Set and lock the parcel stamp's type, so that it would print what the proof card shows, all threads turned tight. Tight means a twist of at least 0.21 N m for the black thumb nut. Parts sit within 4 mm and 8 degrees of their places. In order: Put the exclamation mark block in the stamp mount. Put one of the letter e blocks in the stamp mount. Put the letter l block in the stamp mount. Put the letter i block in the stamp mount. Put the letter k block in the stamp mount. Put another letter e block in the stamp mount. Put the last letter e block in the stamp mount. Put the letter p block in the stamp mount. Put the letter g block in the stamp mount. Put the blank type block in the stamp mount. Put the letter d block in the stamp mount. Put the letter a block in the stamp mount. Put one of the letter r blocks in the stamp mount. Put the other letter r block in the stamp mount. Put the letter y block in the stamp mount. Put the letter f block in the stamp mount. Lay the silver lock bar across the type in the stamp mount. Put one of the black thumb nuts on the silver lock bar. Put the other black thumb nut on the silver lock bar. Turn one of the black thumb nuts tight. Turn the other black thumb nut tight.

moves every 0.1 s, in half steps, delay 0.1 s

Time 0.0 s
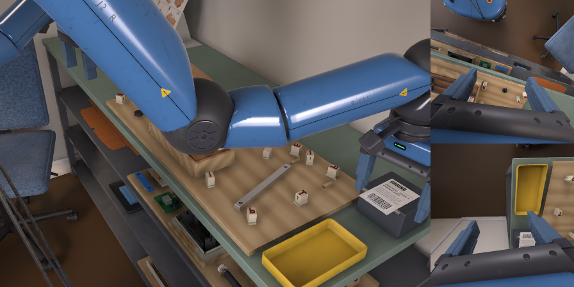C533 R572613385500600500432500574094e494566369 L414614509500600500432500574094e376580444

hold
B502502499
B506506497
B511511494
B517516492
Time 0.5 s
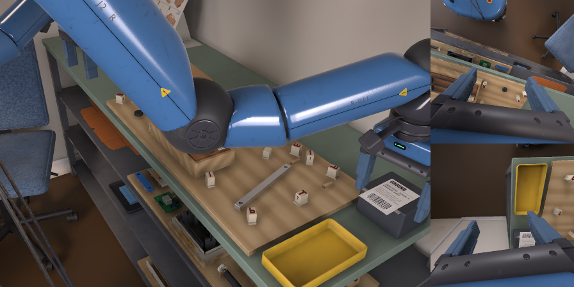C533 R572613386500600500433500574094e494566372 L415613512500600501433500574094e376580447

B522521489
B526525486
B530529485
B533531484
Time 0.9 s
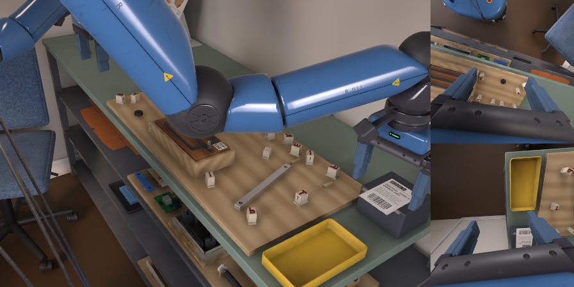C533 R573613395500600500436500577094e495566383 L421614527500600500436500577094e380580463

B535533482
B536534481
B535534482
B534532483
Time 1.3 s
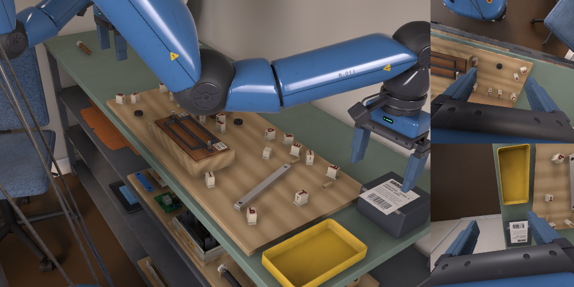C533 R575613406500600500440500580094e496566399 L431614547500600500440500580094e386580486

B533531483
B530528484
R500500497 B525525487
B521520490
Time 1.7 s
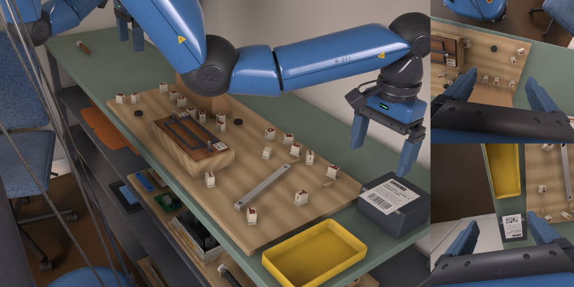C533 R577613417500600500444500583094e498566412 L440614563500600500444500583094e392580504

B517516492
B511510494
B505505497
hold
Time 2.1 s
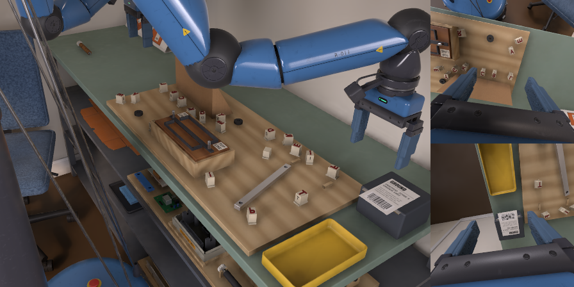C533 R578613420500600500446500584094e499566418 L444614570500600500446500584094e395580511

hold
hold
hold
hold
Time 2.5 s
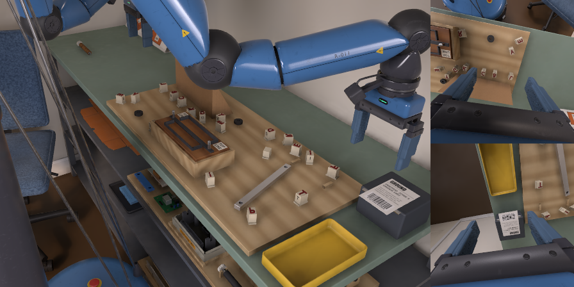C533 R578613419500600500446500584094e499566417 L443613569500600500446500584094e395580511

L523492500502482497500
L550480498504462495500
L582480493501440496500
L607488490500420497500
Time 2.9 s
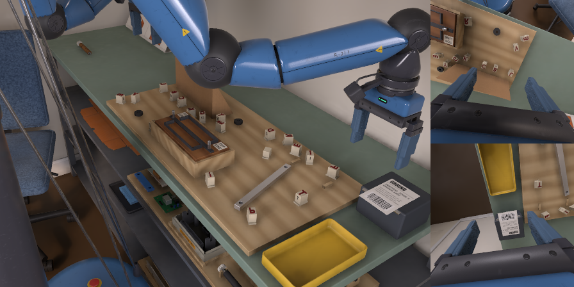C533 R578613420500600500446500584094e499566418 L454611569502600502425500566094e399580515

L620494490497410500500
L623496492493406502500
L620496493494406501500
L613496492497412500500
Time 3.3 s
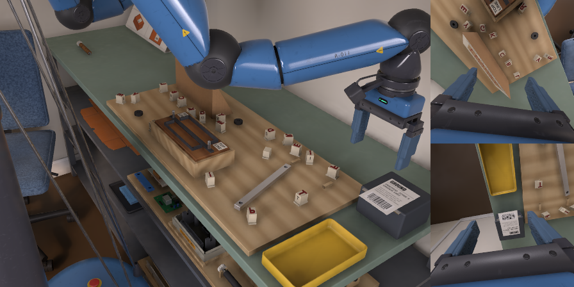C533 R578613420500600500446500584094e499566418 L480610567500600500400500502094e417575524

L587502492498432499500
L558506494500456497500
L528504497501478498500
hold
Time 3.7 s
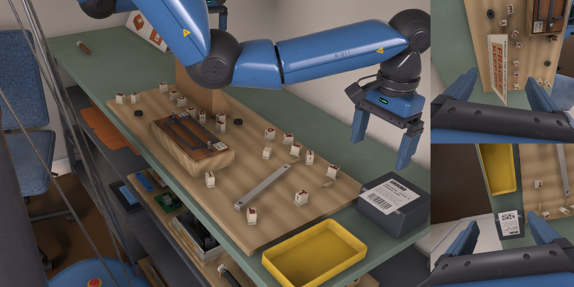C533 R578613420500600500446500584094e499566418 L494611565499600500406499466094e427571527

hold
L499500502498500499500
hold
hold
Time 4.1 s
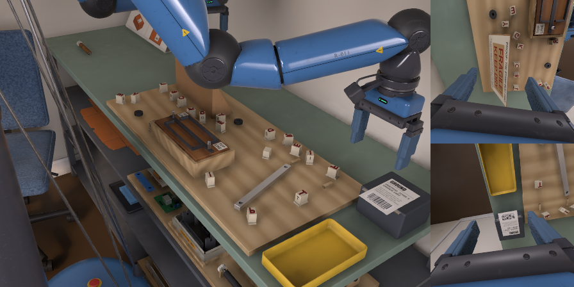C533 R578613420500600500446500584094e499566418 L494611565500600499406500466094e427571527

R475502513500502500460 L479506514500522500460
R447506529500506500460 L456512534500548500460
R420510544500508500460 L432516551500570500460
R405510553500510500460 L418518563501586498500
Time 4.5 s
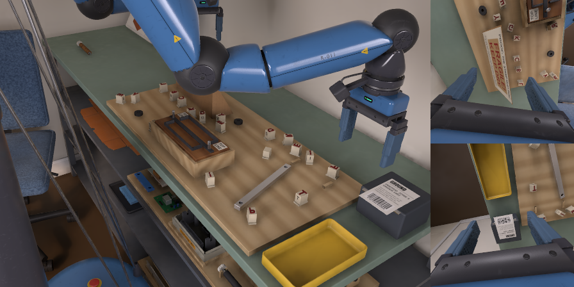C533 R568615425500600500449500586079e490571419 L486613572500600499400500498089e422572528

R399510558500510500460 L413522566501592498460
R401512557500510500469 L417522564502594501462
R403514556500510500500 L418522563502594501500
R402514553502512501500 L419522564502594501500
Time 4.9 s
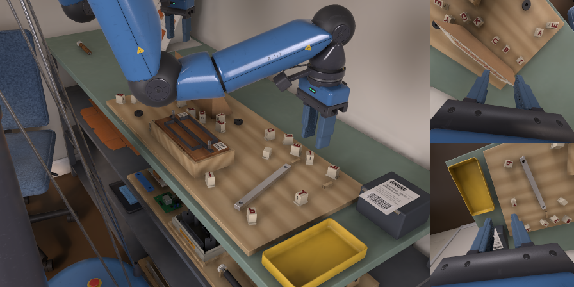C533 R546617438501600499456501590033e470578421 L467618586501600499422501563036e413575530

R398514555500512503500 L431526552502578501500
R395514560500510503500 L452534536502552501500
R393514561502510501500 L474528520502530501500
R395514560500512500500
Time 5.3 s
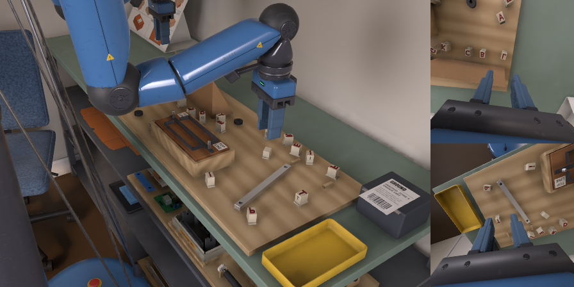C533 R523620451500600499463501593033e453580418 L456624595500600500456501590036e409575531

R396514558500512500500 L499500502
R396514558502512501500
R415520547502510501500
R441530533502506501500
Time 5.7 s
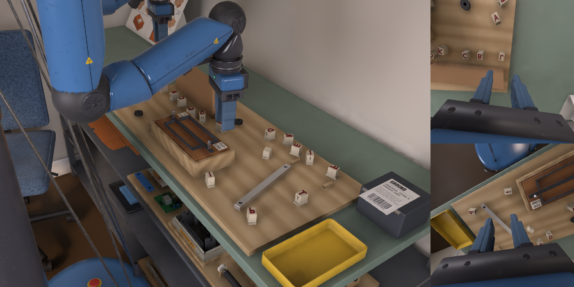C533 R502623462501600499472501596033e443580410 L456624595500600500457500590036e409575531

R470526519
R491512508
R499504502
hold
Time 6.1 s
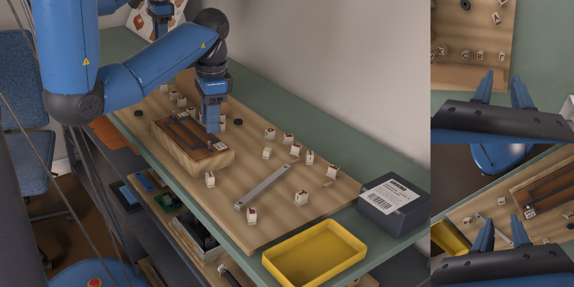C533 R498627465500600499473501596033e442580409 L456624595500600500457500590036e409575531

hold
R500502500 L498504499
R500514500e500516500 L498514499e500514500
R500528500e500532500 L500528500e502532501
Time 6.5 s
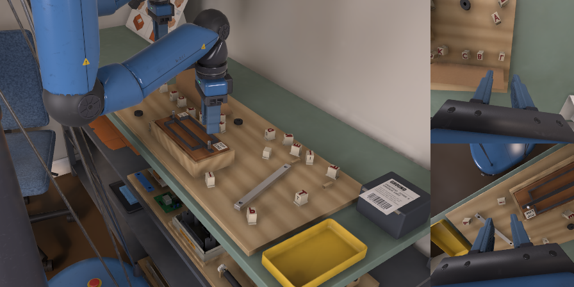C533 R498629465500600500473500596033e442581409 L456626595500600500457500590036e409576531

R500542500e500542500 L500540500e502542501
R500550500e500542500 L502550501e500542500
R500550500e500542500 L500550500e500542500
R500546500e500542500 L500546500e500542500
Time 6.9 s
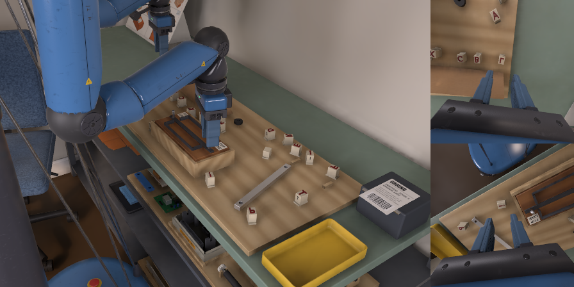C533 R498639465500600500473500596033e442590409 L456636595500600500457500590036e409586531

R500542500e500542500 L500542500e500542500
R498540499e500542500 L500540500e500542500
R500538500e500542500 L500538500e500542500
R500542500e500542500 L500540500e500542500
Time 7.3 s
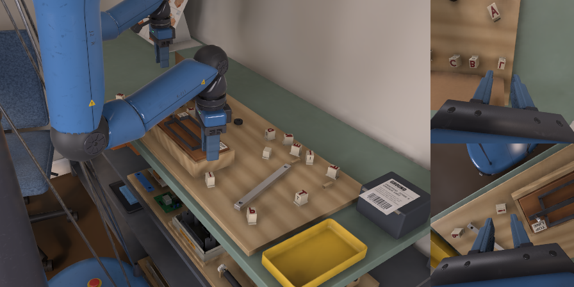C533 R498648465500600500473500596033e442600409 L456646595500600500457500590036e409595531

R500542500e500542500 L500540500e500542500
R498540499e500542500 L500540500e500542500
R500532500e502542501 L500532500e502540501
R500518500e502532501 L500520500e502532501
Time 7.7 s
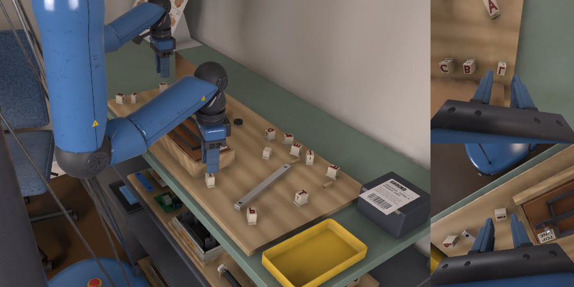C533 R498657465500600500473501596033e442609409 L456654595500600500457500590036e409604531

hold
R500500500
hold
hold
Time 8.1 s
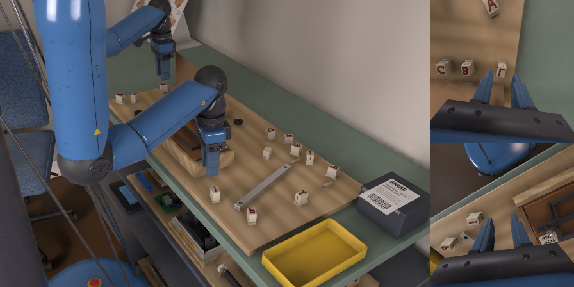C533 R498658465500600500473500596033e442611409 L456655595500600500457500590036e409606531

hold
R500480490 L512486479500502497500
R503462477500502500509 L526472454502504494495
R506476447 L542480424505506491500
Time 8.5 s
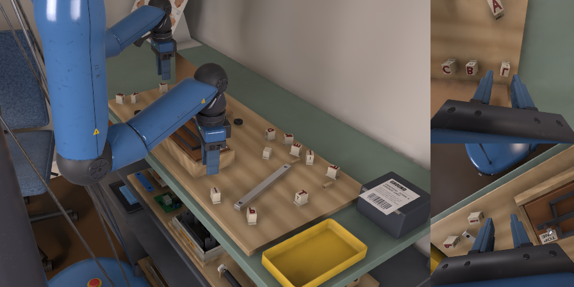C533 R498653463500600500473500596033e442610408 L459652591502600501458500591036e408607528

R509502421500502500500 L556494399504506488500
R506522431 L562504389504508488500
R502530458 L562508389505508487500
R502520484 L562510391504508485500
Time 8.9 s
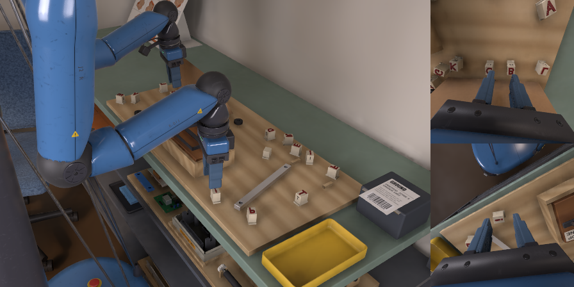C533 R500657449500600500474500597042e434609405 L471652567511599505463499593031e404610516

R502506497 L559512399503508487500
L546520422501506488500
L530528449501504493500
L514520476499502494500
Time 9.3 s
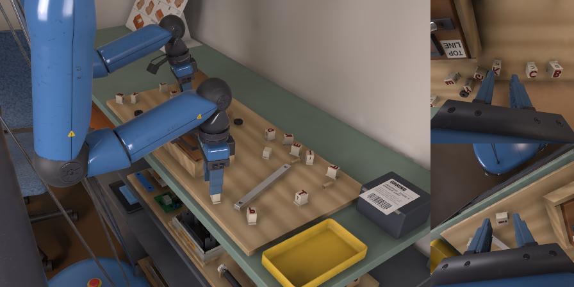C533 R500657449500600500474500597042e433609405 L481656550519598507467500594031e400611511

L503506492500500497500
L500500500
hold
L500502500
L500514500
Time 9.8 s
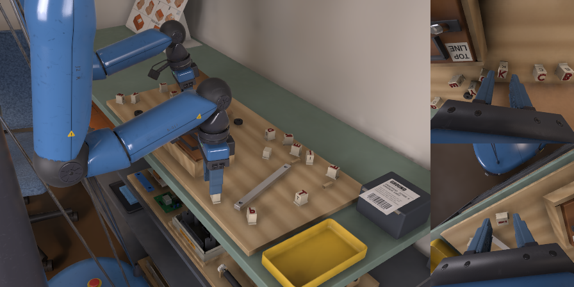C533 R500657449500600500474500597042e433609405 L482657549520598506467500594031e399611511

L500526500
L500530500
L500526500
L500516500
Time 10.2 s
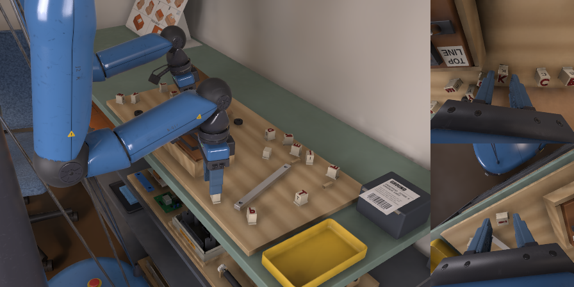C533 R500657449500600500474500597042e433609405 L482662549520598506467500594031e399611510

hold
hold
L500498500500500500482
hold
hold
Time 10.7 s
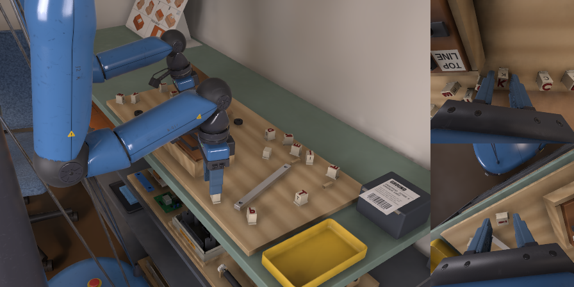C533 R500657449500600500474500597042e433609405 L482663549520598506467500595031e399611510

hold
hold
hold
L498500499
L488498499500500500495
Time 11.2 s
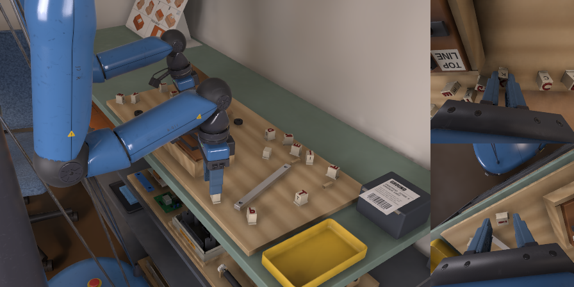C533 R500657449500600500474500597042e433609405 L482663549520598506467500595017e399611510

L476496499
L471498498
L474502497500500500517
L487502500
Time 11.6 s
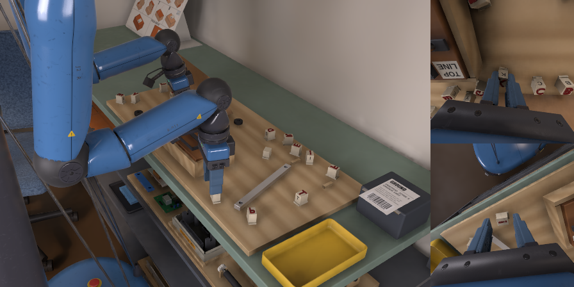C533 R500657449500600500474500597042e433609405 L477663549520598506467500595017e394611508

hold
L500500500
hold
hold
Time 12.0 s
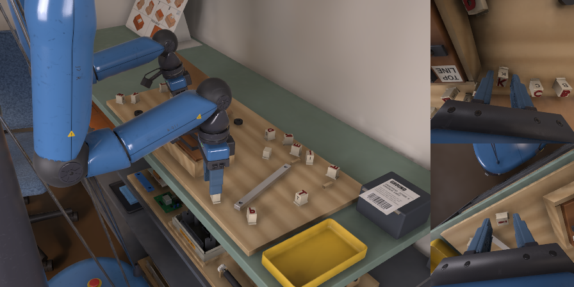C533 R500657449500600500474500597042e433609405 L476663549520598506467500595034e394611508

L498498499
L500486500
L500474500
L500470500
L500472500
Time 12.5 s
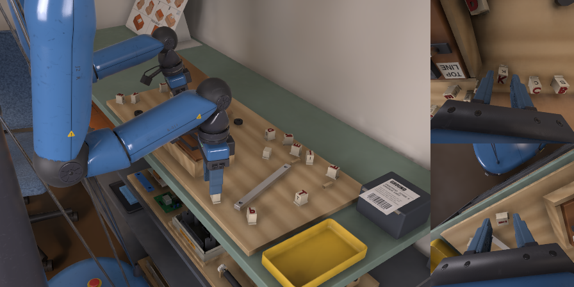C533 R500657449500600500474500597042e433609405 L476660549520598506467500595034e394611508

L500482500
hold
hold
R500514500
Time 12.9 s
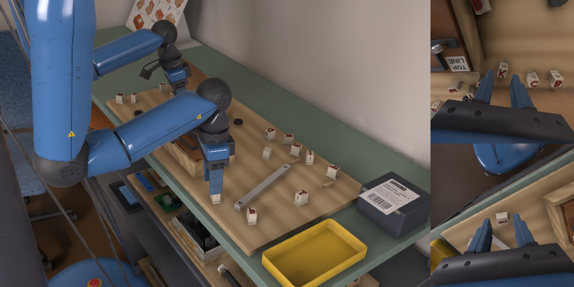C533 R500657449500600500474500597042e433609405 L476657549520598506467500595034e395611508

R500528500
R500532500500502500500
R501528498
R501516498
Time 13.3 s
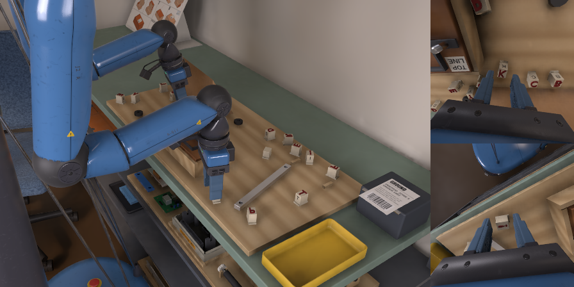C533 R500663449500600500475500597042e433609405 L476657549520598506467500595034e395611508

hold
R499500502
R499500502500500500477
hold
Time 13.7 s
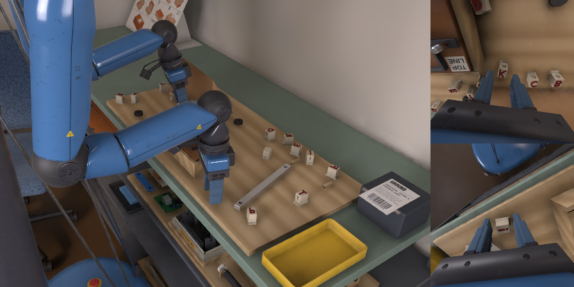C533 R500664449500600500475500597042e433609405 L476657549520598506467500595034e395611508

hold
hold
hold
hold
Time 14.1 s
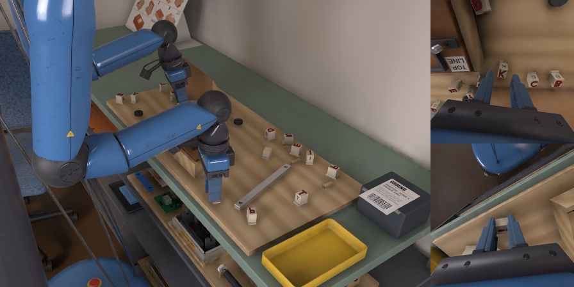C533 R500665449500600500475500597023e433609405 L476657549520598506467500595034e395611508

hold
R500500500500500500495
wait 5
R500478500 L492480517499500502500
R500454500 L482464539498498506503
R499426504500496500500 L469472572497494510500
R495408516500488500500 L457488601496492512500
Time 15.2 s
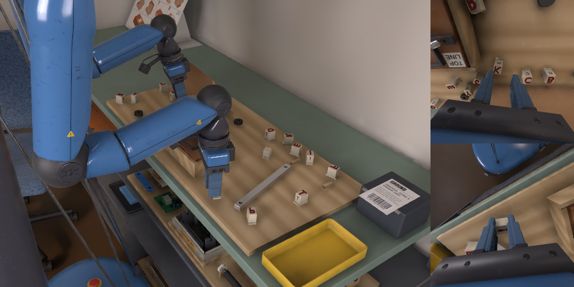C533 R500658449500600500474500597023e434609406 L473652555517598506466501594034e398611511

R485418552501460498500 L449502613495492513500
R476442588502432497500 L449508613495492513500
R472470610502416497500 L449510613496492515500
R469490621502408497500 L452512607496494515500
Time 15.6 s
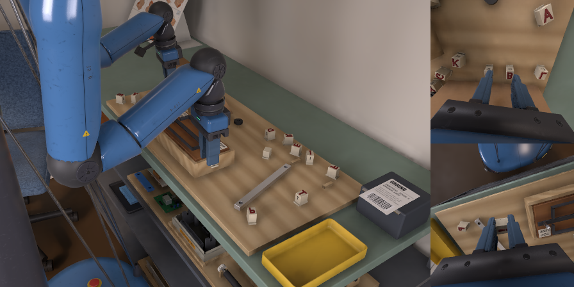C533 R496642462503600502441500581023e443611409 L463652579508600502461501592037e405609523

R468500622501406498500 L463522580496496512500
R468500622500406500500 L476528550499496507500
R465500622499404502500 L489520524
R465500622497404500500
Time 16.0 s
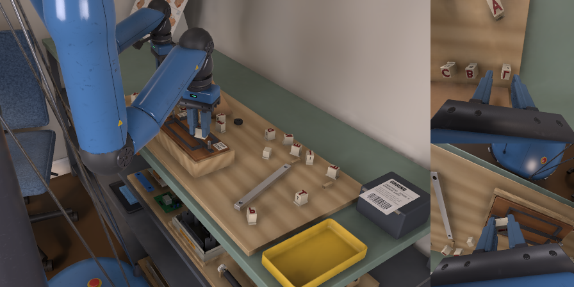C533 R490642489502600503403502524023e454611424 L456657594500600499458501591037e409606531

R467500619496408502500 L500500500500500500500
R469500613496414502500
R476506588499432502500
R481510559499454502500
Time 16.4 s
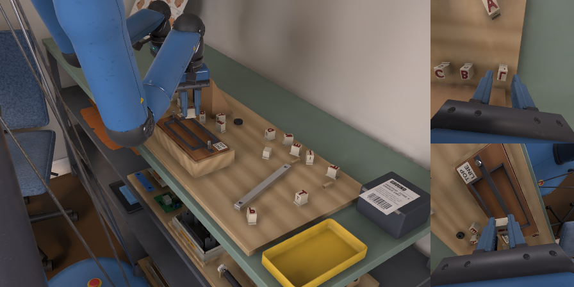C533 R483642513500600500409500459023e458607443 L456658594500600499458501591037e409606531

R489506530500476500500
hold
R500500500502498501500
hold
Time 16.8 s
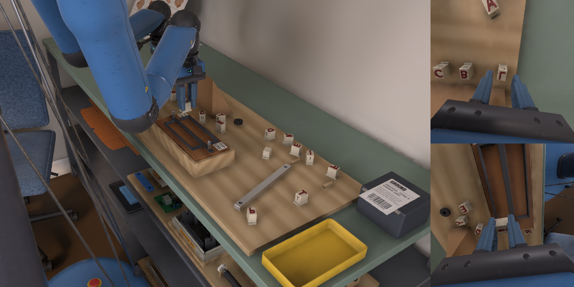C533 R481643519500600500416500446023e459606445 L456658595500600500458501591037e409606531

hold
R500518500
R501534498
R500532500
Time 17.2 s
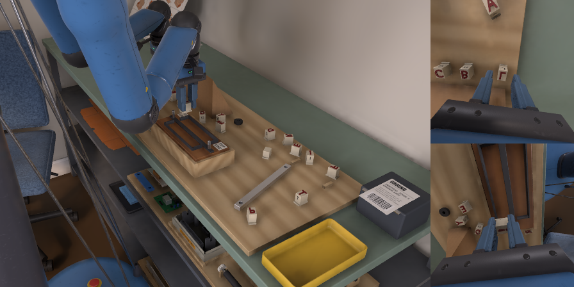C533 R481646519499600500416499445023e459606445 L456658595500600499458501591037e409606531

R499524502
R499518502
R499516502
R499512502
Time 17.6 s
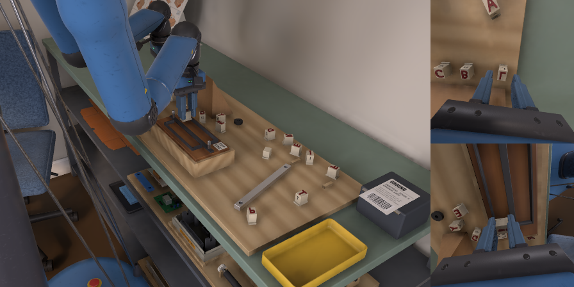C533 R481651519499600500416499445023e458606444 L456658594500600500458501591037e409606531

R499506502501500498510
hold
hold
hold
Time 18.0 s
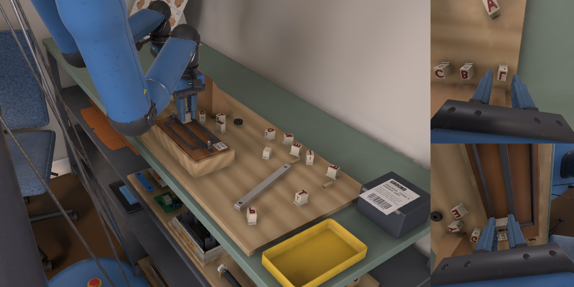C533 R481652519500600500416500445027e458606444 L456658594500600500458501591037e409606531

hold
hold
hold
hold
hold
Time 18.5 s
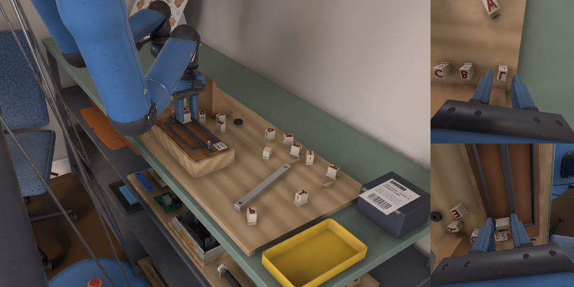C533 R481652519500600500416500445033e458606444 L456658594500600500458501591037e409606531

R500480500
R503460502500506500500
R521456509500536500500
R539464515500568500500
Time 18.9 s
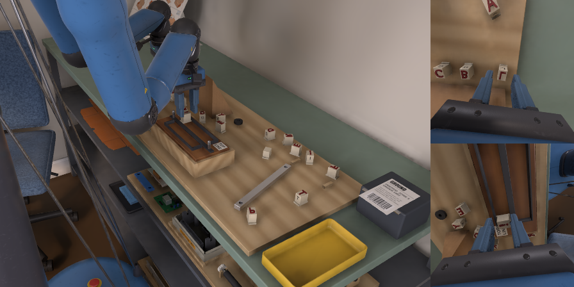C533 R483646520500600500410500455033e459606446 L456658594500600500458501591037e409606531

R551478520500588500500
R557492522499596502500
R557498522499598502500
R555504520500596500500
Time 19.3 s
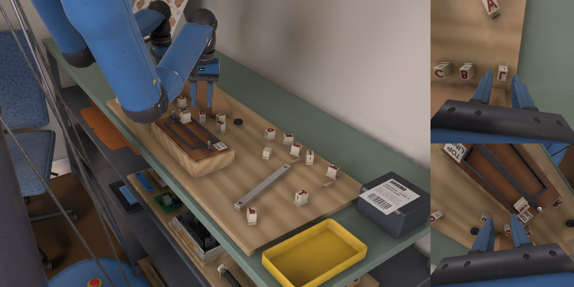C533 R495643525499600500403499524033e465602453 L456658595500600500458501591037e409606531

R549528518500588497500
R542554515500574497500
R527564508501548498500
R510558503503520500500
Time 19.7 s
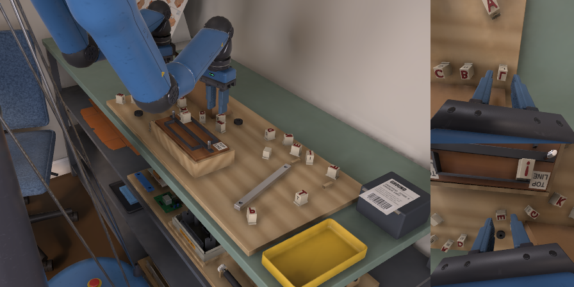C533 R504653528500600499429500571033e469599456 L456658595500600500458501591037e409606531

R502536501
R498512499500500500500
hold
hold
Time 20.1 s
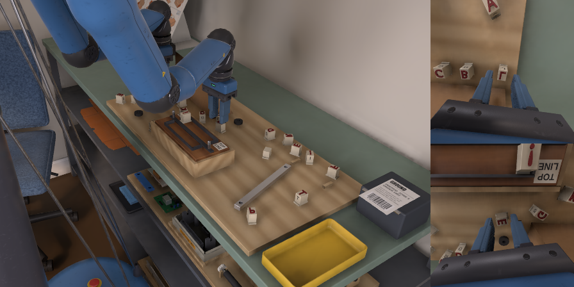C533 R504658528500600500431500572033e469599456 L456658594500600500458501591037e409606531

R500498500500500500509
hold
hold
R500500500
R500502500
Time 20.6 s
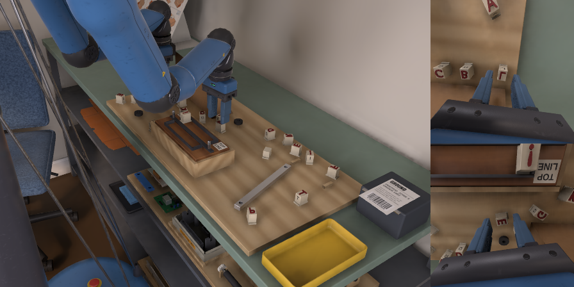C533 R504657528500600500431500572042e469599456 L456658594500600499458501591037e409606531

R500514500
R501526498500498500500
R501530496
R501528498500498500500
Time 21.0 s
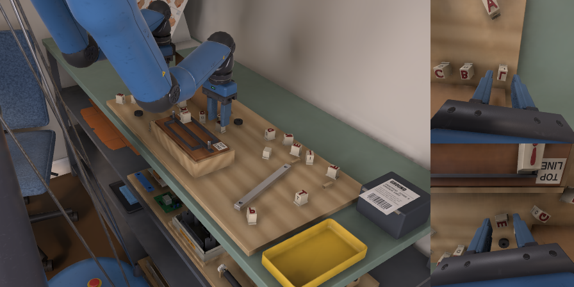C533 R504661528500600500430500572042e469599456 L456658594500600500458501591037e409606531

R500516500
R500504500
hold
R498500499501500498477
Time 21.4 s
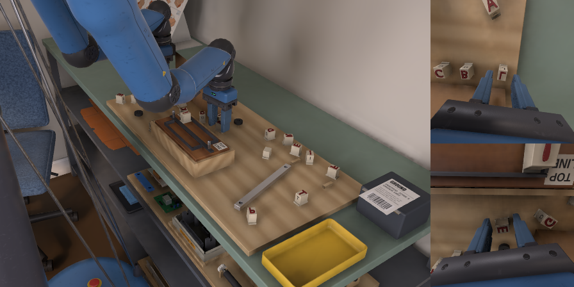C533 R504664528500600499430500571042e469599457 L456658594500600499458501591037e409606531

hold
hold
hold
hold
hold
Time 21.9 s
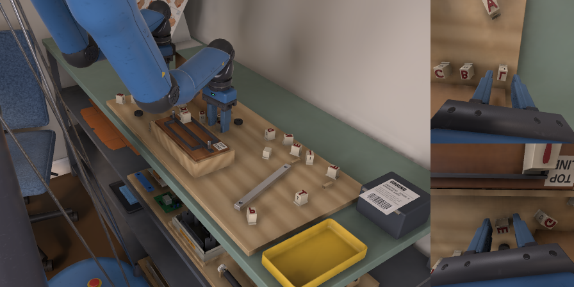C533 R504665528500600500430500571042e469600456 L456658594500600499458501591037e409606531

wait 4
R500498500500500500495
hold
hold
hold
R500480500
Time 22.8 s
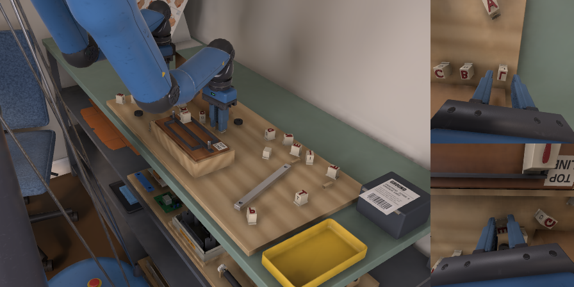C533 R504664528500600500430500571023e469600456 L456658594500600499458501591037e409606531

R500454500500498500500
R497426498499494502500
R491408493499484502500
R475420483500452500500
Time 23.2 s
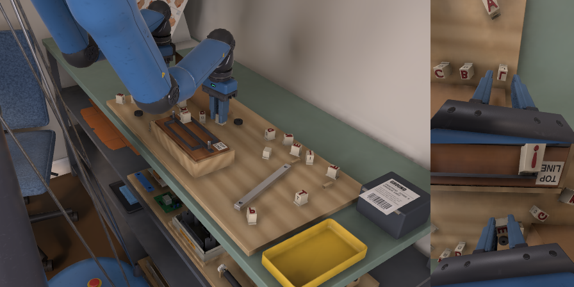C533 R504652528500600500427500569023e469600456 L456658595500600499458501591037e409606531

R460444474500420500500
R451470469497406500500
R449488468497404500500
R449498468499404502500
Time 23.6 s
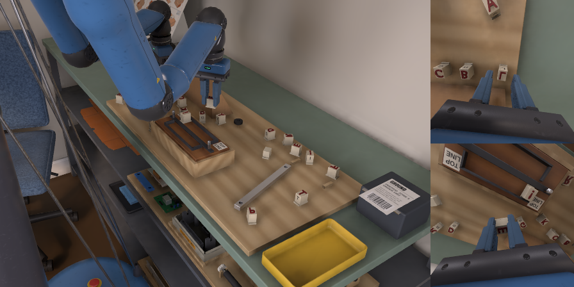C533 R495642522500600500401500517023e464604450 L456658594500600499458501591037e409606531

R452502470500406500500
R460506474500420500500
R468510480499438502500
R483508489499466502500
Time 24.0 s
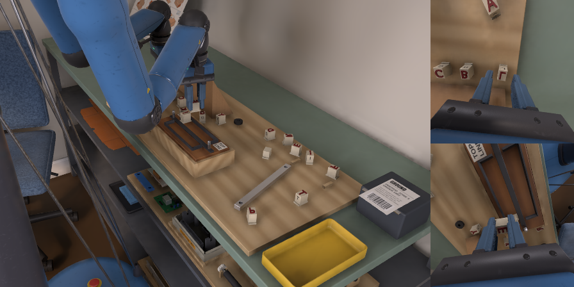C533 R485642516500600500411500454023e459607443 L456658594500600499458501591037e409606531

R495502496500490500500
hold
R500500500500500500500
R500502500 L500500500
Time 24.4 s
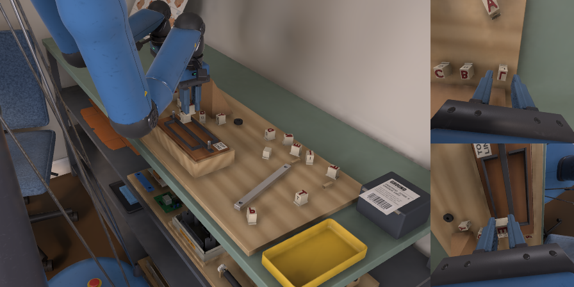C533 R484643515500600500416500445023e459607442 L456658595500600499458501591037e409606531

R499516502 L500510500
R499530502 L500522500
R498532503 L498528499
R498524503 L500524500500500500476
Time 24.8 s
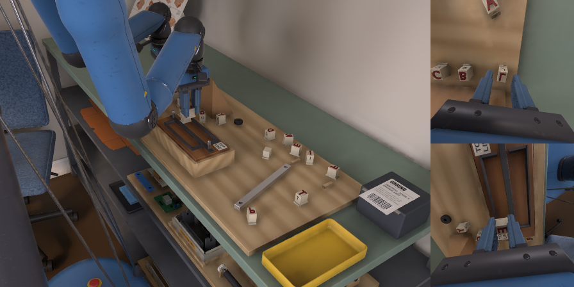C533 R484648515500600500416500445023e458607442 L456661595500600499458501591037e408606530

R499518502 L500514500
R499516502 L498504499
R499512502 L491496498
R500506500500500500510 L483494499
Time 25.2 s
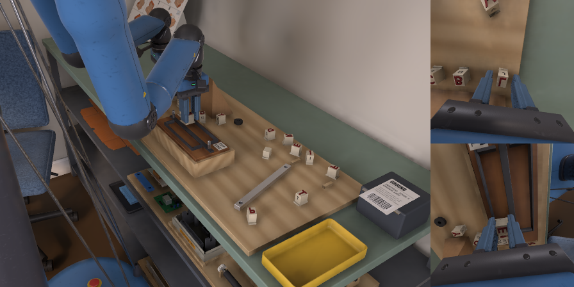C533 R483652516500600500416500445023e458607441 L455663594500600499458501591033e408606530

L480500500
L483504499500500500517
hold
hold
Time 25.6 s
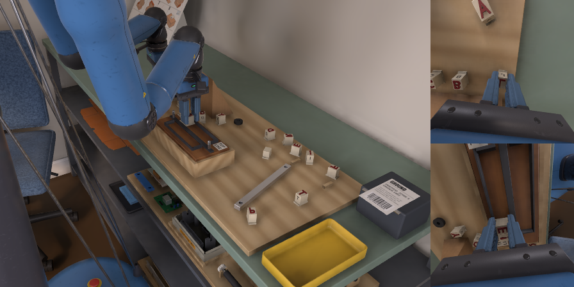C533 R483652516500600500416500445032e458607441 L452663594501600500458501591017e406607529

hold
L500502500
hold
R500498500 L500496500
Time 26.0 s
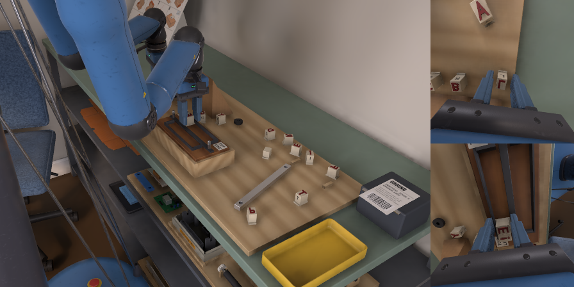C533 R483652516500600500416500445033e458607441 L452664594500600500458501591035e406607529

L500484500
L500472500
L500470500
L500472500
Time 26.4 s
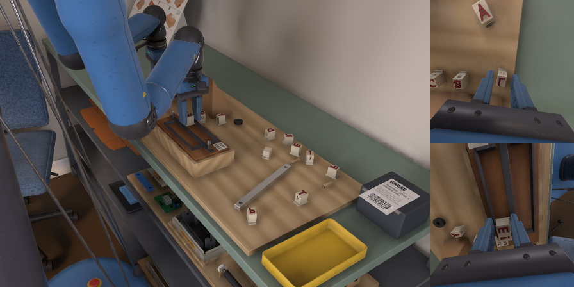C533 R483652516500600500416500445033e458607441 L452660594501600500458501591035e406607529

L500484500
L500494500
hold
hold
R500480500 L501480498500524500500
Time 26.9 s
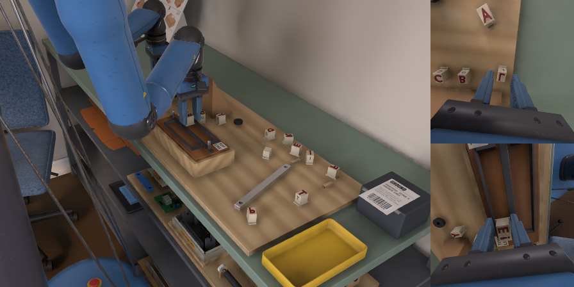C533 R483652516500600500416500445033e458607441 L452657594500600500458501591035e407607529

R507460498500498500500 L501460498500550500500
R541462487500488500500 L504464498500576500500
R581476475500474500509 L504480498500594500500
R607494467500466500500 L505492497500602500500
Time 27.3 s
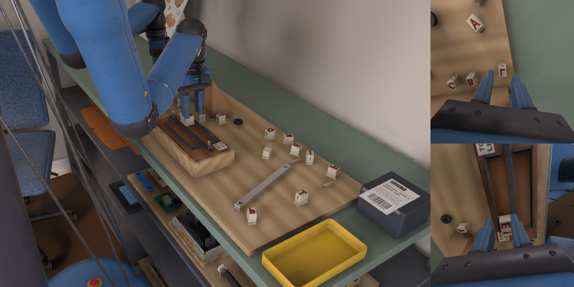C533 R489646514500600500420500440033e461607442 L452650594501600500500500600035e407607530

R620508464500464500500 L507498498500604500500
R624516462500462500500 L507506498500604500500
R624516462500462497500 L504514498500600500500
R624516462500462497500 L501530498500578500500
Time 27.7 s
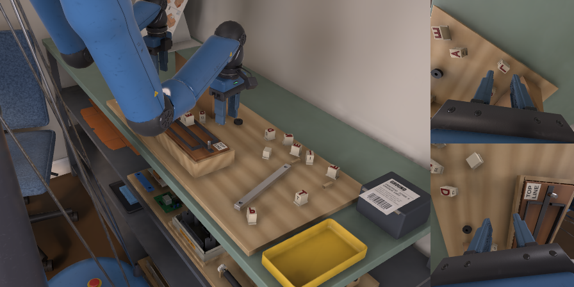C533 R516647506499600500440500420042e471604443 L454651594500600499571500571035e408606530

R624516462500462500500 L500542497500550500500
R624516462500462500500 L500530497501524498500
R624516462500462497500 L500510500
R624514462500462497500
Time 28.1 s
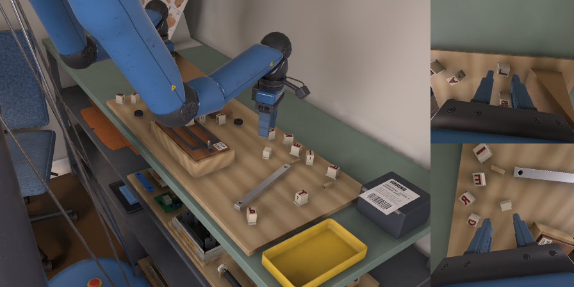C533 R543651498499600500465499406042e485598446 L454657593500600499590500544035e407607529

R618516463500464497500 L500498500500500500500
R589524474501472498500
R556530483501482498500
R526520493500490497500
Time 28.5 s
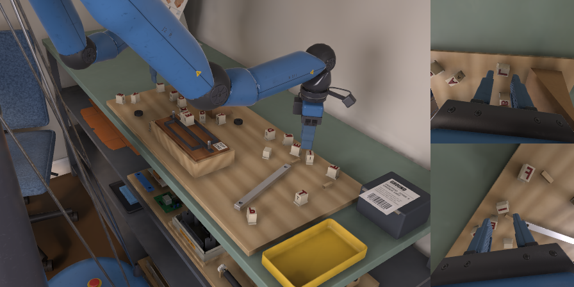C533 R565656491499600500488500401042e499590448 L454657593500600499590500544035e407607529

hold
hold
hold
R500500500 L500514500
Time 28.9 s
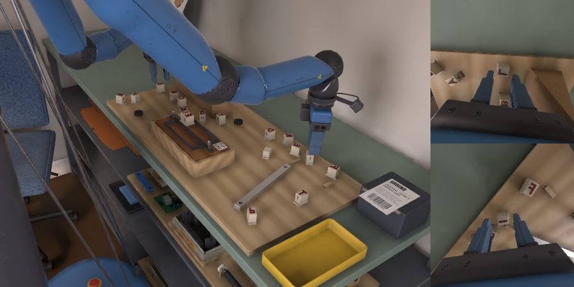C533 R567657490500600500491500400042e500589448 L454657593500600499590500544035e407607529

L502528501
L500532500
L499528502
L498516499
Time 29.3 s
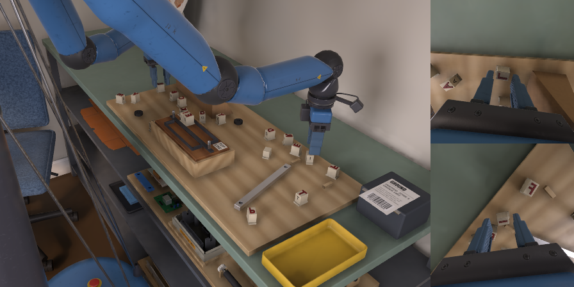C533 R567657490500600500491500400042e500589448 L454663593500600499590500544035e407607529

hold
hold
L500500500500500500485
hold
hold
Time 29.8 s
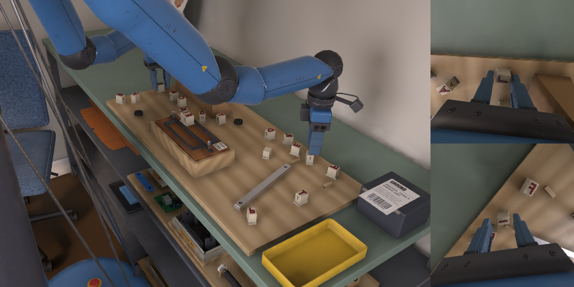C533 R567657490500600500491500400042e500589448 L454664593500600499590500544035e407607529

hold
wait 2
L500498500500500500495
hold
hold
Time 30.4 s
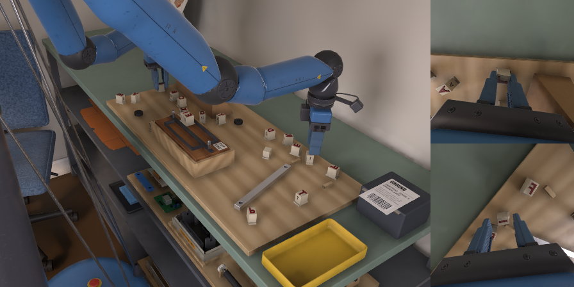C533 R567657490500600500491500400042e500589448 L454664593500600499590500544023e407607529

hold
L498480499
L498454499
L502426494
L508408483
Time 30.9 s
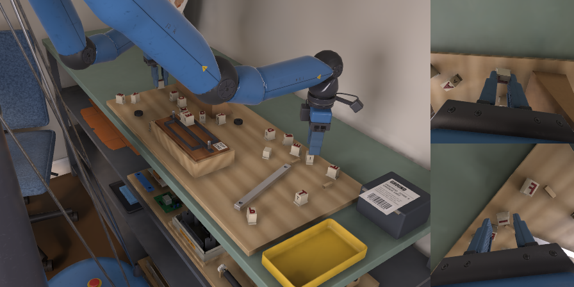C533 R567657490500600500491500400042e500589448 L454657593501600499590500544023e407607529

L520418449499498502500
L534442415499496502500
L542470391501496498500
L546490383502496497500
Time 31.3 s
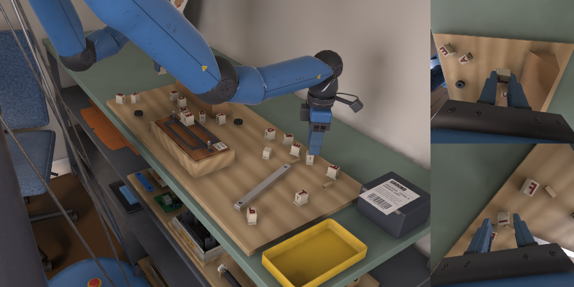C533 R567657490500600500491500400042e500589448 L459642580500600500589500546023e407608523

L547498379501494496500
L547500382498494496500
L547500382497496498500
L547500382497496498500
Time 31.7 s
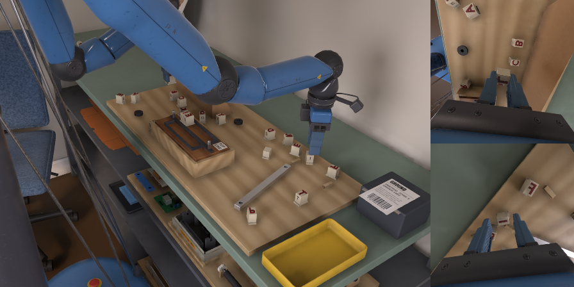C533 R567657490500600500491500400042e500589448 L469641555503600502587497549023e404610514

L545502381497494498500
L548500380498494499500
L547500382497496500500
L545502385496496502500
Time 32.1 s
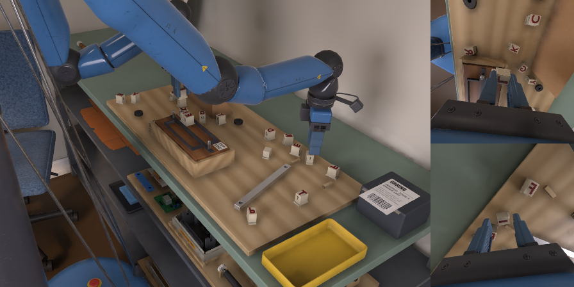C533 R567657490500600500491500400042e500589448 L479641529503600501585497552023e406610510

L536506409496496505500
L526510434496496505500
L513508464
hold
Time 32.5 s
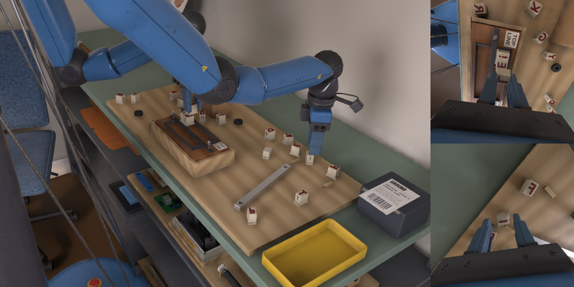C533 R567657490500600500491500400042e500589448 L486642511500600500584500555023e411609508

hold
hold
L499516502
L499534502
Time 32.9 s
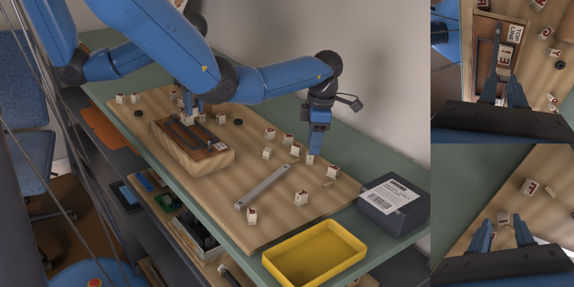C533 R567657490500600500491500400042e500589448 L486643511501600499584500555023e410609508

L496534502
R500502500 L495524503
R500514500 L498520503
R500526500 L499516502
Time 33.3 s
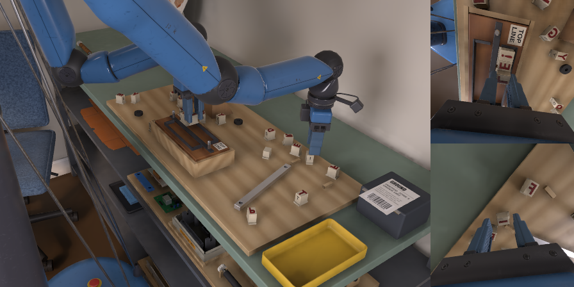C533 R567658490500600500491500400042e500589448 L486650512500600499584500555023e408610508

R501530498 L499510502
R501526498
R501516498
L500500500
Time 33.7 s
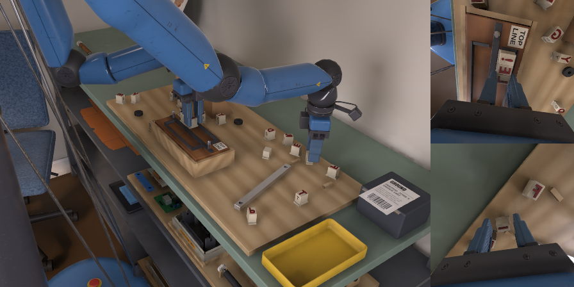C533 R567664490500600500491500400042e501588449 L485652512500600499584500555023e407610508

hold
R497500500500500500477 L500500500500500500510
hold
R500500500
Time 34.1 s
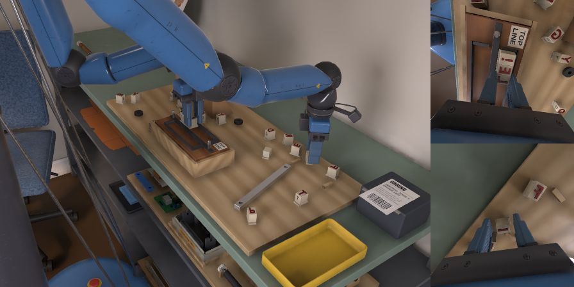C533 R567664490500600500491500400042e501588449 L485652512500600499584500555024e407610508

hold
R500498500
hold
hold
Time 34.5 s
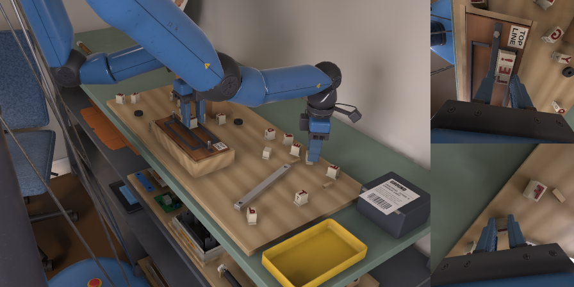C533 R567664490500600500491500400023e501588449 L486652512500600499584500555033e407610508

R500500500500500500495
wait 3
R500478500 L499480502
R497454500 L497460508500502500500
R492422501500502500500 L490464538500508500500
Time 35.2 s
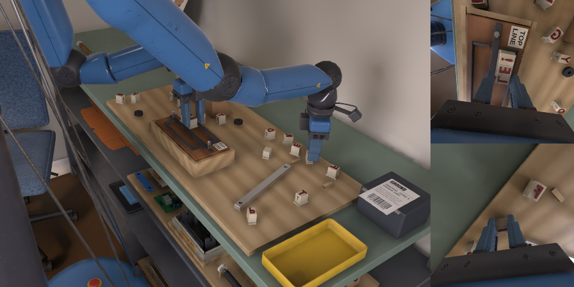C533 R567661490500600500491500400023e500589448 L485649512500600499584500555033e408609508

R479402504500506500500 L479482575500514500509
R440418514499520502500 L472502600500518500500
R399446525499534502500 L472516610502520501500
R377474528499540502500 L471524612502522501500
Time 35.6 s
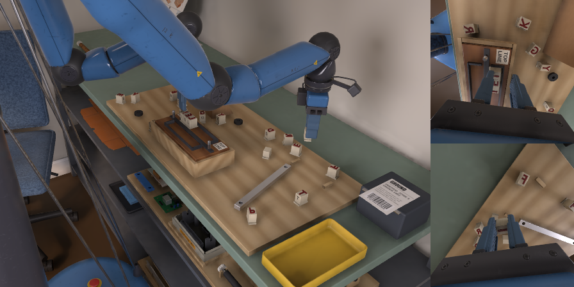C533 R558644492501600500480500402023e490596446 L481646529500600499589500545042e407610511

R371492528500542503500 L471524605501520498500
R369500527500544503500 L479530578501516498500
R369500527499544502500 L489532547503510500500
R370502530499542502500 L496522522
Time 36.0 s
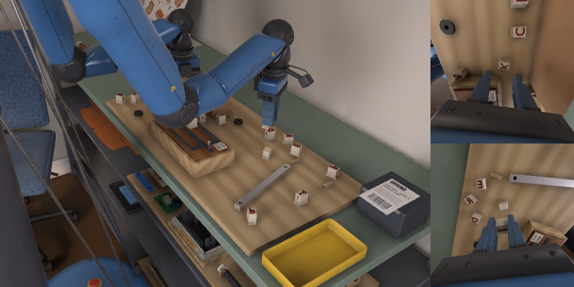C533 R530641498501600500450500413023e474604443 L476653549500600498595500532042e406610514

R370502530502544501500
R368502529502544501500
R374502528500542503500
R399506522499534502500
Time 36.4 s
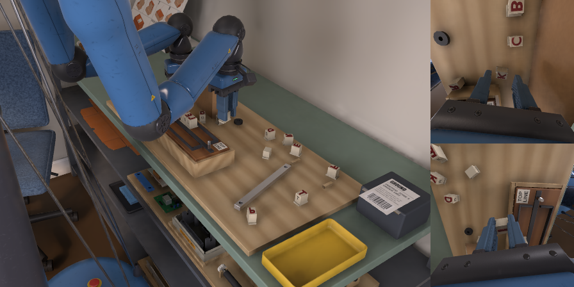C533 R502642505501600500425501434023e462607439 L476654551500600499595500532042e406610514

R429512516499524502500
R463508509500512503500
R488504503502504501500
hold
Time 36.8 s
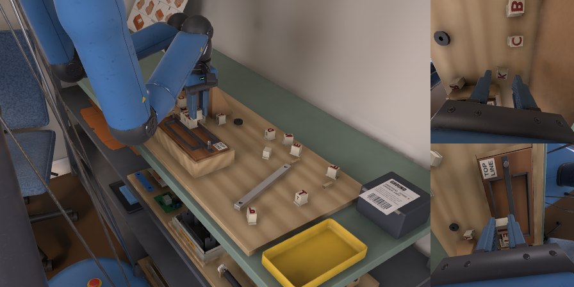C533 R489643508500600500416500445023e459608437 L476654551501600500595500532042e406610514

hold
R500516500
R498532499
R498532499
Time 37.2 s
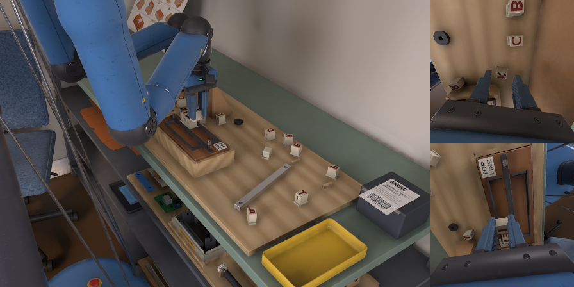C533 R489646508500600500416500446023e458608436 L476654550501600500595500532042e406610514

R499524502 L500502500
R498518503 L500520500
R499516502 L500538500
R499510502 L500544500
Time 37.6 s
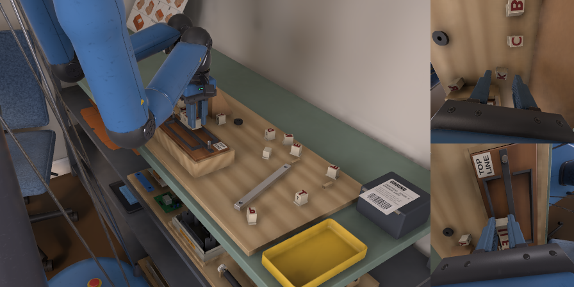C533 R488651508500600500416500446023e458609436 L476658550500600499595500532042e405610514

R499506502 L500540500500498500500
L500524500
hold
hold
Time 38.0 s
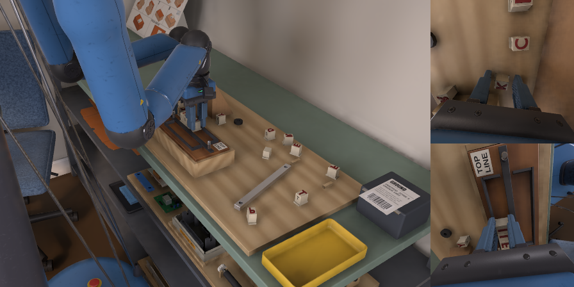C533 R488652508500600500416500446023e458609436 L476664551500600499595500533042e405610514

R500500500500500500510 L498500499500500500477
hold
hold
hold
hold
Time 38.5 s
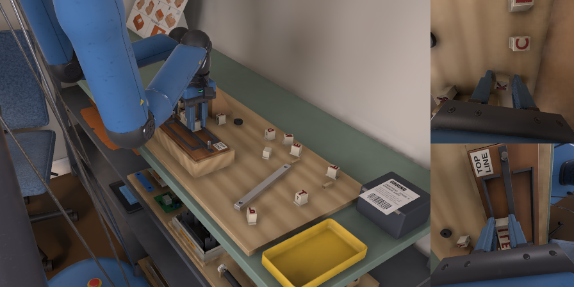C533 R488652508500600500416500446033e458609436 L476665550500600499595500533025e405610514

L500498500
hold
L500498500500500500495
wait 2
R500480500
R507462498500504500500 L500496500
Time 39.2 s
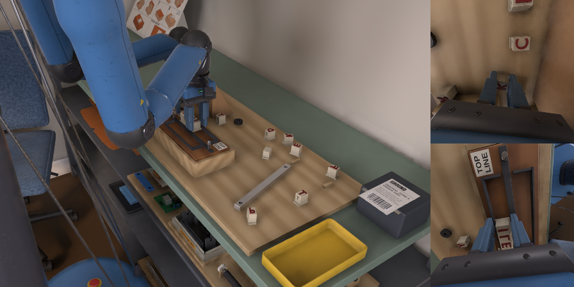C533 R488652508500600500416500446033e458609436 L476664550500600499595500533023e405610514

R542464495500520500500 L500480500
R582478493500538500509 L501458498
R610496490500552500500 L502428494
R621512488500558500500 L504408482500498500500
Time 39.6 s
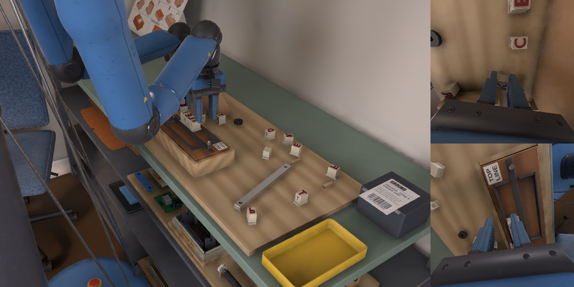C533 R500645507500600500407500463033e464607440 L476658550501600499595500533023e406610514

R625518486500558500500 L512418446501494498500
R625518486498558499500 L517442407500490497500
R625518486498560499500 L519468385500486497500
R625518486501560498500 L521488376498486499500
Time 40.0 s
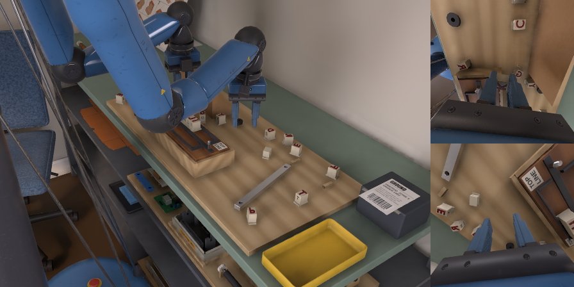C533 R528649504499600499400499507042e478601446 L479642536503600501593497538023e405610511

R622518487501558498500 L522500375497486500500
R615520489500556497500 L523502373497486500500
R589526491500542497500 L525500375497484500500
R555530495500526497500 L521502379496486502500
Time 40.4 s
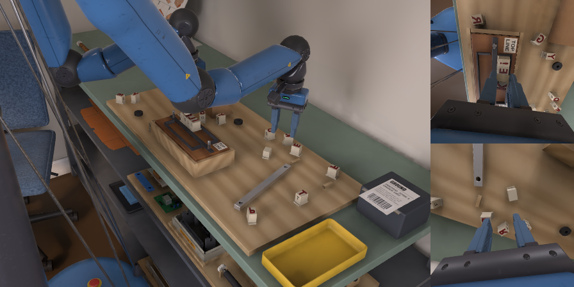C533 R553654501499600500412500548042e493592451 L483641509502600501588497548023e408610506

R524520499501512498500 L515506403496488502500
R507506501501504498500 L510508432498492503500
L506506464
hold
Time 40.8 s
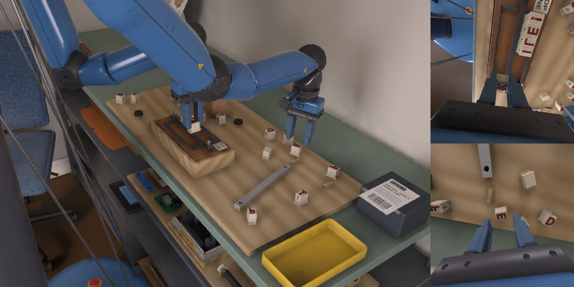C533 R559657501500600500417500555042e496590452 L487642490500600500584500554023e412609503

hold
R499500502 L500500500
L498504499
L498518499
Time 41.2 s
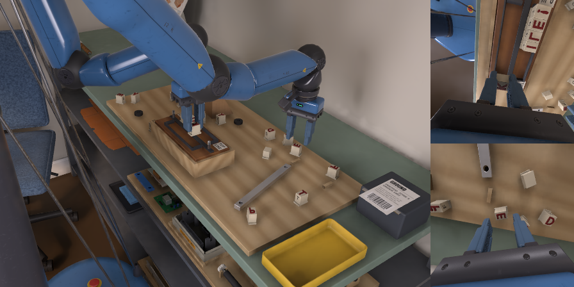C533 R558658501500600500417500555042e496590452 L487643490500600499584500554023e412609503

L500530500
L501530498500498500500
R500502500 L502524497
R500514500 L502520497
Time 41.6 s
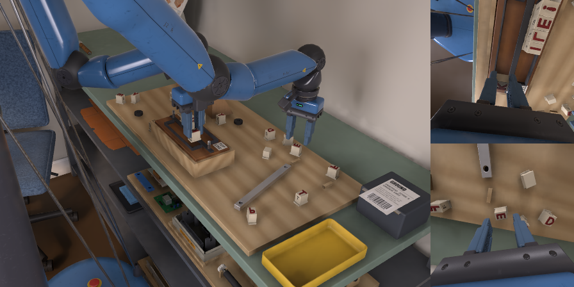C533 R558658501500600500417500555042e496590452 L487649490500600499584500555023e410609503

R498526499500498500500 L501516498
R500530497 L501510498
R501528498 L501504498
R500516500
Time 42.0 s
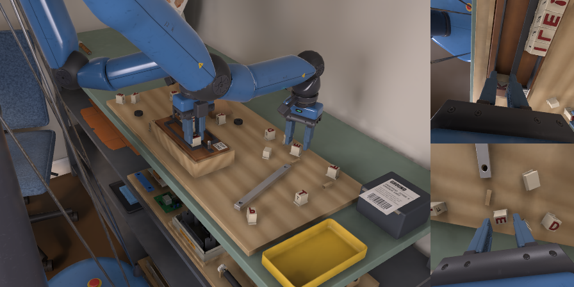C533 R558663501500600500416500554042e497589453 L487652489500600499584500555023e410609503

hold
hold
R500498500500500500477 L500500500500500500510
hold
hold
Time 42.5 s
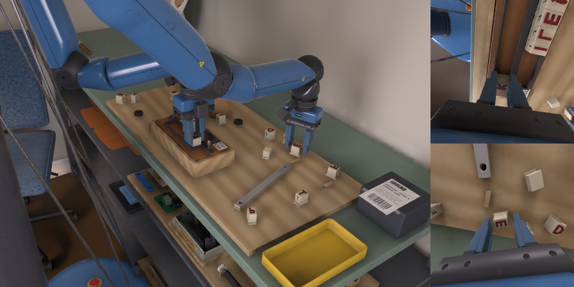C533 R558664501500600500416500554042e497589453 L487652489500600499584500555023e410609503

hold
hold
hold
hold
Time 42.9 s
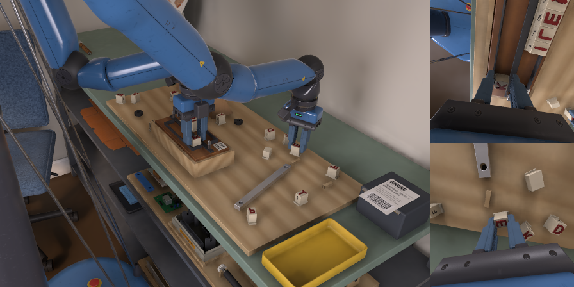C533 R558664501500600500416500554023e497589453 L487652489500600499584500555033e410609503

hold
R500500500500500500495
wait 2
R498480499 L498478499
R498454499 L495460503500498500500
R493426499500498500500 L477460530500478500500
R481408498500492500500 L453474557500456500509
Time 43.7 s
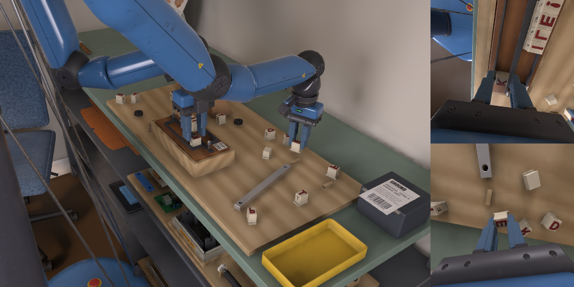C533 R558658501500600500416500554023e495591451 L487646490500600499582500557033e409609504

R445416495500476500500 L435490579500442500500
R407442493499458502500 L427504590502434501500
R383470490497448500500 L423512592500430503500
R375490488499446502500 L423514592500430500500
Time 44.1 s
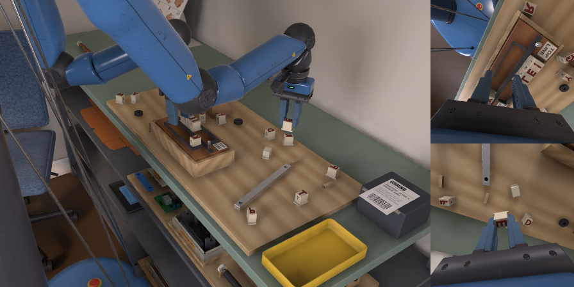C533 R544642500501600501406501534023e482600446 L472645508500600499549501587042e394611507

R373502487499444502500 L424514593502430501500
R373502487499442502500 L424514593502430501500
R373502490500444500500 L427514593502430501500
R373502490503444500500 L426514594502430501500
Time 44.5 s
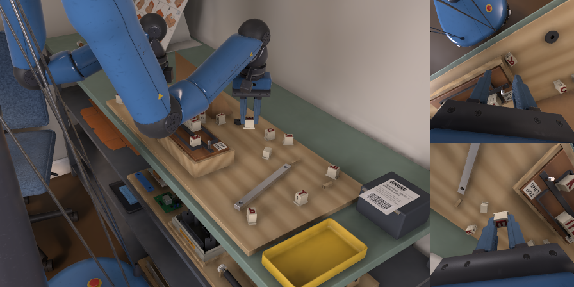C533 R517641497501600500400501493023e466607436 L456648528501600499498501600042e382611503

R375502488503444500500 L424514593502430501500
R382504489503446500500 L424514593502430501500
R405508491500458500500 L426514594503430502500
R434512494499470502500 L426514594502430504500
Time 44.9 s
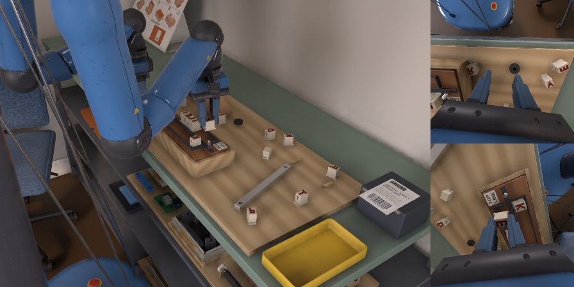C533 R491642494502600503411503454023e454611425 L440651548501600499447502585042e382610497

R467508497499484502500 L427516593500430503500
R490504500 L432516587502436501500
L449524565502452501500
R500500500 L468528541502470501500
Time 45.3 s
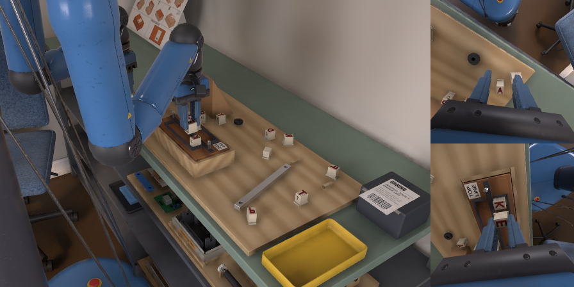C533 R485643494501600503416503446023e453611423 L425654567501600499413502550042e387611499

L485520519
hold
L498500499502500501500
hold
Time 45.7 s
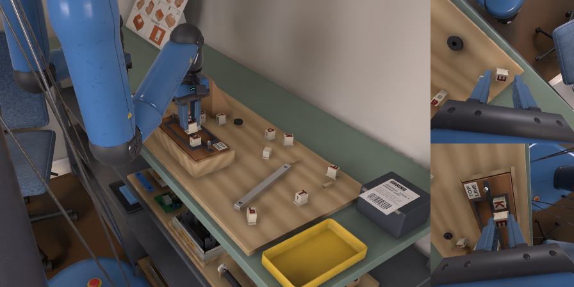C533 R484643494501600503416503446023e453611423 L422658571501600499409501542042e388611500

R500502500499500502500
R500516500496500502500
R500530500496500502500
R501530498
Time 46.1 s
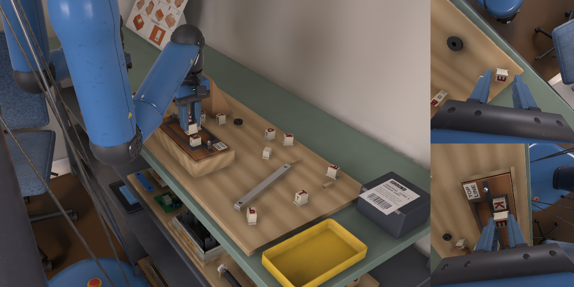C533 R485646494500600501416501446023e453611424 L422658570501600500409501542042e388611499

R501524496 L500502500
R501520496 L500514500
R501518498 L500526500
R500512500 L500530500
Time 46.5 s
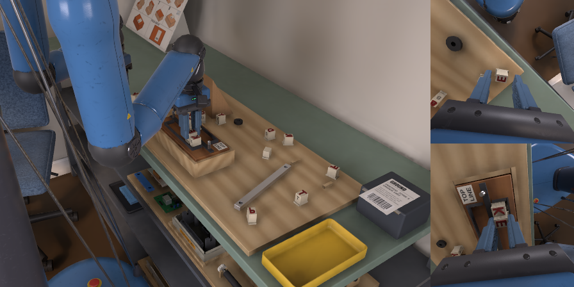C533 R485651493500600500416500446023e452611422 L422660571500600500409501542042e388611499

R500504500 L500528500
L500516500
hold
L500500500
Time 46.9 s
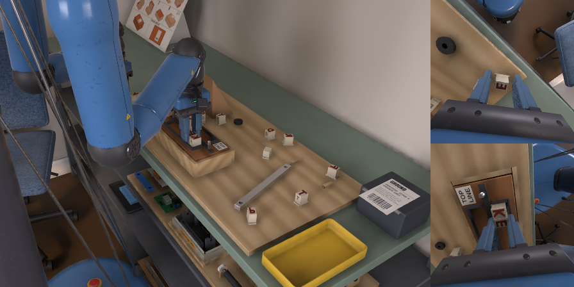C533 R485652493500600500416500446023e452611422 L422665571500600499409501542042e387611499

R501502498500498500510 L500500500500500500477
hold
hold
hold
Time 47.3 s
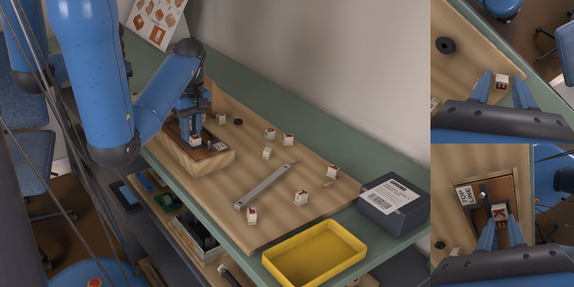C533 R485652493500600500416500445026e452611422 L422665571501600499409501542042e387611499

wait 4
L500500500500500500495
hold
hold
R500478500 L500478500
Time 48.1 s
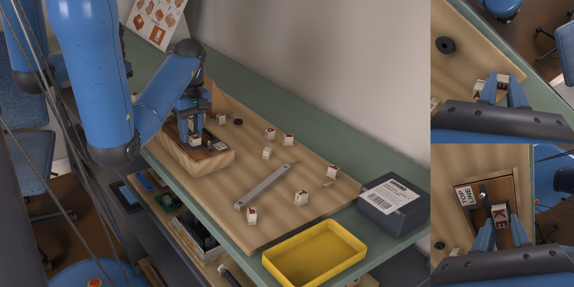C533 R485652493500600500416500445033e452611422 L422665571500600499409501542023e387611499

R501460496500506500500 L501454498
R517462472500528500500 L504422495500504500500
R536476444500554500509 L512402484500514500500
R550492420500576500500 L540416452503540500500
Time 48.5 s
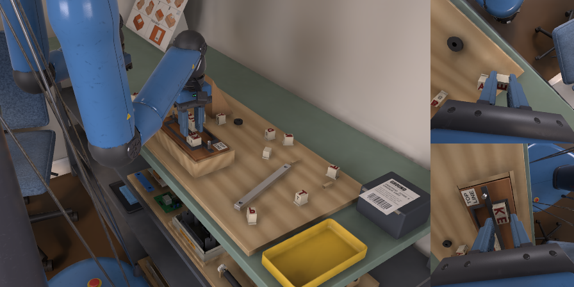C533 R488645489500600500409500458033e452611420 L422652570501600500410501544023e388611500

R556508409500586500500 L566446419504566498500
R557516405499590502500 L581472401504580498500
R558516406497590500500 L584490396501586498500
R559516409498590499500 L584500396498588499500
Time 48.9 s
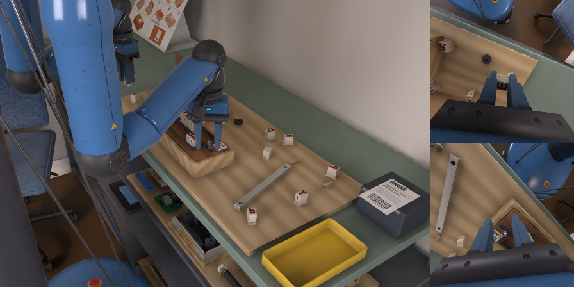C533 R500647469499600501402499522042e447611413 L437642552502600503442498582023e382610499

R559516409498590499500 L586502397498588499500
R558518406498592499500 L587500396498588499500
R559518406498592499500 L588500394498588499500
R557518408498588499500 L587500393498590499500
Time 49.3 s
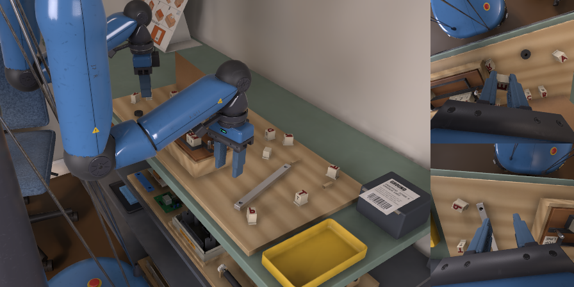C533 R512651449499600501439499579042e444611413 L455642530503600502505498600023e385611505

R557518415498580499500 L586500394500588497500
R541524438498560499500 L586500397500586497500
R524528463498536499500 L582500402500584500500
R511520483497516498500 L565504421499568504500
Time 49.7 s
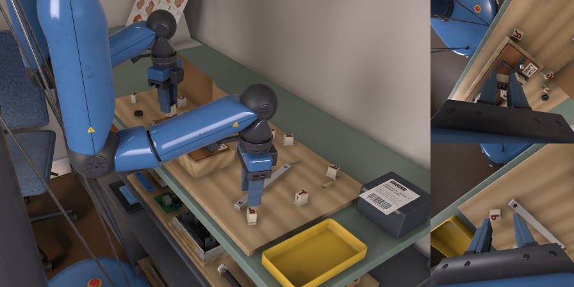C533 R522656433499600501487499599042e446611415 L474642508504600500564497576023e399611506

L544510443499546507500
L523508470499524504500
hold
hold
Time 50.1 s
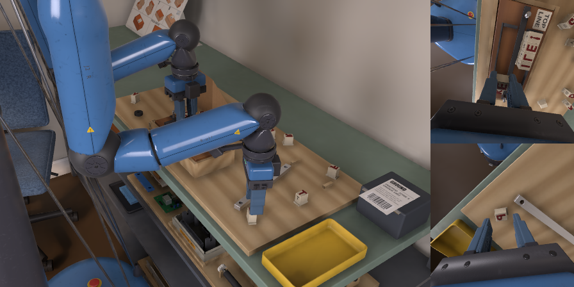C533 R523657432500600500491500600042e446611415 L482643498500600500584500554023e407610505

hold
L501518498
L501534498
L500532497
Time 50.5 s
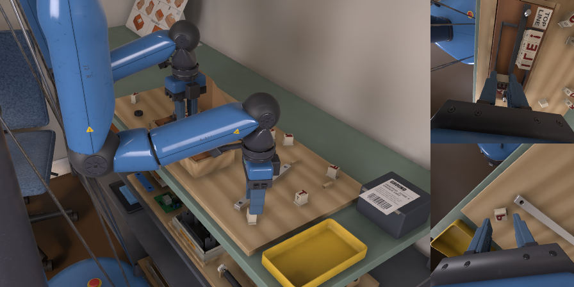C533 R523657432501600500491500600042e446611415 L482646497500600499584500555023e406610505

R500502500 L501524496
R500514500 L502520497
R501526498 L501516498
R503530500 L501510498
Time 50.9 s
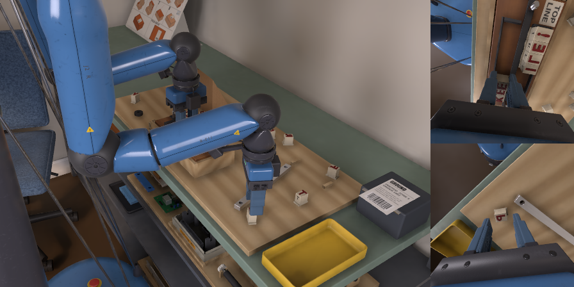C533 R523659432500600500491500600042e445611415 L482651497500600499584500555023e405610505

R501528498 L501504498
R501516498
hold
R500500500
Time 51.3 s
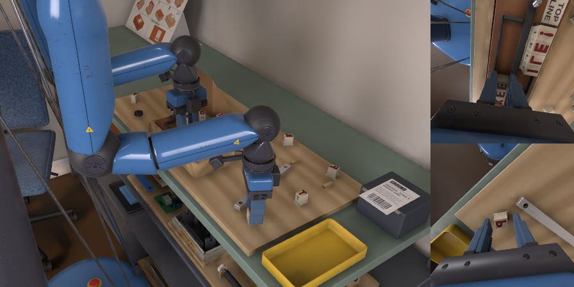C533 R524664432501600500491500600042e445611415 L482652497500600499584500555023e405610505

R500500500500500500477 L500500500500500500510
hold
hold
hold
hold
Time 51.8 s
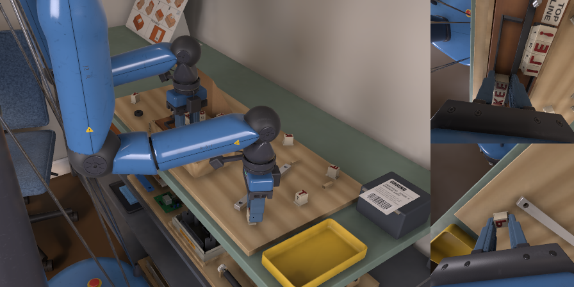C533 R524664432500600500491500600024e445611415 L482652497500600500584500555033e405610505

hold
hold
R500500500500500500495
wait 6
R500478500 L500478500
R499454502 L501458506500502500500
R498428503500496500500 L508454542506512499500
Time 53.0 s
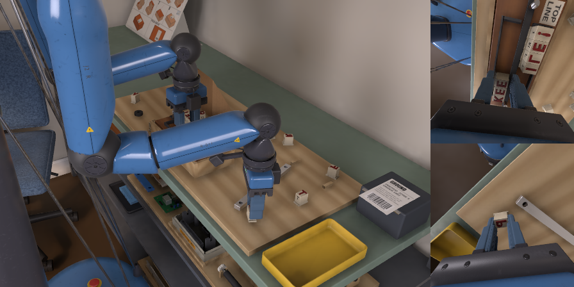C533 R524659432501600500491500600023e446611415 L483648497500600499584500554033e406610505

R491412511500490500500 L513462584510524500494
R475418541500466497500 L519474612513534503500
R455440574502440494500 L522486627516538505500
R443468592501424496500 L523494633518538509500
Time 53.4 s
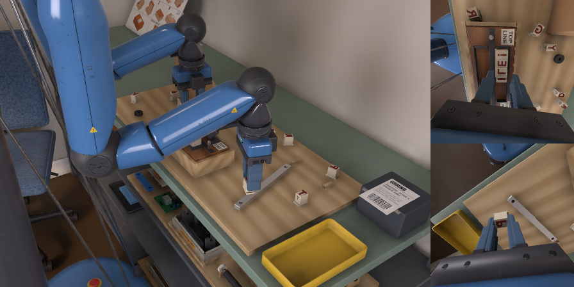C533 R518643441504600501466501594023e445611414 L487642519499600508594498533028e412609508

R437488600501416498500 L523496630518538509500
R435498602500412500500 L518500603516532505500
R435502602500412500500 L513506571512522501500
R435502602500412500500 L507506536507512501500
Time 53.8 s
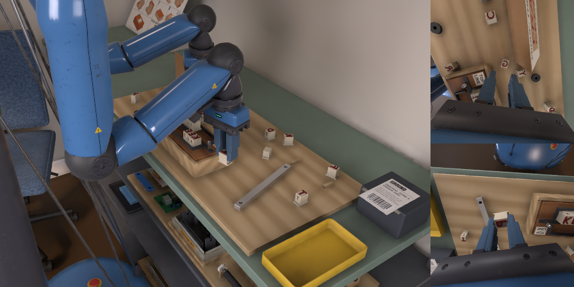C533 R505641462504600502417503555023e445611412 L491642542498598519599500511027e417607513

R434500603500412500500 L503502512
R434500603502412501500
R435500602502414501500
R437502600500416500500
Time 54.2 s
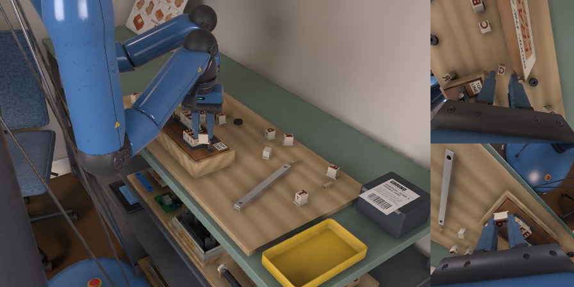C533 R491641484503600504400503493023e451611418 L491642543498598520600500509027e418607513

R439502594498420499500
R453506573497438500500
R469510549496458502500
R483508525498478503500
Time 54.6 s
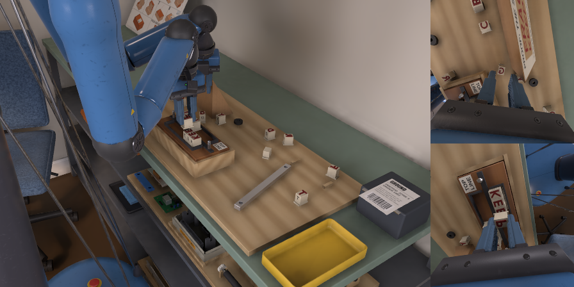C533 R480643501501600502414502449023e454610428 L491642543498598520600500509027e417607513

hold
hold
hold
R500516500497498500500
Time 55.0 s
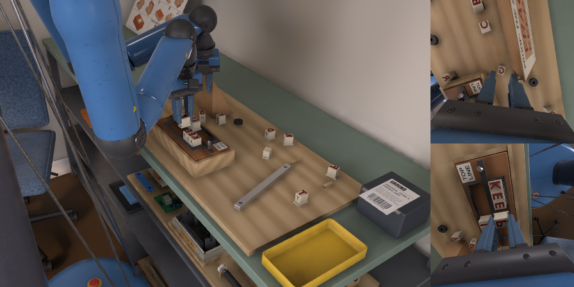C533 R480643501500600502416501446023e454610429 L491642543498598520600500509027e417607513

R500532500
R501532498
R501524496
R501518496500500500500
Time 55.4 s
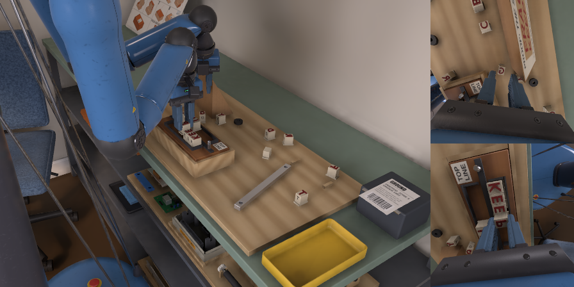C533 R480649501500600500416500445023e454610428 L491642543498598520600500509027e417607513

R500516497
R500510500
R501504498500500500510
R501502498
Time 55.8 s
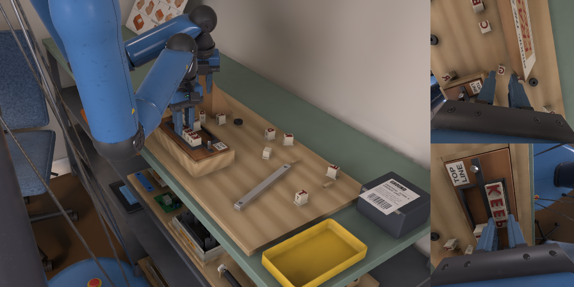C533 R480652501500600500416500445023e454610427 L491642543498598520600500509027e417607513

hold
hold
hold
hold
L500518500
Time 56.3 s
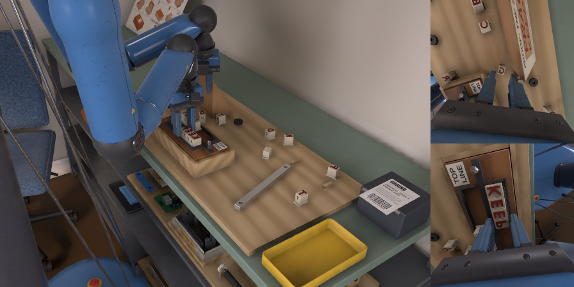C533 R480652501500600500416500445033e454610427 L491642543498598520600500509027e417607513

L500540500
L500550500
L501550498
L501550498
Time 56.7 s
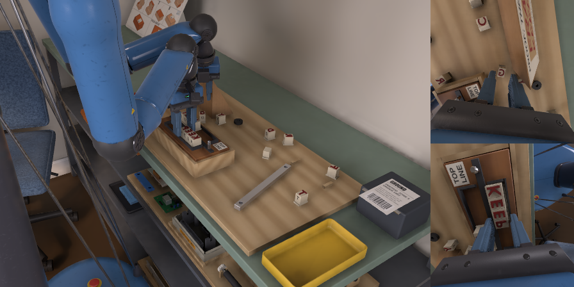C533 R480652501500600500416500445033e454610427 L491651543498598520600500509027e416607513

L501550498500502500500
L500548500
L500540500
L500522500
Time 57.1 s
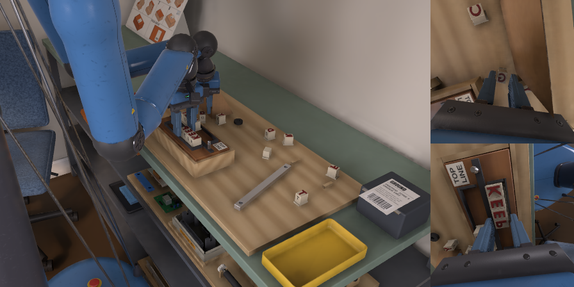C533 R480652501500600500416500445033e454610427 L491662543498598520600501508027e415608512

hold
L498500499
L498500499500500500486
hold
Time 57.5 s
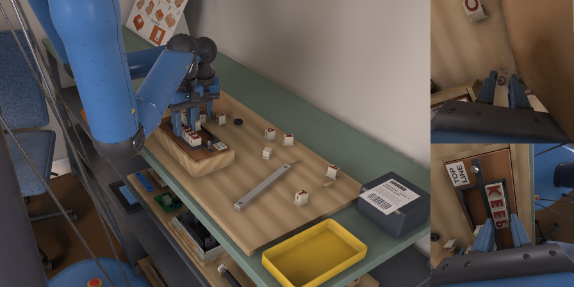C533 R480652501500600500416500445033e454610427 L491664543498598520600500508027e415608512

hold
hold
hold
hold
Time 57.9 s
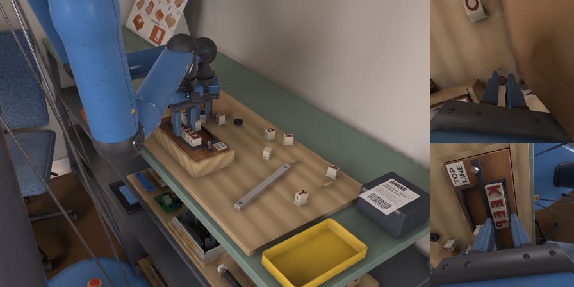C533 R480652501500600500416500445033e454610427 L491664543498598520600500508017e415608512

L502498497
L511496486500500500495
L518494474
L523496464500502500500
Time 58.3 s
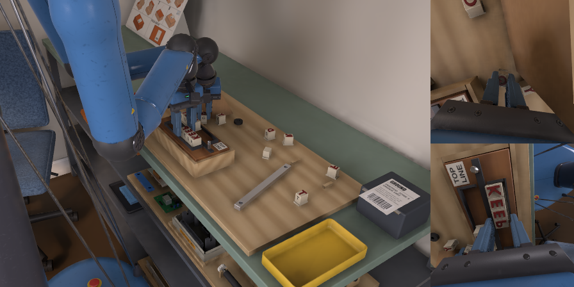C533 R480652501500600500416500445033e454610427 L493663540498598520600500508017e416607512

L524498463
L514498476
L505498491498500499500
hold
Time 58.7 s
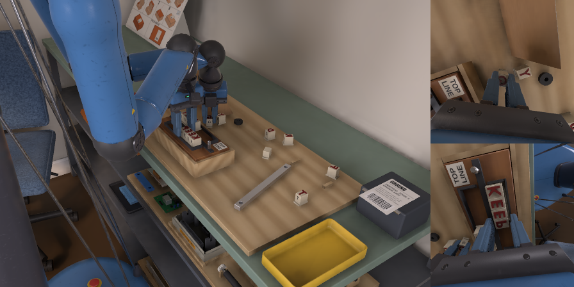C533 R480652501500600500416500445033e454610427 L497663535498598520600500507017e419607511

hold
R500480500 L500500500
R507462501500498500500
R542464498500486500500
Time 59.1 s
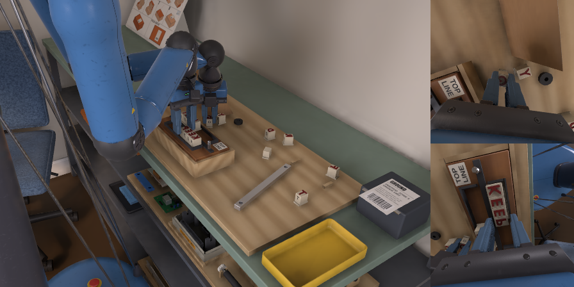C533 R481648501500600500417500445033e454610428 L497663535499598520600500507017e419607511

R581480495500474500509
R606500494500466500500
R619516491498462499500
R624524491498462499500
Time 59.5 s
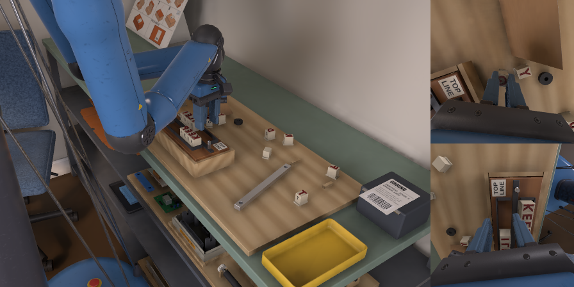C533 R502647499500600500432500427042e461609434 L497663535499598520600500507017e419607511

R623524492500462500500 L501500498
R620524493500460500500 L510500485
R613524492500462497500 L518500471
R586530494500472497500 L522502469501502498500
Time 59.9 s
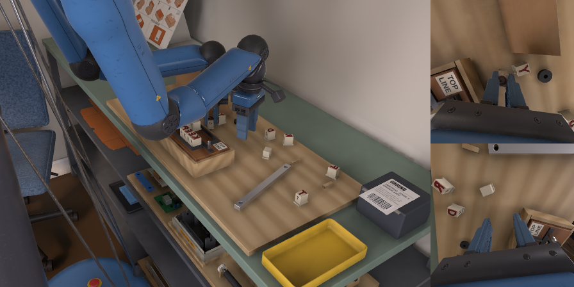C533 R528653498499600500456499410042e474604441 L499663532499598520600500507017e420606510

R555532495501484498500 L518506474501502498517
R525520497501492498500 L510502485
R506506499 L502500494
R499500502
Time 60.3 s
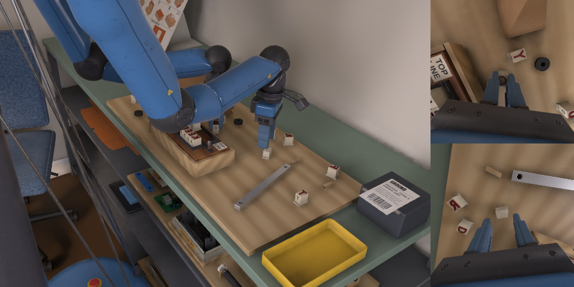C533 R536657497499600500463500407042e478603442 L501664528499598521600499506024e422606509

hold
hold
L500496500
L500484500
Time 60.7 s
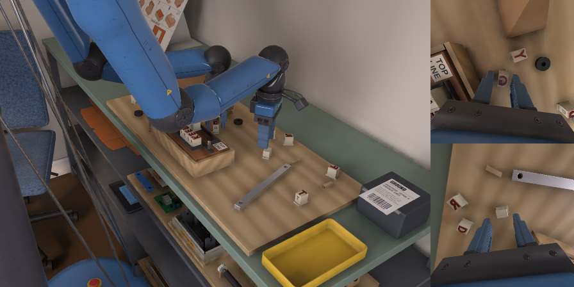C533 R535657497500600500463500407042e477603442 L501664528499598521600499506034e422606509

L500474500
L498470499
L497472500
L499482502
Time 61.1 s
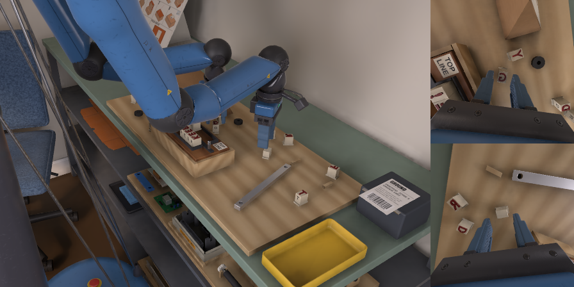C533 R535657497500600500463500407042e477603442 L501658528500598521600499506034e422606509

hold
hold
hold
L500480500497476500500
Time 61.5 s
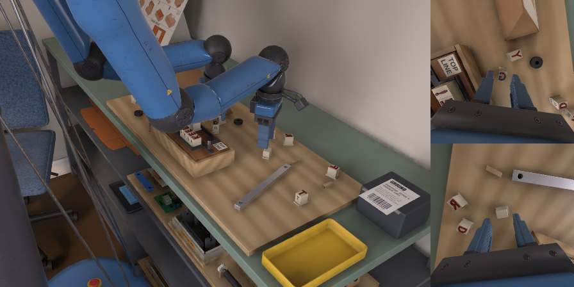C533 R535657497500600500463500407042e477603442 L501657528499598521600499506034e422606509

L498464499493450499503
L501472498490426497500
L503490500488408496500
L503500500488400493500
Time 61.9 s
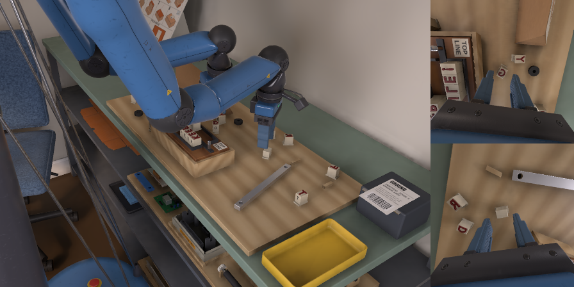C533 R535657497500600500463500407042e477603442 L501652528493599511583500556037e427604511

L504504501490398490500
L504508501493398489500
L504512501494402488500
L504522501496418489500
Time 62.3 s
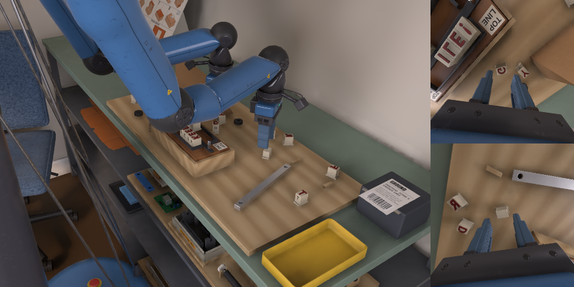C533 R535657497500600500463500407042e477603442 L503654528497600501521500598037e426604513

L504528501499440492500
L502518501501466496500
L500506500
hold
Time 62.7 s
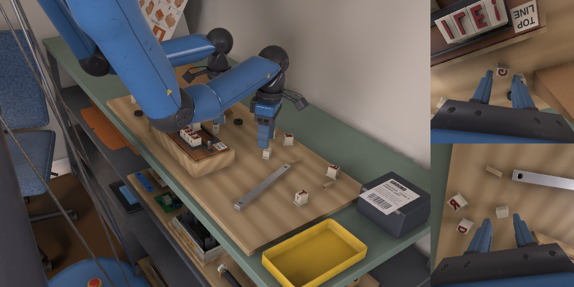C533 R535657497500600500463500407042e477603442 L503658528500600500492500600037e425604513

hold
L500512500
L500528500
L500532500
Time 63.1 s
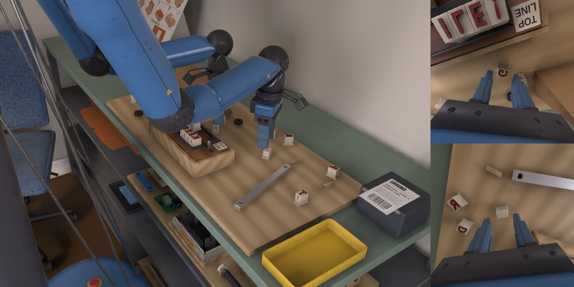C533 R535657497500600500463500407042e477603442 L503661528500600500492500600037e425604513

L500528500500502500500
L500516500
hold
hold
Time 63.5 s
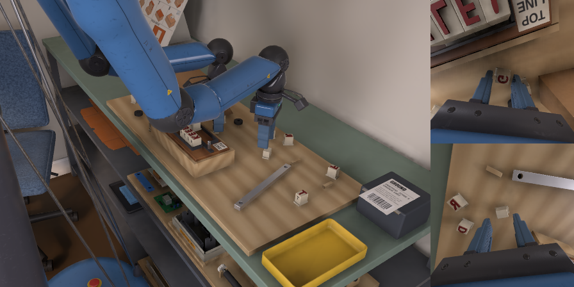C533 R535657497500600500463500407042e477603442 L503665528500600500493500600037e425604513

L500498500498500499482
hold
L500500500500500500500
hold
hold
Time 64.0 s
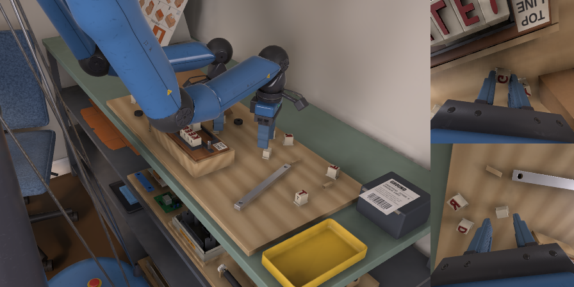C533 R535657497500600500463500407042e477603442 L503665528501600500493500600024e425604513

hold
L498500499500500500495
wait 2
L500500500
hold
L500496500
L500478500
L500456500
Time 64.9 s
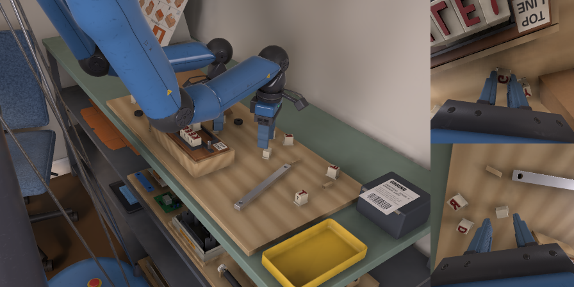C533 R535657497500600500463500407042e477603442 L503664528500600500493500600023e424605513

L497424495500506500500
L491402483500520500500
L478416457502554501500
L466446430500586503500
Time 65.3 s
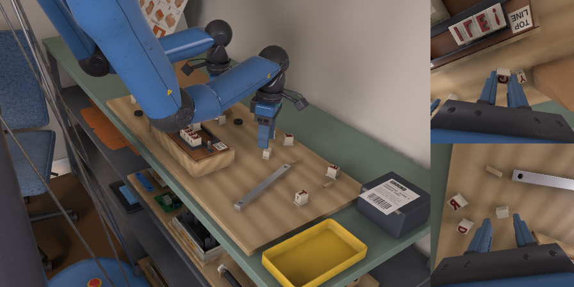C533 R535657497500600500463500407042e477603442 L502647526501600500505500600023e424605512

L459474417500600503500
L459494417500602500500
L466506430500586500500
L475510450499562502500
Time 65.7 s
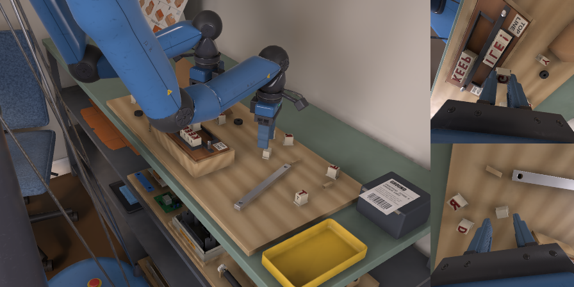C533 R535657497500600500463500407042e477603442 L493642508501600500570499571023e416608507

L487508475499534502500
L496502492
hold
L500500500
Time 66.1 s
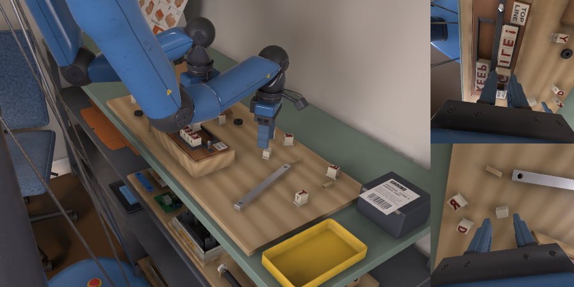C533 R535657497500600500463500407042e477603442 L491643504500600500584500554023e415608506

L500502500
L501516498
L500532497
L497532500
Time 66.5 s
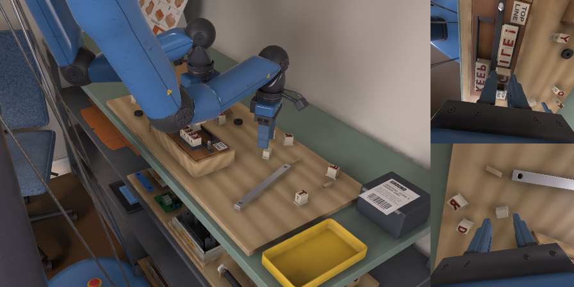C533 R535657497500600500463500407042e477603442 L491646503500600500584500554023e414608506

R500502500 L498524503
R500514500 L498518503
R501528498 L499516502
R501534498 L499510502
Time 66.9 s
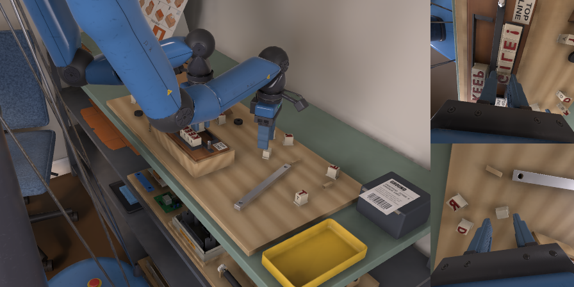C533 R535660497500600500463500407042e477603442 L491651504500600500584500555023e412609506

R501530498500498500500 L500506500
R501518498 L500502500
hold
hold
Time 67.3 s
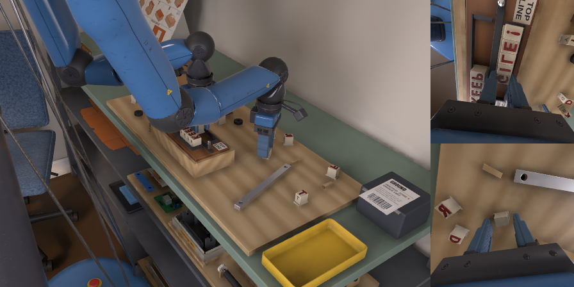C533 R536665497500600500464500407042e478603442 L491652504500600500584500555023e412609506

R500500500500500500477 L500502500500500500510
hold
hold
hold
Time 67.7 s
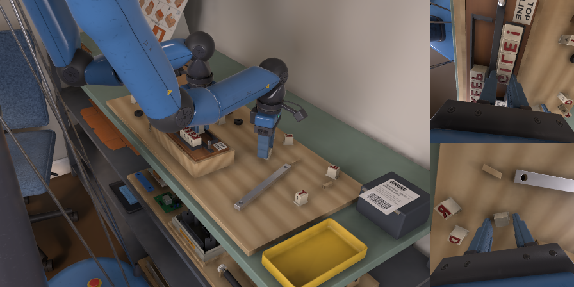C533 R536665497500600500464500407027e478603442 L491652504500600500584500555026e412609506

hold
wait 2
R498498499500500500495
hold
R500500500
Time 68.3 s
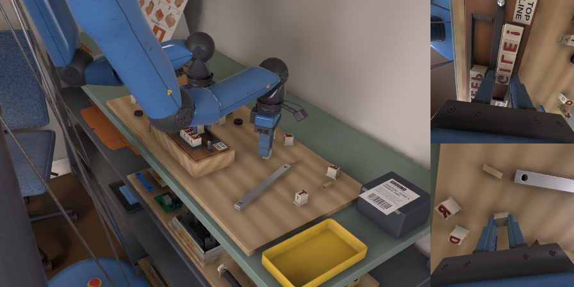C533 R536665497500600500464500407023e477603442 L491652504500600500584500555033e412609506

hold
hold
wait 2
L500478500
R500496500 L496460505500494500500
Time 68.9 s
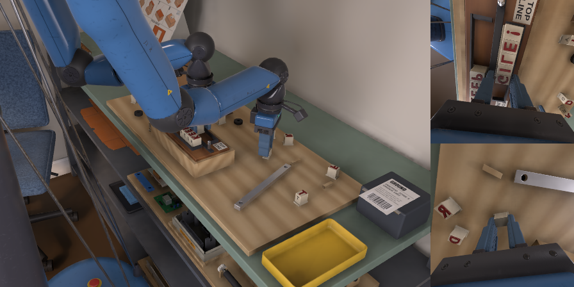C533 R536665497500600500464500407023e478603442 L491651504500600500584500555033e413609506

R500478500 L481458524500464500500
R497456500 L463466544500434500509
R493428502500502500500 L450478560500414497500
R482410504500506500500 L445492566500404497500
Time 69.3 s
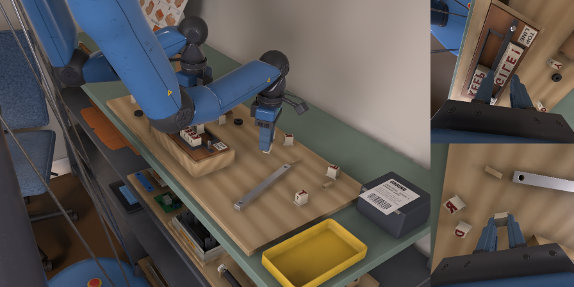C533 R535656497500600500463500407023e477603442 L484643513501600500553500585033e407610508

R448418508500516500500 L443500567500400497500
R412440512500526500500 L445500566500400497500
R389470515499534502500 L445500566498400499500
R380490517499538502500 L445500566497400500500
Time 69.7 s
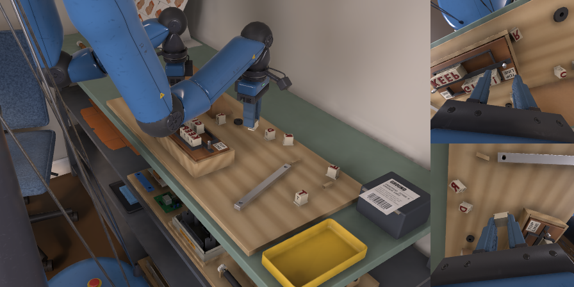C533 R519642499501600500447501415023e469606440 L472643528503600500479501598042e397611508

R377500518499538502500 L445500566499402502500
R377502518500536503500 L445500566499402502500
R378502516502536501500 L445502566500400500500
R384502515503536500500 L447500568500400500500
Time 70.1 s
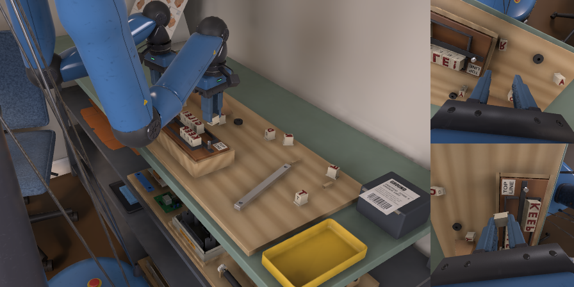C533 R492642503501600500426501433023e459609435 L460643542503600501418502557042e391611507

R406506513502530501500 L445500566500400500500
R434512509498520503500 L445500566498402499500
R466510504498510503500 L447500568498402499500
R489504501 L448500569499400502500
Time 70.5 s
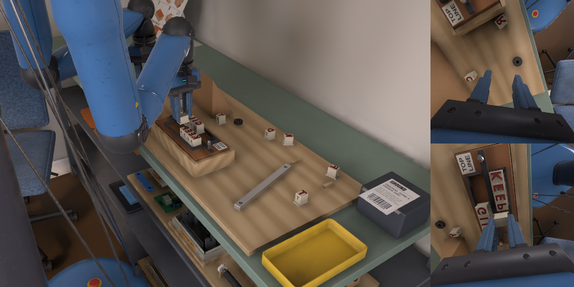C533 R477644505501600500416500446023e455609433 L447643557503600501401503484042e390611506

L447500568499400502500
L447506568500402500500
L453530560499414502500
L462554549496430505500
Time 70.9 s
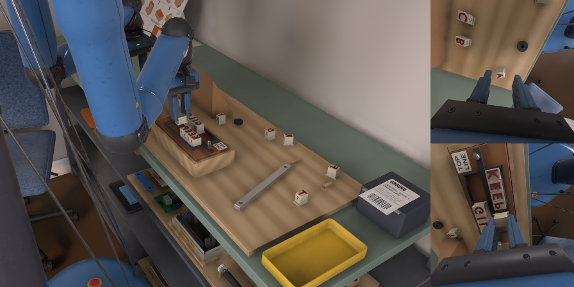C533 R477644505500600500416500446023e455610432 L436646571502600501436502423042e392611508

L477564530498456503500
L492560514500482500500
L500538503
L501512498502500501500
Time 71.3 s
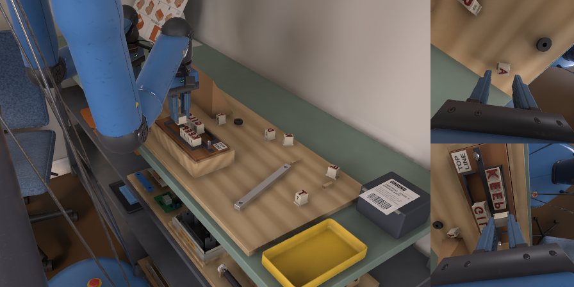C533 R477644505500600500416500446023e455610432 L433658575501600499454500411042e392611508

hold
hold
R500516500
R501532498
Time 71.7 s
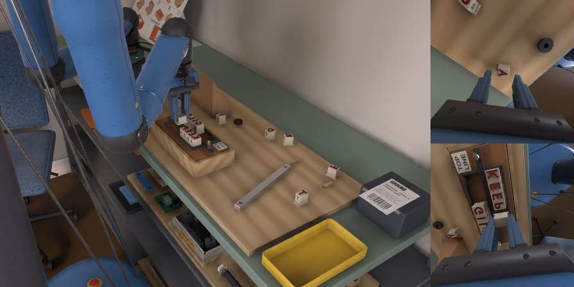C533 R477645505500600500416500446023e455610432 L433658575500600500454500411042e392611508

R502532497
R502524497
R501520498
R501516498
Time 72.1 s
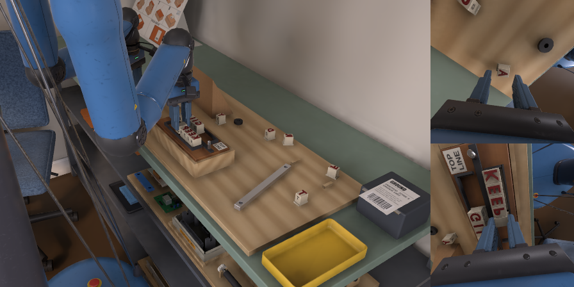C533 R478651505500600500416500446023e454610430 L433658575500600500453500411042e392611508

R501510498
R501508498500500500510
hold
hold
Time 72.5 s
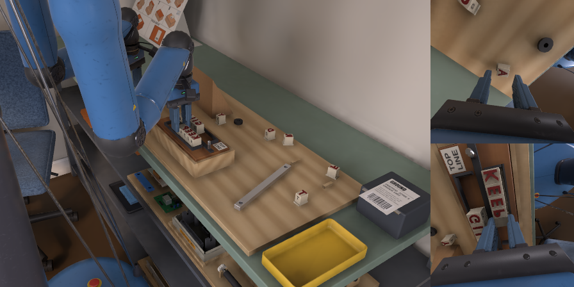C533 R478652505501600500416501446026e454610430 L433658575500600500453500411042e392611508

hold
R500500500
hold
hold
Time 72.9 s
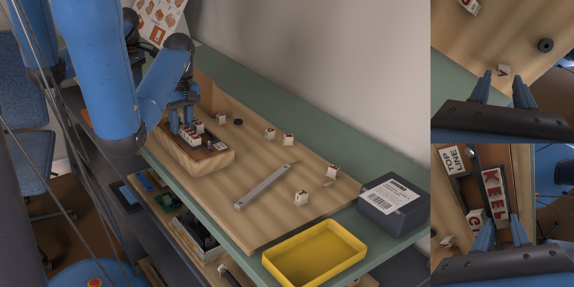C533 R478653505500600500416500446033e454610430 L433658575500600500453500411042e392611508

hold
R500478500
R507460501
R543456511500502500500
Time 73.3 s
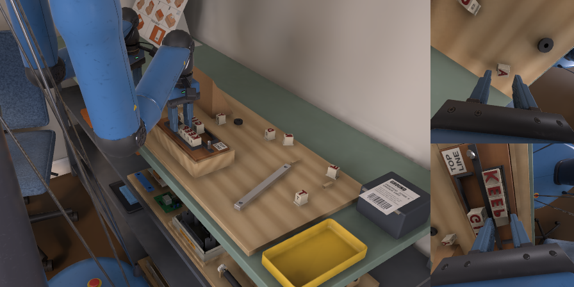C533 R478648505500600500416500446033e454610431 L433658575500600500453500411042e392611508

R581462523500504500509
R609476530499506502500
R622490532497506500500
R626498533498506499500
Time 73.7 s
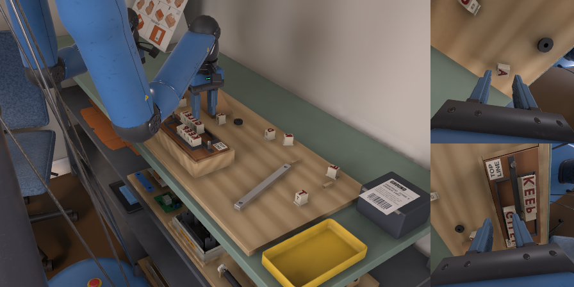C533 R500643510499600500414499449042e464606443 L433658575500600500453500411042e392611508

R626500533501506498500
R626500533501506498500
R625502532501506498500
R610526528
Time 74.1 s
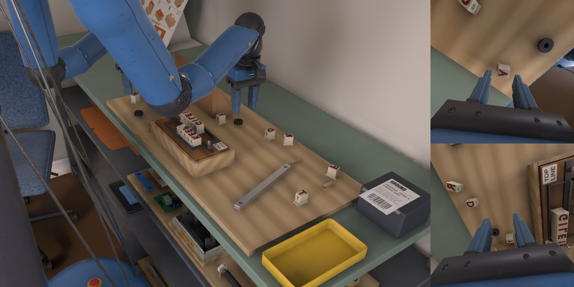C533 R528643518499600500412499453042e480596455 L433658575500600500453500411042e392611508

R587552522500504497500
R550564514
R521560506
R503538502
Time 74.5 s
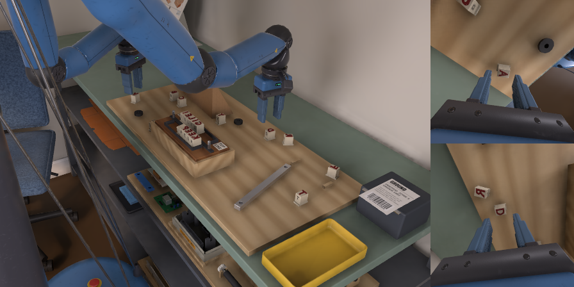C533 R541656521499600499411499454042e489589461 L433658575500600500453500411042e392611508

R499512502
hold
hold
R500516500
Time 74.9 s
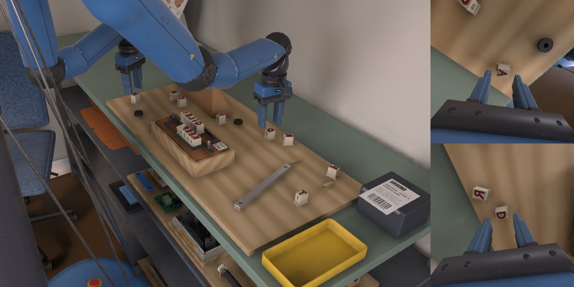C533 R540657521500600499411500454042e489589461 L433658575500600500453500411042e392611508

R501530498
R500532497
R500526497
R500516497
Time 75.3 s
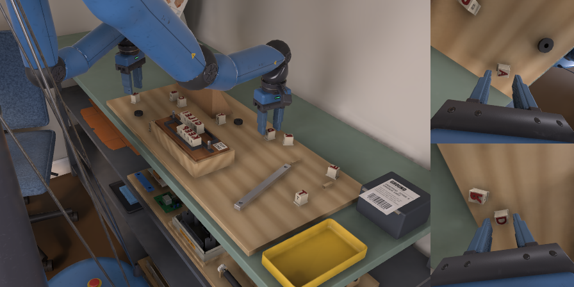C533 R541664521500600499411500454042e489588462 L433658575500600500453500411042e392611508

hold
R500500500
R500500500500500500477
hold
hold
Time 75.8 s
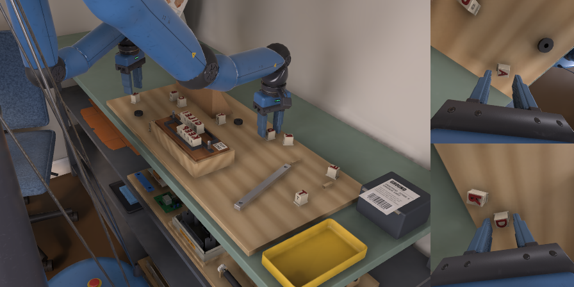C533 R541664521500600499411500454041e490588462 L433658575500600500453500411042e392611508

hold
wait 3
R498500499500500500495
hold
hold
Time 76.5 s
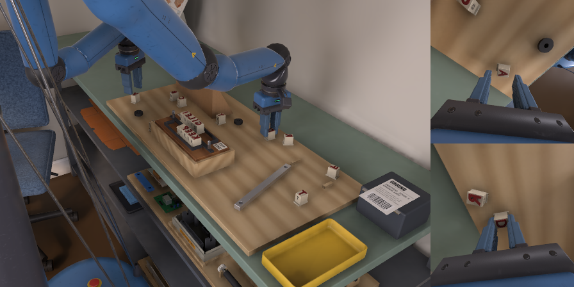C533 R541664520500600500411500454023e489588462 L433658575500600500453500411042e392611508

hold
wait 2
R500478500
R500454500
R497430500
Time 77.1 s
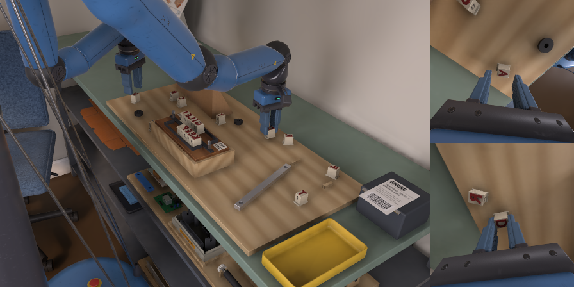C533 R541660520500600500411500454023e489589461 L433658575500600500453500411042e392611508

R486414499
R455420493500498500500
R421438487500496500500
R398466484499496502500
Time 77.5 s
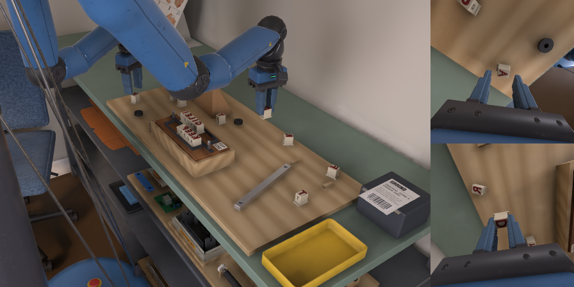C533 R531643519501600500412501453023e482595457 L433658575500600500453500411042e392611508

R387486482499496502500
R384498480499496502500
R385500481499494502500
R385502481499494502500
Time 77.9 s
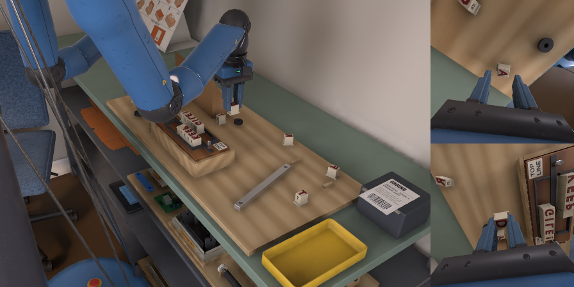C533 R507641515501600500414501450023e468603448 L433658575500600500453500411042e392611508

R385502481500496503500
R386502479500496503500
R392502482499496502500
R414508486499496502500
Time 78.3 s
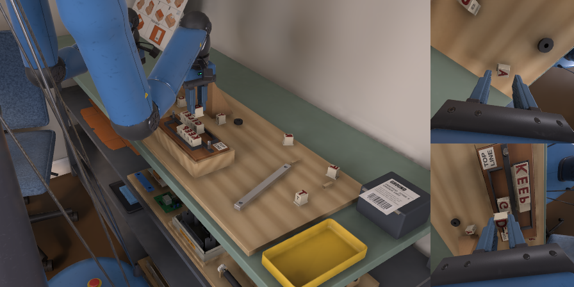C533 R483641511501600500415500447023e458608439 L433658575500600500453500411042e392611508

R439512490
R468508495
hold
R500500500500500500500
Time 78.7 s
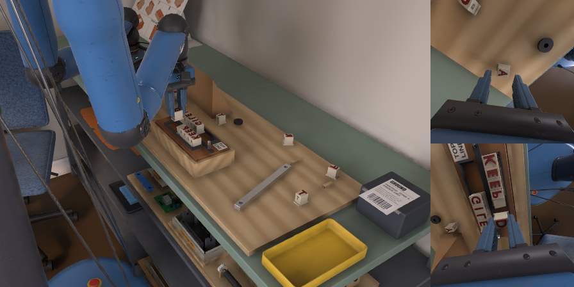C533 R474643510500600500416500446023e455609436 L433658575500600500453500411042e392611508

hold
R500504500
R500518497
R500532497500498500500
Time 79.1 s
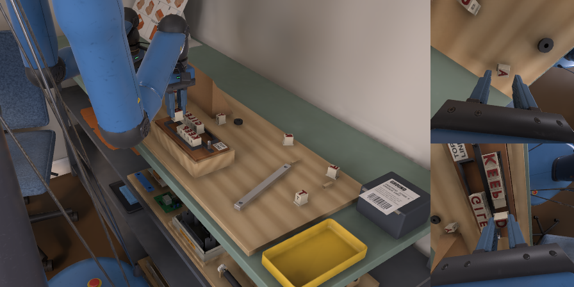C533 R474645509500600500416500446023e455609436 L433658575500600500453500411042e392611508

R502530497
R502524497
R501520498
R501516498 L500502500
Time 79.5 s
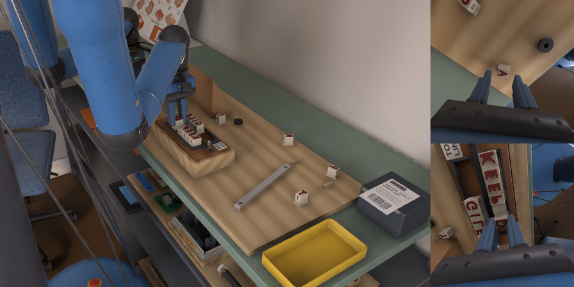C533 R475651509500600500416500445023e454609434 L433658575500600500453500411042e392611508

R502508497 L500512500
R504504495 L498526499
L498530499500498500500
L498528499
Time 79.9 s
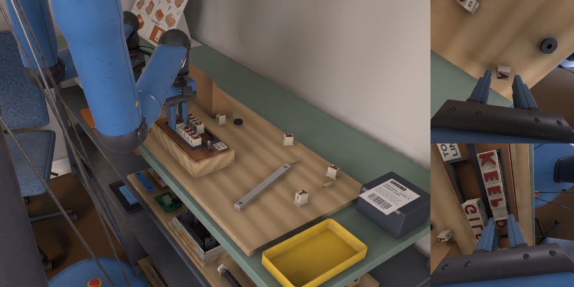C533 R475652508500600500416500445023e454609433 L433663575500600500454500411042e391611507

L498516499
L500504500
hold
R500502500500500500510 L500500500500500500477
hold
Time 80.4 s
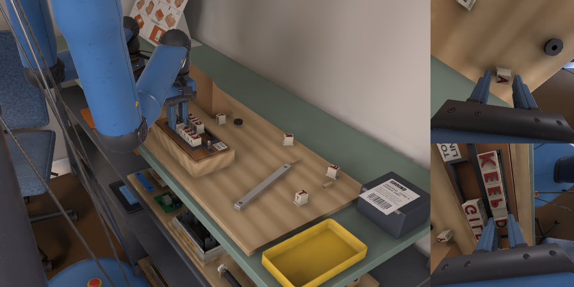C533 R475652508500600500416500445023e454609433 L433665575500600500454500411042e391611507

hold
hold
hold
hold
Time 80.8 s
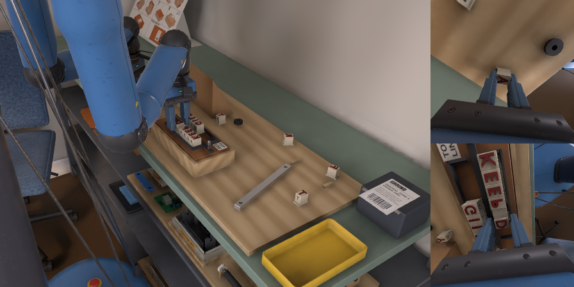C533 R475652508500600500416500445033e454609433 L433665575500600500454500411023e391611507

hold
L500498500500500500495
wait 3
R500478500 L500480500
R506460499500502500500 L501454498
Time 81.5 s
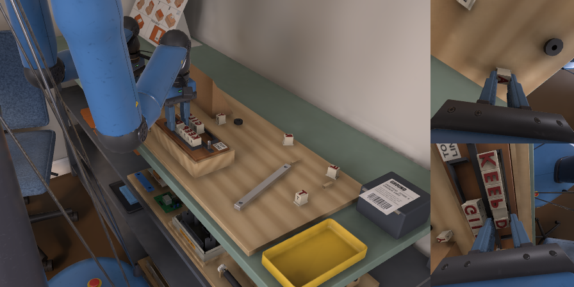C533 R475651508500600500416500445033e454609433 L433663575500600500454500411023e391611507

R540462501500508500500 L504424495500506500500
R577476502500516500509 L510406487500518500500
R602494503500520500500 L527418465504548498500
R614508503500522500500 L547444443508580496500
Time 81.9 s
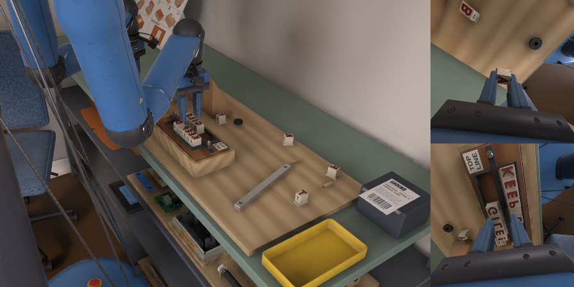C533 R490645509500600500411500454037e459608438 L436646571501600502439502421023e392611508

R617514503500524500500 L557472430506596499500
R617516503500524500500 L558490426502600501500
R617516503500524497500 L557498428500602500500
R619516504500524497500 L558502429500602500500
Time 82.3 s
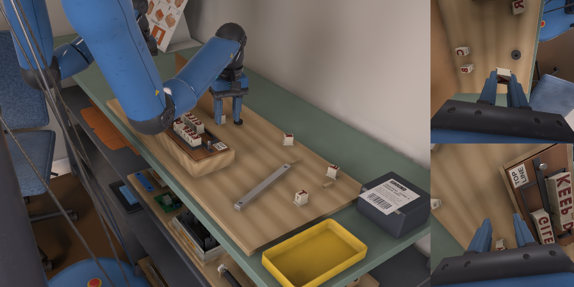C533 R516649509499600500404499471042e470604445 L448642556503600503402504483023e390611505

R618516506500522497500 L558502429502600501500
R616514505501522498500 L558500429502600501500
R616514505501524498500 L558500426502602501500
R612516504501522498500 L558500426502602501500
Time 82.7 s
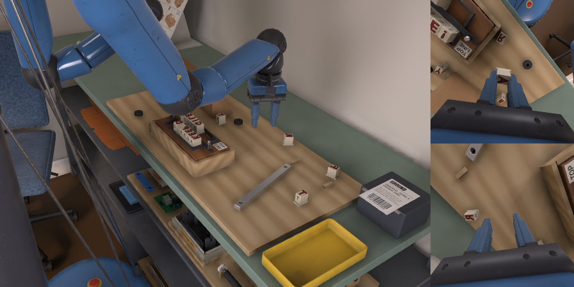C533 R541652510499600500401499488042e486595453 L461642540504600502417502555023e391611507

R582524503500516497500 L558500429502600501500
R549530503500510497500 L558500429502600501500
R522520502 L557500428502602501500
R507504501501502498500 L557500428502602501500
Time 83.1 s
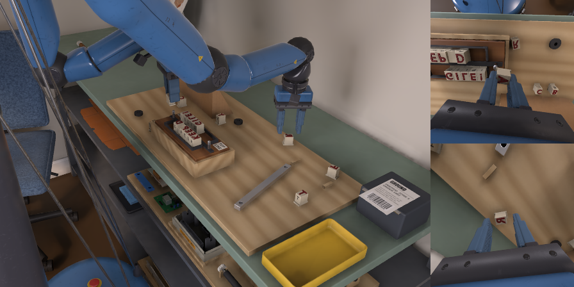C533 R554657511500600499400500497042e495587458 L473642525504600501478500597023e398611508

L558498426502602501500
R497500500 L558498426502602501500
L558500429500600503500
L556502432501596506500
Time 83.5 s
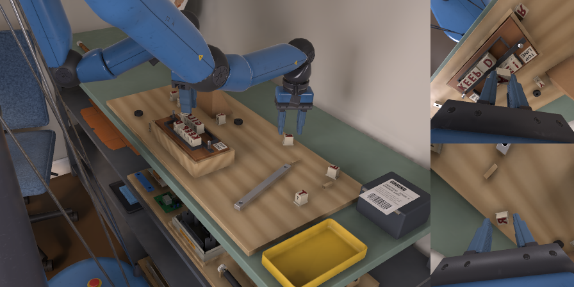C533 R554657511500600500400500497042e495587457 L486642509502600500552499585023e409609507

L544504443499578504500
L532508459499556502500
L517506478498530499500
hold
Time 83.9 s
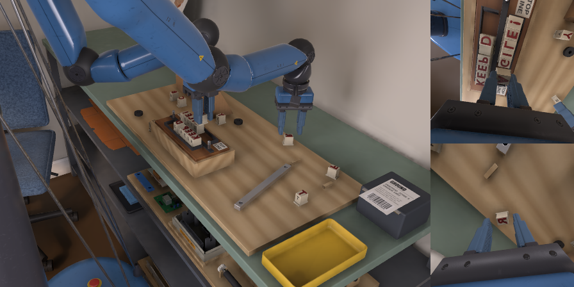C533 R554658511500600500400500497042e495587457 L494643500500600500584500555023e417607505

hold
hold
L499518502
L499534502
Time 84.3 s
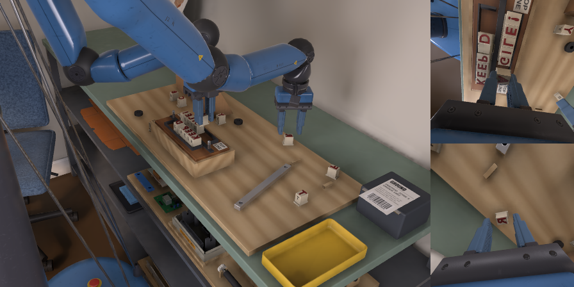C533 R554657511500600500400500497042e495587457 L494645500500600499584500555023e417607505

L498532503
R500502500 L498522503
R500512500 L498520503
R501526498 L497516500
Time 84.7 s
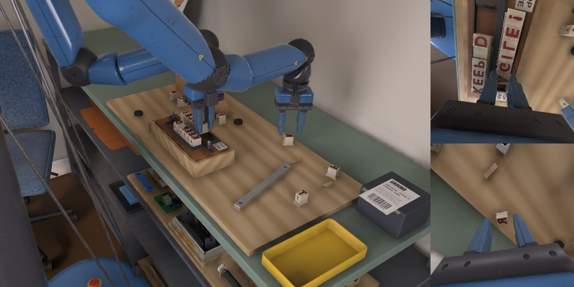C533 R554659511500600500400500497042e495587458 L493651500500600499584500555023e415608505

R501530498 L497510500
R501528498 L499506502
R500516497
R498504499
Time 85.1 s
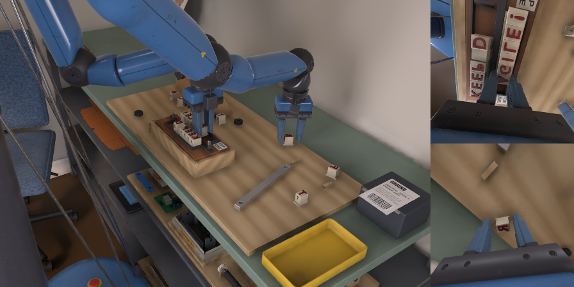C533 R554664510500600500400500497042e496586458 L493652500500600499584500555023e414608505

hold
R499500502500500500477 L499500502500500500510
hold
hold
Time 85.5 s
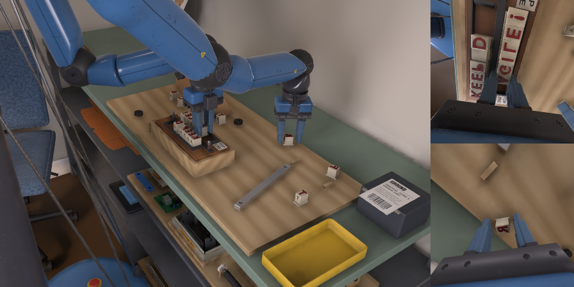C533 R554664510500600500400500497042e496586458 L493652500500600499584500555023e414608505

hold
hold
hold
hold
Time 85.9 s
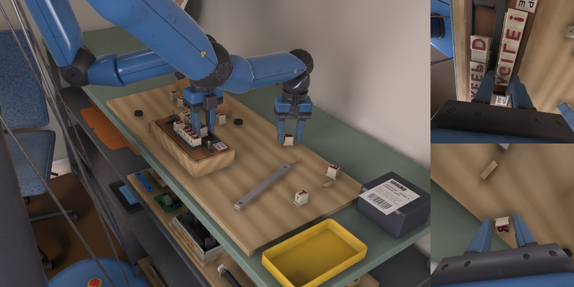C533 R554664511500600500400500497031e496586459 L493652501500600499584500555033e414608505

hold
hold
hold
R500498500500500500495
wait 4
L500478500
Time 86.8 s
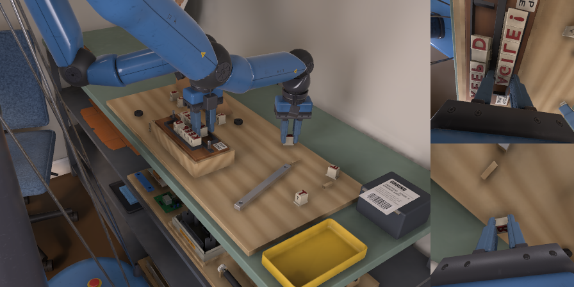C533 R554664511500600500400500497023e496586458 L493652501500600499584500555033e414608505

L497460500500494500500
L484458510500464500500
R498500499 L471466521502430501509
L463478527500412500500
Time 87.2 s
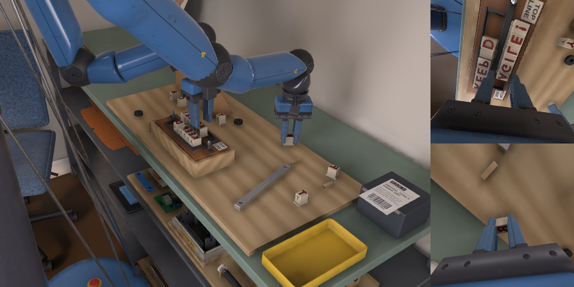C533 R554664510500600500400500497023e496586458 L490644503500600500566500575033e413608506

L461490530500404500500
L458498531498400499500
R500496500 L459500529500400497500
R500480500 L461502528498402499500
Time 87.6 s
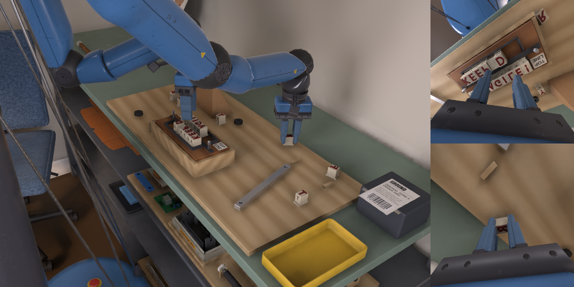C533 R554664511500600500400500497023e496586458 L481643510502600500497500600042e404610507

R500456500 L462500529497402500500
R496428499500498500500 L459500529498400499500
R482408496500494500500 L459500529498400499500
R447418486499486502500 L459500529498400499500
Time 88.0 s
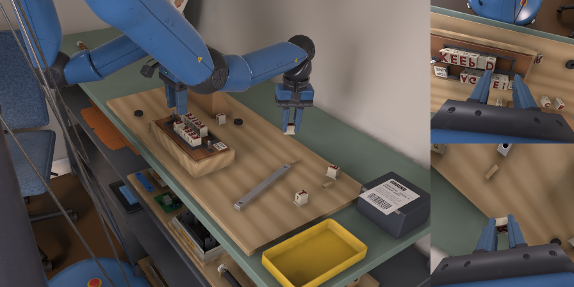C533 R552650510501600501400501495023e493590456 L472643516503600500429502571042e396611507

R413442478499478502500 L459500529497400500500
R390470472499472502500 L459500529497402500500
R381490470499468502500 L459500529497402500500
R377500469499466502500 L459500529497400500500
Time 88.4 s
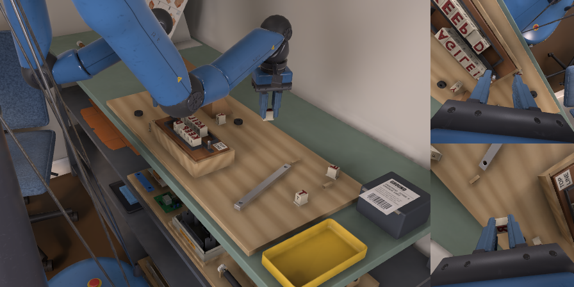C533 R531641505501600500403501476023e478601447 L463643523503600500400503503042e388611506

R378502470499466502500 L461504530499402502500
R380502472500468500500 L462522529499406504500
R385502471503470500500 L466542524499414504500
R407508476502474501500 L478554516499444504500
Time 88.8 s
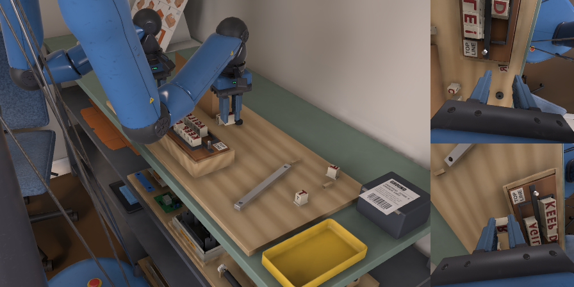C533 R505641498502600501412502453023e462608434 L455648529501600500422501437042e382611503

R436512485499482502500 L491554508499474502500
R468508492 L498536503500490500500
R490504497499496502500
hold
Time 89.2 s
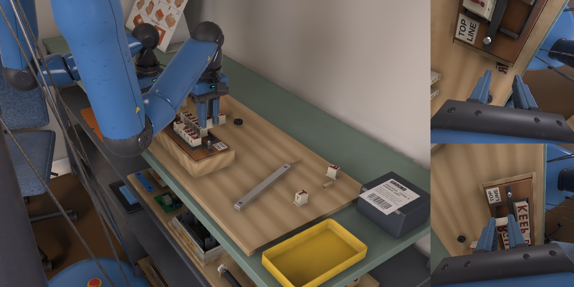C533 R496643496501600501416501446023e458610430 L454656530500600499431500428042e380610502

hold
R500498500
hold
hold
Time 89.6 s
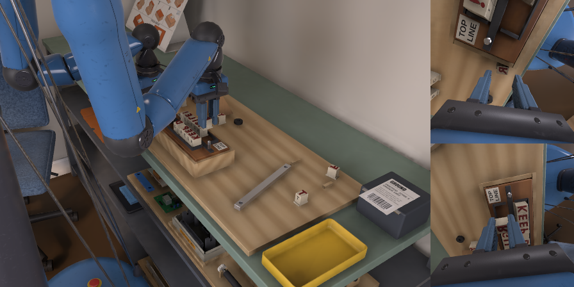C533 R496643496501600501416501445023e458610430 L454656530500600500431500428042e380610502

R500498500 L501498498
hold
hold
hold
R499516502
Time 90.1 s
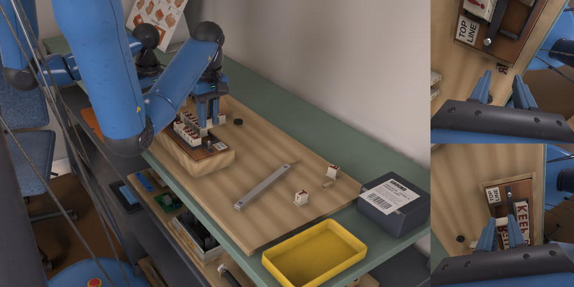C533 R496643496501600501416501445023e458610430 L454655529500600500431500428042e380610503

R499532502499500502500
R499532502
R498524503 L500502500
R498520503 L500518500
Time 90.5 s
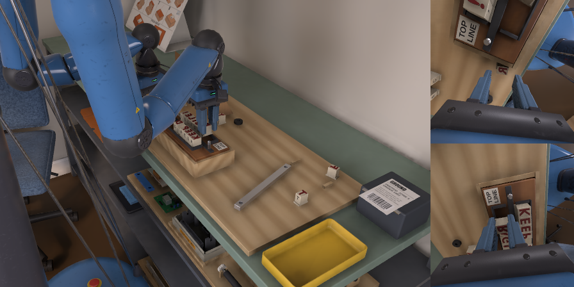C533 R496649497500600500416500445023e457610429 L454656529500600500431500428042e380610503

R497516500 L500534500
R500510500 L498540499
R500506500 L500536500
L500522500
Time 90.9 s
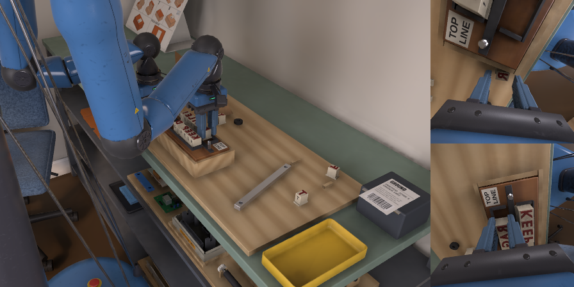C533 R496652497500600500416500445023e457610429 L454664529500600500431500428042e379610502

hold
hold
R500498500500500500510 L500498500500500500477
hold
L500500500
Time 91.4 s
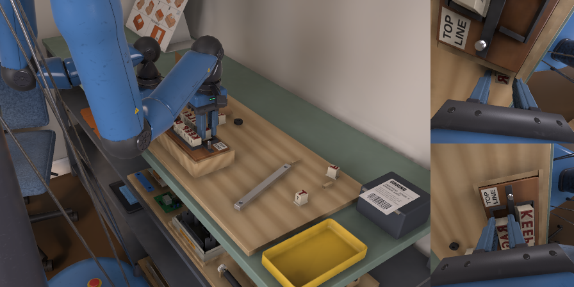C533 R496652497500600500416500445023e457610429 L454664529500600500431500428040e379610502

hold
hold
hold
hold
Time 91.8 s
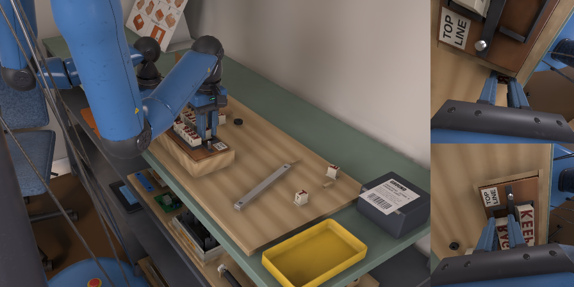C533 R496652497500600500416500445033e457610429 L454665529500600500431500428023e379610502

L500500500500500500495
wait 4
R498480499 L500480500
R504462498500504500500 L500456500
R540462488500520500500 L501432498
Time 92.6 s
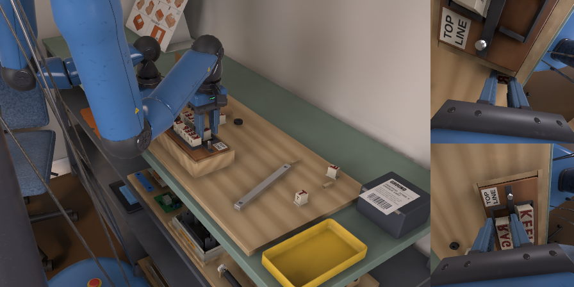C533 R495649497500600500416500446033e457610430 L454661530500600500431500428023e379610502

R579476478500536500509 L505418494501502498500
R605492470500548500500 L526420477501510496500
R618508466498554499500 L547434456501518496500
R622516464498556499500 L564462441501522496500
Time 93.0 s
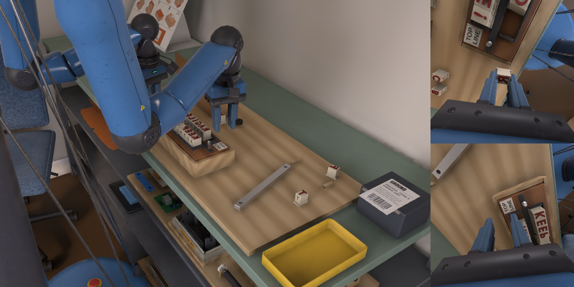C533 R513645492500600500404500472033e465608433 L458645526503600500427502431023e385611505

R621516465500558500500 L569488435500524497500
R621516465500558500500 L555504446500520500500
R620516464500556497500 L537508463499514502500
R620514464500556497500 L518506481
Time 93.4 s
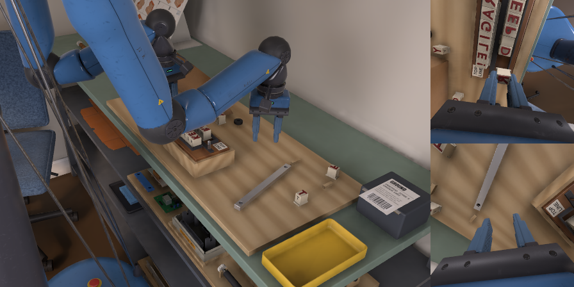C533 R540649484499600500401499515042e479604437 L470642514504600501417503444023e394611507

R621514465500558497500 L505502494
R621514465498556499500 L500502500
R613516467498552499500
R585524475500540497500
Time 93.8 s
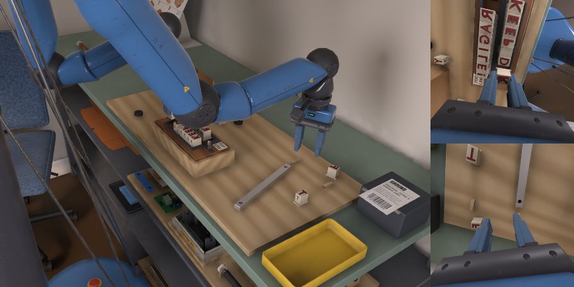C533 R566652476499600500416499555042e498593440 L472643512504600500417503445023e395611507

R552530485501526498500
R523520493501512498500
R508506499500504497500
hold
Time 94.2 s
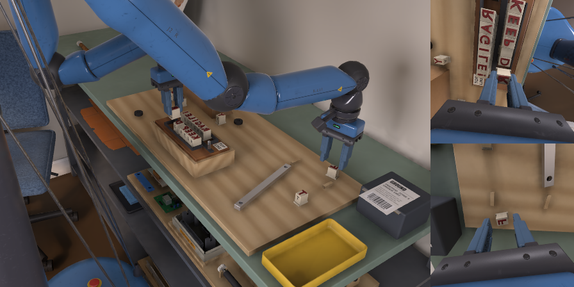C533 R576657473499600500427499568042e504589440 L472643512503600500417503445023e395611507

R499498502
hold
hold
hold
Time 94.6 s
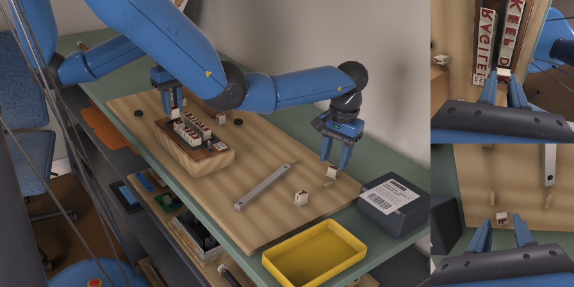C533 R576657473500600500427500568042e504589440 L472643512503600500417503445023e395611507

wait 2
R500500500
hold
R500500500
hold
L500508500500502503500
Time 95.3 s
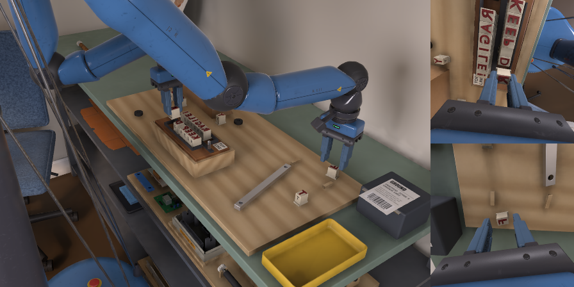C533 R576657473500600500427500568042e504589441 L472643512503600500417503445023e395611507

L500524500499502504500
L500532500499500504500
L501528498
L501522496
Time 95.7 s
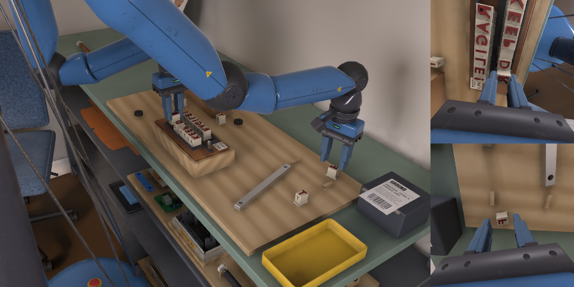C533 R576657473500600500427500568042e504589441 L472649512500600500416500446023e395611507

L500518497
L500512500
L500508500
L501502498500500500510
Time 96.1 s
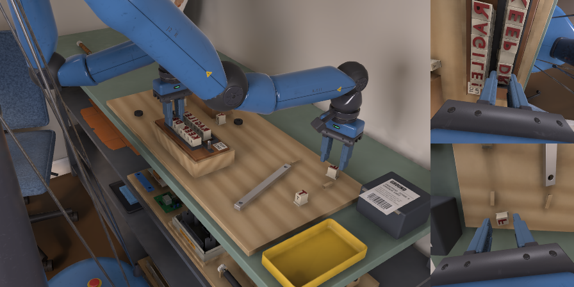C533 R576657473500600500427500568042e504589441 L472652512501600500416500446023e394611507

hold
hold
L500500500
hold
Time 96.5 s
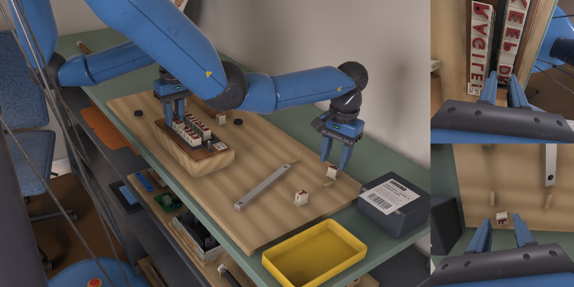C533 R576657473500600500427500568042e504589441 L472652512501600500416500446033e394611507

hold
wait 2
L498480499
L505460504
L530456526506500499500
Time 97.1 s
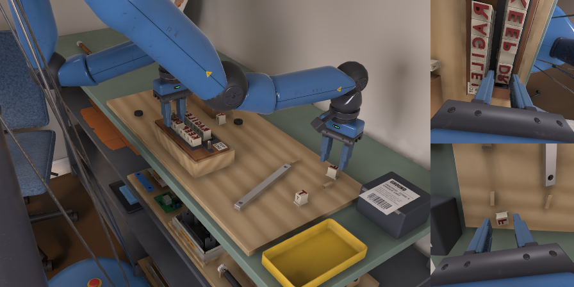C533 R576657473500600500427500568042e504589441 L472649512501600500416501446033e396611507

L557464550510498500509
L577478568512498504500
L586492575513498510500
L589498578514498514500
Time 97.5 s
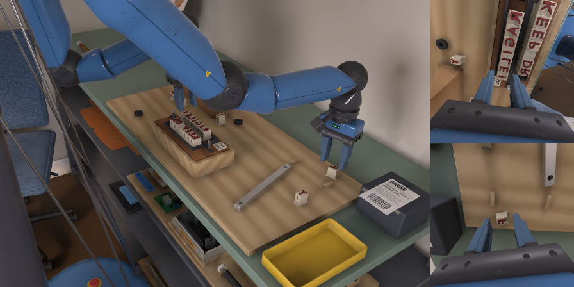C533 R576657473500600500427500568042e504589441 L486643523498600507417502445042e414608510

L586506575514498514500
L570530563511500509500
L551554545509500505500
L527562524
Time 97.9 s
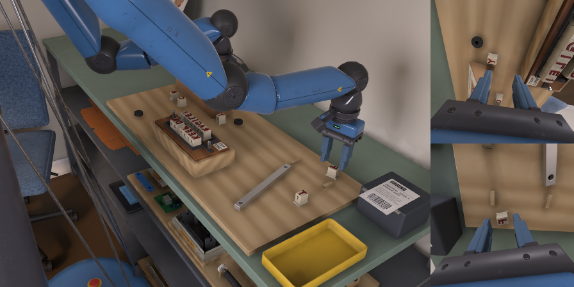C533 R577657473500600500427500568042e504589441 L503648538489598515417499444042e432601515

L511554509
L502534501
hold
hold
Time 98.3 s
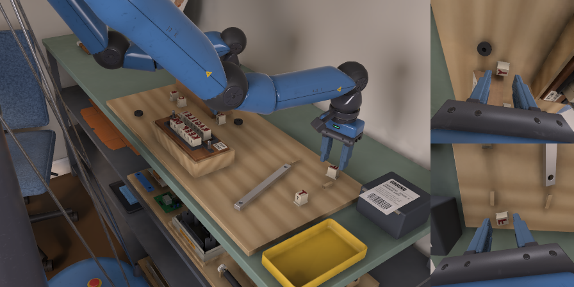C533 R576657473500600500427500568042e504589441 L505657541489598517417500444042e433600515

L500500500500500500500
L500500500
hold
L500500500
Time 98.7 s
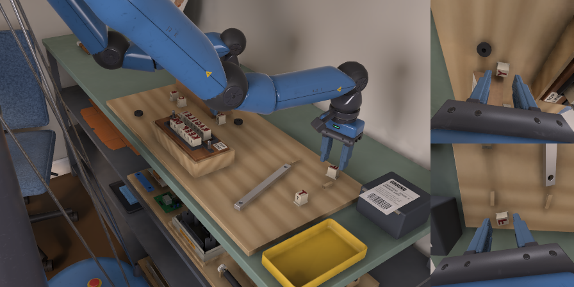C533 R576657473500600500427500568042e504589441 L505657541489598517417500444042e433600515

L501512498
L501524498
L501528498
L500526500500500500477
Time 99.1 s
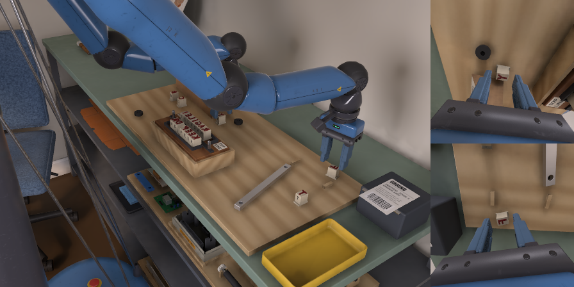C533 R576657473500600500427500568042e504589441 L505661540489598517417500444042e434600515

L500516500
hold
hold
hold
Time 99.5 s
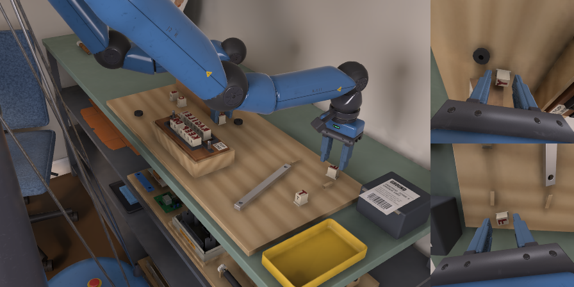C533 R576657473500600500427500568042e504589441 L506664540489598517417500444028e434600515

hold
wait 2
L501498498500498500495
L510496485500482500500
L518494471500464500500
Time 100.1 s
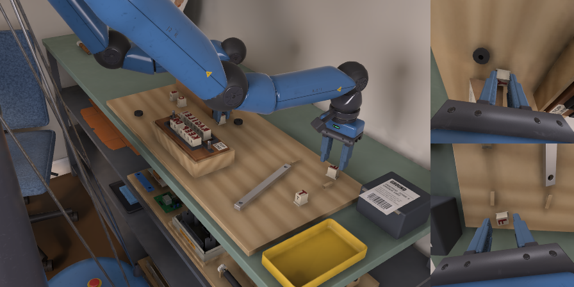C533 R576657473500600500427500568042e504589441 L506663540488598517419500442023e435599515

L525496461500452500500
L528498458500446500500
L524500463500452500500
L519504469498462499511
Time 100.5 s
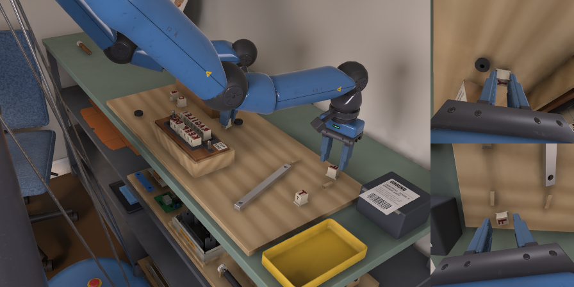C533 R576657473500600500427500568042e504589441 L511663532483598512445500417023e444594514

L511502483498478499500
hold
hold
L497498500
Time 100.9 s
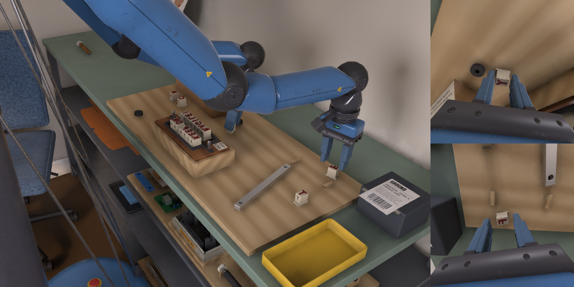C533 R576657473500600500427500568042e504589441 L513663529482598509457500410034e446592514

L500486500
L500474500
L500468500
L497472500
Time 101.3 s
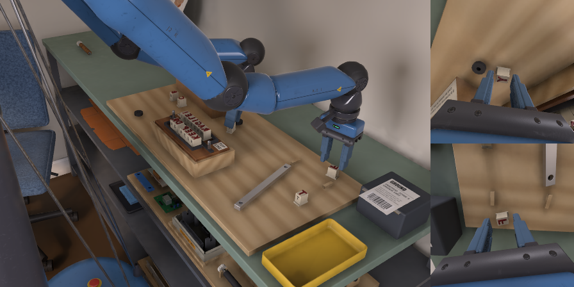C533 R576657473500600500427500568042e504589441 L513660529482598509456500410034e445593514

L497484500
hold
hold
hold
hold
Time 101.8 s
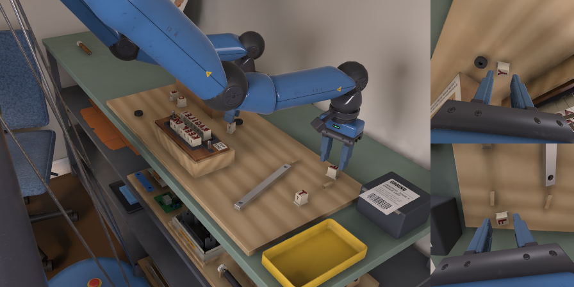C533 R576657473500600500427500568042e504589441 L513657529482598509456500410034e445593514

L500498500500500500508
hold
hold
hold
L499506502496500489500
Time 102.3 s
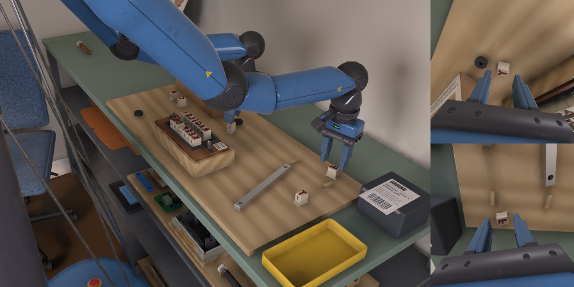C533 R576657473500600500427500568042e504589441 L513657529482598509456500410042e445593514

L495514503486502469500
L489524504483502466500
L492536501491502483500
L498534499497500495477
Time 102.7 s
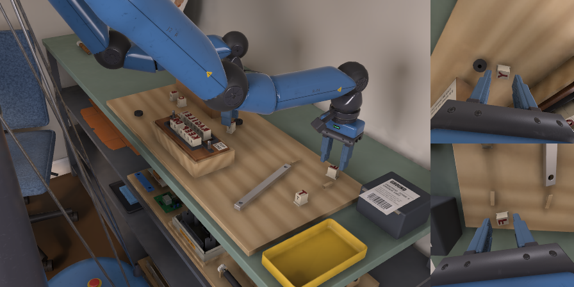C533 R576657473500600500427500568042e504589441 L511662529500600500455500411042e433600515

L503518500
hold
L500498500
hold
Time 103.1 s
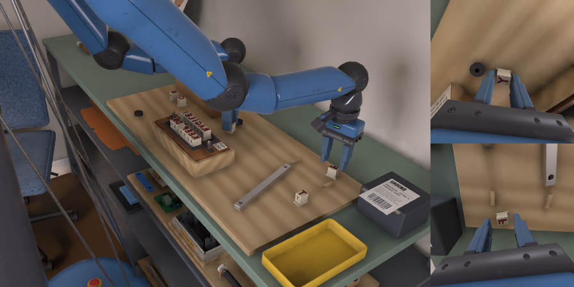C533 R577657473500600500427500568042e504589441 L512664529500600499456500410024e433600515

hold
hold
L500500500500500500495
hold
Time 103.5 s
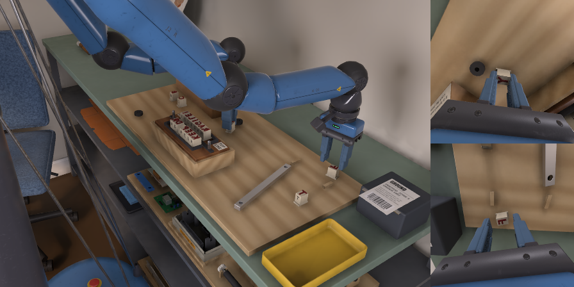C533 R576657473500600500427500568042e504589441 L512664529500600499456500410023e433600515

hold
hold
L500478500
L498454499
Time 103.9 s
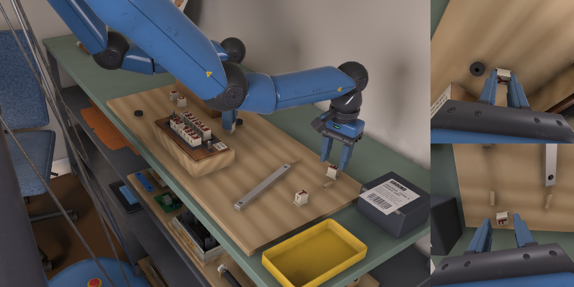C533 R576657473500600500427500568042e504589441 L512663529500600499456500410023e433600515

L494428498500502500500
L485412496502506501500
L453418486502518501500
L416440475500530500500
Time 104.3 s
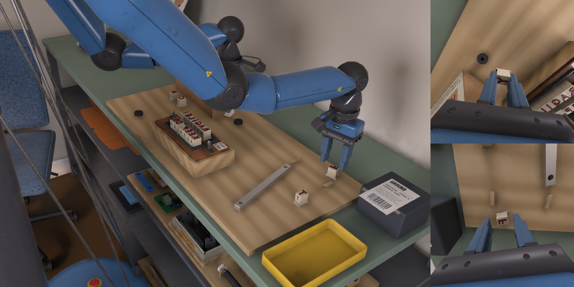C533 R577657473500600500427500568042e504589441 L507646528501600500450501414023e429602514

L393468467500536500500
L386490464500540500500
L384500463501542498500
L389504466502540497500
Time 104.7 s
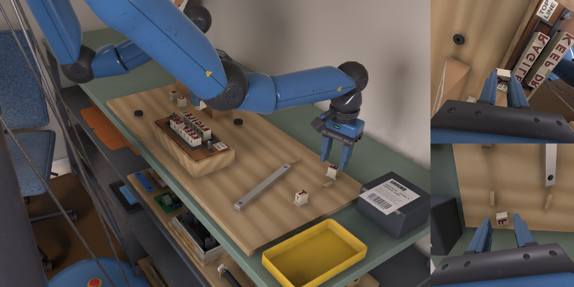C533 R576657473500600500427500568042e504589441 L483641521503600500427503432023e407610509

L411508474500532500500
L441512481500522503500
L470510489
L490504497499504502500
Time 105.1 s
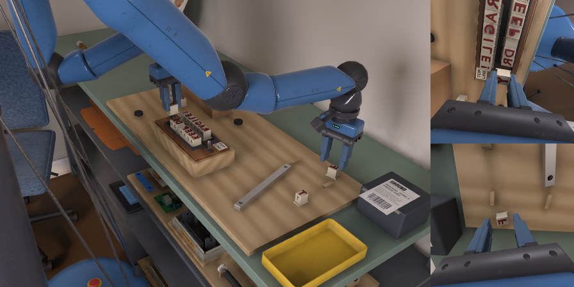C533 R576657473500600500427500568042e504589441 L470643516503600501417503445023e393611507

hold
hold
L501516498500498503500
L501532496499498504500
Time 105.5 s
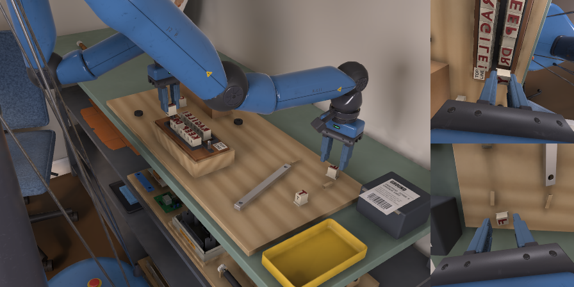C533 R576657473500600500427500568042e504589441 L470644516502600500416502445023e393611507

L502532494
R500502500 L504524495
R500514500 L502518497
R498526499500498500500 L501516498
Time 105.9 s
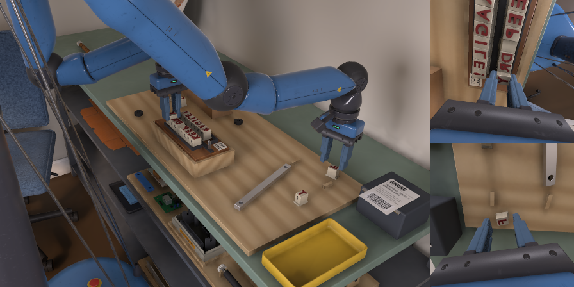C533 R576659473500600500427500568042e504589441 L470650515501600500416500445023e393611507

R498530499 L501510498
R501528498 L501506498
R501516498
hold
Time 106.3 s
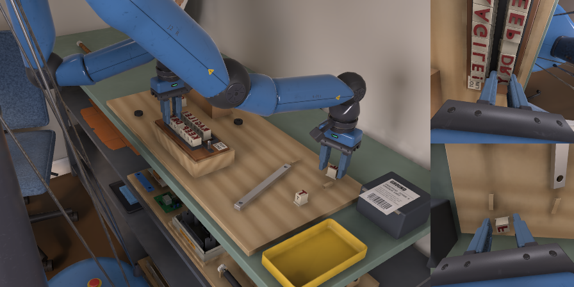C533 R576664473500600500426500567042e505588441 L470652515501600500416500445023e393611507

hold
R499500502500500500477 L500500500502500501510
hold
R500500500
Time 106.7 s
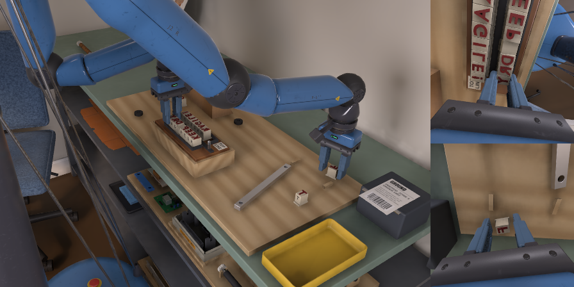C533 R576664473500600500426500567034e505588441 L470652515500600500416500445023e393611507

hold
hold
L498500499
R498500499500500500495
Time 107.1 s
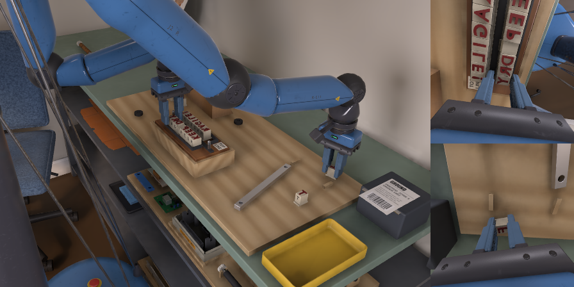C533 R576664473500600500426500567023e505588441 L470652515500600500416500445033e393611507

hold
hold
hold
R500478500 L500480500
R499454502 L496462505500504500500
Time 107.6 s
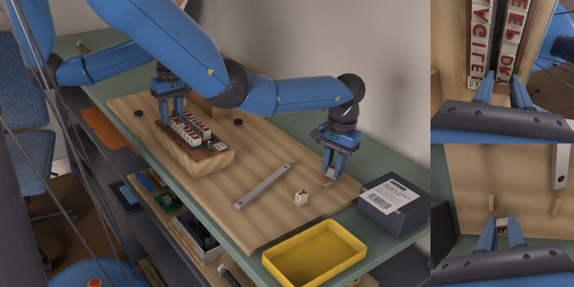C533 R576664473500600500426500567023e504589441 L470652515500600500416500445033e393611507

R493422502500496500500 L477466526500522500500
R479402504500490500500 L455482548500544500513
R439416516500472500500 L438502566500560500500
R401444526499452502500 L429520574500566500500
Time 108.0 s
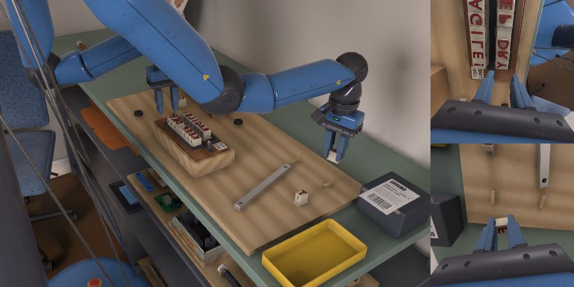C533 R573646474501600500422501563023e498594440 L464646522501600500406501466033e388611506

R377474530499440502500 L425528579500570500500
R370492533499438502500 L427528577502570501500
R368502531500436503500 L431528575503568500500
R371502531500436503500 L437530567503562500500
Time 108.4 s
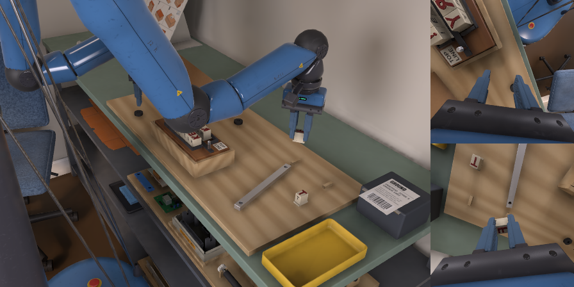C533 R546641480501600500403501524023e479604437 L448652539501600499401501517046e380610500

R370502533500436500500 L455532548502544501500
R369502534500436500500 L473532527503526502500
R370502533503438500500 L489522514503512502500
R374502531504440498500
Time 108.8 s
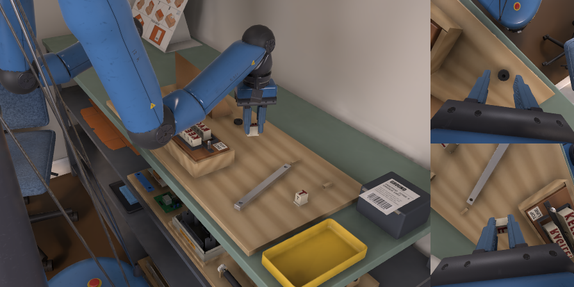C533 R518641487502600500403502476023e463609431 L440658548500600499411501545046e380610497

R399506525503450500500
R431512517498466503500
R464510510498482503500
hold
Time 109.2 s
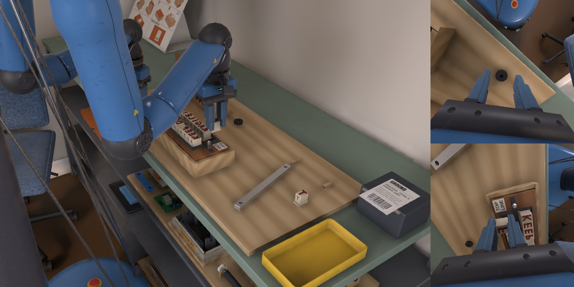C533 R499643492501600501415502447023e457610428 L439659548500600500411500545046e380610497

hold
hold
R498516499499500502500
R497532500496498502500
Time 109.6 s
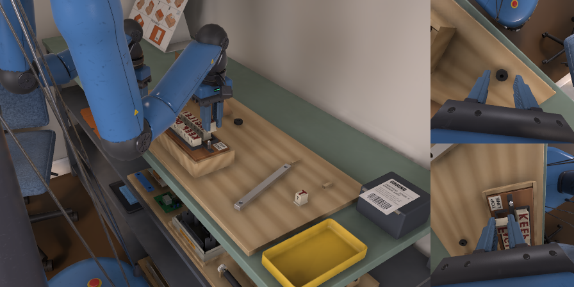C533 R499643492501600501416501446023e457610428 L440659549500600500411500545046e380610497

R498532503
R499524504500500500500
R499518502
R499514502
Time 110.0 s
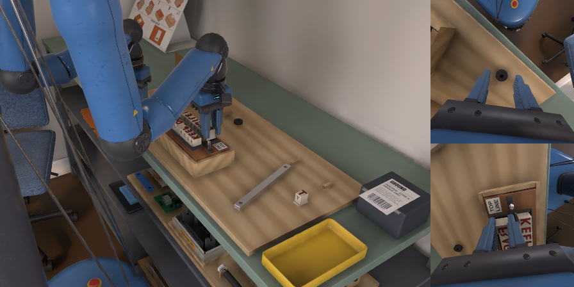C533 R498650493500600500416500445023e457610427 L440659549500600500411500545046e380610497

R499510502
R499506502500500500510
hold
hold
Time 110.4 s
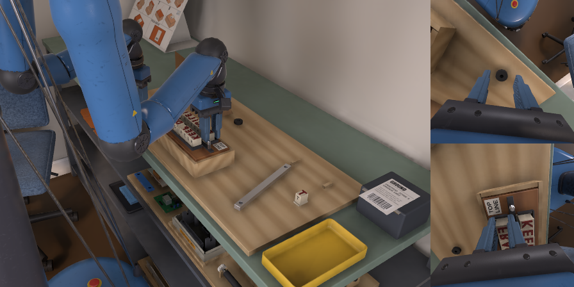C533 R498652493500600500416500445023e457610427 L440659548500600500411500545046e380610497

hold
hold
hold
R498478499
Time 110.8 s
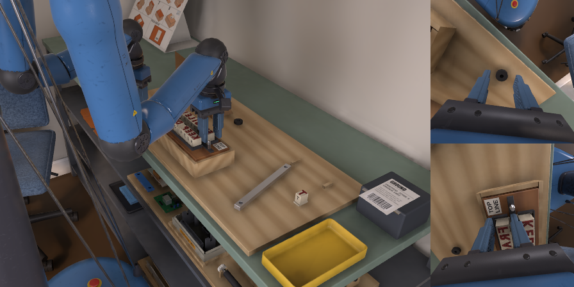C533 R498652493500600500416500445033e457610427 L440659549500600500411500545046e380610497

R504460498500504500500
R532458492500524500500
R565466482500548500503
R591480475500566500500
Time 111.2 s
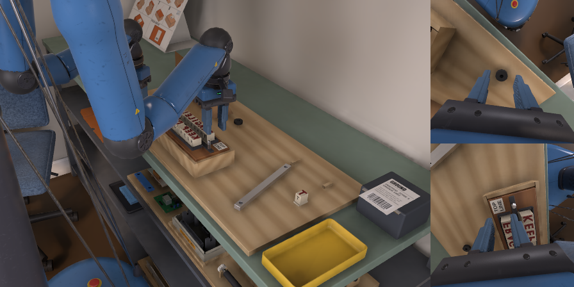C533 R505644491500600500408500462033e460610430 L439659549500600500411500545046e380610497

R603492472500578500500
R609498468500584500500
R609500468498584499500
R607504470498582499500
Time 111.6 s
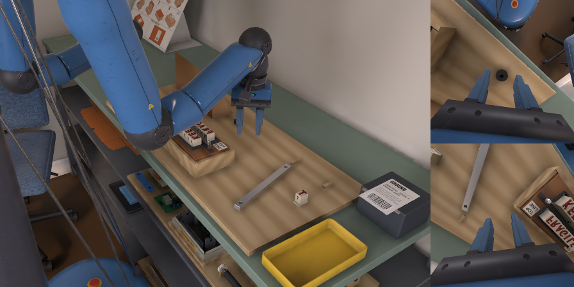C533 R528643485499600500402499522036e471607434 L440659549500600500411500545046e380610497

R601514472500578497500
R577538477500558497500
R550562485500538500500
R523564493500520500500
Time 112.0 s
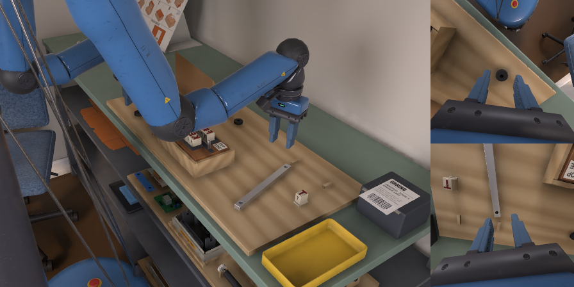C533 R545651480499600500422499563036e480604436 L440659549500600500411500545046e380610497

R510554497
R500532500500502497500
hold
hold
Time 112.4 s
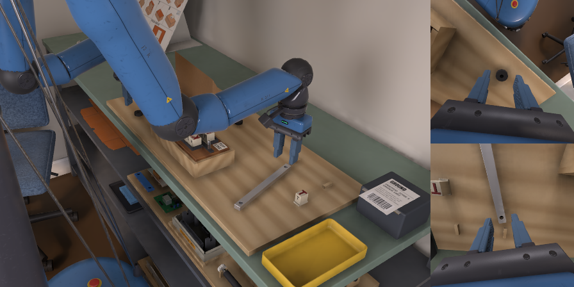C533 R547658479500600500425500566036e480604436 L440659549500600500411500545046e380610497

hold
R503518500500498500500
R504536498
R504540498500498500500
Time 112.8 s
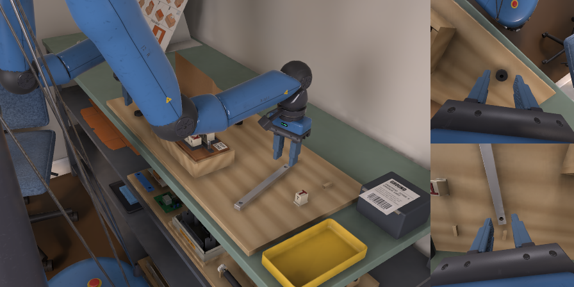C533 R547662479500600500424500565036e480604436 L440659549500600500411500545046e380610497

R503536500
R500522500
hold
hold
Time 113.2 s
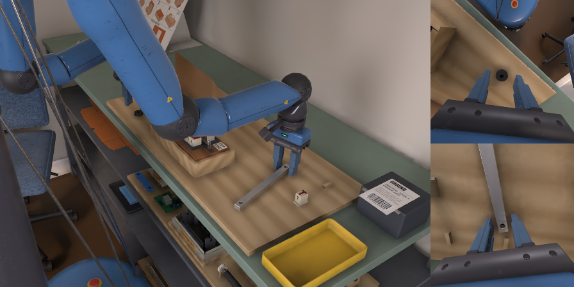C533 R547667479500600500424500565036e480604436 L440659549500600500411500545046e380610497

R500498500500500500474
R500500500
hold
hold
hold
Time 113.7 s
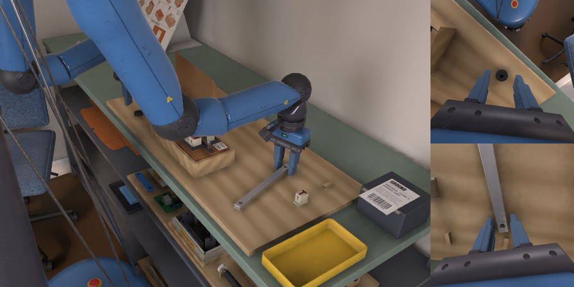C533 R547667479500600500424500565018e480604436 L440659549500600500411500545046e380610497

hold
hold
hold
R500478500
R500454500
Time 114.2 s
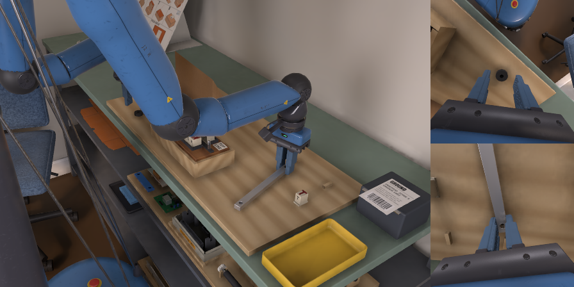C533 R547666479500600500424500565017e480604436 L440659549500600500411500545046e380610497

R500424500
R494400501500504500500
R472398503500530500500
R445412505500558500500
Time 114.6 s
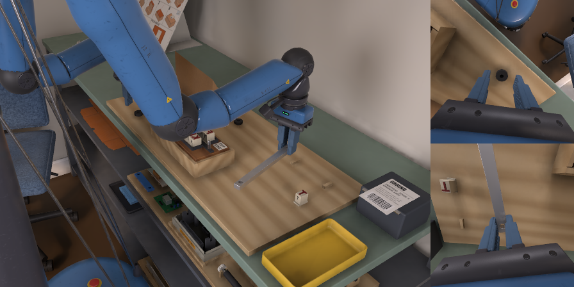C533 R545647479501600500430500572017e479604436 L440659549500600500411500545046e380610497

R424446509503580500500
R411478509504592498500
R407496508506596499500
R406500510507598501500
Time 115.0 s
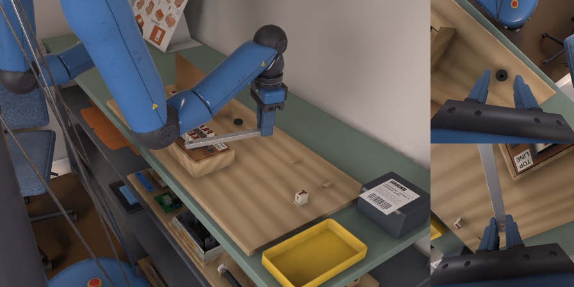C533 R527639481504600502489498599017e468608431 L440659549500600500411500545046e380610497

R407500511509598502500
R407500511508598503500
R409506510505598507500
R411512509504594508500
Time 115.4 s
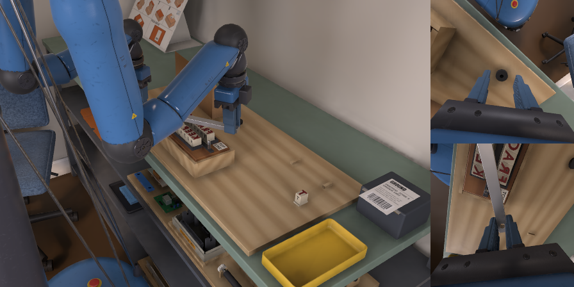C533 R507640484505600504559493580017e456611424 L440659549500600500411500545046e380610497

R434526507498568509500
R462538503493540509500
R483528502494518508500
hold
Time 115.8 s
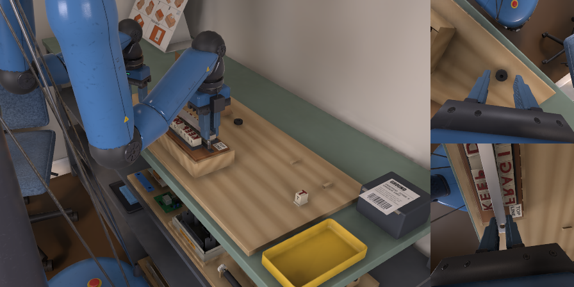C533 R497646485501600500584500555017e454611422 L440659549500600500411500545046e380610497

hold
hold
R499502502502500501500
R498506503503500502500
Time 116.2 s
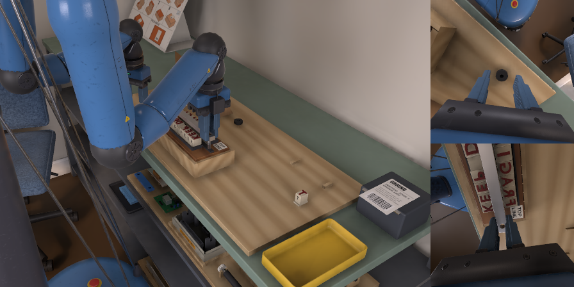C533 R497646485500600500584500555017e454611422 L440659548500600500411500545046e380610497

R499508502503500502500
R500510500
R500512500
R498512499
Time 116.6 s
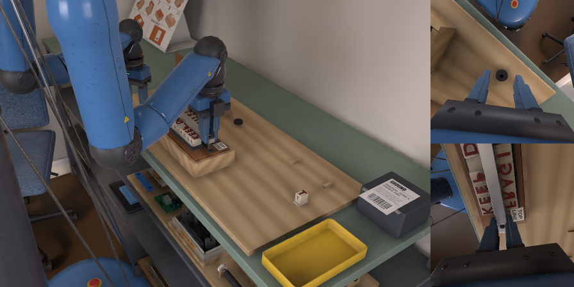C533 R497649485499600501584500555017e453611421 L440659549500600500411500545046e380610497

R498514499
R500516500 L500502500
R500516500 L500516500
R500514500 L500532500
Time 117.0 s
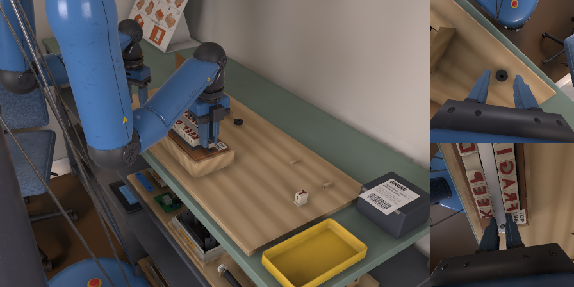C533 R497652485499600501584500555017e453611420 L440660549500600500411500545046e380610497

R500510500498500499500 L500538500
R500506500 L499534502
L499520502
R500504500
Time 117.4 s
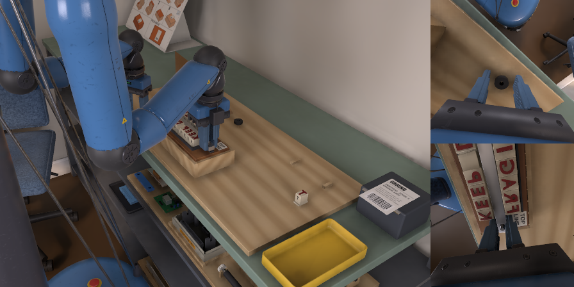C533 R497654485499600501584500555017e453611420 L440667549500600500411500545046e379610497

L500500500
R500502500498500499515 L500500500500500500476
R500502500
hold
hold
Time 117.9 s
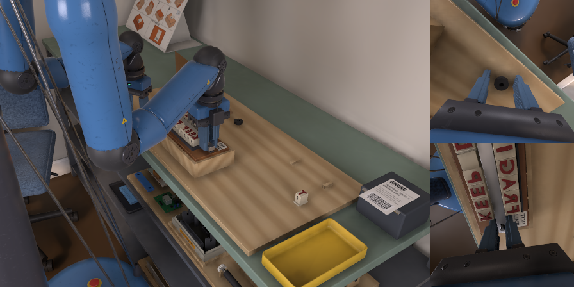C533 R497654485499600501584500555030e453611420 L440667549500600500411500545046e379610496

hold
hold
hold
hold
L500500500500500500493
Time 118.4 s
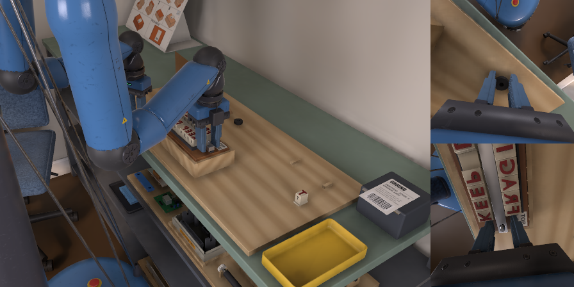C533 R497654485500600500584500555032e453611420 L440667549500600500411500545027e379610496

L500500500500500500504
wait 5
R500480500
R500458503501496498500
R506438515504476495500
R514434531507450495514 L500496500
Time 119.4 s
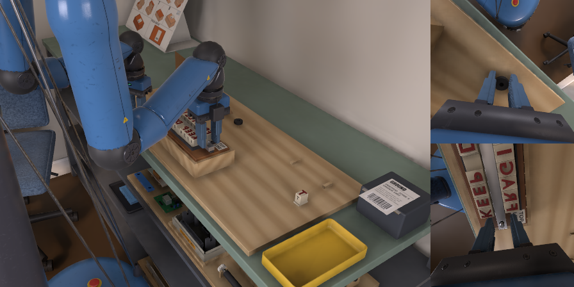C533 R497648486501600501582499558032e454611422 L440667549500600500411500545027e379610497

R520458549504426495500 L500480500
R524488560498410496500 L500456500
R526504564493404499500 L504428498498504499500
R527510562492402504500 L512410491498514499500
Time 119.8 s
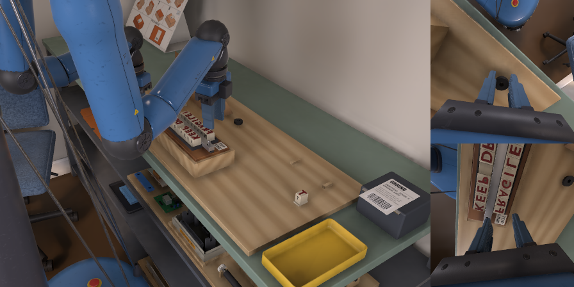C533 R502641497502600503536496593046e461609434 L440660549500600500411500545027e380610497

R527514562495402503500 L535418472500544500500
R526514561497402500500 L560440450502574501500
R526512561500402500500 L574468438500590500500
R527512562502402501500 L579490435498596499500
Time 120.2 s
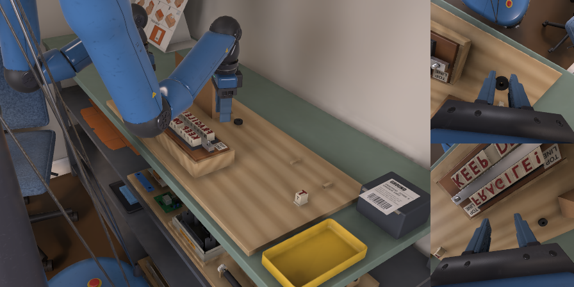C533 R507644510500600499463501593046e468604446 L449645541500600501436500576027e384611503

R527514562501402498500 L579500435498596499500
R526514564501402498500 L574502438500590500500
R525512563500402500500 L560506450499572502500
R526512561502402501500 L543508465497552500500
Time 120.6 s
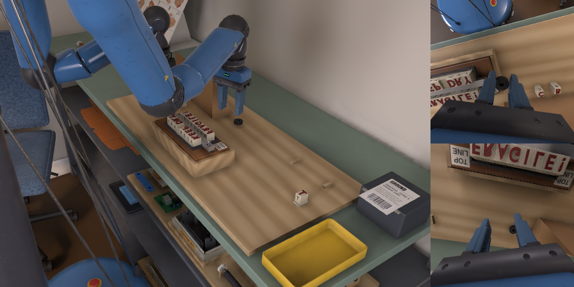C533 R514647524500600499410500543046e474597458 L465645528500600501498499600027e393611507

R526520561503404500500 L522506482498528499500
R524528557501410498500
R514542537501440498500
R506548518501472498500
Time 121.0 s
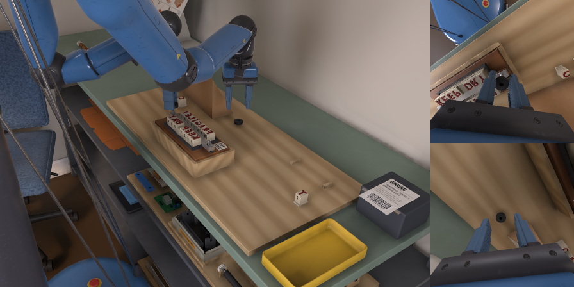C533 R519652537500600499403500476046e480588469 L469646525500600500516500599027e395611507

R502534504
R500510500502498501500
R501500498
hold
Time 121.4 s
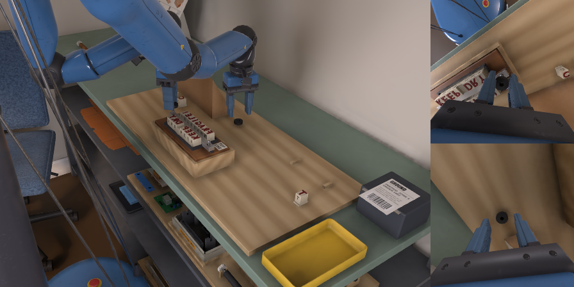C533 R519658538499600500405499469046e480587470 L469646525500600500516500599027e395611507

R500502500
R500518500
R501532498 L500500500
R501538498
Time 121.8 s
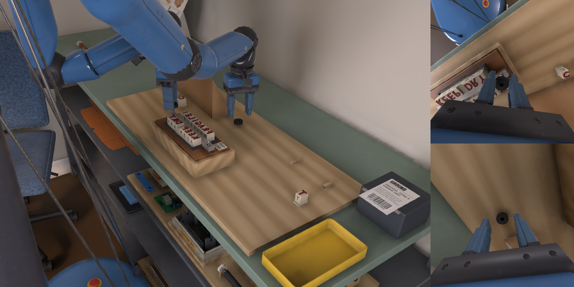C533 R519661538499600500405499469046e481586470 L469646525500600500516500599027e395611507

R501534498
R501520498
hold
R500500500
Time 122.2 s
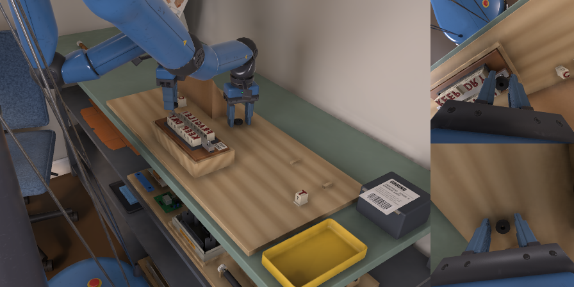C533 R520667538499600500405499469046e482585472 L469646525500600500516500599027e395611507

R500500500501500498476
hold
hold
hold
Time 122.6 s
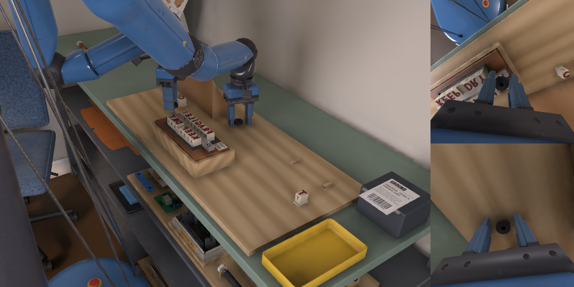C533 R520667538500600500405500469031e482585471 L469646525500600500516500599027e395611507

hold
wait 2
R498498499500500500495
hold
R500500500
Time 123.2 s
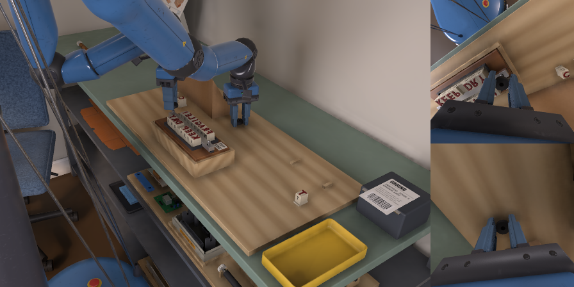C533 R520667538500600500405500469026e481585471 L469646525500600500516500599027e395611507

hold
hold
hold
R500478500
R498454499
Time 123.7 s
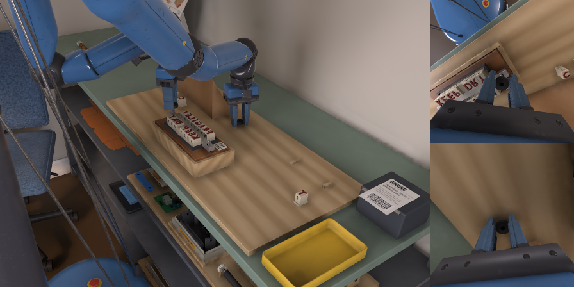C533 R520667538500600500405500469026e481586471 L469646525500600500516500599027e395611507

R497428495499496502500
R494412485497492500500
R485422458498476499500
R472444429500458500500
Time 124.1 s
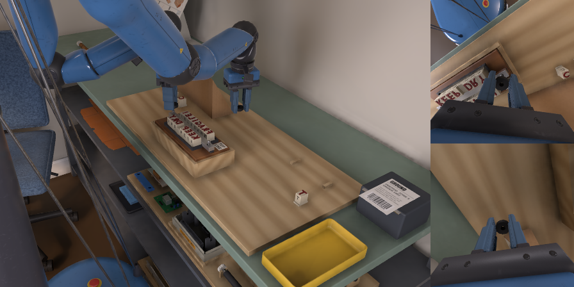C533 R519650536501600500407501464026e478592464 L469646525500600500516500599027e395611507

R462468406499446502500
R457486393497438500500
R455498386497434500500
R456502384499434502500
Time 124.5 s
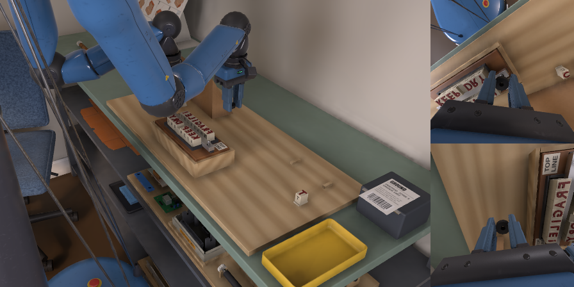C533 R511644515501600501429501429026e468604445 L469646525500600500516500599027e395611507

R456502387499434502500
R455502389497436500500
R463506408497446500500
R473512433497460500500
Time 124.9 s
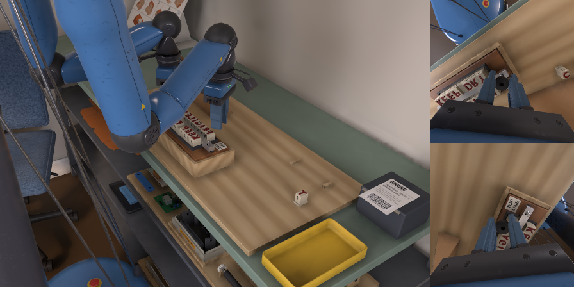C533 R501644491500600501470501405026e457610426 L469646525500600500516500599027e395611507

R486510463499478502500
R496504486
hold
hold
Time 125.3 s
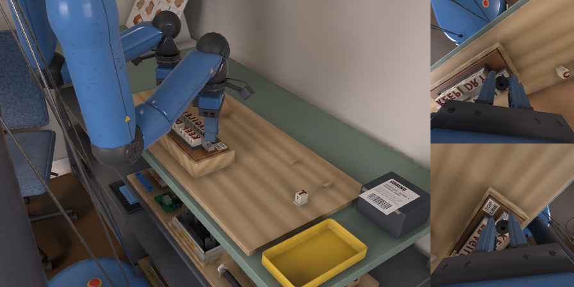C533 R499646484500600500483500401026e454611422 L469646525500600500516500599027e395611507

R500506500 L498506499
R501510498 L498510499
R501512498 L500510500
R502510501 L500510500
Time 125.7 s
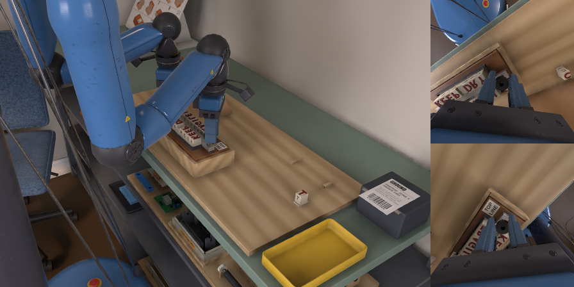C533 R499647484500600500483500401026e454611422 L469647525500600500516500599027e394611507

R500508500 L499510502
R500506500 L500508500
R500508500 L500506500
R500506500500508500500 L500506500500508500500
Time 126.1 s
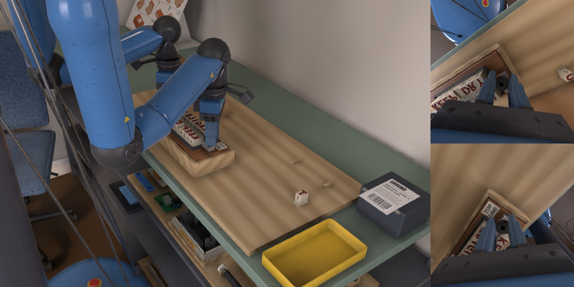C533 R499649484500600500483500401026e454611422 L469649525500600500516500599027e394611507

R498504496500548500500 L500502503500550500500
R497502495500592500500 L503502505500594500500
R495502493500612500500 L505502507501612498500
R494502495500618500500 L506502505501616498500
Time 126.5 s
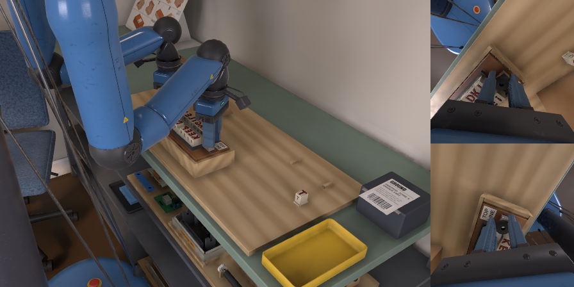C533 R499649483500600500441500419026e453611421 L469650525500600499559500581027e394611507

R492502497500618500500 L508502503501618498500
R493502499500612500500 L508502503501612498500
R494502501500580500500 L506502502501580498500
R497502500500544500500 L504502501501544498500
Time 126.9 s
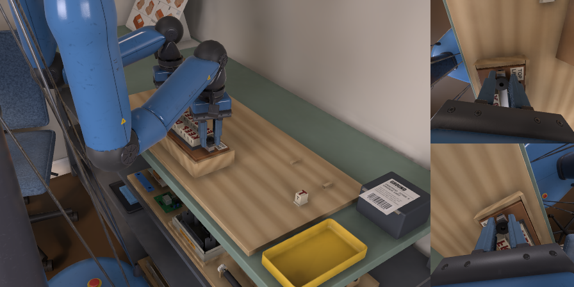C533 R497649482500600500401500489026e452611420 L470650526500600499599500512027e396611508

R499502502500520500500 L502502501501520498500
hold
hold
R500502500500500500510 L500502500500500500510
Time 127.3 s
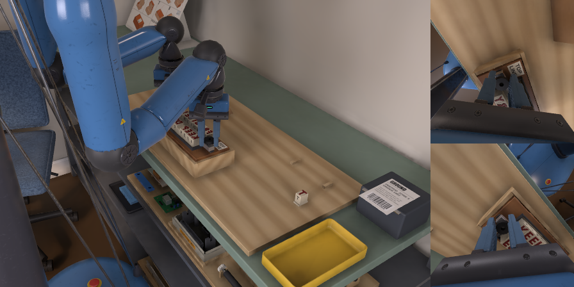C533 R497649482500600500400500503026e452611420 L471650526500600500600500498027e396611508

R500502500500500500506 L500502500500500500504
hold
hold
hold
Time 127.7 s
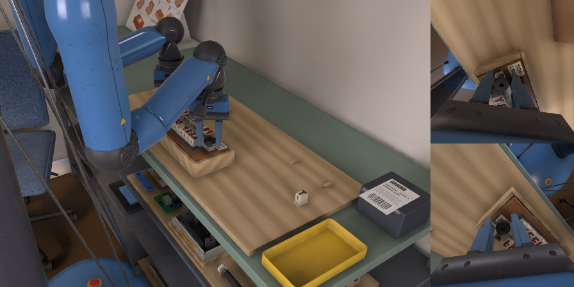C533 R497650483500600500400500503032e452611419 L471650526500600500600500498037e396611508

hold
R500500500500494500500 L500500500500496500500
R502500497500472500500 L498498503500472500500
R505498494500448500500 L495498506500448500500
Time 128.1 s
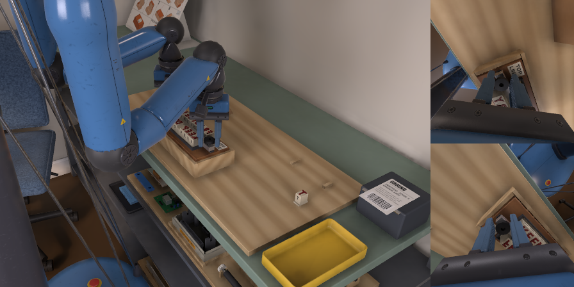C533 R497650482500600500400500493032e452611419 L471650526500600500600500507031e395611508

R505496497500438500500 L493498505500438500500
R506498499500438500500 L493498502500438500500
R506498499500452500500 L493498499500452500500
R504498501500468500500 L494500498500468500500
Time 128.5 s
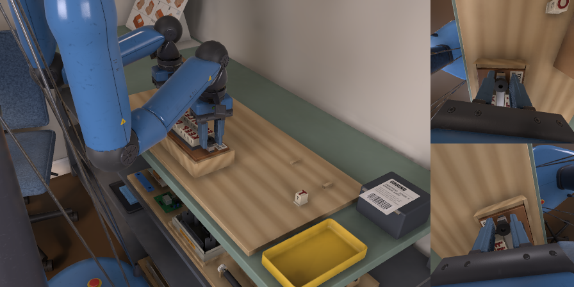C533 R499649482500600500412500452032e452611420 L469649527501600500588500548031e394611507

R505498504500484500500 L495500496500484500500
R507500508 L496500492500494500500
R495500519 L506498479
R484500530 L516498470
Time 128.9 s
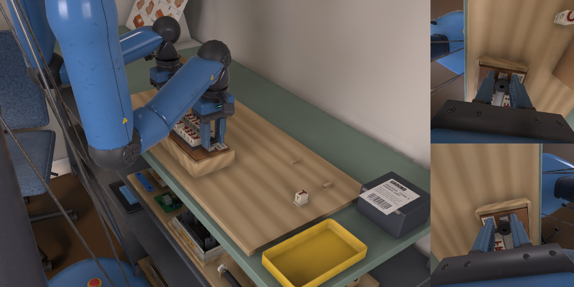C533 R499649483499600500416499446032e453611421 L469650525501600500583499555031e394611507

R481498521501500498500 L519498482
R486498502 L514500501
R499500479 L500500520
R513500470 L485500529
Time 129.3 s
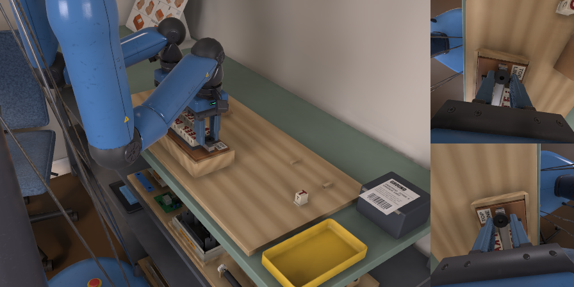C533 R496649484500600500416500445032e453611420 L471650525500600500584500555031e396611508

R519502482 L482500519
R516502500 L486500499
R501500521 L499500479
R485498532 L513500470
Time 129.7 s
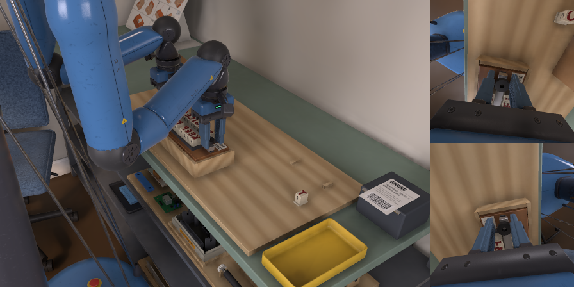C533 R499650483500600500416499445032e453611421 L469650525501600500583499555031e394611507

R481498521 L519500482
R486498502 L516500500
R499500479 L500500520
R513500470 L485498529
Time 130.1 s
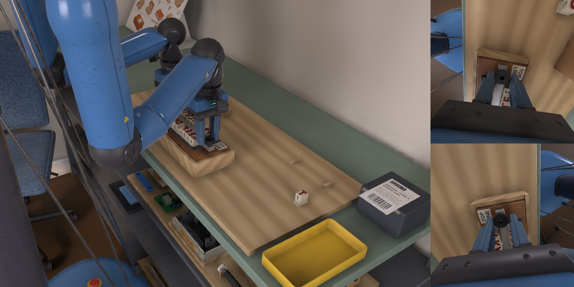C533 R496649484500600500416500445032e453611420 L471650525500600500584500555031e396611508

R519500482 L481498518
R516500500 L486500499
R501500521 L500502480
R484500530 L515500471
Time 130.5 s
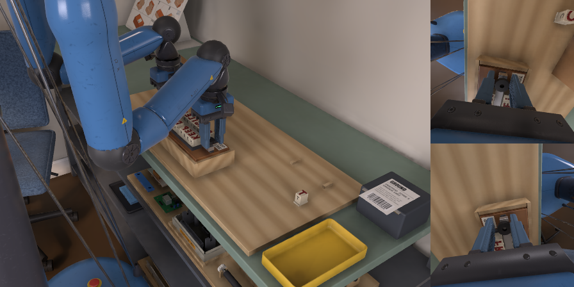C533 R499650483500600500416500446032e453611421 L469650525501600500584499555031e394611507

R481500521 L519500482
R487498500 L514500501
R499498479 L500500520
R513500470 L485498529
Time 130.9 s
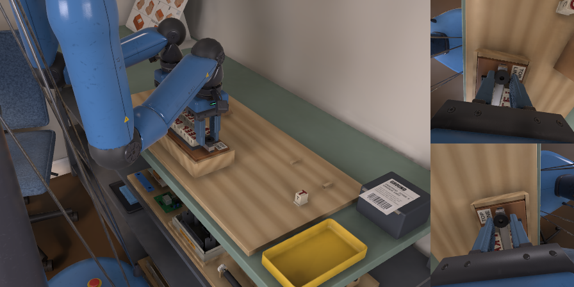C533 R496649484500600500416500445032e453611420 L471650525500600500584500555031e396611508

R518502481 L482498519
R516502500 L486500499
R501500521 L499500479
R485498532 L513500470
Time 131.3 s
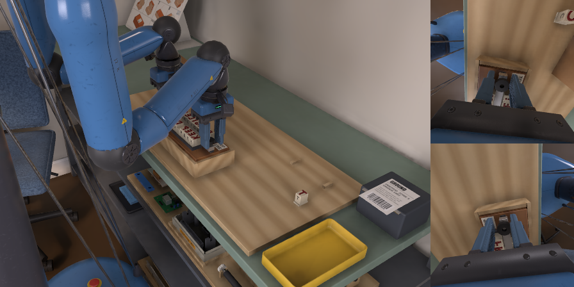C533 R499650484500600500416500445032e453611421 L469650525501600500584499555031e394611507

R481498518 L518500481
R487498500 L516500500
R500500480 L501500518
R513500470 L485498529
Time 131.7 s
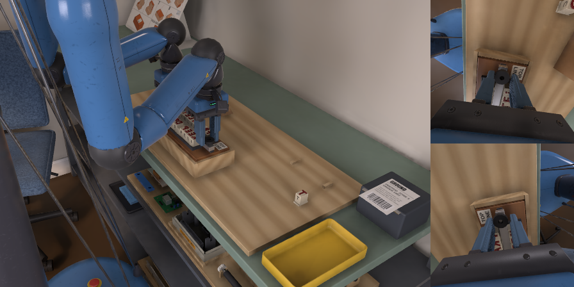C533 R496650484500600500416500445032e453611420 L471650524500600500584500555031e396611508

R519500482 L481498518
R514500501 L484500500
R500500523 L500500480
R485500532 L515500468
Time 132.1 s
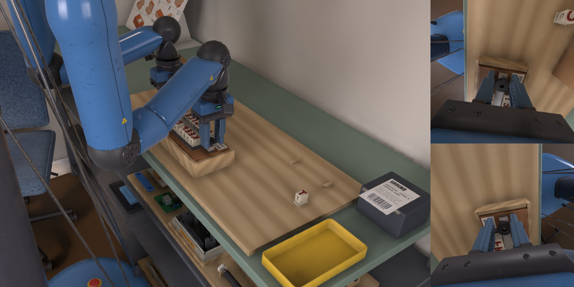C533 R499650484500600500416500445032e453611421 L469650525501600500584499555031e394611507

R481500518 L519500482
R487498500 L514500501
R500500480 L500500520
R513500470 L485500529
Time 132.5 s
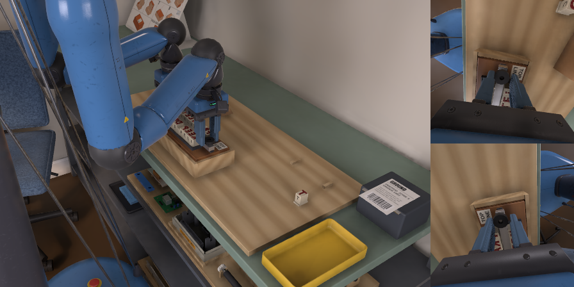C533 R497650484500600500416500445032e453611420 L471650525500600500584500555032e396611508

R519500482 L481500518
R514500501 L486500499
R501500521 L500500480
R484500530 L515500471
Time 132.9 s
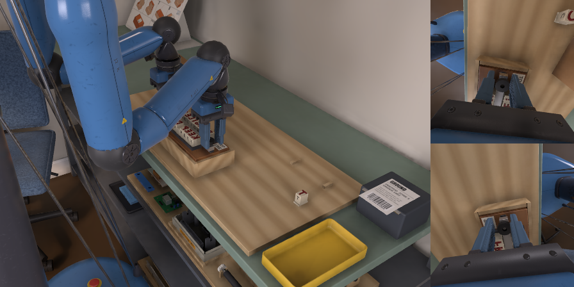C533 R499650483500600500416500446032e453611421 L469650525501600500584499555032e394611507

R481498521 L520500480
R487498500 L516500500
R499500479 L500498520
R513500470 L484498530
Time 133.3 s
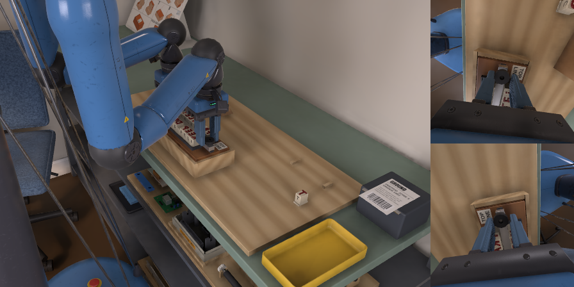C533 R496650484500600500416500445032e453611420 L471650525500600500584500555032e396611508

R519500482 L481498518
R516502500 L486500499
R501500521 L500502480
R487500530 L515500471
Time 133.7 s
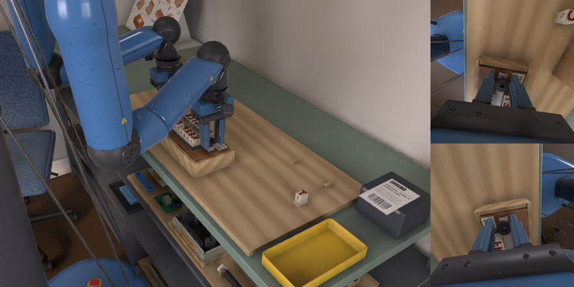C533 R499650484500600500416500445032e453611421 L469650525501600500584499555031e394611507

R481498518 L518500481
R486498502 L514500501
R499500482 L500500520
R513500470 L487500530
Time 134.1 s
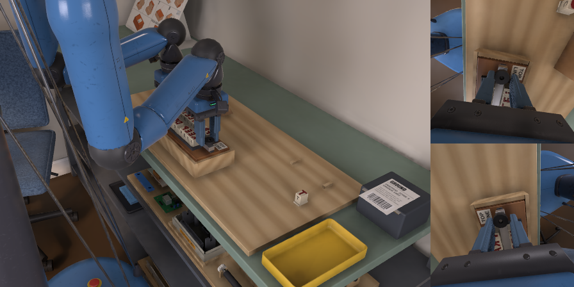C533 R496650484500600500416500445032e453611420 L471650524500600500584500555032e396611508

R514500478 L486500522
R511502493 L489500507
hold
L498500499
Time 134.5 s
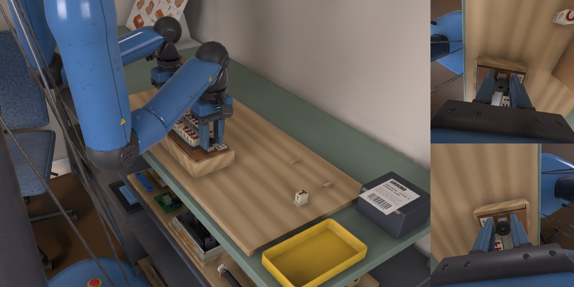C533 R499650482500600500416500446032e452611420 L469650527500600500584500555031e394611507

hold
hold
R503498502 L497498498
R504498508 L495498493
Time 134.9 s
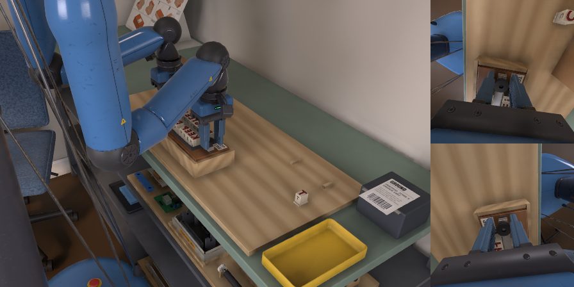C533 R499650482500600500416500446032e453611420 L469650527500600500584500555031e394611507

R494498521 L505500481
R484498530 L516500470
R481498518 L519500479
R486500499 L514500501
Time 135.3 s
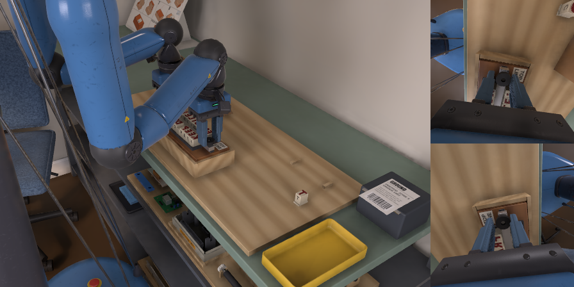C533 R497650486500600500416500445032e453611422 L471650523500600500584499555031e395611507

R499500479 L500498520
R513500470 L485498529
R518500481 L481500518
R514500501 L486500502
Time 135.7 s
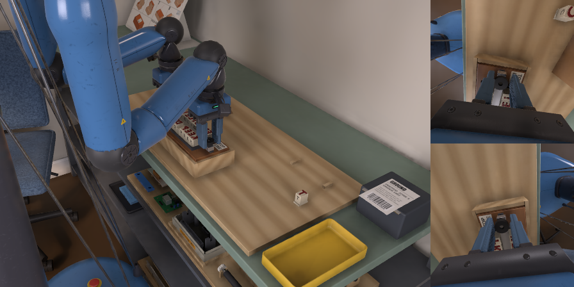C533 R498650482500600500416500446032e452611419 L469650527500600500584500555031e394611507

R501500521 L500500480
R485500529 L516500470
R481500518 L520500480
R486498499 L514500501
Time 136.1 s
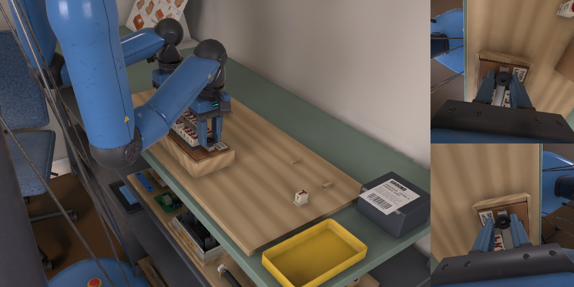C533 R497650486500600500416500446032e453611422 L472650523500600500584499555031e395611507

R499500479 L500498520
R513500470 L485498529
R518500481 L480498520
R514500498 L484500500
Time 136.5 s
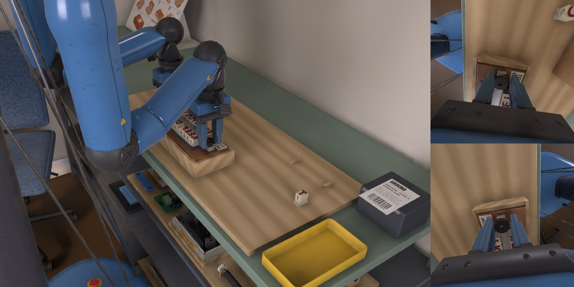C533 R498650482500600500416500446032e452611419 L469650527500600500584500555031e394611507

R500500520 L500500480
R487500530 L516500470
R481500518 L519500479
R486498499 L514500501
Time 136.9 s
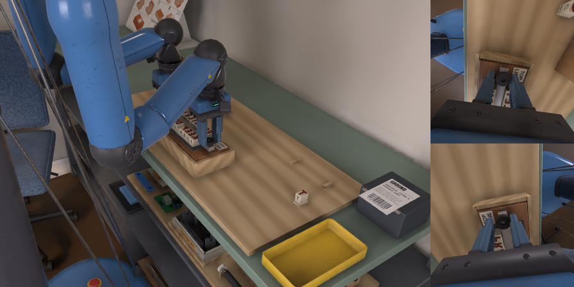C533 R497650486500600500416500446032e453611422 L471650523500600500584499555031e395611507

R499500479 L501498521
R513500470 L485498529
R518500481 L481500521
R514502501 L484500500
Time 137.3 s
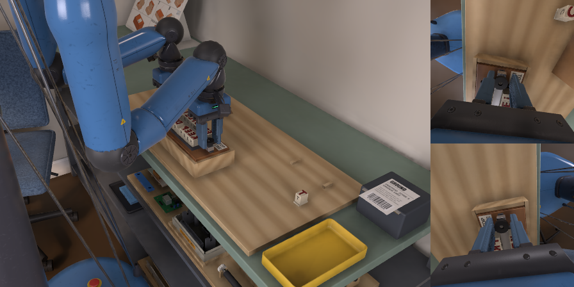C533 R498650482500600500416500446032e452611419 L469650527500600500584500555031e394611507

R500500520 L499500479
R485498529 L516500470
R482500519 L519500479
R484500498 L516500500
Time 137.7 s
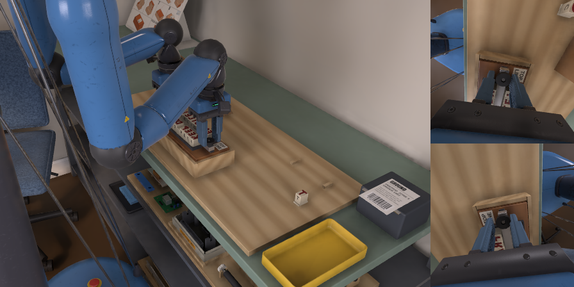C533 R497650486500600500416500446032e453611422 L471650523500600500584499555031e395611507

R497500478 L500498520
R513500470 L485498529
R519500479 L481498518
R516500500 L486498502
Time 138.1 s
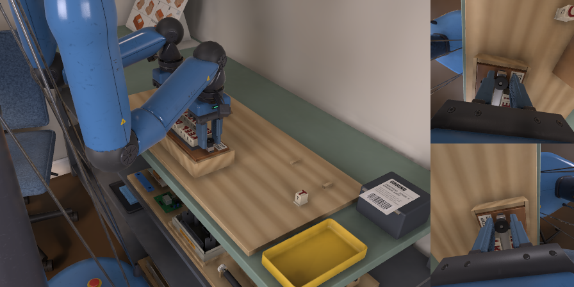C533 R498650482500600500416500446032e452611419 L469650527501600500584500555031e394611507

R501500521 L499500482
R487500530 L516502470
R481498518 L520502480
R484498498 L514500501
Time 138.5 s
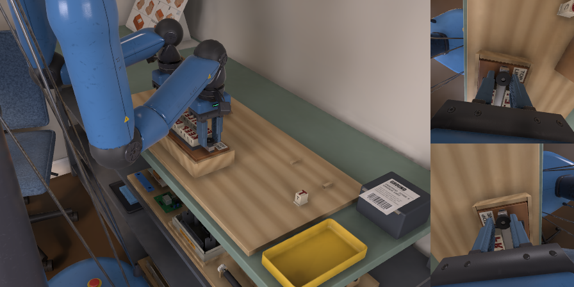C533 R497650486500600500416500446032e453611422 L472650523500600500584500555031e395611507

R499500479 L500498520
R513500470 L485498529
R519500479 L481500518
R516502500 L484500500
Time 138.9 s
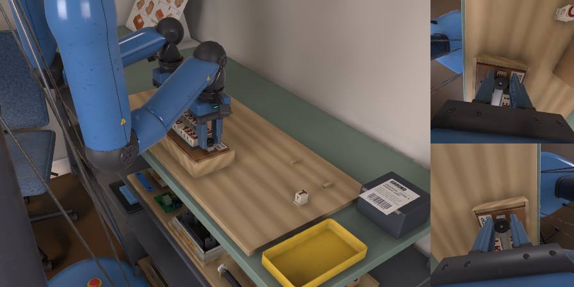C533 R498650482500600500416500446032e452611419 L469650527500600500584500555031e394611507

R501500521 L500500480
R484500530 L516500470
R480498520 L519500482
R484498498 L514500501
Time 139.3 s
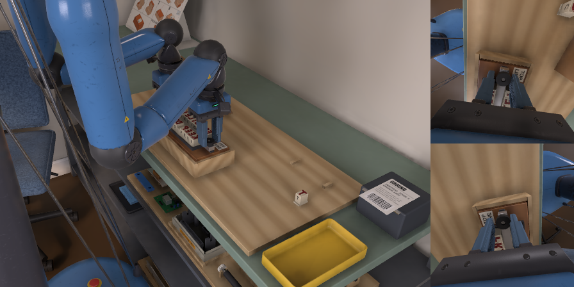C533 R496650486500600500416500446032e453611422 L471651523500600500584499555031e395611507

R500500477 L500498520
R516500470 L485498529
R519500479 L481498518
R514502501 L487498500
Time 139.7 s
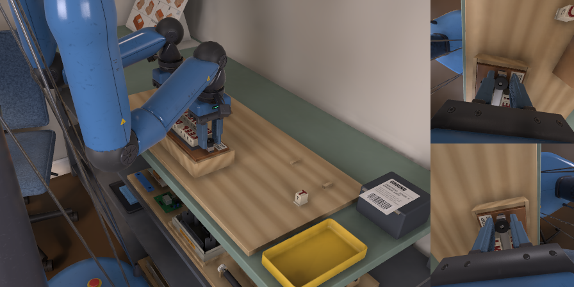C533 R498650482500600500416500446032e452611419 L469650527500600500584500555031e394611507

R501500521 L500500480
R485498529 L513502470
R480500520 L519502482
R484500500 L514500501
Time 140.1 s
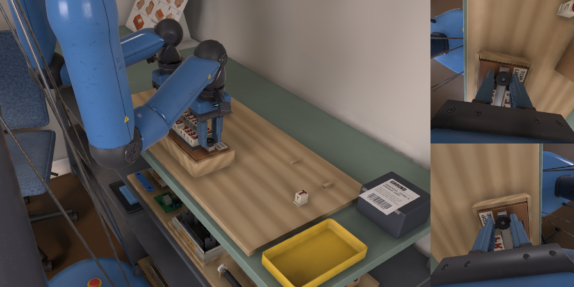C533 R497650486500600500416500445032e453611422 L471651523500600500584499555031e395611507

R499500479 L500498520
R515500468 L485498529
R519500479 L481498518
R516500500 L486500499
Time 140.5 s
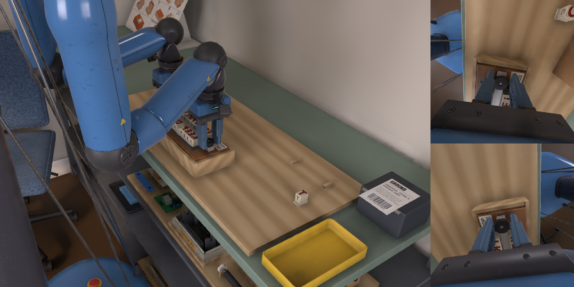C533 R498650482500600500416500446032e452611419 L469650527501600500584500555031e394611507

R501500521 L500502480
R484500530 L515500471
R480498520 L519500482
R486498499 L514500501
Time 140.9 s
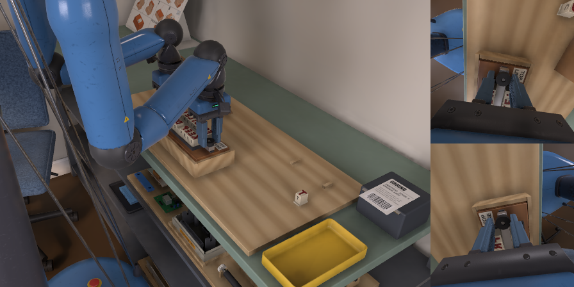C533 R496650486500600500416500446032e453611422 L471651523501600500584499555031e395611507

R500500477 L500498520
R513500470 L485498529
R514500478 L484500520
R509500492 L491500508
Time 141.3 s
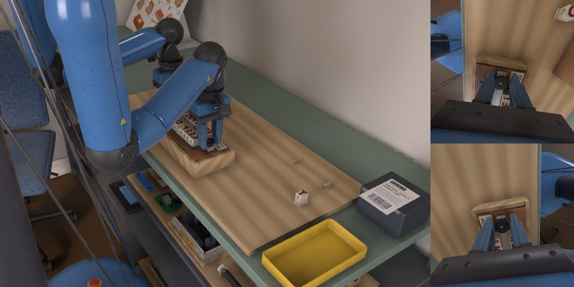C533 R498650482500600501416500445032e452611419 L470651527500600500584500555031e395611507

R506500499 L494500501
hold
R500500500
hold
R499500502500494500500 L501500498500496500500
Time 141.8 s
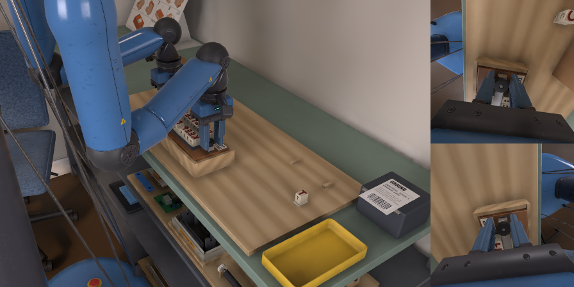C533 R499650482500600500416500446032e452611420 L469651527500600500584500555031e394611507

R498500506500468500500 L502500494500470500500
R497500510500440500500 L504498488500440500500
R497498510500426500500 L503498490500428500500
R499498507500426500490 L502500494498430499490
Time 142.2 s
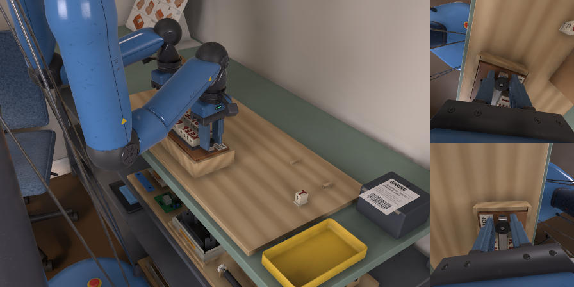C533 R498651483500600500437500422032e453611421 L470651525500600500564499577031e394611507

R499500504500444500500 L500500497498446499500
R499500502500472500500 L498500499499472502500
R498500499500524500500 L500500500500524500500
R498500496500574500500 L503500502500570500500
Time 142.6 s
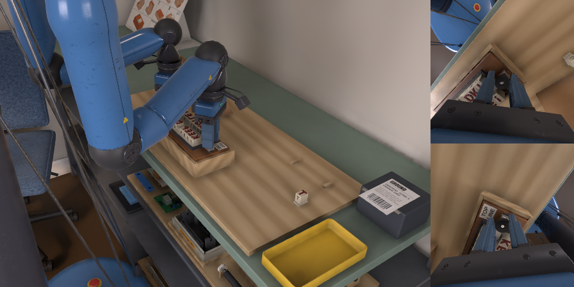C533 R498650484500600500463500407027e453611421 L470651525500600500539500592026e394611507

R498500496500596500500 L503500502500592500500
R497500498500600500493 L503500502500596500495
R497500498500600500500 L503500502500596500500
R496500499500596500510 L503500502501592498510
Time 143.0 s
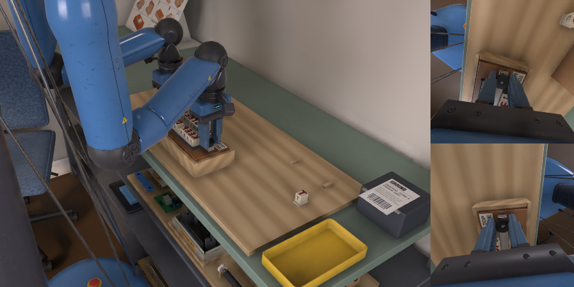C533 R498650483500600500412500453027e453611420 L470651525500600499587500548026e395611508

R496500499500570500504 L502500501501570498506
R498500499500534500500 L502500501500542500500
R500498500500478500500 L500500500500520500500
R504498501500428500500
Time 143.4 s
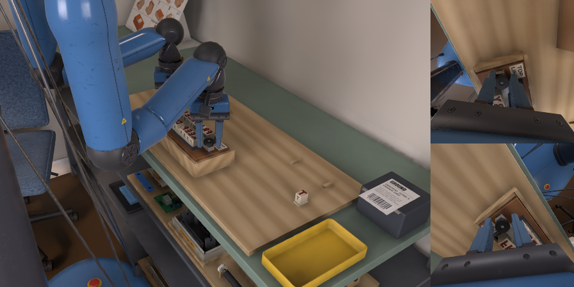C533 R497651483500600500400500491037e452611420 L471651526500600499600500507036e395611508

R504500501500406500500 L500498500
R503500502500402500500
R502500504500402500500
R502500504500408500490
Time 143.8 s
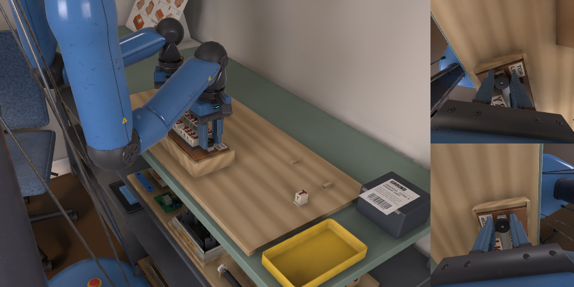C533 R498650484500600500429500429031e453611421 L471651526501600499600499506032e395611508

R502500501500432500500
R502500501500466500500
R501500498500522500500
R500500497501570498493
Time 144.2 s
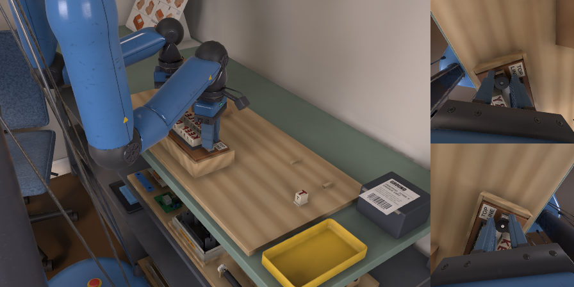C533 R498651484500600500461500408027e453611421 L471651526501600499600499506032e395611508

R498500496500592500500
R497500498500596500504 L501500498
R497500498500596500500
R497498498500592500510
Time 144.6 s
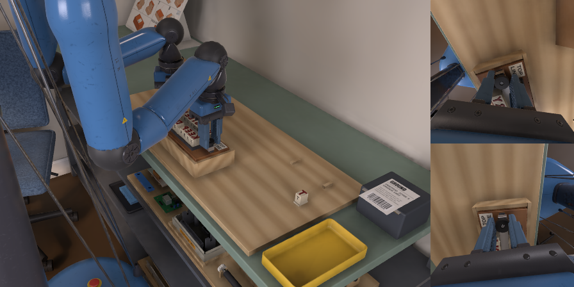C533 R498651483500600500412500452027e453611420 L471651526501600499600499506032e395611508

R497498498500568500505
R497498500500540500500
R497500500500518500500
R500500500
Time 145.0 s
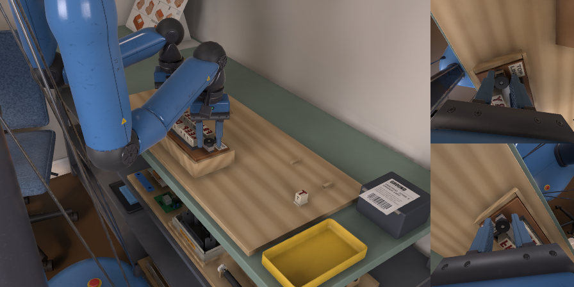C533 R497650483500600500400500494037e452611420 L471651526501600499600499506032e395611508

hold
hold
hold
hold
R502500501500460500500 L498472503501500498500
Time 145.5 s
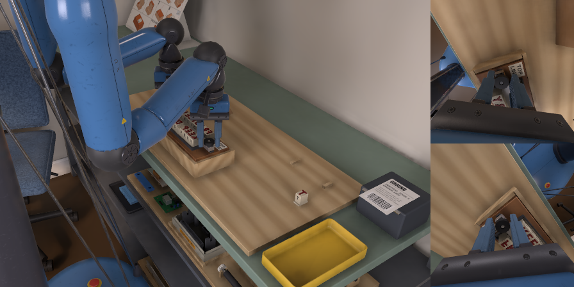C533 R497651483500600500400500495032e452611420 L471651526501600499600499506032e395611508

R502500501500420500500 L490448513502500497500
R503498500500406500500 L471452543502500494500
R503498502500406500500 L452470574503500492528
R502500504500406500500 L449482574504500495500
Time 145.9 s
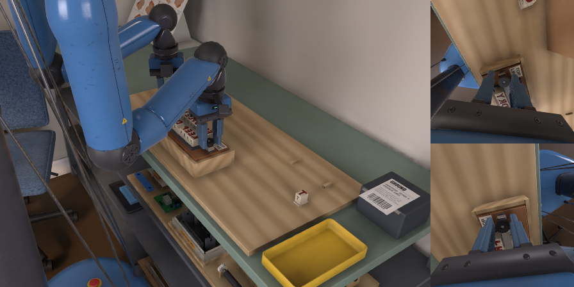C533 R498650483500600500424500435032e453611420 L465641534505600501600495506032e392611507

R502500504500410500490 L460490558504500498500
R502500501500434500500 L478496531503500500500
R500500500500466500500
R500500497500522500500 L502500501
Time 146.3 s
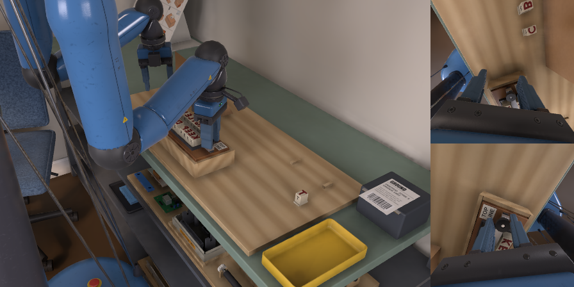C533 R498650484500600500463500407029e453611421 L460640542506600503600493506060e390611506

R500500497500570500500
R498500496500592500500
R497500498500596500500
R497500498500596500500
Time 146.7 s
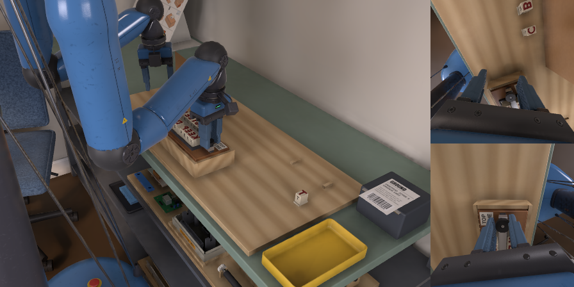C533 R498651483500600500417500444028e453611420 L460640542506600503600494506060e391611506

R496500499500592500504
R496498499500568500500
R498498499500540500500
R500500500500520500500
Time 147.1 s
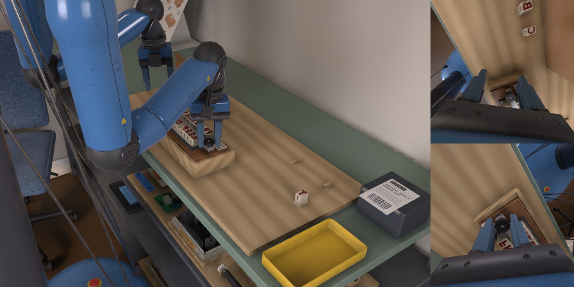C533 R497650483500600500400500492032e452611420 L460640542506600503600494506060e391611506

hold
hold
hold
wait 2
R501472496501500498500
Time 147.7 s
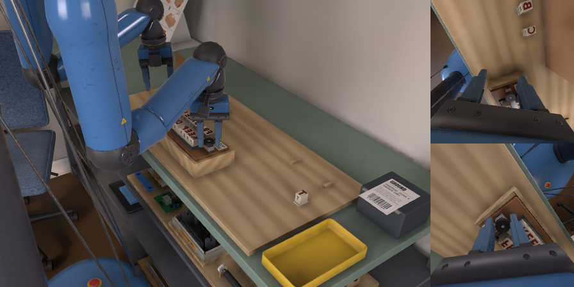C533 R497651483500600500400500495032e452611420 L460640542506600503600494506060e391611506

R508448486502500497528
R529454457504500495500
R547472427505500494500
R546484425504500495500
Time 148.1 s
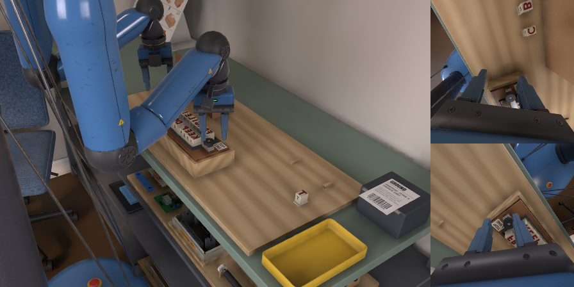C533 R503642474503600503400504495055e451611417 L460640543506600503600494506060e391611506

R537490440502500497500
R519496466
hold
hold
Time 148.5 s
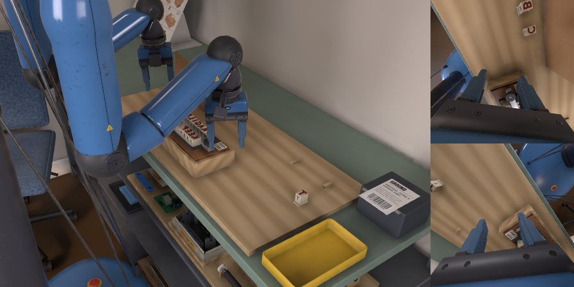C533 R508640466505600505400505495060e449611415 L460640542506600503600494506060e391611506

hold
hold
hold
hold
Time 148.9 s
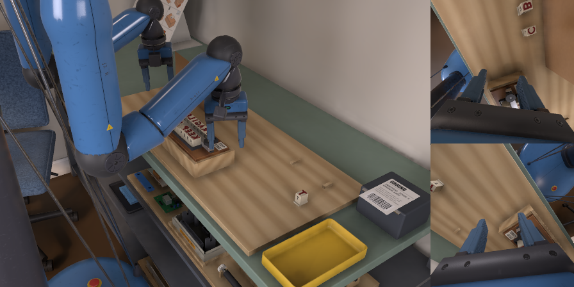C533 R508640466505600504400505495060e449611415 L460640542506600503600494506060e391611506

hold
hold
hold
hold
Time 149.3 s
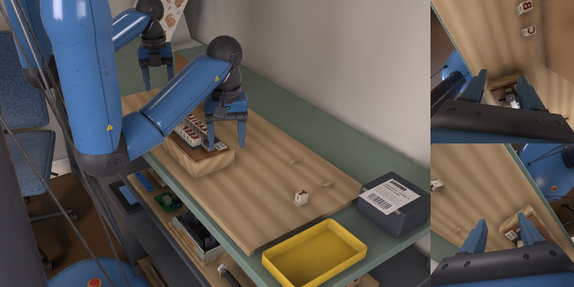C533 R508640466505600504400505495060e449611415 L460640542506600503600494506060e391611506

hold
hold
hold
hold
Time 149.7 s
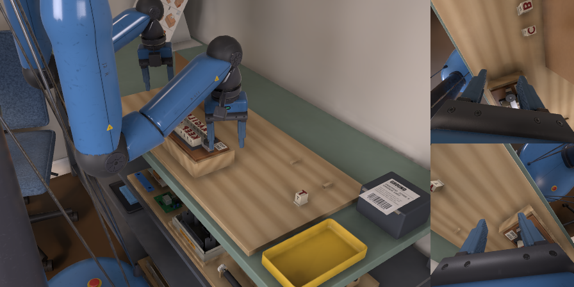C533 R508640466505600504400505495060e449611415 L460640542506600503600494506060e391611506

done
